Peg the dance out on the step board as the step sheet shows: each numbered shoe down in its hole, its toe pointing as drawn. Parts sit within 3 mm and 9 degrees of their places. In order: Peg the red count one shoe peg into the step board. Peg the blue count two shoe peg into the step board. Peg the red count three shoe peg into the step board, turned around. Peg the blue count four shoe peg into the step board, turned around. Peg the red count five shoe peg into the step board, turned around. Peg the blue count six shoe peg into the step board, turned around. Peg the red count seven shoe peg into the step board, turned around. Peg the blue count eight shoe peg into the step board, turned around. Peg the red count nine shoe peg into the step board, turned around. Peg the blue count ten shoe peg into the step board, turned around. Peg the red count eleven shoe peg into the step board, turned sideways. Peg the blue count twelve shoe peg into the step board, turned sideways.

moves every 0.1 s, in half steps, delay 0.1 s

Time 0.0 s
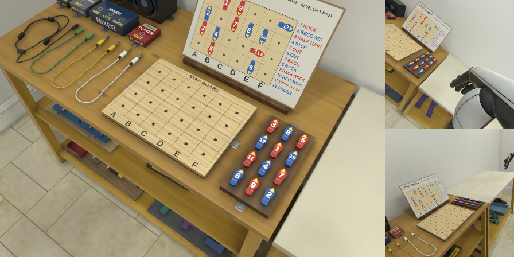C554 R553624258500600501552500585136t521485675i530648677m506649678r482650673l460647646e437560217

hold
B502503500
B506511500
B513522500
B519533500
B524541500
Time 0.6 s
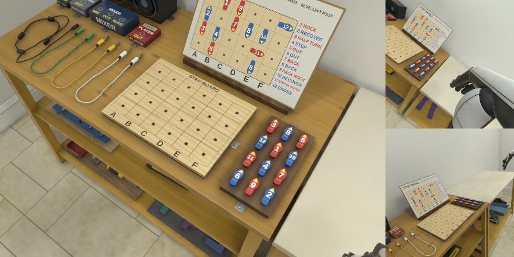C554 R549624264500600501552499585136t521484675i530648677m506649678r482650673l460647646e434560222

B528548500
B531552500
B533555500
B532554501
B530552501
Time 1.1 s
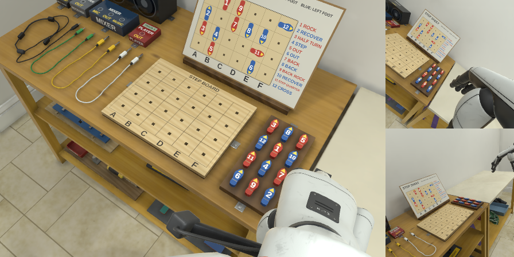C554 R534624292500600501552500585136t521484675i530648677m506649678r482650673l460647646e420560248

B528547500
B524540500
B518531500
B512521500
B506511500
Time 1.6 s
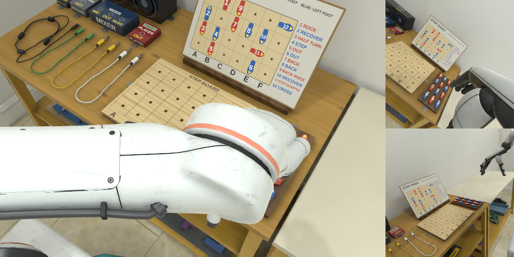C554 R521624315500600500552500586136t521484675i530648677m506649678r482650673l460647646e407560272

hold
hold
hold
hold
hold
hold
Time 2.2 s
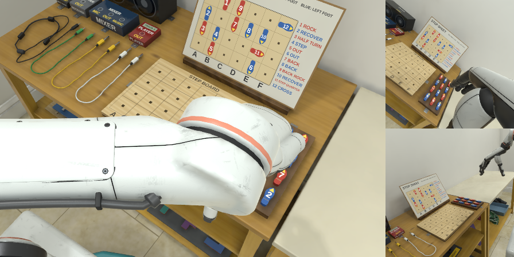C554 R521624316500600501552500586136t521484675i530648677m506649678r482650673l460647646e405560275

Ri501500500m501500500r500482502l500495503
Ri503500500m502500500r500445491l503462510
Ri503500500m503500500r502415453l509422491
Rr504433430l510419448
Rr502474441l505455435
Rr501497470l500493458
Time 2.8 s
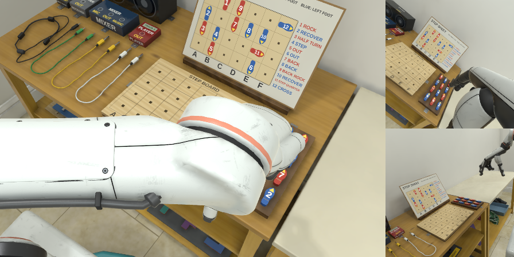C554 R521624316500600501552500585136t521485675i533648677m508649678r484569641l467579646e405560275

Rl499504486
Rt500501500i501497501m500499500r501499496l501501493
R502500504500504500500t500506501i501490501m500493500
R507502511500510500500t500511501i500486501m500488500r500500499
R514508521498520500500t500515501i500489500m500488500
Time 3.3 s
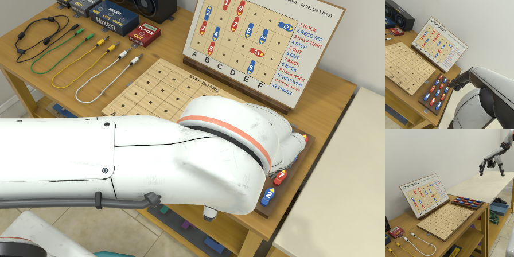C554 R521624317500600501553500585136t521487676i534643678m509647678r486557595l470555585e405560275

R520514530498528500500t500513500i500490499m500488500
R525520536496534502500t500512500i500489500m500488500
R529526542496538502500t500513500i500489500m500488500
R532530546496540502500t500513500i500487500m500488500
R530532546496540502500t500511500i500489500m500488500
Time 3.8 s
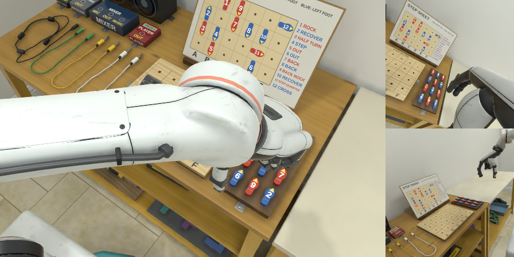C554 R527629325496600498574505567094t522509677i534623678m509625678r486557594l470555585e409560272

R530536546496540504500t500510500i500488500m500488500
R532540546496540504500t500509500i500488500m500488500
R534546547496542504500t500509500i500488500m500488500
R534552549498544504500t500509500i500488500m500488500
R534556549498546502500t500509500i500488500m500488500
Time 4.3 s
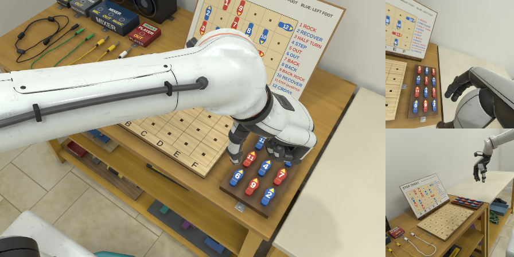C554 R535640337488599496593513533057t522525677i534603678m509605678r486557594l470555585e423558275

R534558547500548498500t500510500i500494500m500488500
R534562549500548494500t500510500i500494500m500495500
R532566552499548490500t500502500i500499500
R534570553499550488500t500502499i500495499m500497499r500500498l500500499
R535576557499554486500t500503500i500499500m500497500r500500499l501500500
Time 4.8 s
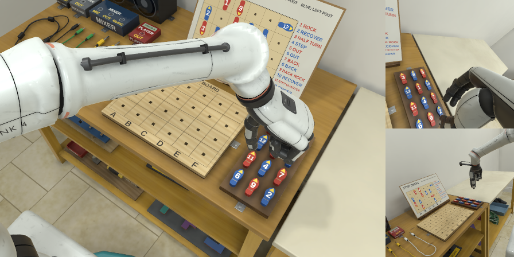C554 R545656350488599501599512489031t522539677i534590678m509592678r486557594l470555585e440559288

R535580557497554486500t500504500
R535580557495552488500t500504500r500500501l500500501
R532576552495546490500i500499499m500499499r500501500l500501500
R527566542496538494500i500501500m500501500l500500501
R520546528498528496500i500501500m500501500l501500500
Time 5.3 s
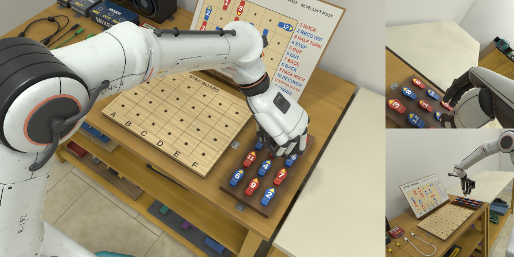C554 R555678365499600501582502443024t522543676i534589678m509589678r486557594l470556585e459571311

R511526515500516498500
R504510506502508498500
hold
R500498500
hold
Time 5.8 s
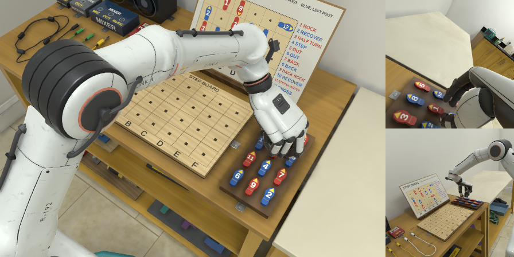C554 R559685370500600500572500431025t522543676i534590678m509590678r486558593l470556585e466579320

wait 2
R498496498
R498494496
hold
R500498498
hold
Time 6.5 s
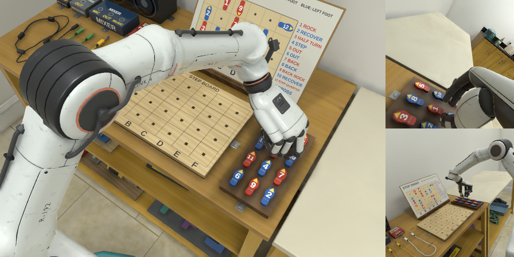C554 R559685370500600500573500431025t522543676i534590678m509590678r486558593l470556585e465578319

hold
R506512502500500502500
R512524503
R510526503498502502500
R502520500
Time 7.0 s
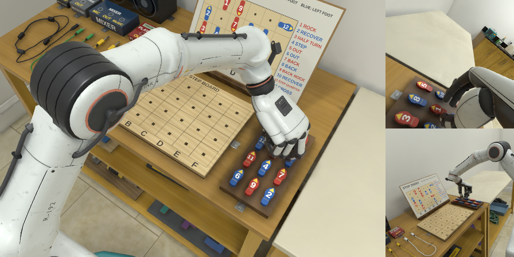C554 R560688370499600499572500431025t522543676i534590678m509590678r486558593l470556585e467581321

R498516498
R498518498
R498516498
R500514498
R500508500
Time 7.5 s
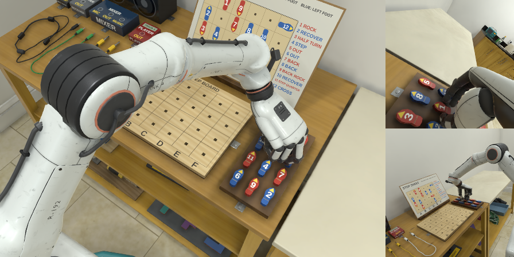C554 R560694370499600499572500431025t522543676i534590678m509590678r486558593l470556585e469583323

R500504500
R498502498
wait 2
Rt499500500
Rt499502500i500499500m500497500
Rt499504500i500496500m500495500
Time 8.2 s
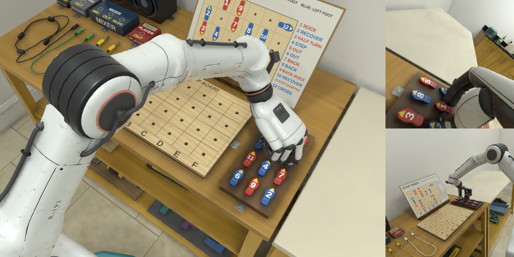C554 R560695370499600499572500431024t522543676i533589678m509590678r486558593l470556585e469583323

Rm500495500
Rt500504500i500496500m500495500
Rt500499500i500496500m500499500
Rt500501500i500500499
Rt501506498i500499499m500498498r500500498l500500498
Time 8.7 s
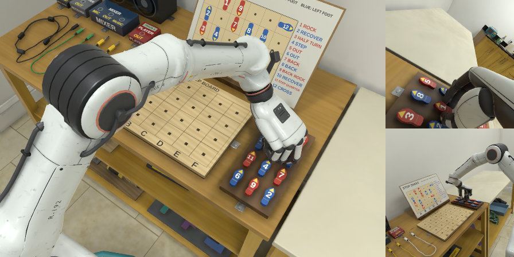C554 R561695370499600499572500431017t521546677i534584678m509584678r486558593l470556585e469583323

Rt501508498i499499499m500497498r500500496l500500496
R500496500i499498500r500500496l501500496
R500484500m500497499r500500496l501501496
R498468500i500497499r500500496l501501496
R492458503i500496499r500501496
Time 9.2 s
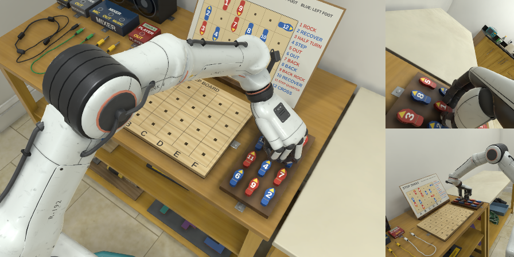C554 R561694371499600499572500431016t522548676i533585678m509584677r486557589l470556580e469583323

R485458511t500505499r500501496l500501497
R466464529r499501496l500501497
R448470548
R427482566t500506498m500497499r499501497l500501497
R416494575
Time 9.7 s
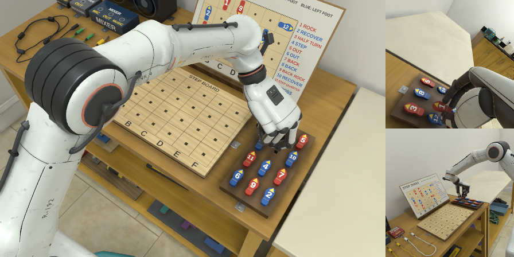C554 R554684377499600499572500431015t521548676i534584678m509584677r486558583l470558575e464580323

R410500581
R410498581t500506499r500502499l500501499
R410500581
R410500581
R408500584
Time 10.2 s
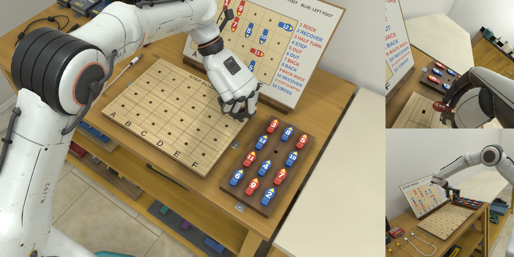C554 R530683399500600499572499430015t521548676i534584678m509584677r486560580l469559572e456584333

R412498581
R412500581
R410500583
R412502581
R414506579
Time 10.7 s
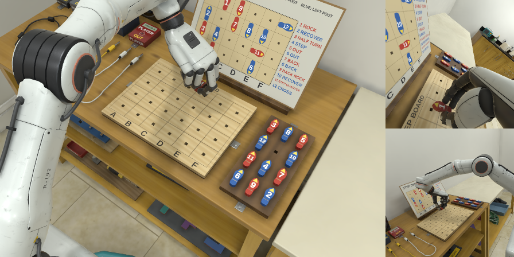C554 R506683423500600498572499430015t521548676i534584678m509584677r486560580l469560572e448595347

R429516564
R446524548
R470526530
R483526517
R496514506
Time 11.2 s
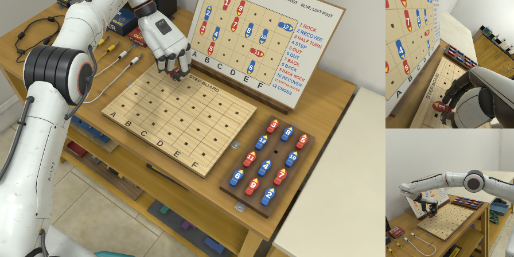C554 R488688439499600498572499430015t521548676i534584678m509584677r486560580l469560572e441613358

R500504500
hold
hold
hold
hold
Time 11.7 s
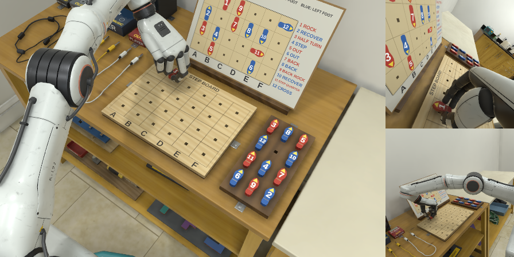C554 R487690440499600499572500431015t521548676i534584678m509584677r486560580l469560572e441614359

R502498496
hold
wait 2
R497498492508498495500
R493500485515496491500
R489498483517496489500
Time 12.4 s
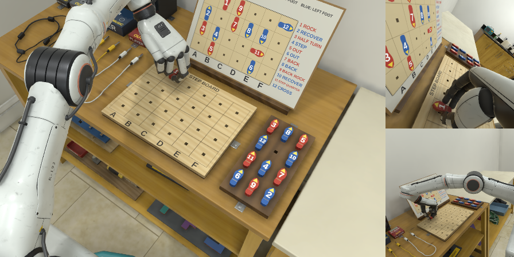C554 R487691440500600501572500431015t521548676i534584678m509584677r486560580l469560572e441611357

R491500489509498493500
R498504494
R502506498
R502506498
R500508496
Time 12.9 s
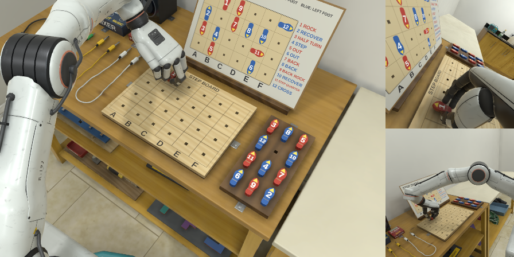C554 R486692438505600508574502433015t521548676i534584678m509584677r486560580l469560572e438601353

R500512496
R502510498
R502506498
hold
hold
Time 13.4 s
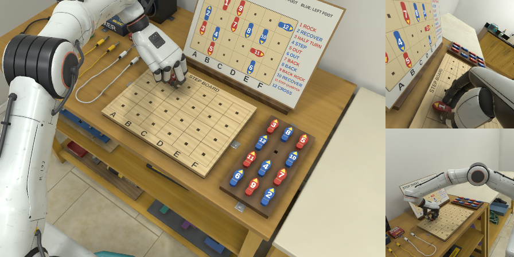C554 R486694439505600508574502432015t521548676i534584678m509584678r486560580l469560572e438602353

R500496496m500498500r500501499
Rt500503500i500499500m500499500
R500494498t500499500i500501500m500500499r500499500
R502492498i500501500m500501499r500499500
R502482498t500498500i500502500m500502500
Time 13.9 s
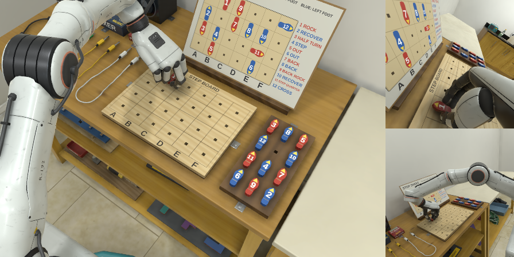C554 R486694438505600508574502432016t521547677i534585678m509584678r486561579l469560572e438602353

R502470496t500498500i500502500m500503500
R503460492i500503500m500503500r500499502l500499502
R511460483m500503500r500499505l501496504
R525474462500500502500t500499500r500499505l500499506
R539492439r500498509l501499504
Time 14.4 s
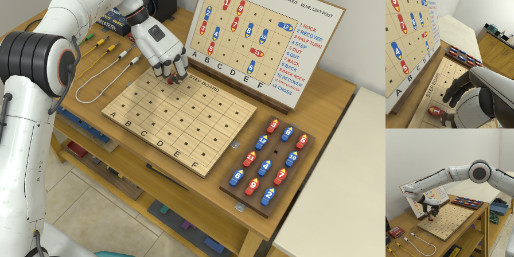C554 R487687437505600508574502433022t521544677i534588678m509588677r486559582l469558574e438598351

R553498415498498502500r500499507l501499507
R564496401496498502500r500499506
R570496392l501499504
R570498390496500500500r500500502l501500502
R570498392494500500500
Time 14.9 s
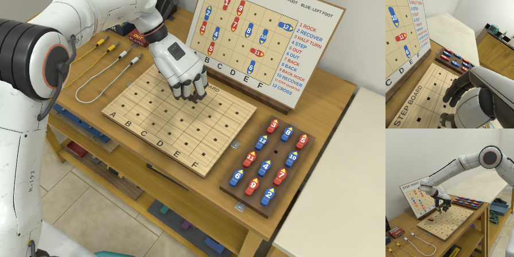C554 R500686417503600508575503434024t521544677i534589678m509589678r486557592l470556583e444582336

R570496394494500500500l500500501
R570496392496500500500
R572498390496500500500
R570498394494498500500
R570498396
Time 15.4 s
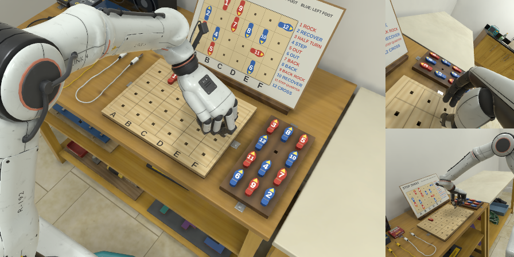C554 R520686385501600505575502434024t521544677i534589678m509589678r486557593l470555585e448571319

R568498394496500500500
R570498392496500500500
R572496392494500498500
R570498396494500498500
R559504409
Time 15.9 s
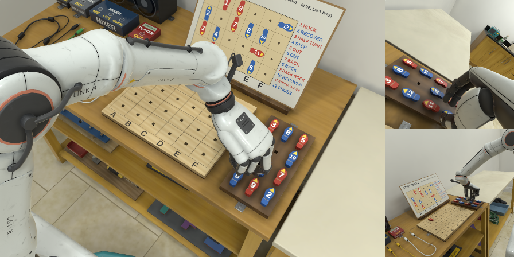C554 R539686356499600502576502435024t521544677i534589678m509589678r486557593l470555585e452566306

R550512424496500498500
R536514445
R523512466
R511504485498500498500
hold
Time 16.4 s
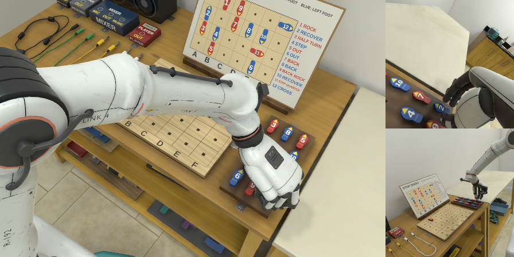C554 R551689337499600500577501436024t521544677i534589678m509589678r486557593l470555585e455566301

hold
hold
hold
hold
R498500500
hold
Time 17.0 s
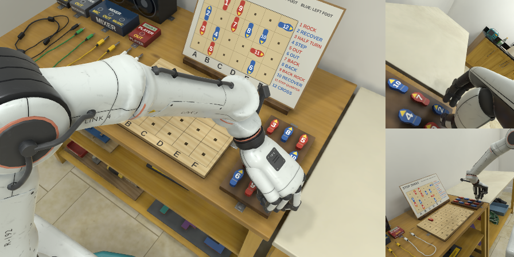C554 R551689337499600500577500436024t521544677i534589678m509589678r486557593l470555585e456566301

hold
R498498500
hold
hold
R500506498
R500514498
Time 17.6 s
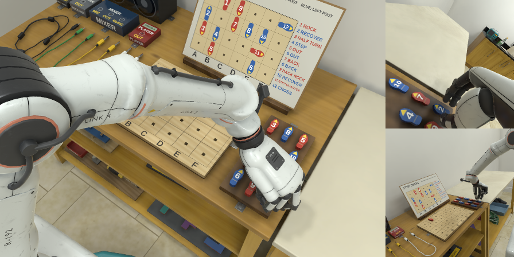C554 R551689337499600500577500436024t521544677i534589678m509589678r486557593l470555585e456566301

R498520498
R498520498
R498514498
R500508500
hold
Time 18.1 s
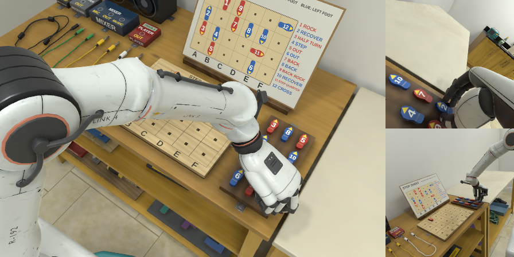C554 R551694337499600499577500436024t521544677i534589678m509589678r486557593l470555585e458567303

hold
R498498498
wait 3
Rt500505500i500495500m500496500
hold
Rt500505500i500495500m500496500
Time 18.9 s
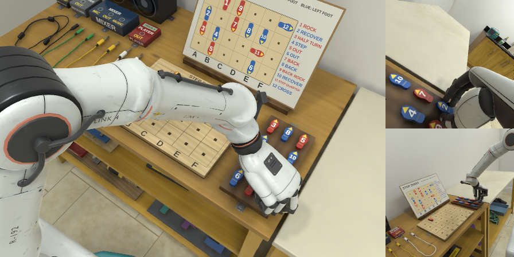C554 R551694337499600500577500436022t521545677i534588678m509588678r486557593l470555585e458567303

Rt500502499i499499499m499500500
Rt501506498i499497499m499498499r500500498l500500498
Rt501509497m500497498r500500496l501500496
R500492498t501508498i499496499r500500496l501501496
R500476498m500497499r500500496l501501496
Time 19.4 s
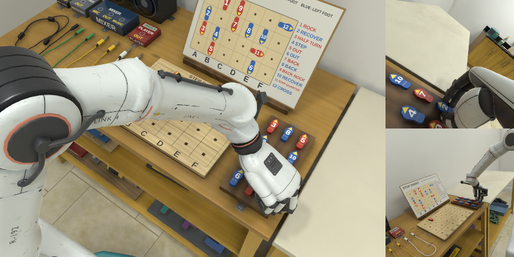C554 R551694337499600500577500436017t521547676i534586678m509586678r486557591l470555582e458567303

R496462502i499495498r500500496l501501496
R491458509r500501496
R478462524r499501496l500501497
R461466541i500496499r499501496l500501497
R443476563
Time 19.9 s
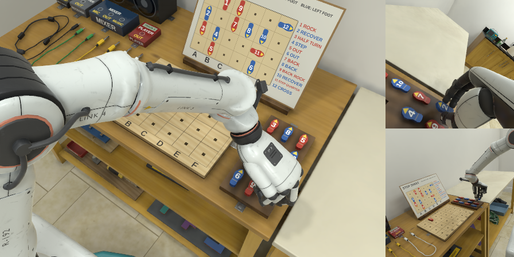C554 R550687338499600500577500436017t521547676i533586678m509586677r486558585l470557577e454565301

R428490580r500501497l500501497
R421498593
R419500593t500507498r500502498l500501498
R419500591
R419500591
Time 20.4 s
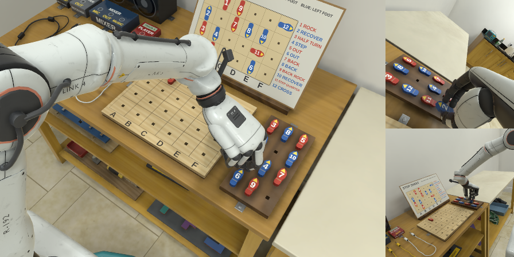C554 R530683362500600499577499436017t521547676i534586678m509586678r486559580l469559573e448566308

R419502593r499502499
R419502593
R417500593
R417500593
R417500595
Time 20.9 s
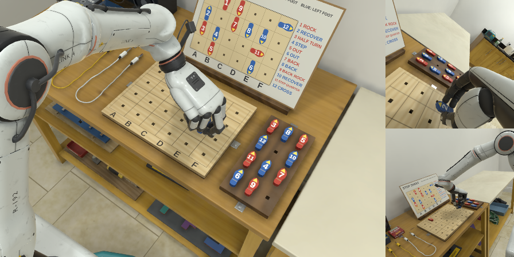C554 R508683387500600499577499436017t521548676i534586678m509586678r485561579l469559572e444571320

R419500593
R419500591
R419500591
R419502593
R419504595
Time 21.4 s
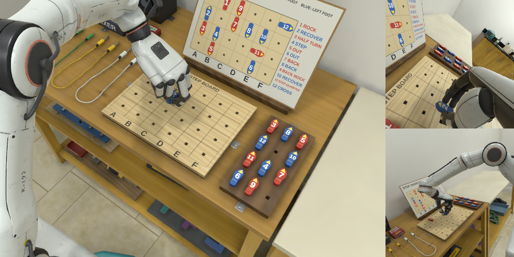C554 R486683413500600499576499436017t521548676i534586678m509586678r485561579l469559572e438581337

R425512586
R439520571
R456526552
R472528532
R487520517
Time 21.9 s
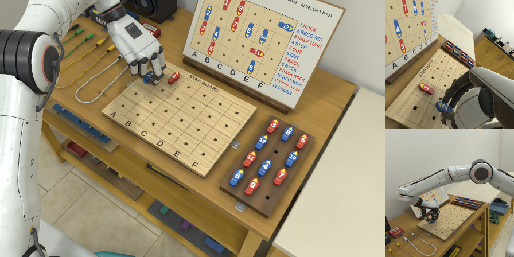C554 R468687435499600498577499436017t521547676i534586678m509586678r485561579l469559572e432599352

R496510506
hold
hold
hold
hold
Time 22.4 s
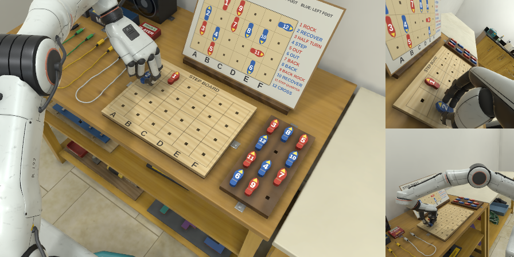C554 R466690437499600499577500436017t521547676i534586678m509586678r485561579l469559572e431602354

hold
R504498496
hold
hold
hold
R500500498498500498500
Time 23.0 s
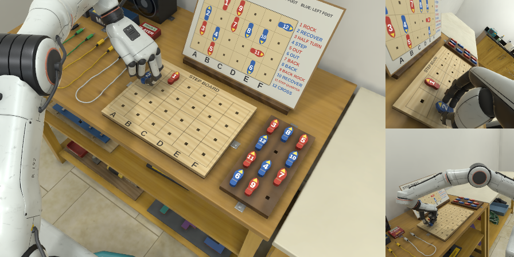C554 R466690437499600500577501436017t521547676i534586678m509586678r485561579l469559572e431601354

R500504498
R500508498498502498500
R500506498
R500508498500500500500
R502512498
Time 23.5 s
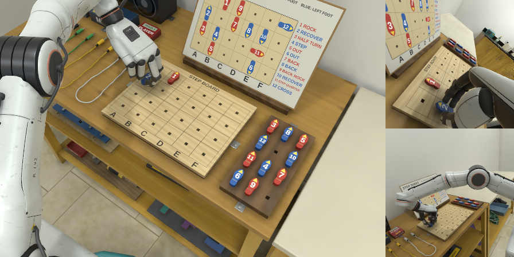C554 R466692437500600498576499435017t521547676i534586678m509586678r485561579l469559572e431603355

R502514496
R502512496
hold
hold
Rt501505499i499497499m500498499
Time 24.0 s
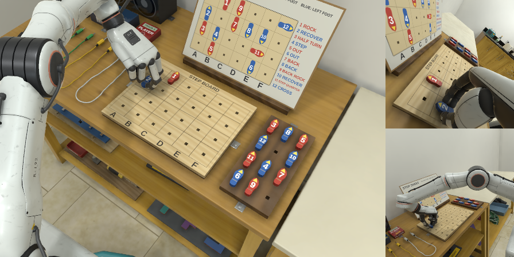C554 R466695437500600498576499435017t521547676i534585678m509586678r485561579l469559572e431604355

R502496498t500502500i500499500m500499500
Rt500499500i500501500m500501500
R500492498t500499500i500502500m500502500
R500482498t500499500i500502500m500502500
R502470496t500499500i500502500m500502500
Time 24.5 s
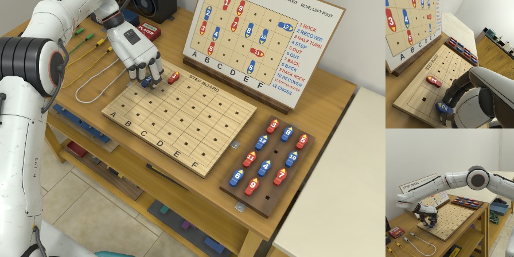C554 R466694437500600498576499435020t520545677i534587678m509588678r485561579l469559572e431604355

R507460493m500501500r500498503l501498503
R517460489t501499500i500501500r501496505l500498505
R540474479r500497509l501496506
R566490467r500499508l501498507
R591498457500502502500r500500506
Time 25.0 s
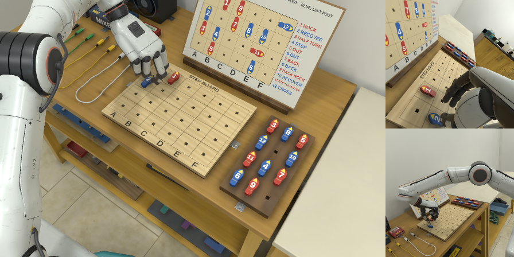C554 R473686434500600498576499436023t521544677i534589678m509589678r486557587l469555578e433599352

R606498447l500501504
R612498445500504500500r500500503l501500503
R612496445
R612496445500502498500
R610496445502502498500
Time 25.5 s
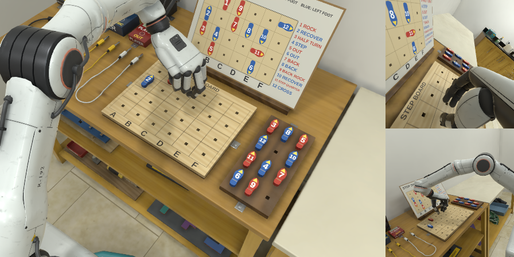C554 R502686420498600498575500434023t521544677i534589678m509589678r486557593l470555584e445591345

R612496445
R614498445500502498500
R612498447500504498500
R614498447
R610498445500502498500
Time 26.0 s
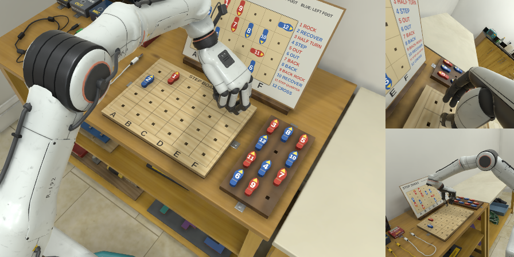C554 R532686405498600499573501432023t521544677i534589678m509589678r486557593l470555584e457589338

R608498447500502498500
R599506454
R581514461502502498500
R556514471
R535512483
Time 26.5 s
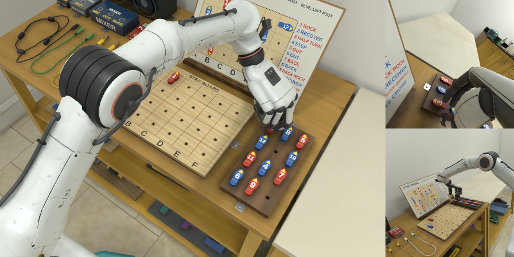C554 R558688392498600500572501431023t521544677i534589678m509589678r486557593l470555584e469593334

R515504493
hold
hold
hold
hold
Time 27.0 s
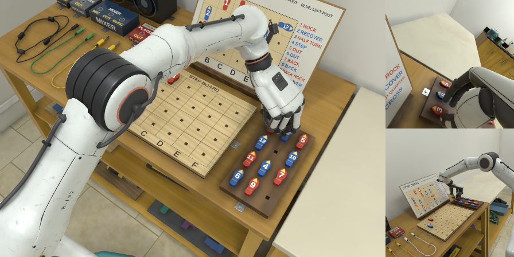C554 R561689391499600500572501431023t521544677i534589678m509589678r486557593l470555584e471594333

hold
R496498500
hold
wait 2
R498506498
R496514500
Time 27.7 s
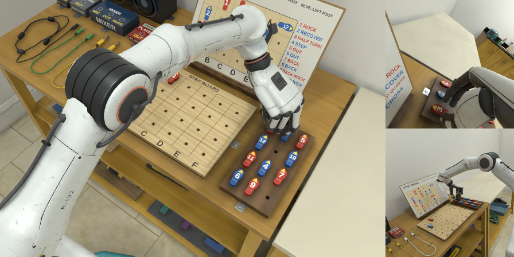C554 R561689391499600500572500431023t521544677i534589678m509589678r486557593l470555584e471594333

R496520500
R498518498
R500516498
R500510498
hold
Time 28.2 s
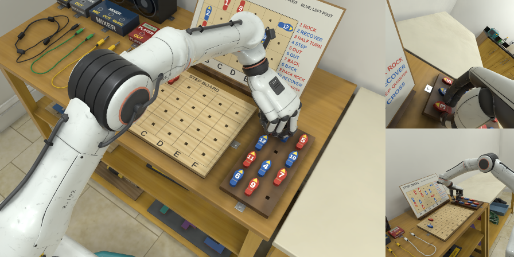C554 R560694391499600500572500431023t521544677i534589678m509589678r486557593l470555584e472595334

hold
Rt500503500i500497500m500498500
Rt500505500i500495500m500495500
Rt500505500i500495500
Rt500501500i500499500m500500499
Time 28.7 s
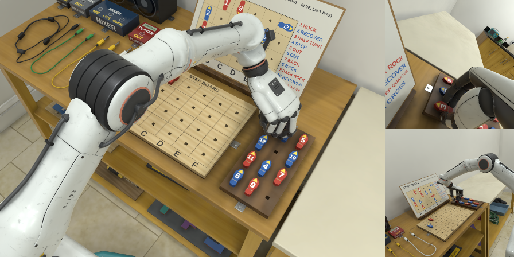C554 R561695391499600500572500431018t521547677i534586678m509586678r486557593l470555584e472595334

Rt501504498i499498499m500499499r500500499l500501499
Rt501508497i499497498m500497498r500500496l501500496
R498496498m500497499r500500496l501501496
R498482498t500506499i499496499r500500496l501501496
R498468498r500500496l501501496
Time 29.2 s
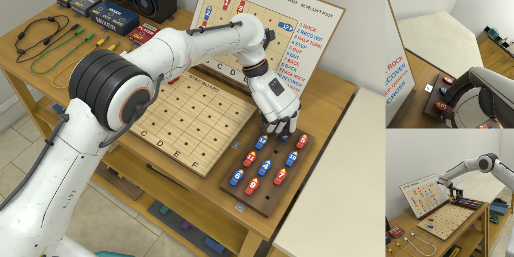C554 R560694391499600500572500431016t522549676i534586678m509586677r486557589l470556580e472595334

R496460500500498500500r500501496
R492458501500494500500r500501496l500501497
R480460506500484500500r499501496l500501497
R469466509500474500500
R453480514500458502500r499501497l500501497
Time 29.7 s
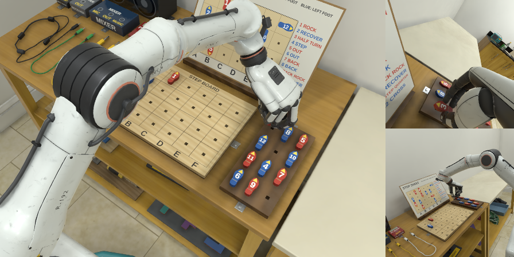C554 R557684392499600500578501438016t521548677i533585678m509586677r486558583l470558575e468590332

R437492519502444504500
R426496522502438506500r500502498l500501498
R422498524503432508500
R422498526503430510500
R422498524503430510500t501506498r500501499
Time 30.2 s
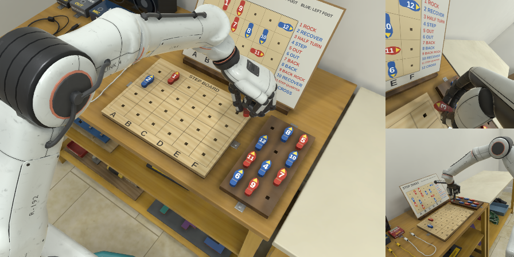C554 R540683399495600499599505489016t521548677i533585678m509586677r486560580l469559572e457575321

R422498524501430510500
R422498526501430510500
R424498528501432510500
R426496526501434508500
R430496524500436506500
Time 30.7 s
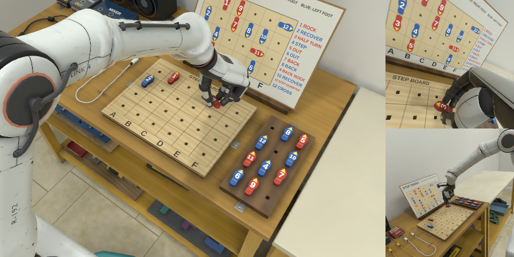C554 R519683406490599492585513551016t521548676i533585678m509586677r486561580l469559572e449568313

R432498523502440504500
R435498521502442502500
R437498519504446502500
R439498519506448502500
R441498517506450502500
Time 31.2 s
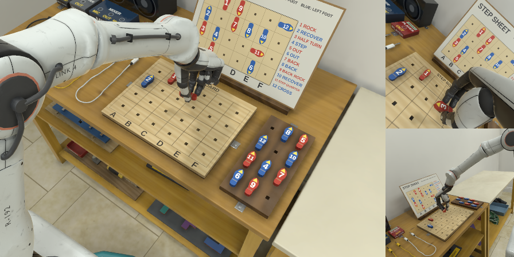C554 R501682413496599488544513589016t521548676i533585678m509586677r486561580l469559572e446566310

R443498517506452504500
R443500517506450504500
R441500517508448503500
R437500517508446505500
R431498519508440505500
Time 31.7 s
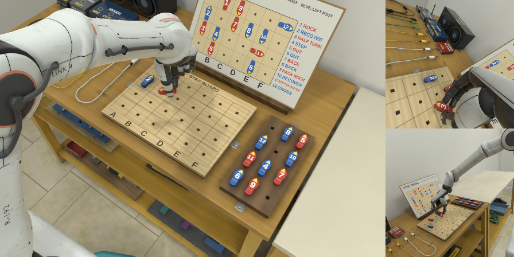C554 R485683418502600492498508600016t521548676i533585678m509586677r486561580l469559572e445566311

R427500522508436505500
R427502522507434507500
R431506521505438508500
R441512519503448508500
R453520514500458506500
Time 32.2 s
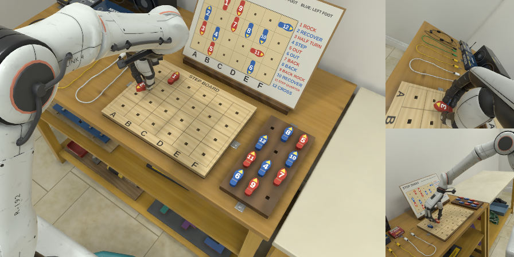C554 R466684425502600499443502582016t521548676i533585678m509586677r486561580l469559572e447570318

R467526511500470504500
R480526506500482504500
R492516501
hold
hold
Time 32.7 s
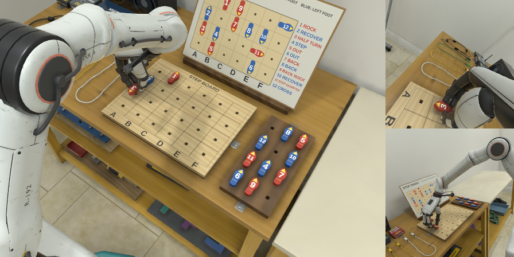C554 R460689428500600499428501569016t521548676i533585678m509586677r486561580l469559572e449576326

R500498498
hold
R500502500500498502500
R502506502500496504500
R502506502500496504500
R500506500
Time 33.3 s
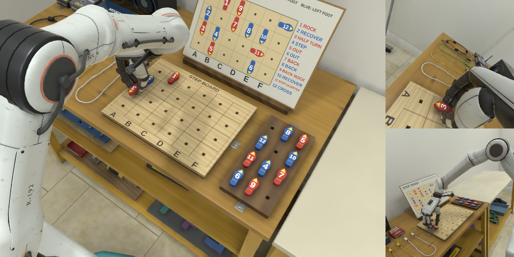C554 R460690428498600499426499568016t521548676i533585678m509586677r486561580l469559572e450577327

R500510498
R500512498
R500512498
R500512498
R500506496
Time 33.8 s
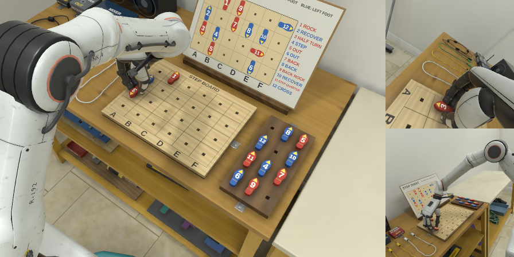C554 R460694428498600499426499567016t521548676i533585678m509586677r486561580l469559572e451578329

R500500496502500500500
hold
hold
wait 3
R502498498
hold
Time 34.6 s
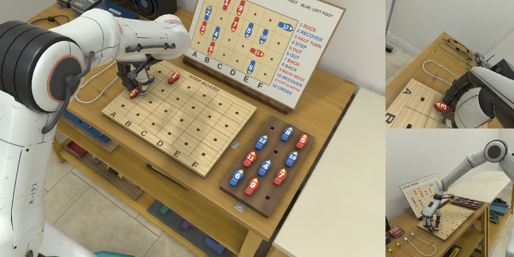C554 R460694428498600500426498567016t521548676i533585678m509586677r486561580l469559572e451578329

hold
hold
Rt500503500i500498500m500499500
R500496498t499500500i500499500m500499500
R500494498t500499500i500501500m500501500
R500492498t500498500i500502500m500502500
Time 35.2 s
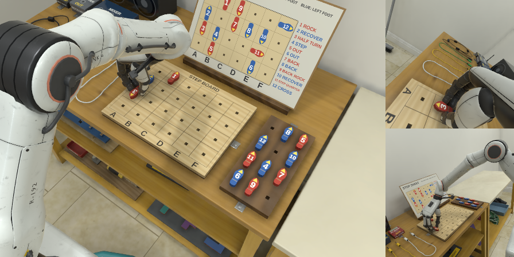C554 R460694428498600500426498567017t521547677i534586678m509586678r486561580l469559572e451578329

R500482498i500502500
R502470498i500502500r500500501l500500501
R506462494500504500500t500498500r500497504l500499502
R509464489500510500500m500501500r500497509l501497507
R521476482498520498500r500499506l502496506
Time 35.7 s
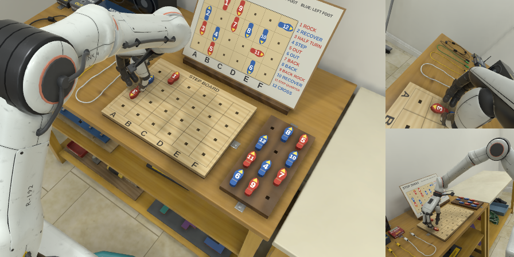C554 R461688428498600500428498569022t521545677i534589678m509588678r486558583l469558574e450576326

R534490473498532498500r500499503l501498507
R549498460496548496500r500500503l500500505
R560498451494560494500l500501504
R564496451489564493500r500500503l501500502
R566498451485564493500r500500503l501500502
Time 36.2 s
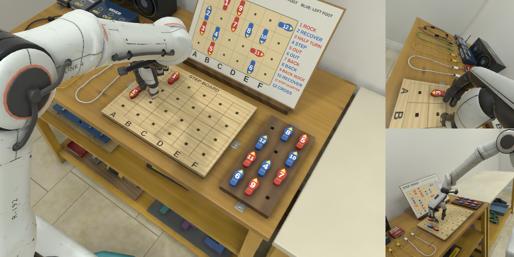C554 R473686418499600496462504592023t521544676i534589678m509589678r486558590l469556583e447569315

R563498455483560493500r500500503
R559496459483556493500
R561496459484556495500
R561498457486556497500
R566498453486562499500
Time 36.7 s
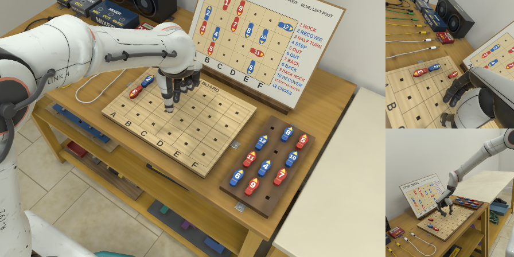C554 R489686405494598482517519597023t521544676i534589678m509589678r486558593l470556585e445565308

R572498448486566501500
R576498444490568501500
R579498440494572498500
R575496440498572494500
R574496442501568490500
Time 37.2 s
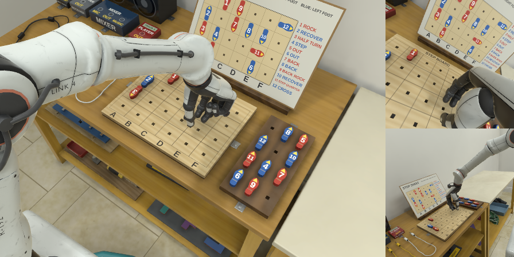C554 R508686390479596484571527565023t521544676i534589678m509589678r486558593l470556585e447564304

R568498442501566488500
R564498445501564486500
R564498447501564482500
R562498447498564480500
R566498445496566478500
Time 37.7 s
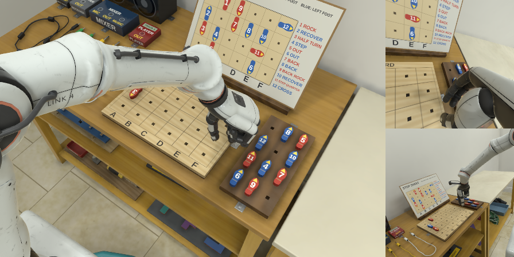C554 R527685376483599499598516510023t521544676i534589678m509589678r486558593l470556585e446563301

R568498444494568480500
R568498446493568483500
R566502449493566487500
R557508457493556491500
R545514464494544494500
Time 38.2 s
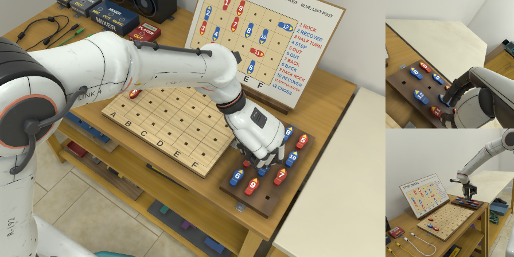C554 R543685363497600502589504455023t521544677i534589678m509589678r486558593l470556585e453567306

R530516476496530496500
R519514484496520498500
R507506491
hold
hold
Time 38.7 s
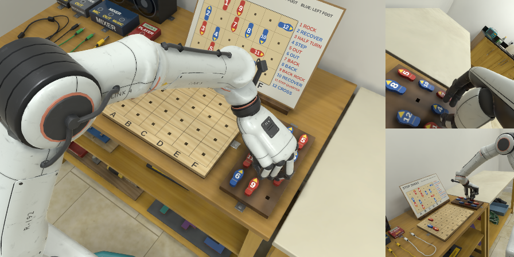C554 R551689357499600499574500433023t521544677i534589678m509589678r486558593l470556585e460572312

hold
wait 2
R500506500
R500514500
R498520500
R498520498
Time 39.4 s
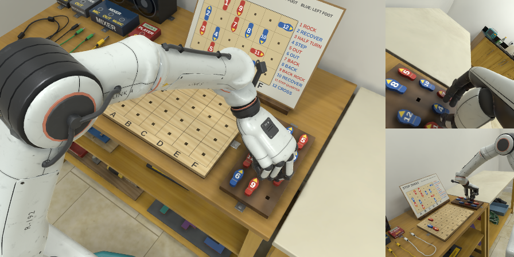C554 R551691357499600499575500433023t521544677i534589678m509589678r486558593l470556585e461572313

R500514498
R500508498
hold
R498500498
hold
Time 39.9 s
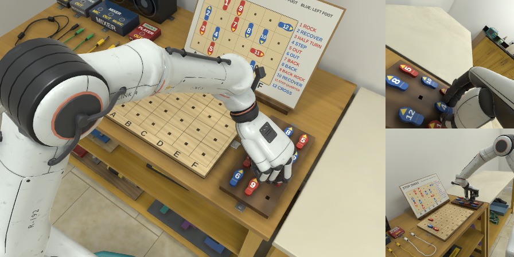C554 R551694357499600499575500433023t521544677i534589678m509589678r486558593l470556585e462573314

Rt501499500
Rt501502500i500496499m500498500
Rt500505500i500494499m500495500
Ri500495500
Rt500499500i500501500m500495500
Rt501504499i500500499m500499500l500500499
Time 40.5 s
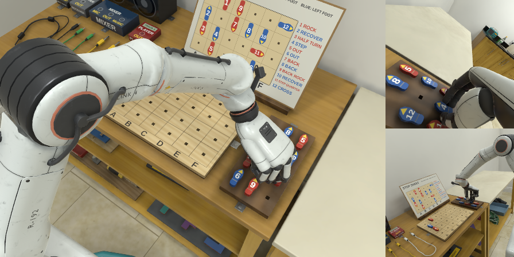C554 R551694357499600499575500433018t521546677i534585678m509586678r486558593l470556585e462573314

Rt501508498i499498499m500498499r500500496l500500496
R500496498t501509497l501500496
R500484498t500508498i499496499m499497498r500500496l501501496
R498468500r499500496l501501496
R496460500500496500500t500506499i500495499r499500496
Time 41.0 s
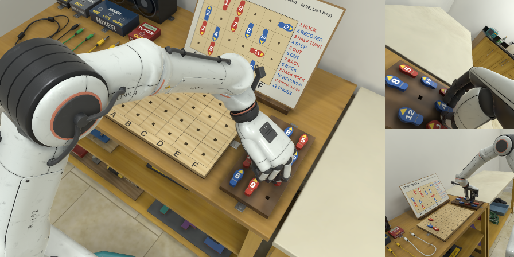C554 R551693357499600499575500433016t522548676i533586678m509585678r486557589l470556581e461573313

R492460505500492500500m500497499r500501496l500501497
R481462512500482500500r500501496l500501497
R470466520502470502500
R458478527502456504500t501507498r500501496l500501497
R453492534503444508500
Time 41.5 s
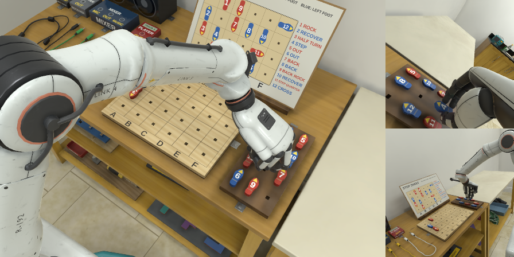C554 R547683360499600500583501445016t521547677i534585678m509585678r486558583l469558575e455568308

R445500540505436512500
R443500543505434516500r499502499l500501499
R445498542503436516500
R447498542501438518500
R451498540501440518500
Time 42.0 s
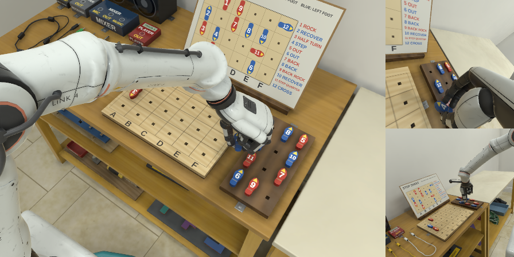C554 R533683371489599498599511499016t521547676i534585678m509585678r486560580l469559573e447563301

R453498540499442516500
R451498540497444514500
R447498542497442512500
R443498545499438508500
R440498547500434506500
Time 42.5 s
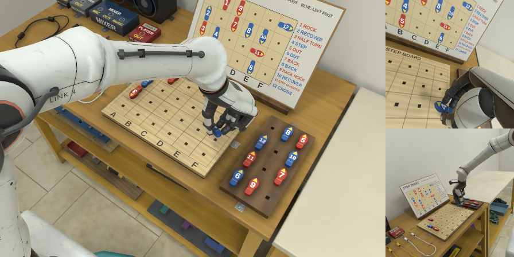C554 R519683382480597484582525551016t521547676i534585678m509585678r486560580l469560573e447563301

R438498547502432504500
R437500545504434502500
R437500543510436499500
R441498539512440499500
R446498532514444501500
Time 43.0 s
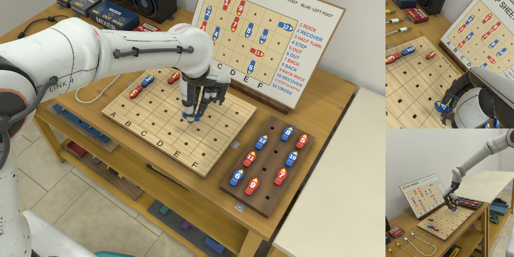C554 R503683395493597476536524590016t521547676i534585678m509585678r486560580l469560573e446564304

R448500530516446503500
R450500530516448505500
R450500532517448507500
R451500534517444507500
R447500536515440509500
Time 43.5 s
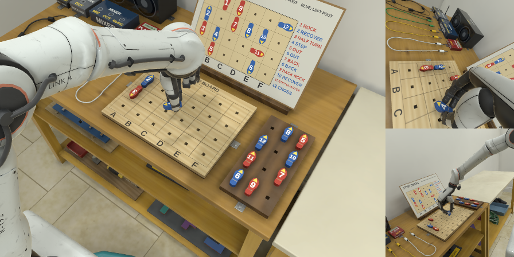C554 R489683406504599488485512598016t521547676i534585678m509585678r486560580l469560573e446565306

R445502536513438509500
R451506536511442509500
R456514532507450509500
R464522527503460508500
R475526516500474504500
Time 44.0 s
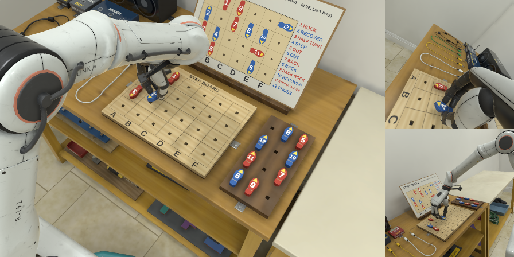C554 R476684416502600501435501576016t521547676i534585678m509585678r486560580l469560573e451571317

R485526509500484504500
R492516503500492504500
hold
R500498498
hold
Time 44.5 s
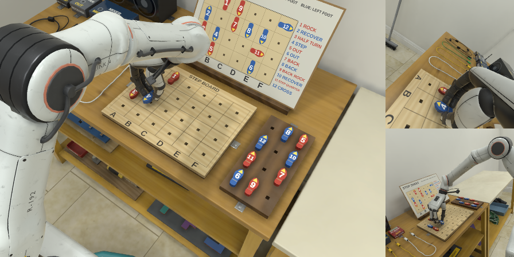C554 R472689419500600501425499566016t521547676i534585678m509585678r486560580l469560573e454575323

hold
R502502500500496504500
R504504500501492508500
R504506500500494506500
R500508498
R500510498
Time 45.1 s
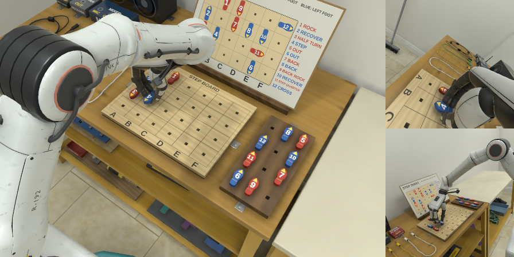C554 R472691420496600501423496563016t521547676i534585678m509585678r486560580l469560573e456577325

R500512498
R500512498
R500510498t500507498i499495498m500498499r500501499
R500504498
hold
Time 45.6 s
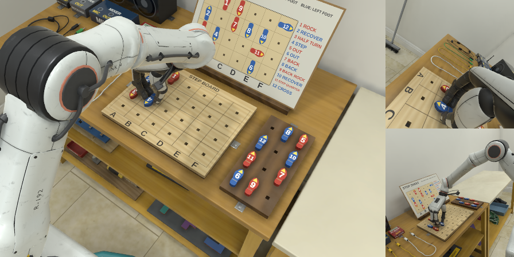C554 R472694420496600501423496563016t521547676i534585678m509585678r486561580l469560573e457579326

hold
Rt500503499i499498499m500499499
R500496498t501500500i500500501m500499500
R500494498t500499500i500501500m500501500
R500492498t500499500i500501500m500502500
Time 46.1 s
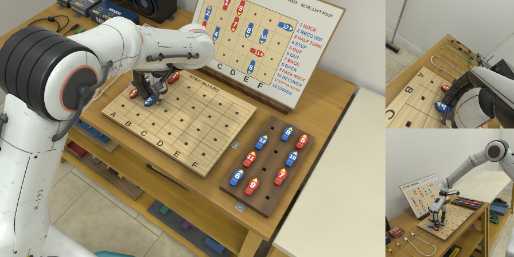C554 R472694420496600501423496563017t521546676i534585678m509586678r486561579l469560572e457578326

R500482498t500498500i500502499m500503500
R500472498
R504464498498502500500i500502500r500498503l501498503
R512466495498508500500r500499505l500498504
R523478490500520500500r500496507l501497508
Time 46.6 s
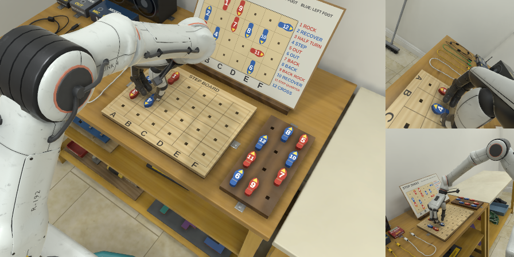C554 R473689419496600501423496564023t521544677i534588677m509589678r486560580l469559573e455577324

R537492483500532498500r500498508l500499505
R554496478496544496500i500501500r500500505l500500504
R566498475494556494500r500501505l501500502
R572498474491562493500r500500503l501500502
R576498472487566491500r500500503l501500502
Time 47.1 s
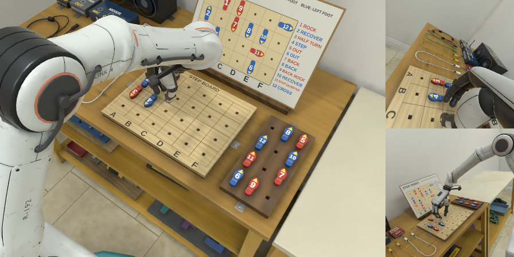C554 R484686415497600498449500586023t521544677i534589678m509589678r486558591l469557581e454572317

R574496474485564491500r500499502l500500502
R573496478485560491500
R571496478483556493500l501499501
R569496479484556497500l501499501
R572498476486558499500
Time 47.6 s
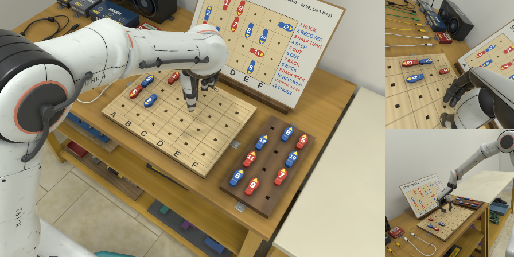C554 R504686408496599485505515599023t521544677i534589678m509589678r486557594l469556584e453569312

R576498476488560499500
R578498474490562499500
R584498469492566499500
R586498467496568496500
R584498467500568494500
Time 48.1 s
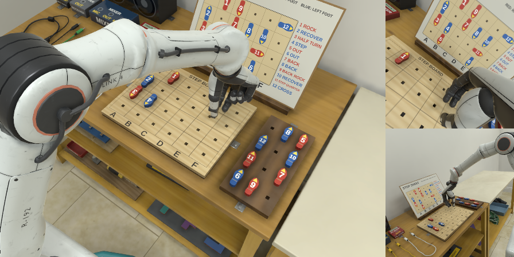C554 R524686400482596481558526577023t521544677i534589678m509589678r486557594l470555585e458571313

R580498468501566490500
R574496468503562488500
R572496470503560486500
R570498470501560484500
R574500470498564480500
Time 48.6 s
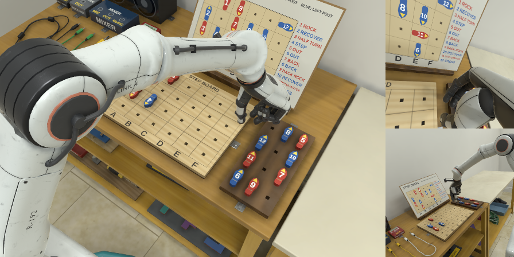C554 R545686392480598495593521530023t521544677i534589678m509589678r486557594l470555585e462573313

R574498470498566478500
R578498472496566480500
R578498472495566482500
R574500472493564487500
R566500475493558491500
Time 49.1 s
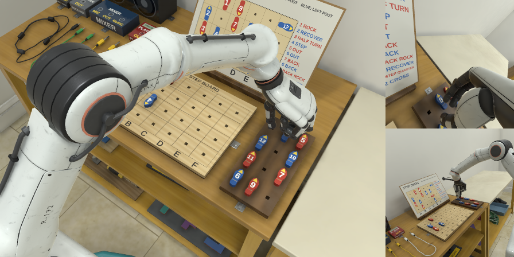C554 R567686384495600503595506469023t521544677i534589678m509589678r486557594l470555585e468581320

R553508480494546494500
R537514485496532496500
R523516490498520498500
R514512495498512498500
R506508498
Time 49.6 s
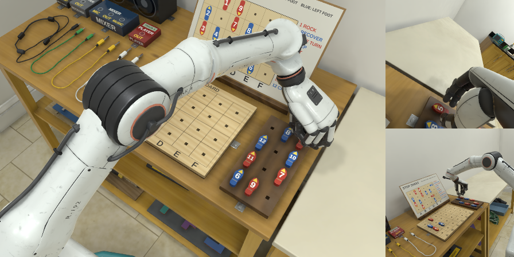C554 R580688379499600501576501435023t521544677i534589678m509589678r486557594l470555585e479595328

hold
R498498498500500500500
hold
hold
R498506498
R498512498
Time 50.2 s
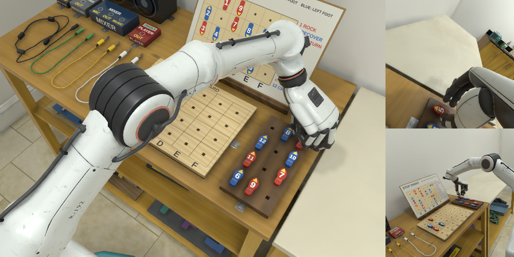C554 R581689379499600500574500433023t521544677i534589678m509589678r486557594l470555585e480597328

R498518498
R498518498
R498516498
R500508500
R500502500
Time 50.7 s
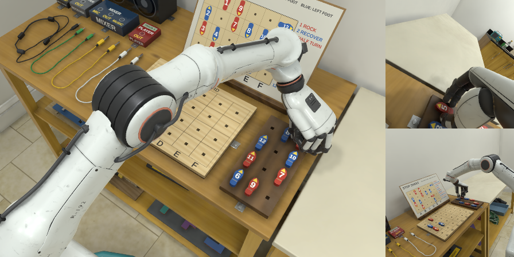C554 R580694378499600500574500433023t521544677i534589678m509589678r486557594l470555585e480598329

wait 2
Rt500505500i500497500m500495500
hold
Rt500505500i500496500m500495500
Rt500501500i500501501m500499500
Rt501505499i499500500m500498499r500500499l500500499
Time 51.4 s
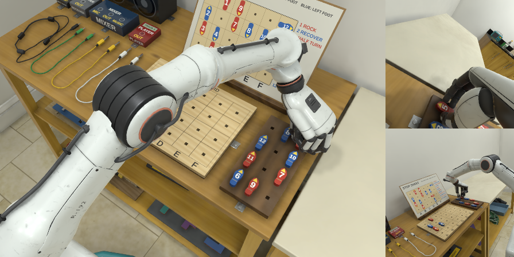C554 R580695379499600500574500433018t521547677i534587678m509585678r486557594l470555585e480598329

Rt501508497i499498499m500496498r500500496l501500496
R498490498
R498476498t500508498i500496499m500495498r500500496l501501496
R498462498500498500500r500500496l501501496
R496458498500496500500r500500496
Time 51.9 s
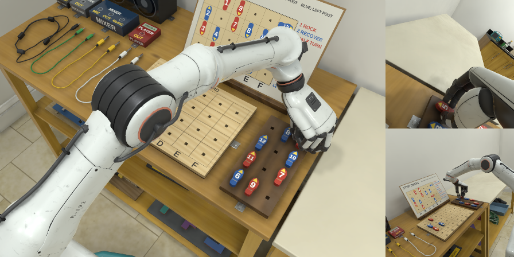C554 R580693378499600500574500433016t522548676i533587678m509585678r486556590l470556580e480598329

R488458501500492500500r500501496l500501497
R476462504500484500500r500501496l500501497
R462470507500472502500
R447486510500462504500r499501496l500501497
R431496512502450506500
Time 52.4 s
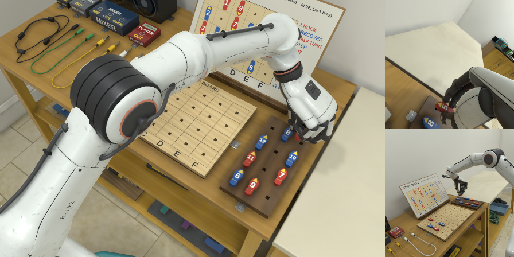C554 R576683380499600500583501444016t522548677i534587678m509585678r487557584l470557575e474588325

R419498514505440510500
R415496517505434514500r500502499l500501499
R415498519503434518500
R415498519502434520500
R417498519499436518500r499502499
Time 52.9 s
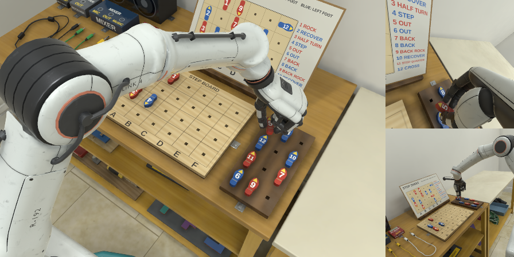C554 R555683385489599498599511496016t522548677i534587678m509585678r486559580l469559573e462573314

R419498520497436518500
R417498521497436516500
R415498521497436512500
R409498521497434510500
R409498521498432506500
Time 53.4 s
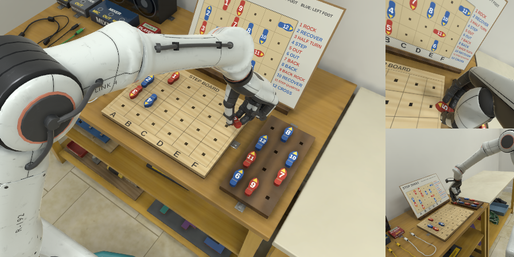C554 R531683390481597484581525553016t522548677i534587678m509585678r485561580l469559572e455569309

R405498522502430504500
R407496517506434502500
R411498515510436501500
R415498515512438501500
R423498512514444501500
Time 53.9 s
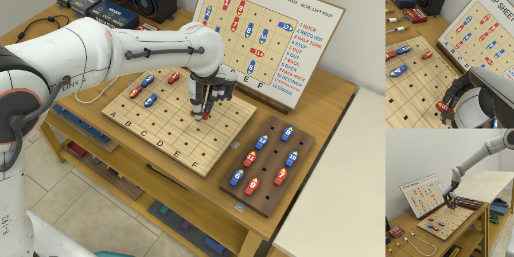C554 R507682396494597477532523592016t522548677i534587678m509585678r485561580l469559572e448565305

R423498512516444503500
R427500510516446505500
R427500510515446507500
R423498512515442509500
R419500514513438511500
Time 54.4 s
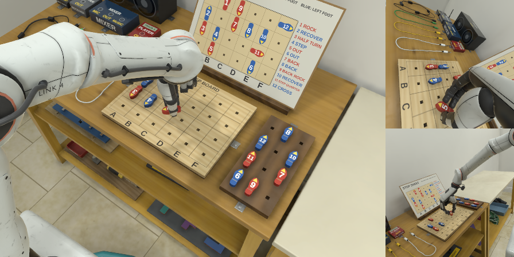C554 R487683401504599490481511598016t522548677i534587678m509585678r485561580l469559572e444563302

R421504514511438511500
R429510514509444509500
R441516513505454508500
R457522509500466506500
R470528504500478506500
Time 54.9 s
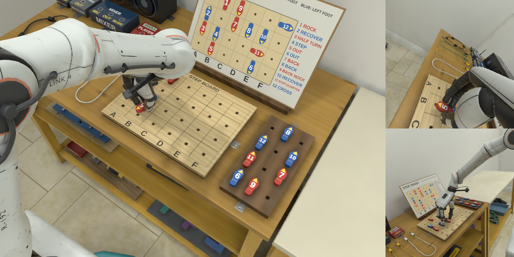C554 R467685405502600501433501574016t522548677i534587678m509585678r485561580l469559572e446566309

R484522503500488504500
R494508500
hold
hold
hold
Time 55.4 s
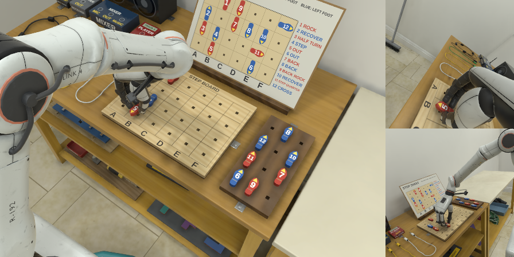C554 R463689407500600501425500567016t522548677i534587678m509585678r485561580l469559572e447568313

R500502498502490502500
R500506498502480502500
R500506498500486502500
R500506496
R500508498
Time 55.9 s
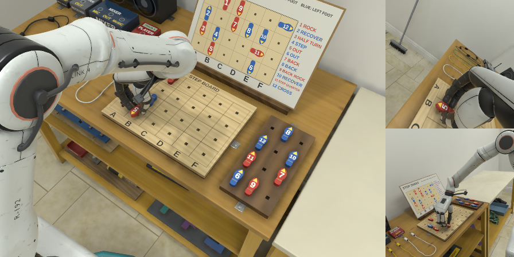C554 R463691407499600501420498559016t522548677i534587678m509585678r485561580l469559572e449569316

R500512498500500500500
R500514498t499508498i500498499m499495498
R500512498
hold
hold
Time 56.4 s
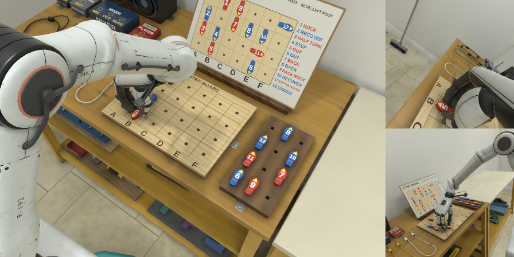C554 R463694407499600501420498559016t521548677i534587678m509585678r485561580l469559572e450571317

hold
Rt500506499i500498500m500496499
R500496498t500502500i500499500m500499500
R500494498t500499500i500501500m500501500
R500492498t500499500
R500482498t500498500i500502500m500502500
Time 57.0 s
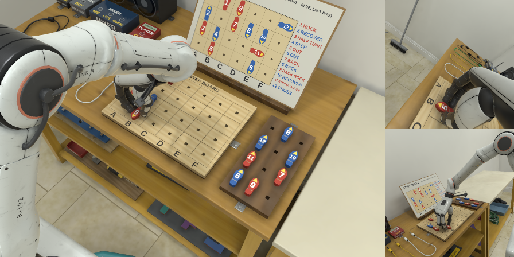C554 R463694407499600501420498559019t521546677i534588678m509586679r485561580l469559572e450571317

R502470496i500503500m500502500
R506462494t500498500i500502500m500502500r500500501l500500501
R515462487i499500500m500502499r500498506l500500504
R536476473i500498500r500498505l501497507
R557490457500502500500i500499500r501496506l501498504
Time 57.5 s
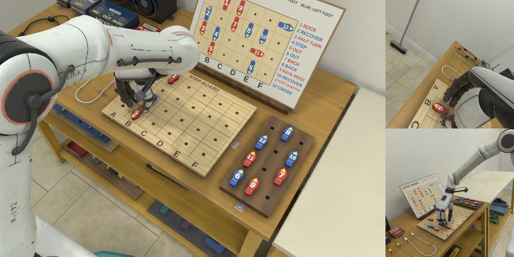C554 R465686405499600502420498559024t521544677i534590678m509589678r486559584l468559575e448568313

R578498442498504500500r501497505l501498506
R591498433498504500500r500498505l501499505
R597500428l501498504
R598500426498504500500r500500502l500500502
R599500428r500501502l500500502
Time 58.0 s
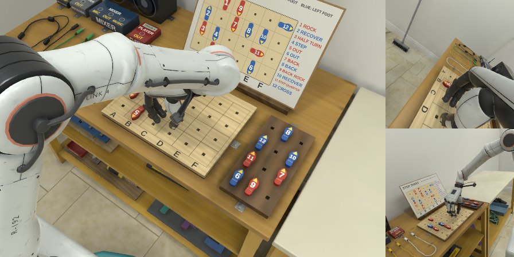C554 R488685388499600502421497562024t521544677i534589678m509589678r486556591l470555583e455568307

R597500430496502498500
R597500428496504498500r500501502
R597500428
R599500428498504498500
R595502430
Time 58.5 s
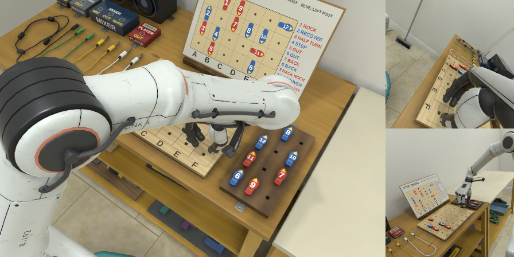C554 R514685368499600502424497564024t521544677i534589678m509589678r486557594l469556585e465571302

R585508437496502498500
R570516448496502498500
R549516464498502498500
R530514478
R513508489
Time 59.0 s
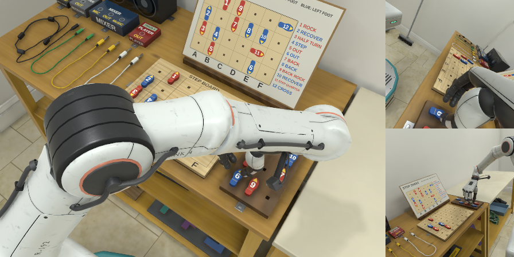C554 R533688354499600502425498566024t521544677i534589678m509589678r486557594l469556585e477576299

hold
hold
hold
hold
hold
R496498500
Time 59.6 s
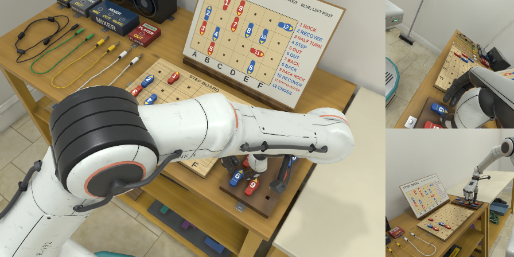C554 R534689353499600501425499566024t521544677i534589678m509589678r486557594l469556585e478577299

hold
hold
hold
R498506498
R498514498
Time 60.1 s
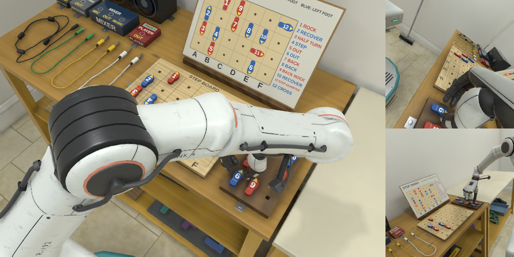C554 R534689353500600501425499566024t521544677i534589678m509589678r486557594l469556585e478577299

R498518500
R500518500
R498516498
R498510498
hold
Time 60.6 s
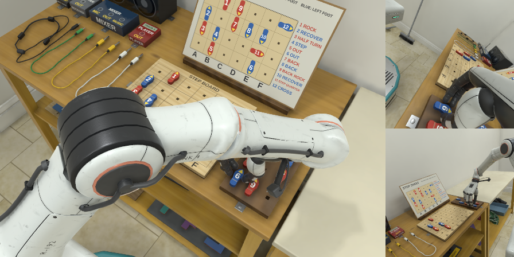C554 R534694353499600501425499566024t521544677i534589678m509589678r486557594l469556585e479579300

hold
Rt500504499i500498500m500498500
Rt500507499i500495500m500496500
Rt500506500m500496500
Rt500499500i500498500m500496500
Rt501502499m500499500l501500499
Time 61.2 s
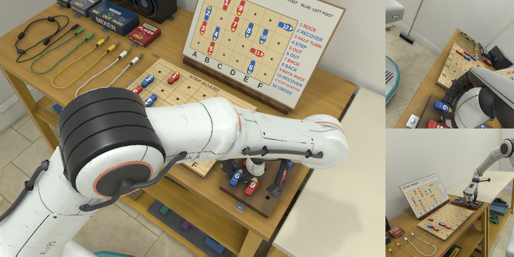C554 R534694353499600501425499566017t521547677i534586678m509586678r486557594l469556585e480579300

Rt501507498i499497499m500499499r500501497l501500497
Rt501510498m500499499r500500496l501500496
R498484500i499496499m500497499r500500496l501501496
R498468500r500500496l501501496
R498458500500504498500t501507498r500500496l501501496
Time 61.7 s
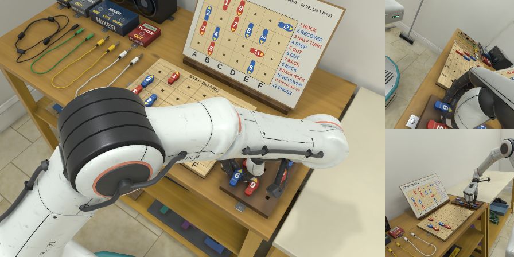C554 R534694353499600501425499566016t521548677i534586678m509586678r486557590l470556581e479578300

R494460500500510500500r499501496
R490464503500522500500r499501496l500500497
R485470507500534500500r499501496l500500497
R479482512498546498500r500501496l500501497
R473492514496558496500
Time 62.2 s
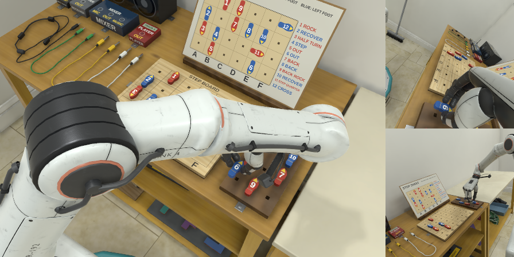C554 R533683355500600501437499577016t521548677i534586678m509586678r486558583l470557575e472572296

R469498516496566496500r500502498l500501498
R467498519494570494500
R469498518492570495500
R471496518494568496500r499502499l500501499
R475496516496560496500
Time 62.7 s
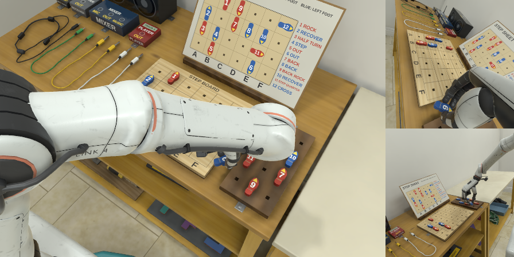C554 R525683359500600493492507599016t521548677i534586678m509586678r486559580l469559573e454563291

R477498514494554496500
R479498514496548498500
R481498514498544498500
R483498511498540498500
R485498509498538500500
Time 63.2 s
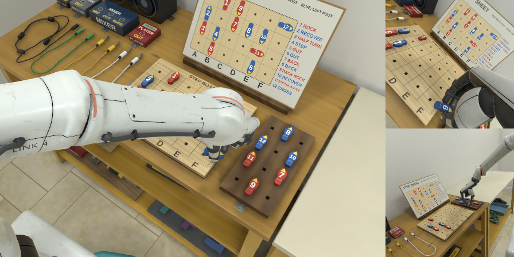C554 R519683363495599489542513590016t521548677i534586678m509586678r485561580l469560572e442560288

R485498509498536500500
R487498507500534498500
R487498507500532498500
R487498507500530498500
R487500509500530498500
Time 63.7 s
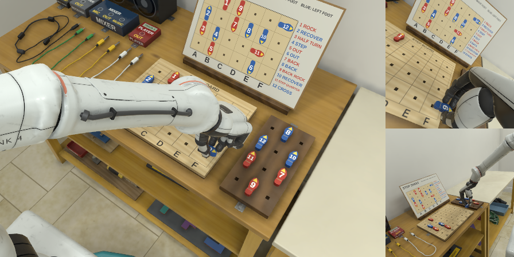C554 R515683366490599490570514570016t521548677i534586678m509586678r485561580l469560572e437559287

R485500507500532498500
R485498507502534498500
R485498507502536498500
R483498509502542498500
R479500510502546496500
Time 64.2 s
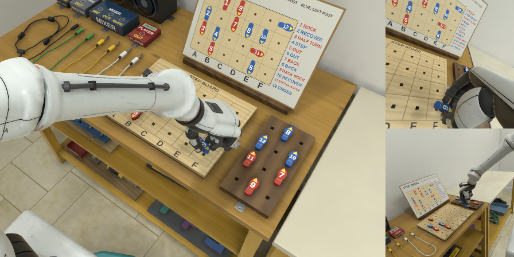C554 R512683368490599495589512545016t521548677i534586678m509586678r485561580l469560572e434558286

R477500512500554494500
R475500514499560492500
R473500518499566490500
R469500516497570492500
R469502516498570494500
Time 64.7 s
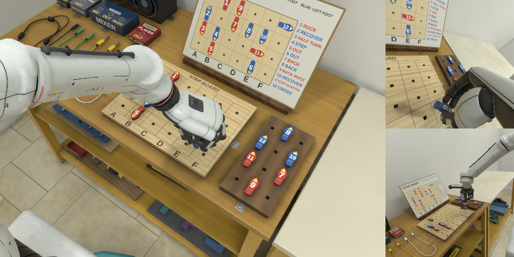C554 R506682372495600500600505494016t521548677i534586678m509586678r485561580l469560572e435559292

R471508516498566496500
R475516514496556498500
R481524510496544500500
R487528507498532502500
R490528503500522502500
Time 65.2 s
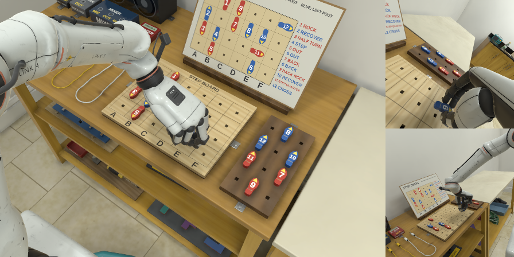C554 R499685377501600500581499441016t521548677i534586678m509586678r485561580l469560572e438565310

R496520500500510502500
R498508498
R500500498500500502500
hold
R500498498
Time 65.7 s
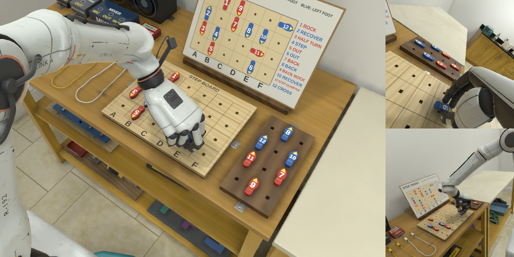C554 R498690377500600500575500433016t521548677i534586678m509586678r485561580l469560572e440567315

hold
hold
R502498498
hold
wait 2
R496502498498504496500
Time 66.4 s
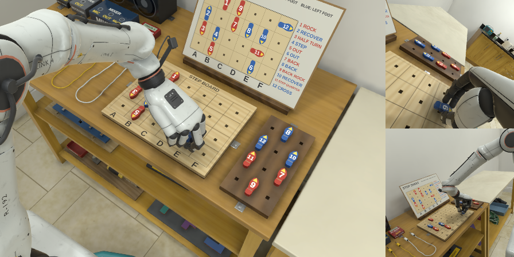C554 R498689377500600500575500433016t521548677i534586678m509586678r485561580l469560572e440567315

R494506500495506492500t500507498m500496498
R496508500498504494500
R498506500
R500510498
R500514498
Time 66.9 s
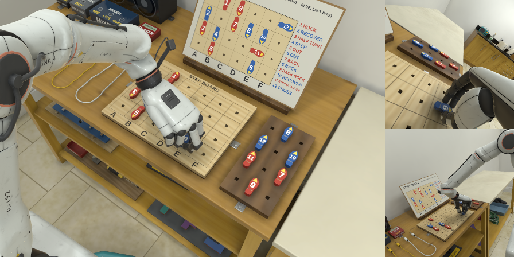C554 R497691378504600498573496431016t521548677i534586678m509585678r485561580l469560572e440569318

R500514496
R500510496
hold
hold
Rt500505499i500497499m500498499
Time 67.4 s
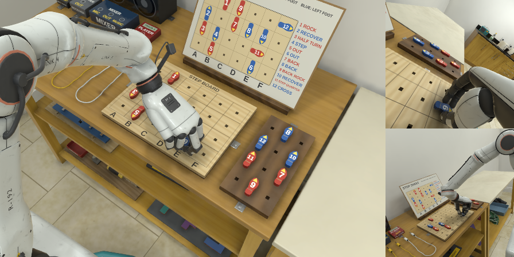C554 R497694378503600498573496431016t521548677i534586678m509585678r485561580l469560572e440569319

R500496498t500502500i500499500m500499500
Rt500499500i500501500m500501500
R500492500t500499500i500502500m500501500
R500482500t500498500i500502500m500502500
R502470498t500498500i500503500m500503500
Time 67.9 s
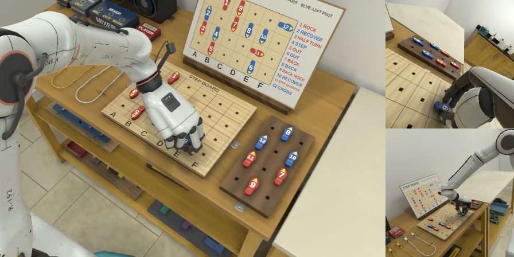C554 R497693378503600498573496431020t521546677i534587678m509587678r485561580l469560572e440569319

R507462493m500502500r500499502l500499502
R515462491i500501500r500500505l502496504
R537474483t501499500r500498505l501498506
R558492475r500497509l501497505
R580500466500500502500r500498507l501499507
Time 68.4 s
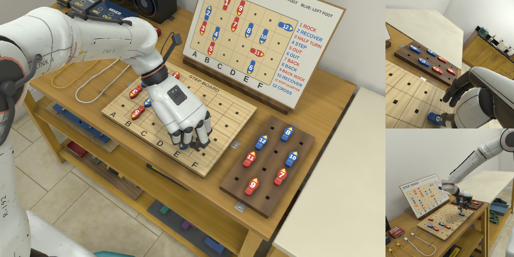C554 R503685375503600498573496431024t521544677i534590678m509589678r486559585l469557577e440567314

R595498460r500501505
R601498458500498502500r500500503l500501504
R601498458l500500502
R599498458r500499502
R601498458502500498500
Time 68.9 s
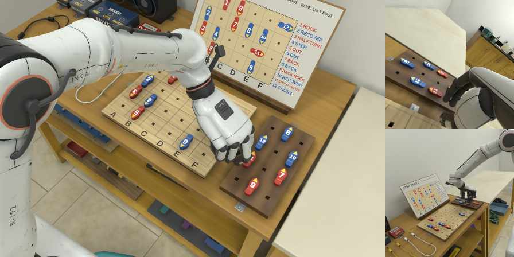C554 R529686364500600498573499432024t521544677i534590678m509589678r486558593l469555584e449568312

R601498458502498498500
R601500458502498500500
R589506463
R572512470
R549512480
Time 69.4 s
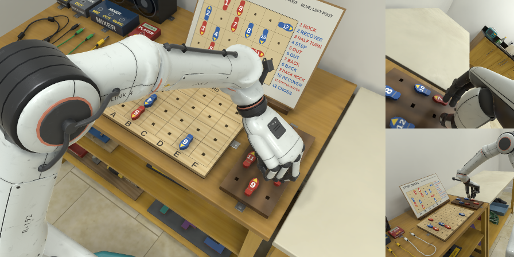C554 R553686354498600499574501433024t521544677i534590678m509589678r486557594l469555584e460571310

R531512487
R513506493
hold
hold
hold
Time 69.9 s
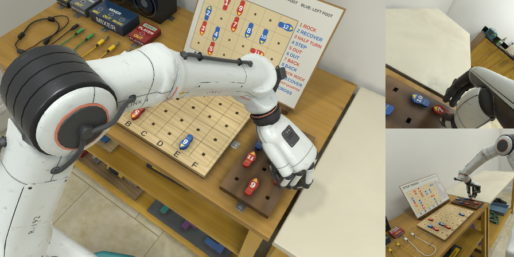C554 R561689351499600500574500433024t521544677i534590678m509589678r486557594l469555584e465573311

hold
hold
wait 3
R498506498500496500500
R498516498500492500500
R498520498
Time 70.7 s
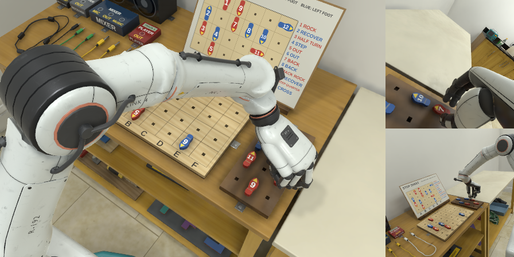C554 R561689351500600499575500434024t521544677i534590678m509589678r486557594l469555584e464573311

R500518498502498500500
R500514500
R500508498
R498502498500500500500
R498500498
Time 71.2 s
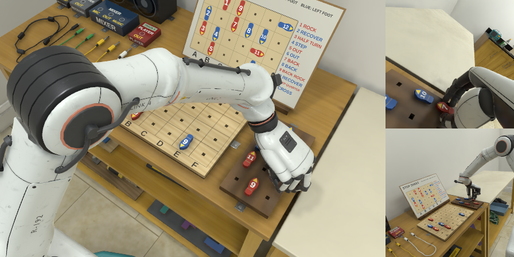C554 R561694351499600500577500436024t521544677i534590678m509589678r486557594l469555584e466574311

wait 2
Rt500506500i500494500m500495500
hold
Rt500506500i500493500m500495500
Rt500503499i499497499m500499500
Rt500507497i499496498m499498498r500500498l501501499
Rt501510497i499495498m499497498r500500496l501501496
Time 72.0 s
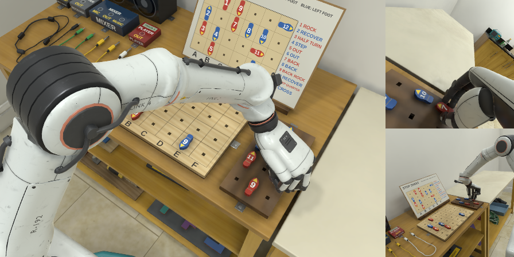C554 R561694351499600500577500436017t521546678i534585679m509585679r486557594l469555584e466574311

R498492498r500500496
R498476498r500500496l501501496
R498462500500498500500r500500496l501501497
R496456504500494500500t501508498r500501496l501501497
R487460511500486500500r500501496l500501497
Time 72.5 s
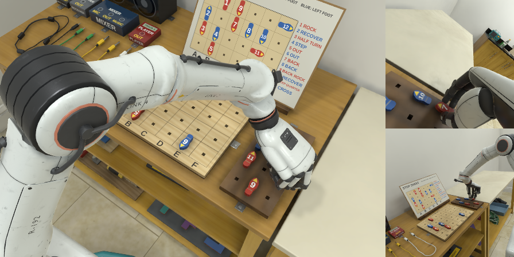C554 R561690351499600500577500436016t521547677i534585679m509585678r486557588l470557579e464573310

R478464520500474500500
R468472529502460504500r500501496l500501497
R457486540503446508500
R451496546503438510500r499501497l500501497
R448498552505432514500
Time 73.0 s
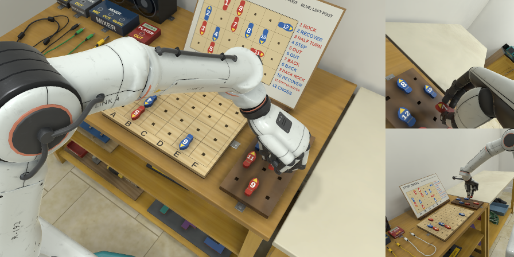C554 R554683358497600500593503463016t521547677i534585679m509585678r486559582l470559574e456567305

R450498552503434518500r499502498
R454498548501438518500
R458498548501440518500
R458498548499442516500
R456498548497440514500
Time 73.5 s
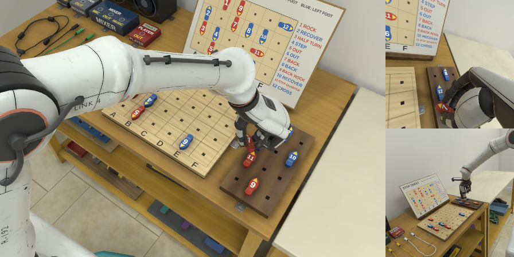C554 R541683372483598494596518522016t521547677i534585679m509585678r485560580l469559572e453565302

R452498552497438512500
R448498554499436510500
R442500557500430506500
R440498557504430504500
R440498555506430502500
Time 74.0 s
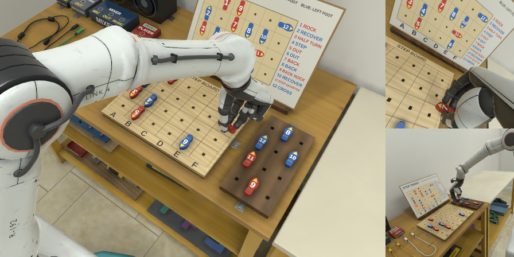C554 R527683386484596478564527572016t521547677i534585679m509585678r485560580l469559572e454567306

R440498553510430499500
R442500549516434499500
R445500544518438501500
R449500542518438503500
R449498544519438507500
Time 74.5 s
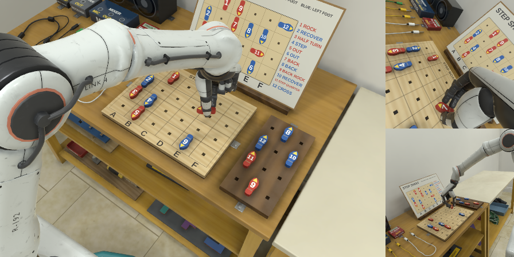C554 R513683401501598481508519598016t521547677i534585679m509585678r485560580l469559572e454568309

R447500544519436509500
R448502546517434509500
R450504548515434511500
R455510544509442511500
R463518535505452508500
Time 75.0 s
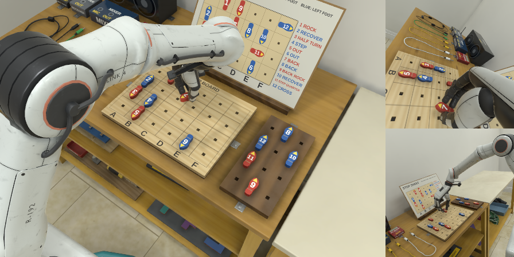C554 R499683415503600498449504586016t521547677i534585679m509585678r485560580l469559572e459574318

R470524526502464506500
R481528518502476504500
R491522509500488504500
R496510502500496502500
R498500498
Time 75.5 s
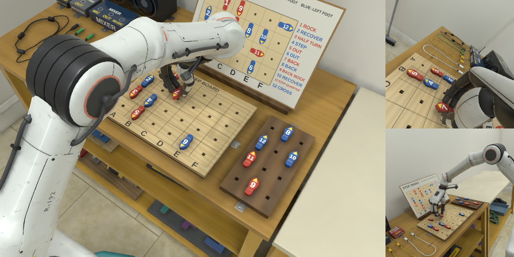C554 R493689422500600500425500566016t521547677i534585679m509585678r485560580l469559572e464583328

hold
hold
R500502498502500502500
R498506498502498504500
R498508498
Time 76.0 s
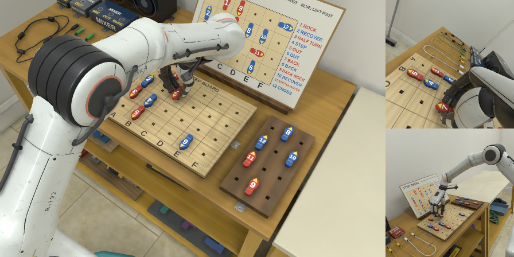C554 R492690422499600501425499566016t521547677i534585679m509585678r485560580l469559572e464583328

R500508498
R500510498
R500512498
R498512498
R498510498
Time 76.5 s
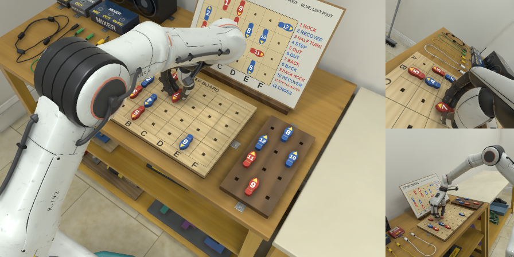C554 R492693422498600501425498566016t521547677i534585678m509585678r485560580l469559572e465585329

hold
hold
hold
Rt500504499i499497499m500498499
R500498498t500501500i500500501m500499500
R500496498t500499500i500501500m500501500
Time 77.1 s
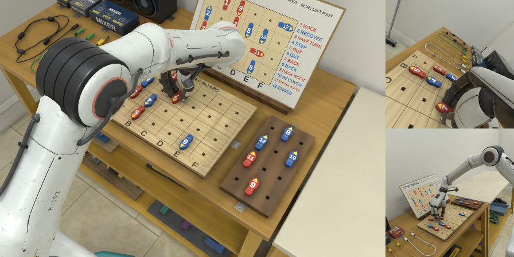C554 R492694422498600501425498566017t521547677i534585678m509585678r485560580l469559572e465585329

R500492498t500499500i500502500m500502500
R500482498t500498500i500502500m500503500
R500470498t500497500i500503500m500503500
R504462498500504500500t500498500i500503500m500501500r500499502l500499502
R508464495500510500500i500502499l501498505
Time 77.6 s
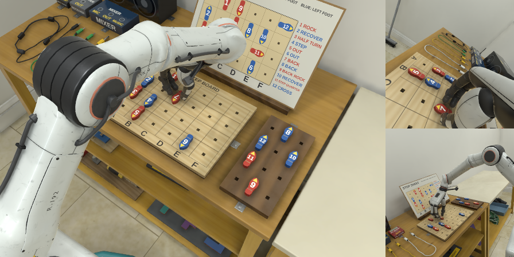C554 R492691422498600502424498565023t521544677i534588679m509589678r485560580l469559572e464584328

R517478491498520500500r500498508l502496506
R529490486498532498500t501500500r500499506l501498507
R543498481496548496500
R550498476494558494500i500499500r500500503l500501504
R554496474489564493500r500500503l501500503
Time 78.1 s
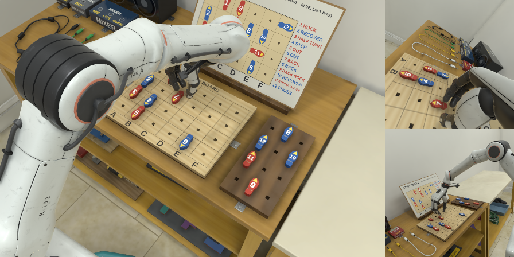C554 R499686419499600499444500583025t521543677i534590678m509589678r486558588l469556581e462579322

R558496475487566491500r500500503
R558496477485564491500m500501500r500500503l501499502
R556498477483562493500
R553498480484560497500r500499502
R555496480484560497500
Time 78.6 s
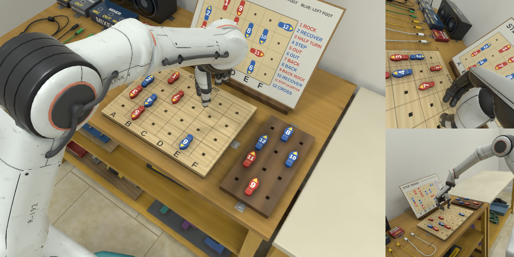C554 R514686412498599485500515599024t521543677i534589678m509589678r486558592l470555585e459574317

R558496477486562499500
R562496475490564499500
R566498471492568499500
R566498469496570498500
R566498467500570496500
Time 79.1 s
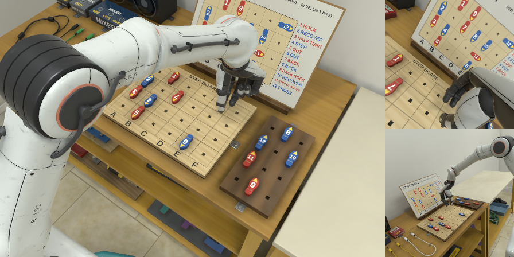C554 R529686405484596479556526579024t521543677i534589678m509590678r486557593l470555585e461575317

R564498467503568492500
R558498469503566488500
R554496472503564484500
R554496472503564482500
R554498470500564480500
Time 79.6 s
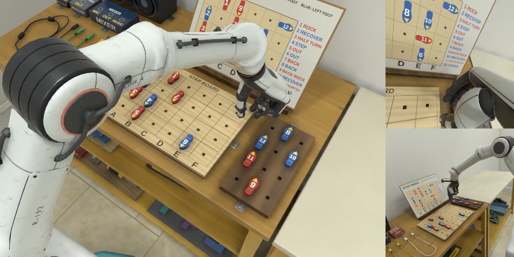C554 R545686397480598495593520529024t521543677i534589678m509590678r486557593l470555585e463575316

R558500469496568480500
R558498471494570480500
R558498473495568482500
R554500476493564487500
R546508478493554493500
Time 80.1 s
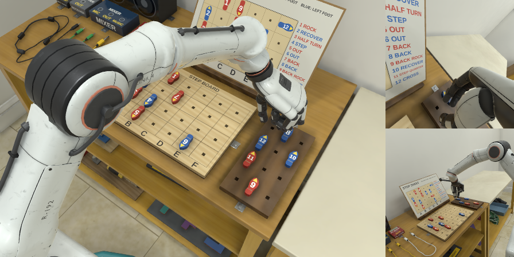C554 R561686390495600502594505468024t521543677i534589678m509590678r486557593l470555585e467581322

R537516483496542494500
R523516486496528496500
R513512491498516498500
R506506496498508500500
hold
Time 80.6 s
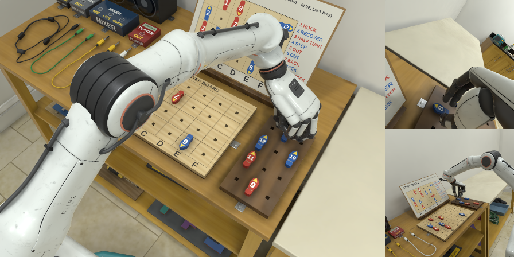C554 R570689385499600500577501437024t521543677i534589678m509590678r486557593l470555585e474593330

hold
hold
R498506498
R500514498500498500500
R500520500
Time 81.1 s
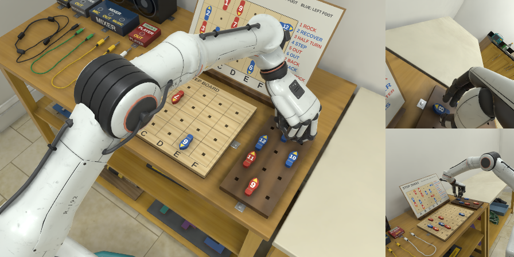C554 R571690385499600499577500436024t521543677i534589678m509590678r486557593l470555585e475594330

R500518500
R498514498
R498508498
hold
hold
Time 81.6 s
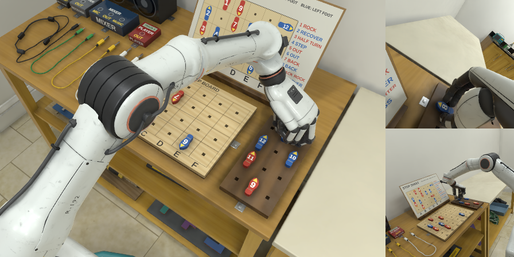C554 R571695385499600499577500436024t521543677i534589678m509590678r486557593l470555585e476595331

Rt500504500i500497500m500497500
Rt500506500i500495500m500495500
Rt500506500i500495500m500495500
R500500498t500502499i499500500m500499500
Rt500505498i499498499m500499499l500501499
Rt501509497i499496498m500497498r500500496l501500496
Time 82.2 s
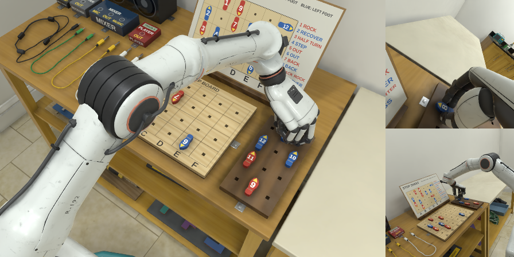C554 R571695385499600499577500436019t521546677i534586678m509586678r486557593l470555585e476595331

R498498498l501500496
R498484498r500500496l501501496
R498468498r500500496l501501496
R498458500500496498500r500501496
R494458500500492500500r500501496l500501497
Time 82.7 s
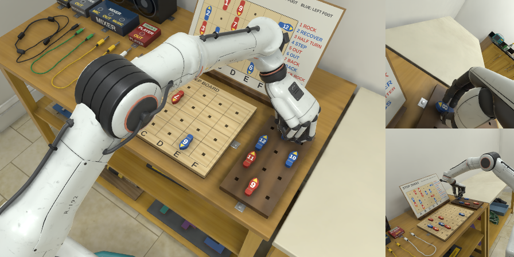C554 R571690385499600499577500437017t521547676i534586678m509586678r486557587l470556579e475594330

R484458505500482500500r500501496l500501497
R475462508502468502500
R463476513502452506500r500501496l500501497
R457492515503442508500
R451500518503434512500
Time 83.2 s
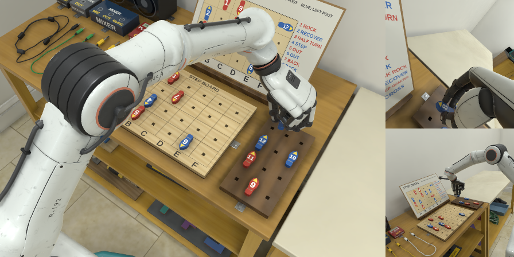C554 R564682388497600499593503462017t521547676i534586678m509586678r486558581l470558574e469584324

R449498518503430516500r499502499l500501499
R451496520503432518500
R455498520502434520500
R457498519499436518500
R457498519497438516500
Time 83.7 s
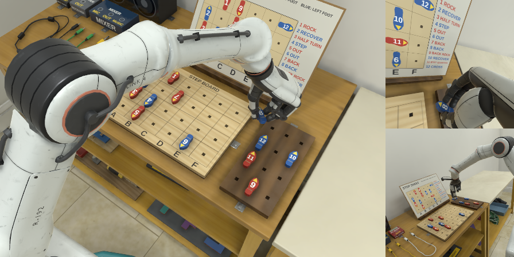C554 R551683394483598493595518525017t521547676i534586678m509586678r486560580l469559573e463576316

R454498522497436512500
R450498522497434510500
R448496522498432506500
R446498522500430504500
R444500523504430502500
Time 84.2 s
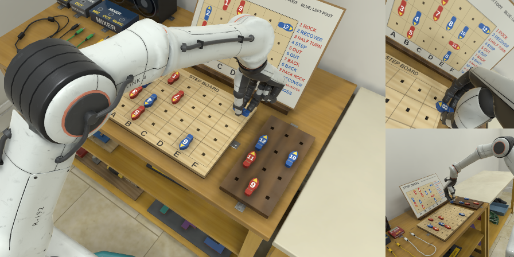C554 R538682399485596477561527575017t521547676i534586678m509586678r486560580l469559573e463575316

R443498521510432499500
R447498516514434499500
R451498512516438501500
R451500512516438503500
R453500512516438505500
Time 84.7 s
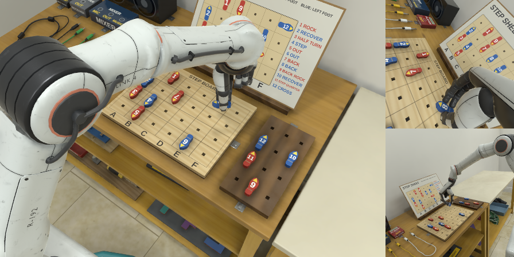C554 R524682405502598482505518598017t521547676i534586678m509586678r486560580l469559573e461573314

R453500512517436509500
R451500514517436511500
R451502516515434511500
R453506516511436511500
R461514513507446509500
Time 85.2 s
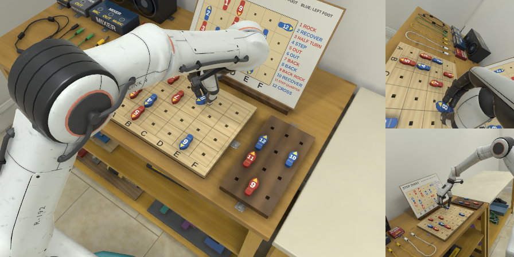C554 R512683411504600499446503584017t521547676i534586678m509586678r486560580l469559573e464576317

R469522513503458508500
R479528508500470504500
R486528503500482502500
R492516501500492502500
hold
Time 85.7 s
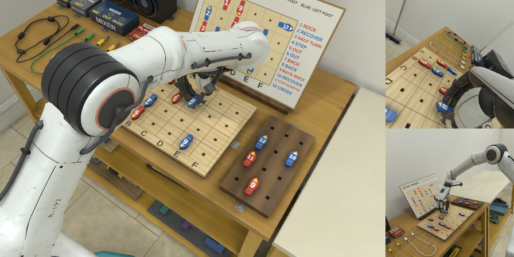C554 R505689413501600502423500564017t521547676i534586678m509586678r486560580l469559573e469584324

hold
R500498498500500502500
hold
hold
Rt500507498r500501499
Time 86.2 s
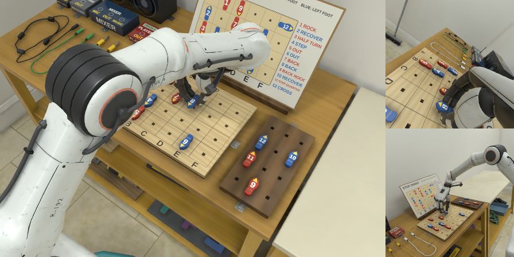C554 R505689413500600502423499563017t521547676i534586678m509586678r486561580l469559573e469585325

hold
R500500498
R500504498500498502500
R500508496
R500508498
R500508498
R500510498
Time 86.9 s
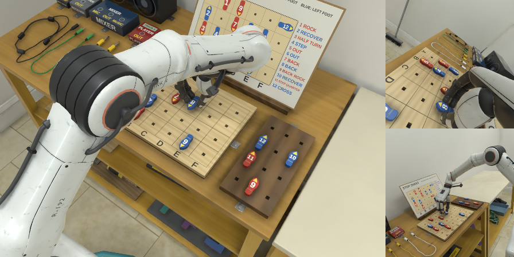C554 R505691413499600502422498563017t521547676i534586678m509586678r486561580l469559573e470586325

R500512498
R500512498
R500508498
hold
hold
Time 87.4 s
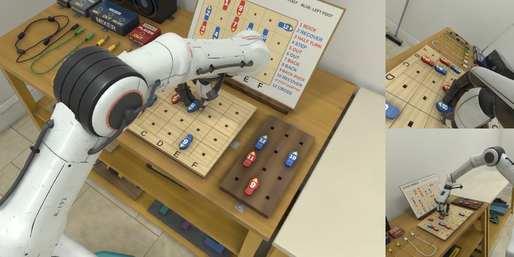C554 R505694413499600502422498563017t521548676i534586678m509586678r486561580l469559573e471587326

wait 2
Rt500503499i500498499m500498499
R498496498t499500500i500499500m500499500
R498494498t500499500i500501500m500501500
R500492498t500499500i500502500m500502500
R500482498t500499500i500502500m500502500
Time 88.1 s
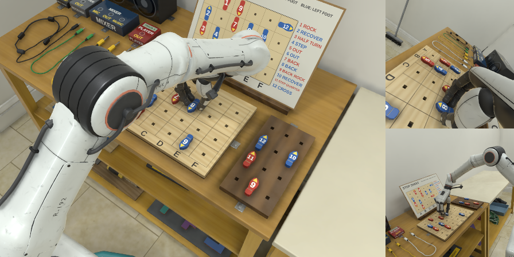C554 R505694413499600502422498563020t521546677i534587678m509587678r486561580l469559573e471587326

R500470498
R502462496500504500500t500499500r500499502l501498503
R503464492500510500500r500499505l501497504
R507476483500520500500t500499500i500501500m500501500r500498505l501497508
R512492473498532498500r500498509l500499505
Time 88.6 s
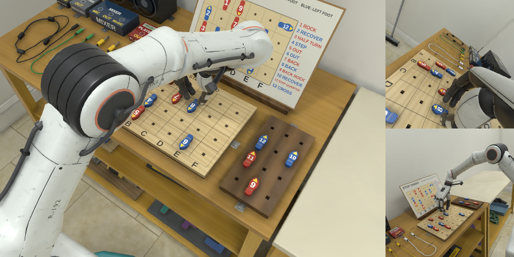C554 R506686412499600502426498567022t521545677i534588678m509588678r486559583l469557576e469583323

R519498462496548496500
R523498456494560494500r500499506l501500502
R524498452489566493500l501499503
R526496450485568491500r500500502l501500502
R526496452483566491500l500500503
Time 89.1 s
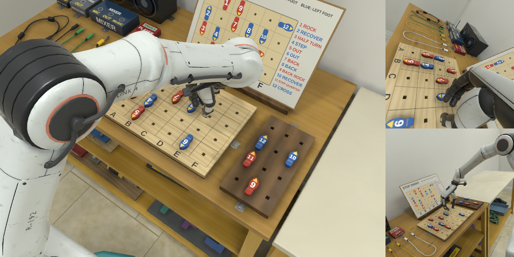C554 R511686401501600494468506595023t521544677i534589678m509589678r486557593l470555582e462573312

R527496456483562493500r500500501
R527498458484560497500
R525498458486558499500
R527498456486558499500l501500500
R529496456488558499500
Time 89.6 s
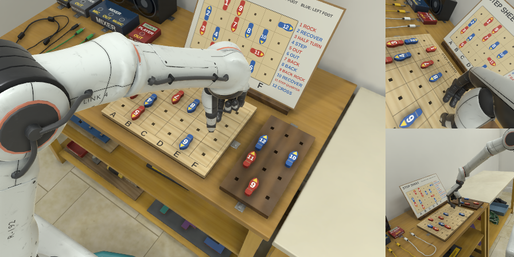C554 R518686388493598480526521594023t521544677i534589678m509589678r486557594l469555585e454567305

R528498454492562501500
R528498450494564500500
R528498448498562498500
R528498450500560494500
R526498450501560492500
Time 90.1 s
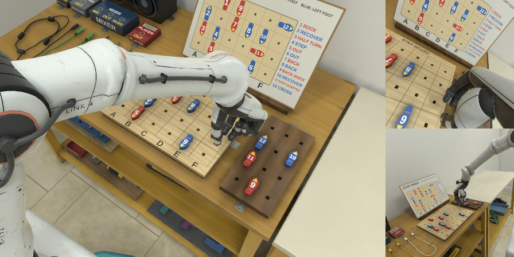C554 R525686375480597484573526563023t521544677i534589678m509589678r486557594l470555585e451564300

R522498452501556490500
R519498456501552488500
R517498459501552488500
R519498456501552486500
R520498454499554484500
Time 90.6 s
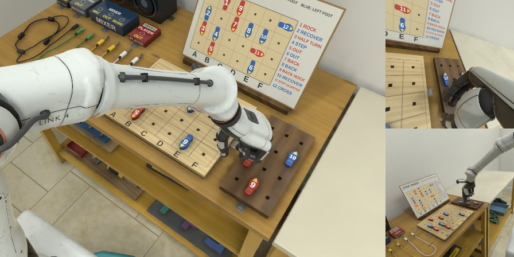C554 R531685364483599498597517517023t521544677i534589678m509589678r486557594l470555585e446562295

R520498452497560482500
R524500450495566482500
R524500450493566487500
R524502454493562489500
R523506460493552493500
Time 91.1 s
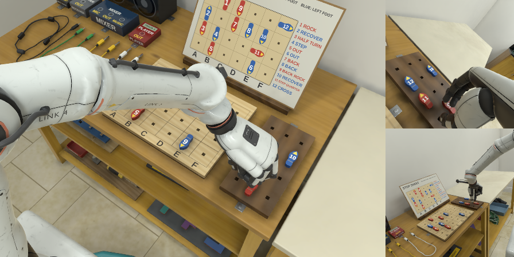C554 R538685351497600502591504460023t521544677i534589678m509589678r486557594l470555585e446562296

R517514467494544496500
R512516477496530498500
R507514485496518498500
R503506492498510500500
hold
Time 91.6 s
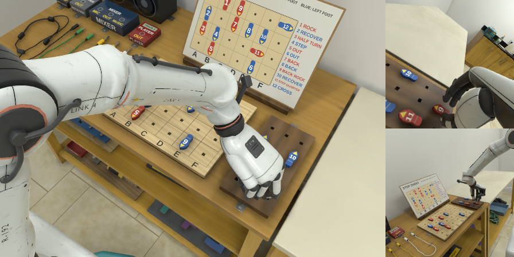C554 R541689344500600500575500434023t521544677i534589678m509589678r486557594l470555585e452565302

hold
hold
R500508498
R500516498500500498500
R500520498
R498520500
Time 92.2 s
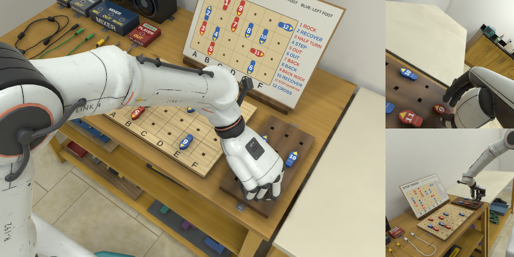C554 R542691344500600500574500433023t521544677i534589678m509589678r486557594l470555585e453566304

R498516498
R498510498
hold
hold
hold
Rt500504500i500496500m500495500
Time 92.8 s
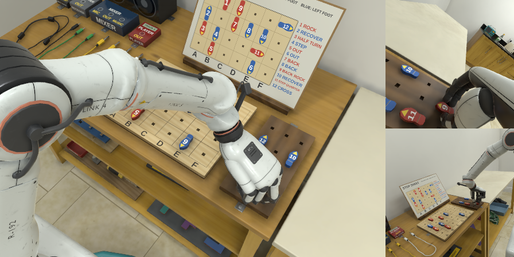C554 R542694344500600500574500433023t521544676i534589678m509589678r486557594l470555585e454567305

hold
R500500498t500505500i500496500m500495500
Rt500501500i499500500m500499500
Rt501505499i499498500m500498499r500500498l500500498
Rt501508497i499497499m500497498r500500496l501500496
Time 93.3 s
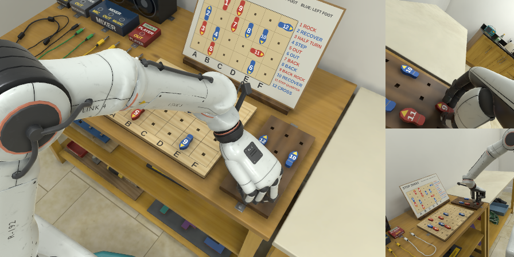C554 R542694344500600500574500433018t521546677i533586678m509586678r486557594l470555585e454567305

R498492498r500500496
R500478498t501508498i500495499m500496499r500500496l501501496
R498464502500498500500r500500496l501501496
R496460504500494500500r500500496
R493460513500486500500r500501496l500501497
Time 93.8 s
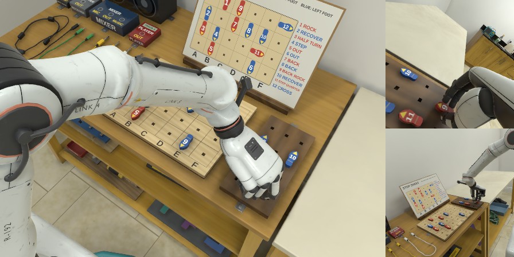C554 R541689344500600500575500434016t521547676i534585678m509585678r486557587l470556578e453566303

R488462523500476502500r499501496l500501497
R481472538502462504500
R476486550502448506500m499496498r499501497l500501497
R473496558505440510500
R471498564505434514500t500508498r500502498l500501498
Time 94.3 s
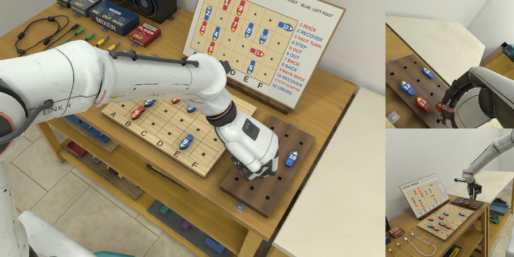C554 R537683354496600500593503463016t521547677i534585678m509585678r486558582l469558574e446562298

R473498564505434516500
R475498562503436516500r500502498l500501499
R477498560501440516500
R478498556501446516500
R478498556499446514500
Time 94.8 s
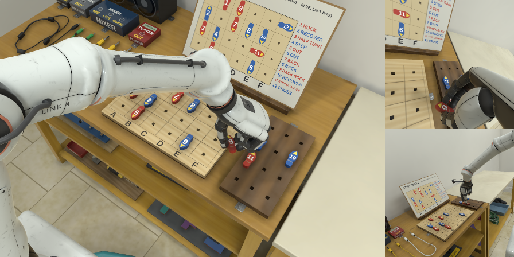C554 R529683371483598494596518521016t521547677i534585678m509585678r486560579l469560572e446562298

R477498558499444512500
R473498562499442510500
R469498565498438506500
R467498567500434504500
R463500569504432502500
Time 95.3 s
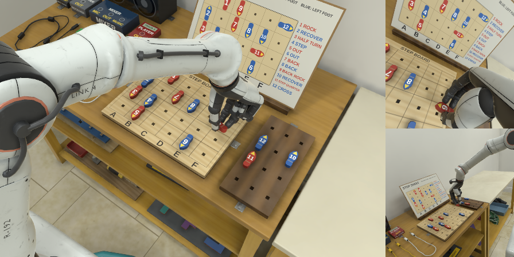C554 R522683387483596479568527568016t521547677i534585678m509585678r486560579l469560572e451566304

R465500567508434499500
R465498563512436499500
R467498559516438499500
R468498555518440501500
R470500553518442503500
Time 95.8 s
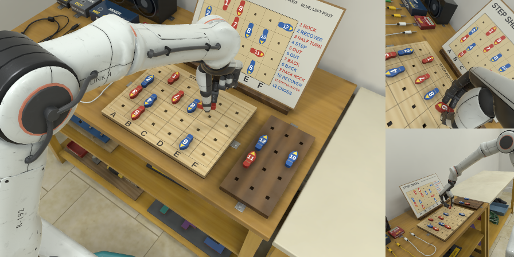C554 R514683405499598480516520597016t521547677i534585678m509585678r486560579l469560572e454569312

R470500555518442505500
R471500559519438507500
R471498561519436509500
R471500561515436509500
R473504558511440509500
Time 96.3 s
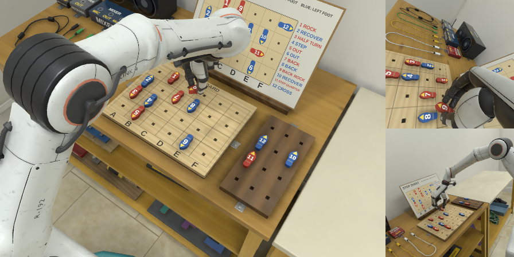C554 R506682422503600496458505591016t521547677i534585678m509585678r486560579l469560572e461577320

R476512550507448507500
R483520535504462506500
R488526525502474504500
R491528515500484504500
R494522506500492502500
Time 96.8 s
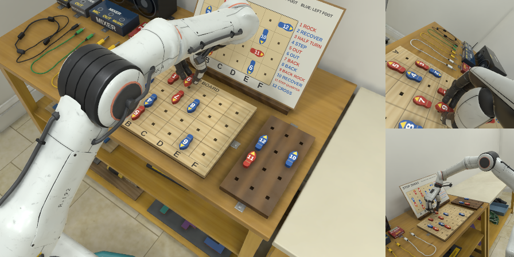C554 R501687434500600501427500568016t521547677i534585678m509585678r486560579l469560572e469592334

hold
hold
R500498498
hold
hold
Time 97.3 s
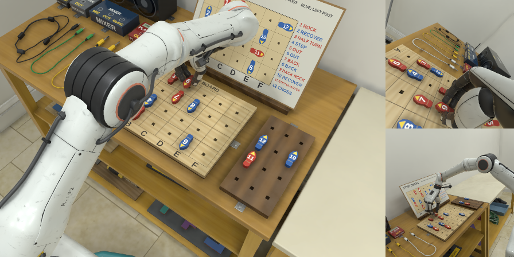C554 R501689434500600501425499567016t521547677i534585678m509585678r486560579l469560572e470595336

hold
hold
R502496498
hold
R500498498
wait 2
R500502498500496504500
R500504498500492506500
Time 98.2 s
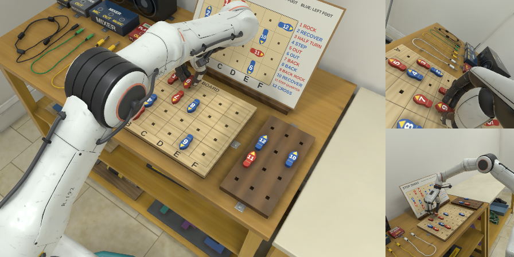C554 R501689434500600501425499567016t521547677i534585678m509585678r486560579l469560572e470595336

R502508498
R500508498
R500510498
R500512498
R500514498
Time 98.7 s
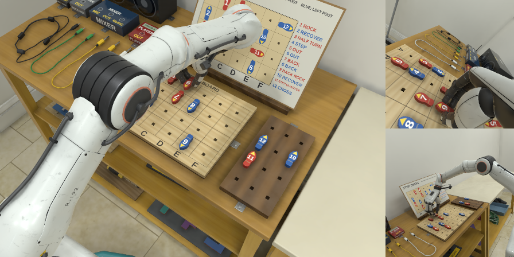C554 R501692434497600501423497564016t521547677i534585678m509585678r486560579l469560572e472599337

R500510498
R500506498t500507498i499495498m500497499r499501500
R500500498
hold
hold
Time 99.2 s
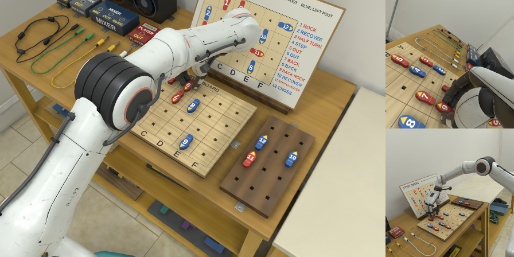C554 R501694434497600501423497564016t521547676i534585678m509585678r485561579l469560572e472600338

Rt500504499i499498499m500498499
R500496498t500501500i500500501m500499500
Rt500499500i500501500m500501500
R500492498t500498500i500501500m500502500
R500482498t500498500i500502500m500503500
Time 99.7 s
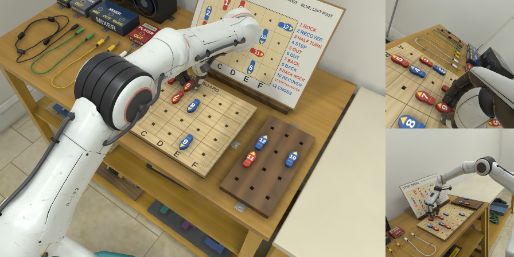C554 R501694434497600501423497564019t521546677i534586678m509586678r485561580l469560572e472599338

R500470498t500498500i500502500
R502462496500502500500i500502500m500502500r500498503l501498503
R505462492500508500500r501496505l500498505
R513474485500518500500r500498509l501497508
R520490476498528500500t501500500r500499506
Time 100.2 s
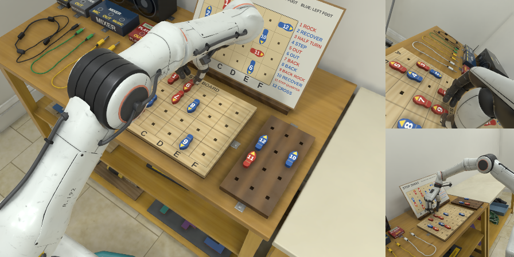C554 R502686433497600501426497567024t521544677i534589678m509589678r486558584l469557576e471596336

R533498463496544496500l501500504
R545498454494558494500r500500503l501500502
R550496450491566493500r500500503l501500502
R552496450487570491500r500500503l500500502
R552496450483568491500r500500503l500500502
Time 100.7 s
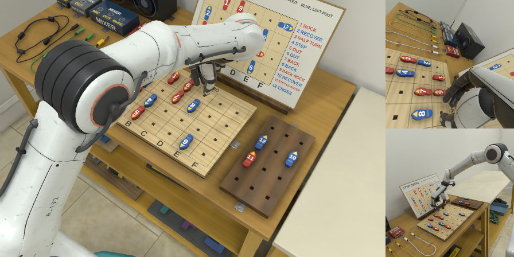C554 R513686422499600495468505594024t521544677i534589678m509589678r486558591l470556582e467583325

R552496452481564493500
R552498454482564495500l501499501
R552498454484564497500
R556496451486566499500
R558498449488568501500
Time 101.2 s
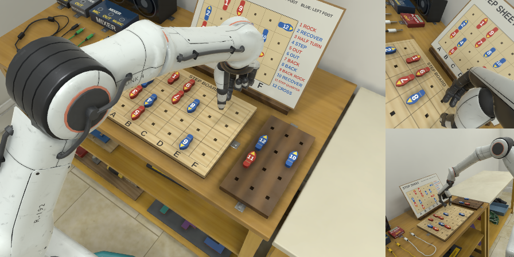C554 R527686408491598481529521593024t521544677i534589678m509589678r486557594l470555584e463576318

R560498445492570499500
R558496443496570496500
R556496441500570494500
R554498444501566492500
R548498448501562490500
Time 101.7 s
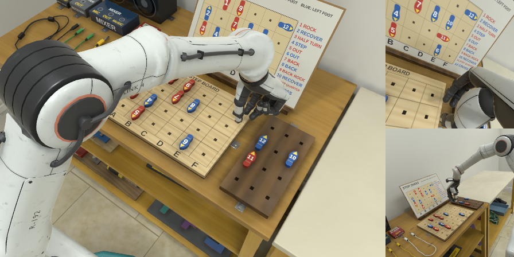C554 R542686393479597488580524555024t521544677i534589678m509589678r486557594l470555585e463574313

R546496450501560486500
R542498451501558484500
R544498450501560482500
R546498448496564480500
R550498448494568480500
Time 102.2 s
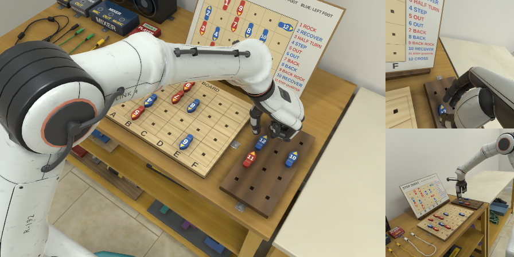C554 R555686380488599501599512501024t521544677i534589678m509589678r486557594l470555585e461572310

R550498448493568485500
R550500450493564487500
R543508458493554491500
R534514467494544496500
R522514476496530498500
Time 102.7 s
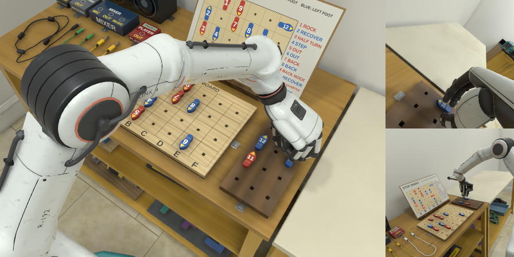C554 R567686368499600502586502450024t521544677i534589678m509589678r486557594l470555585e467577316

R515512483496518498500
R505506492498508498500
hold
hold
R498500498498500500500
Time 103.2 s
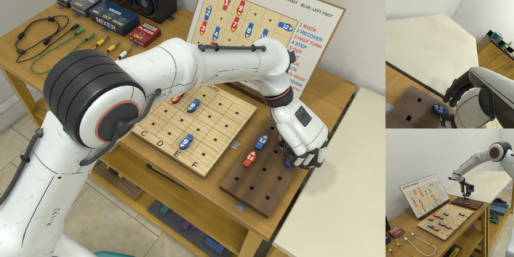C554 R571689365500600500577500436024t521544677i534589678m509589678r486557594l470555585e471582318

hold
R500502500
R500508500
R498516498
R498520498
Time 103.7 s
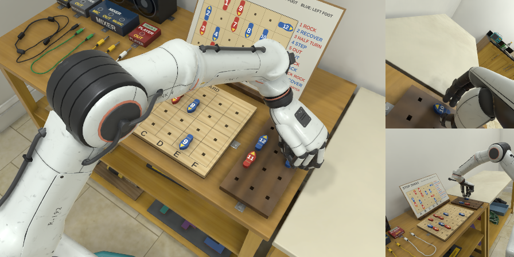C554 R571691365499600499577500436024t521544677i534589678m509589678r486557594l470555585e472582319

R500518498
R500512498
R498506498
hold
hold
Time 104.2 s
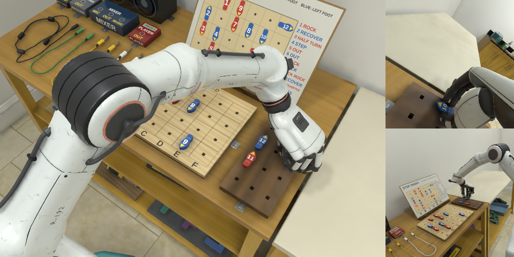C554 R571695364500600499577500436024t521544677i534589678m509589678r486557594l470555585e473584320

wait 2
Rt500503500i500496500m500496500
Rt500505500i500494500m500494500
Ri500493500m500494500
Rt500501499i500498499m500499499
Rt500505498i499497498m500498498r500500499l500500499
Rt501509497i499496498m500497498r500500496l501500496
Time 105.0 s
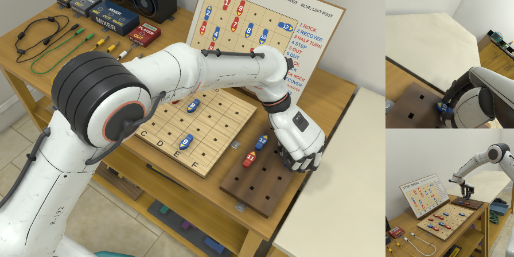C554 R571694365500600499577500436018t521545677i534584679m509585679r486557594l470555585e473584320

R500496498t501509498
R500482498r500500496l501501496
R500468500r500500496l501501496
R496458500500496500500r500501496
R492458503500490500500r500501496l500501497
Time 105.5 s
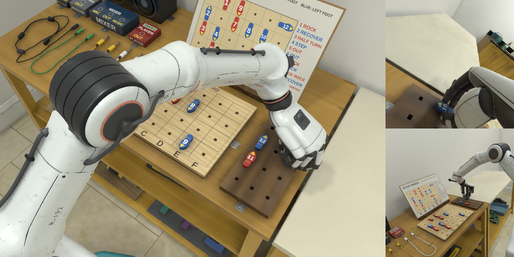C554 R571691365500600499577500436017t521547676i534585678m509585678r486557588l470556579e472583319

R487462507500480500500r500501496l500501497
R479468514500468502500
R469480518500452504500r500501496l500501497
R464490523502442504500
R460498527502434506500
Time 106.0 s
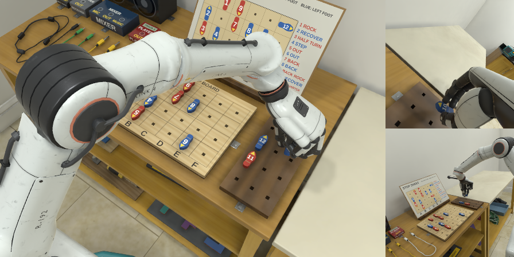C554 R566683368498600499591501458017t521547676i534585678m509585678r486558582l470558574e465575314

R458498529503430508500r499502499l500501499
R460498527503432510500
R462496527503434510500
R464496525503440508500
R468498521501446508500
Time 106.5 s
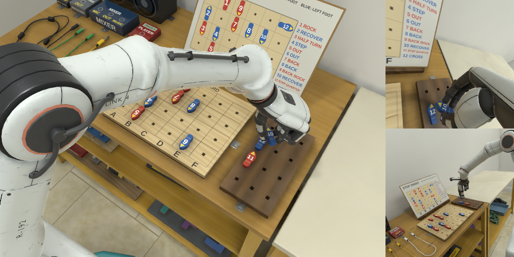C554 R556683376492600496598508520017t521547676i534585678m509585678r486560580l469559572e459569306

R470498520500450506500
R472498522500452504500
R472498520500452504500
R472498520500452504500
R470498520502452504500
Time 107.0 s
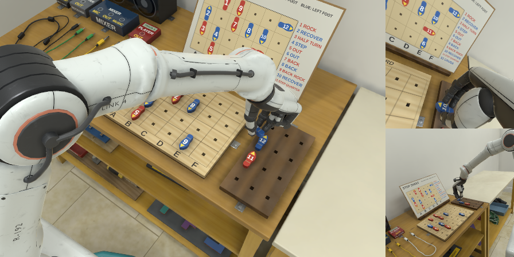C554 R547683382492599489576513563017t521547676i534585678m509585678r486560580l469559572e459568305

R468498521504450504500
R466500521504446502500
R464500521504444502500
R462500523506442502500
R462498525508440501500
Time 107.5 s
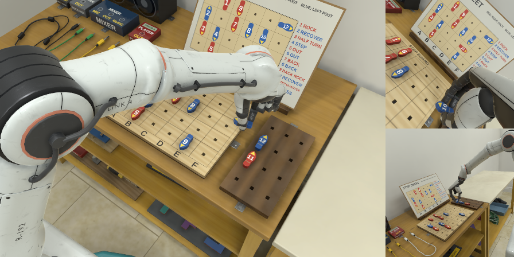C554 R539683389498599487537513592017t521547676i534585678m509585678r486560580l469559572e460569305

R460498525510436503500
R458500525510430505500
R458500525511430507500
R456500528511430507500
R458502527509432507500
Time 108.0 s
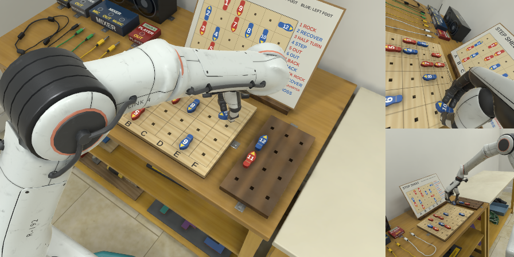C554 R528683397503600495475505597017t521547676i534585678m509585678r486560580l469559572e466573309

R462506525505436508500
R468516521503446508500
R473522518500458506500
R481526512498470504500
R489526507498482502500
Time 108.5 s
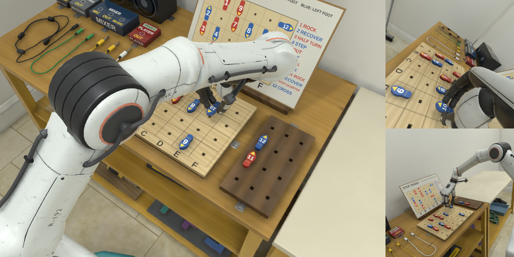C554 R519686404501600502429500570017t521547676i534585678m509585678r486560580l469559572e473583319

R494516502500492502500
hold
hold
hold
R498502498
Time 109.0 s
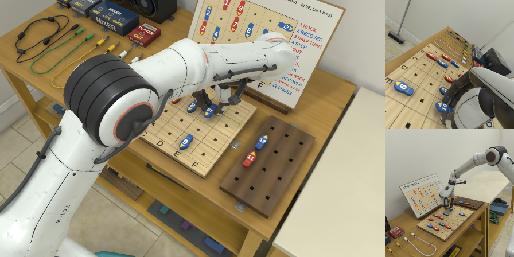C554 R517689405500600501423499563017t521547676i534585678m509585678r486560580l469559572e475587322

R498506498
R498508498498498500500
R498508498
R498510500
R498512500
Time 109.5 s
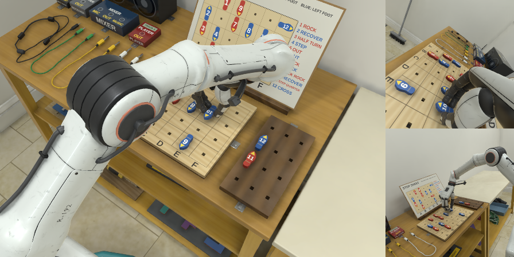C554 R517692405500600500422500563017t521547676i534585678m509585678r486560580l469559572e476588323

R500512498
R500510498
R500504498
hold
hold
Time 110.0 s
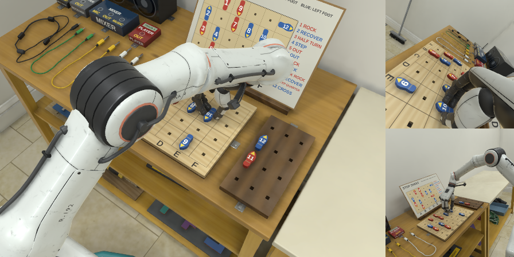C554 R517694405500600500422500563017t521547676i534585678m509585678r486560580l469559572e476589324

Rt501504499i500498499m500498499
R498496498t500499500i500499500m500499500
R498494498i500501500m500501500
R500492498t500499500i500502500m500502500
R500482498t500498500i500503500m500503500
R500470498
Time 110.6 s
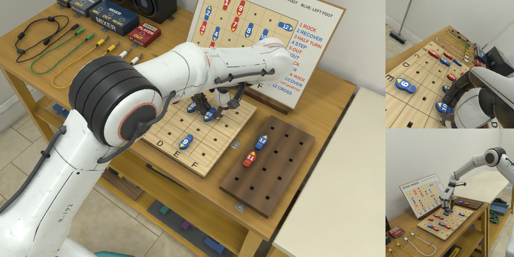C554 R517694405500600500422500563020t521545677i534586678m509586678r486560580l469559572e476589323

R504460494t500499500i500502500m500502500r500499502l501498503
R511462485t500501500r501496505l500499505
R523474466500498500500r500498508l501497505
R538490445500496500500r500499506l501498506
R552498426500494500500r500500504l500500504
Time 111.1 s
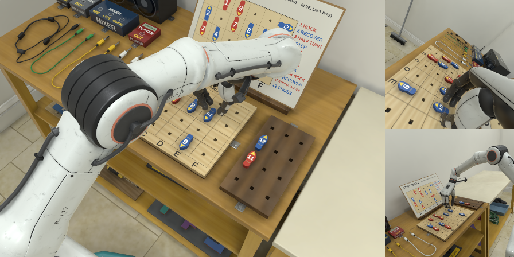C554 R520685401500600501422500562024t521544677i534589678m509589678r486557585l469557577e475586320

R561500415500494500500r500500503l500501504
R567500408500494502500r500500503l500500502
R567500408498494502500r500500503l501500502
R560508419498494500500r500500503l501499502
R549514432498494500500
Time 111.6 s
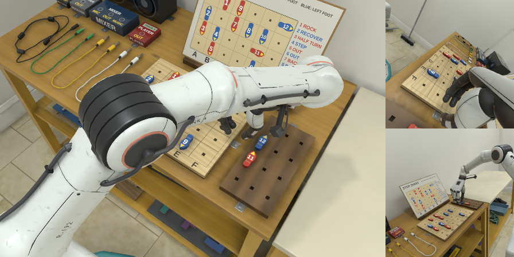C554 R536685379500600502419498558023t521544677i534589678m509589678r486557592l469556583e482586312

R532516451
R520514468496498500500
R509508487
hold
hold
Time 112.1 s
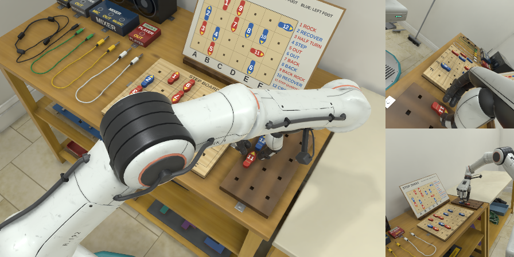C554 R544689367499600502417498555023t521544677i534589678m509589678r486557594l470556584e488590309

hold
R498498498
hold
R496498498
hold
hold
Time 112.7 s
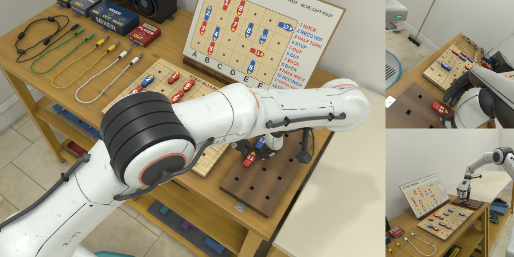C554 R544689367499600501417499555023t521544677i534589678m509589678r486557594l470556584e488590309

hold
R498506498
R496514498
R498520498
R498518500
R498514500
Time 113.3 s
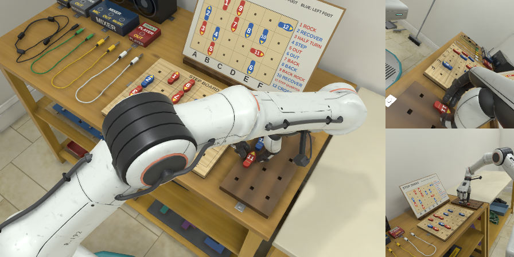C554 R544692367499600501417499555023t521544677i534589678m509589678r486557594l470556584e488591309

R498508498
hold
hold
R498498500
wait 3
Rt500505500i500495500m500495500
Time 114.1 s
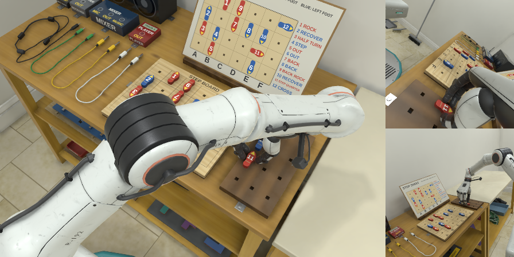C554 R544694367499600501417499555023t521544677i534589678m509589678r486557594l470556584e489591309

hold
Rt500505500i500494500m500495500
Rt500502499i499498499m500499499
Rt500506498i499497499m499498499r500500498l500500498
Rt501509497i499497498m499497498r500500496l501500496
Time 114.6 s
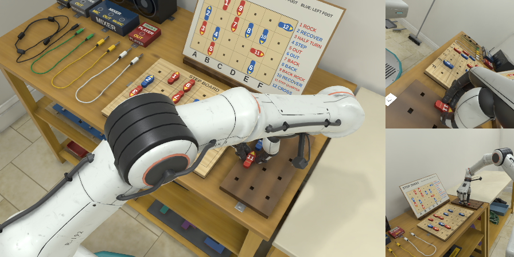C554 R544694367499600501417499555018t521546677i534585679m509585678r486557594l470556584e489591309

R498490498r500500496l501501496
R498476498i499496499r500500496l501501496
R498464500500502498500m500496499r500500496l501501497
R494458502500506498500i499495499r500501496l500501497
R485460507500516500500r499501496l500501497
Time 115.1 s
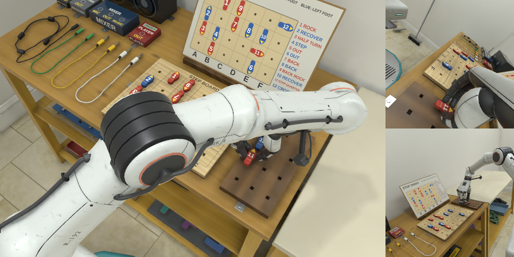C554 R544690367500600501417500556017t521547676i534586678m509585678r486557587l470557579e487589309

R473466516500530502500
R462476523500546500500r500501496l500501497
R450488528500560500500
R444494533502568500500r500501497l500501497
R441498535502572498500r499502498
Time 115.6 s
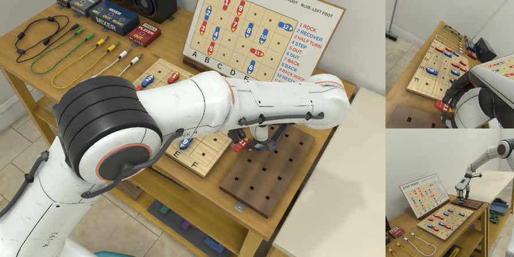C554 R536683372499600500441500580017t521547676i534585678m509585678r486558582l469559574e476578304

R442498533502570498500
R442498533504570498500
R446496532504568498500
R448496530502564498500
R452496528502558496500
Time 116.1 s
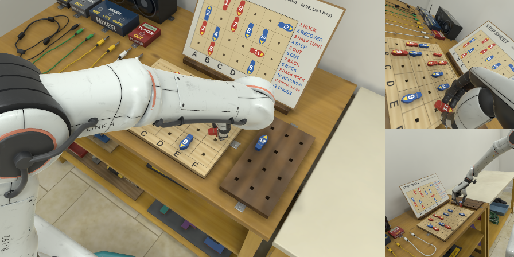C554 R522683382499600500503500600017t521547676i534585678m509585678r486560580l469559572e455565298

R460498521502548496500
R467498519502540498500
R473500516502532498500
R479508514500524498500
R485516509500518498500
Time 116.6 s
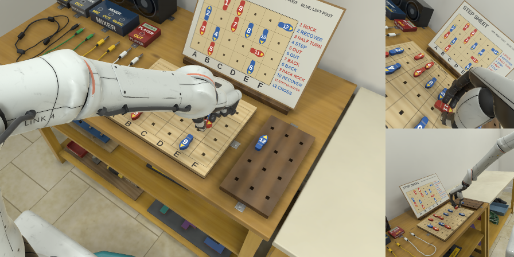C554 R512683388499600500546500589017t521547676i534585678m509585678r486560580l469559572e442561294

R489522507502512500500
R490526505502508500500
R494522502
R498510500
hold
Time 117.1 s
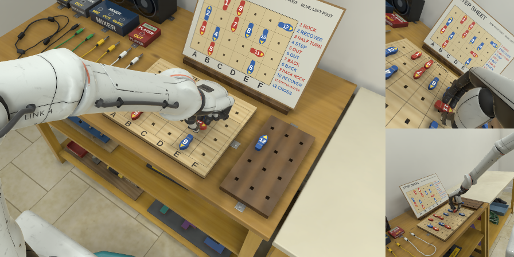C554 R509689390499600501556500583017t521547676i534585678m509585678r486560580l469559572e443561297

hold
hold
R500502496502506498500
R500504496504512498500
R498504498
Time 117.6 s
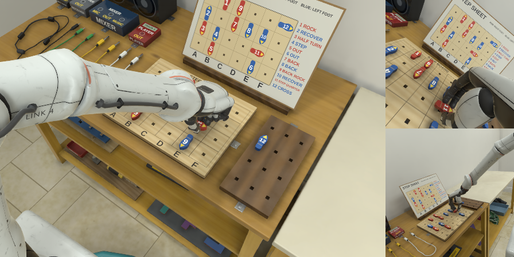C554 R509690390500600501557499582017t521547676i534585678m509585678r486560580l469559572e443561297

R498506500
R500510500500500498500
R500514498
R500514498
R500510498
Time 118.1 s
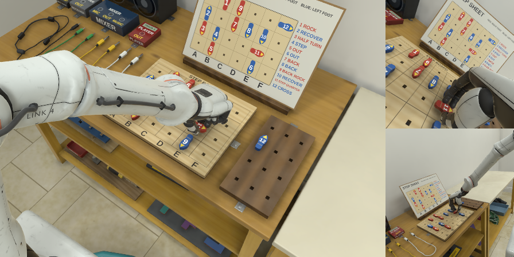C554 R509693390501600502560498580017t521547676i534585678m509585678r486560580l469559572e443562298

R500504498
hold
hold
Rt501505499i500497499m500497499r500501499
R500496498t500502500i500499500m500499500r500501500
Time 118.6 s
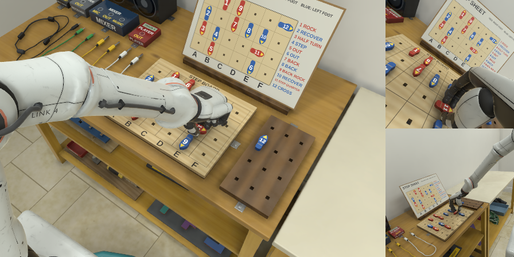C554 R509694390501600502560497580017t521547676i534585678m509585678r486560580l469559572e444562299

Rt500499500i500501500m500501500r500499500
R500492498t500499500i500502500r500499500
R500482498t500498500i500502500m500502500
R500470498i500502500m500502500
R500462500i500502500m500502500r500500501l500500501
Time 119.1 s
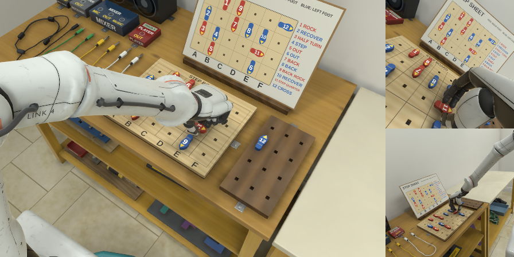C554 R509692390501600502560497580021t521545677i534588678m509587678r486559580l469559572e443562298

R502460498500498500500m500502500r500499506l500499502
R506474498500494500500r500499505l501497508
R508490497498492502500r500498509l501498505
R512502495498488502500l502497505
R520500494498482500500r500500506l501498504
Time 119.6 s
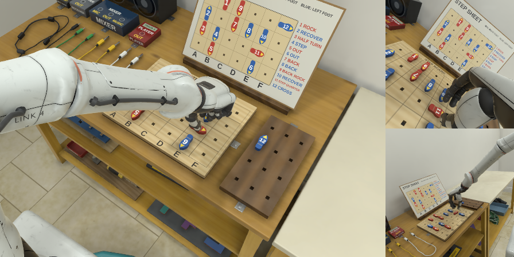C554 R511685390501600502556498583024t521544677i534589678m509589678r486557588l469556579e441560294

R528498494496474502500r500500503
R536498493494466502500r500500503l500500502
R548500492490454505500l500501502
R558498491484442505500
R563498489484436503500
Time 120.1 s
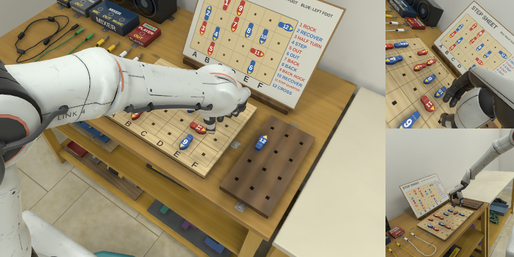C554 R520685388499600495525505597024t521544677i534589678m509590678r486557594l470555584e450563299

R565500487488434501500
R567500485496434500500
R565500483502436502500
R565500481508436503500l500500501
R561500481511440507500
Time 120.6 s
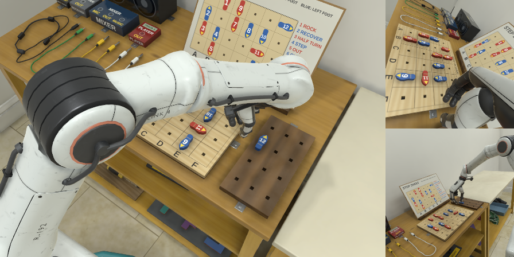C554 R538685384504600492464509593024t521544677i534589678m509590678r486557594l470555584e470575308

R557500483509444509500
R551502486507452507500
R541510489502462506500
R529516492500470504500
R520518494498480502500
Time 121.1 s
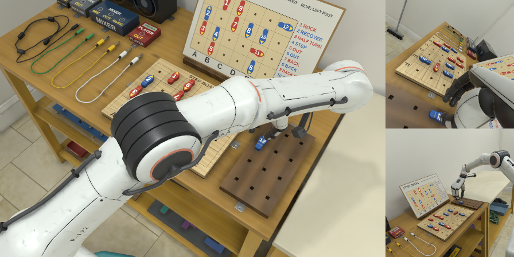C554 R551686381500600502426499567024t521544677i534589678m509590678r486557594l469555585e490595313

R512514495498488500500
R504508496
hold
hold
hold
R500506500
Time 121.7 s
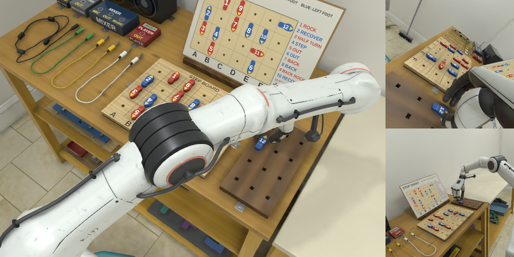C554 R553689380499600502421499561024t521544677i534589678m509590678r486557594l469555585e494603315

R500514500498500498500
R498520498
R498520498
R498516498
R498510498
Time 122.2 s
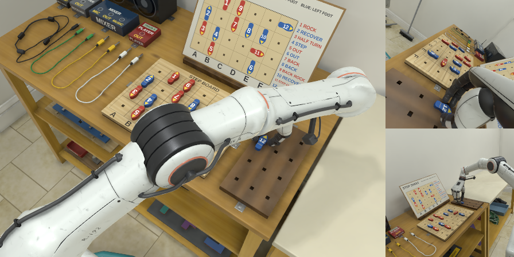C554 R554693380500600500421500561024t521544677i534589678m509590678r486557594l469555585e495604316

hold
Rt501500500
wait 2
Rt500505500i500494500m500494500
hold
Rt500505500i500493500m500494500
Rt500503499i499497499m500498499
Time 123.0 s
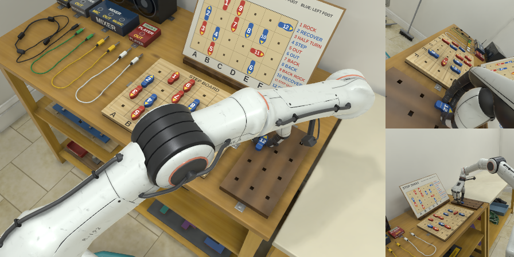C554 R554694380500600501421500561018t521547677i534586679m509586679r486557594l469555585e495604316

Rt501507498i499496498m500497498r500501497l501500497
Rt501509497i499496498r500500496l501501496
R500490500r500500496
R500476500t500507498m500496498r500500496l501501496
R498462500r500500496
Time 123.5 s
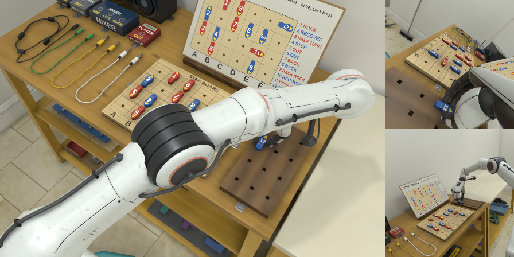C554 R554694381500600501421500561016t522548677i534586678m509585678r486557590l470556581e495604316

R496458502500504500500r499500496l501501497
R493460507500516500500t501507498r499501496l500501497
R487466515500530500500
R482474524500544500500r500501496l500501497
R478488530500556498500
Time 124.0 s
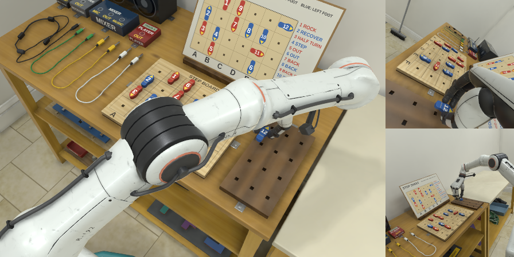C554 R553684382500600500429500570016t521547677i534585678m509585678r486558584l470558576e491597314

R475496534502562498500r500501497l500501497
R473496536502566498500
R475496536502568498500r500502498
R475496534504568496500
R475498534504566496500
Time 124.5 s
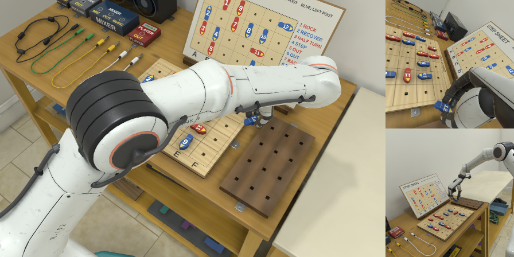C554 R547683392499600498479501598016t521547676i534585678m509585678r486559580l469559572e478581310

R476496532502562496500m499497499r499502499
R478496532502558498500
R480496530502550498500
R482500524500542496500
R484502521500538496500
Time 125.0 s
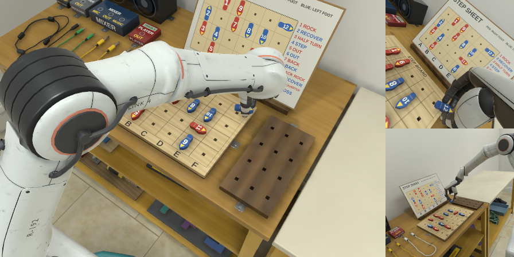C554 R542683401498600499535501594016t521547676i534585678m509585678r486561579l469559572e464572309

R487506519502530496500
R489516515502524498500
R491524509500518498500
R494526506500510498500
R498520502500504498500
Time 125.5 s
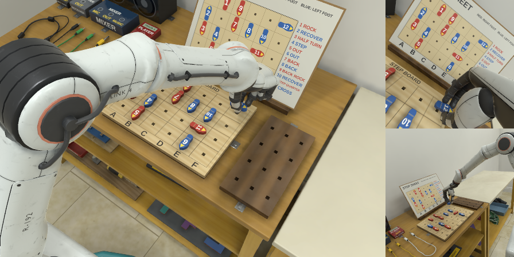C554 R539687405499600500559501581016t521547676i534585678m509585678r486561579l469559572e460571311

R498510498500502500500
R498500498
hold
hold
R500502500500502500500
R500504500500504500500
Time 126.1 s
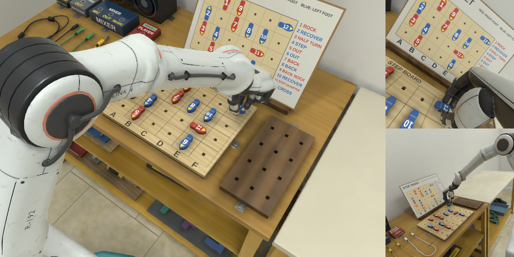C554 R539690406499600500561501579016t521547676i534585678m509585678r486561579l469559572e460572313

R498506500
R498506500
R500510498
R500514498
R498514498
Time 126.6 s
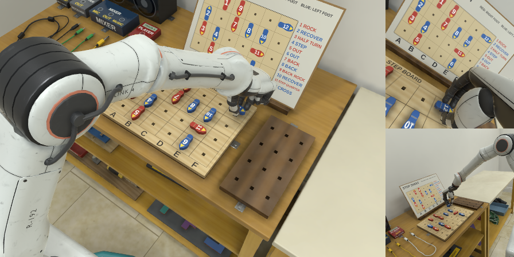C554 R539692406499600500563501578016t521547676i534585678m509585678r486561579l469559572e461573314

R498510498
R500504498
hold
hold
Rt500506499m500498499
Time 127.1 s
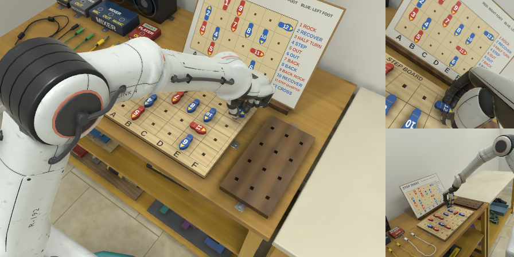C554 R539694406499600500563501578016t521547676i534585678m509585678r486561579l469559572e462574314

R498496498t500502500i500499500m500499500
R498494498t500499500i500501500m500501500
R500492498i500501500m500501500
R500482498t500498500i500502500m500502500
R500468498t500498500i500503500m500503500
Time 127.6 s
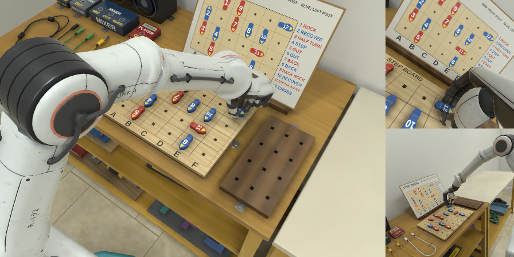C554 R539694406499600499563501578020t521546677i534587679m509586678r486561579l469559572e461573314

R493446491r500499501l500499501
R488432479r500498506l501498505
R481420465r500498505l501498504
R474420456r500498509l501498507
R470434450r500500506l500499505
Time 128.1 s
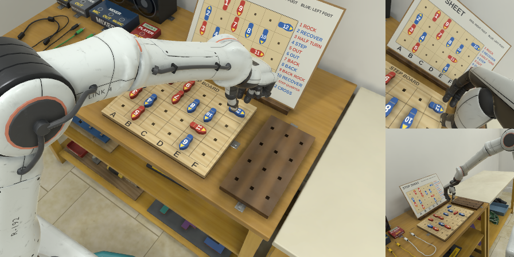C554 R536677401500600500563500578024t521544677i534590679m509589678r486559585l469557577e455568307

R472452452r500501505l500500504
R479470462r500500503l501500502
R486482473498500502500l501500502
R493492485r500499502l501500502
Rr500499502l500500502
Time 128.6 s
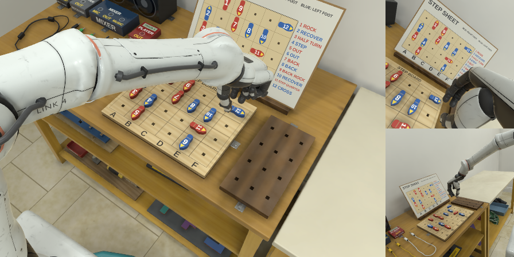C554 R530667391500600500563500578024t521544677i534590679m509589678r486558592l470556583e445562296

hold
hold
Rl501499500
hold
hold
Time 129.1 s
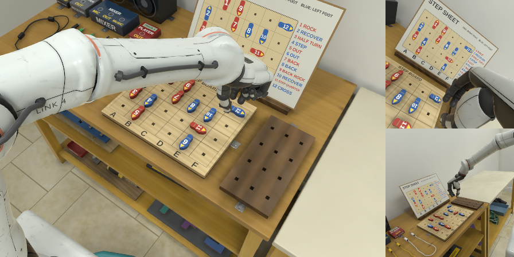C554 R530667391499600500563501578024t521544677i534590679m509589678r486557594l470555584e445562296

hold
hold
hold
hold
hold
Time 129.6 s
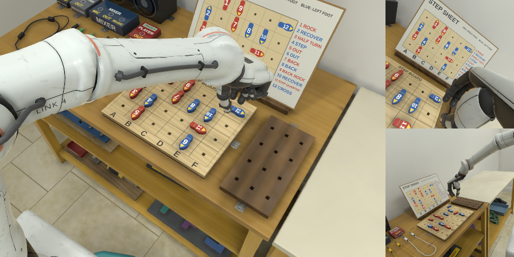C554 R530667391499600500563501578024t521544677i534590679m509589678r486557594l470555584e445562296

done
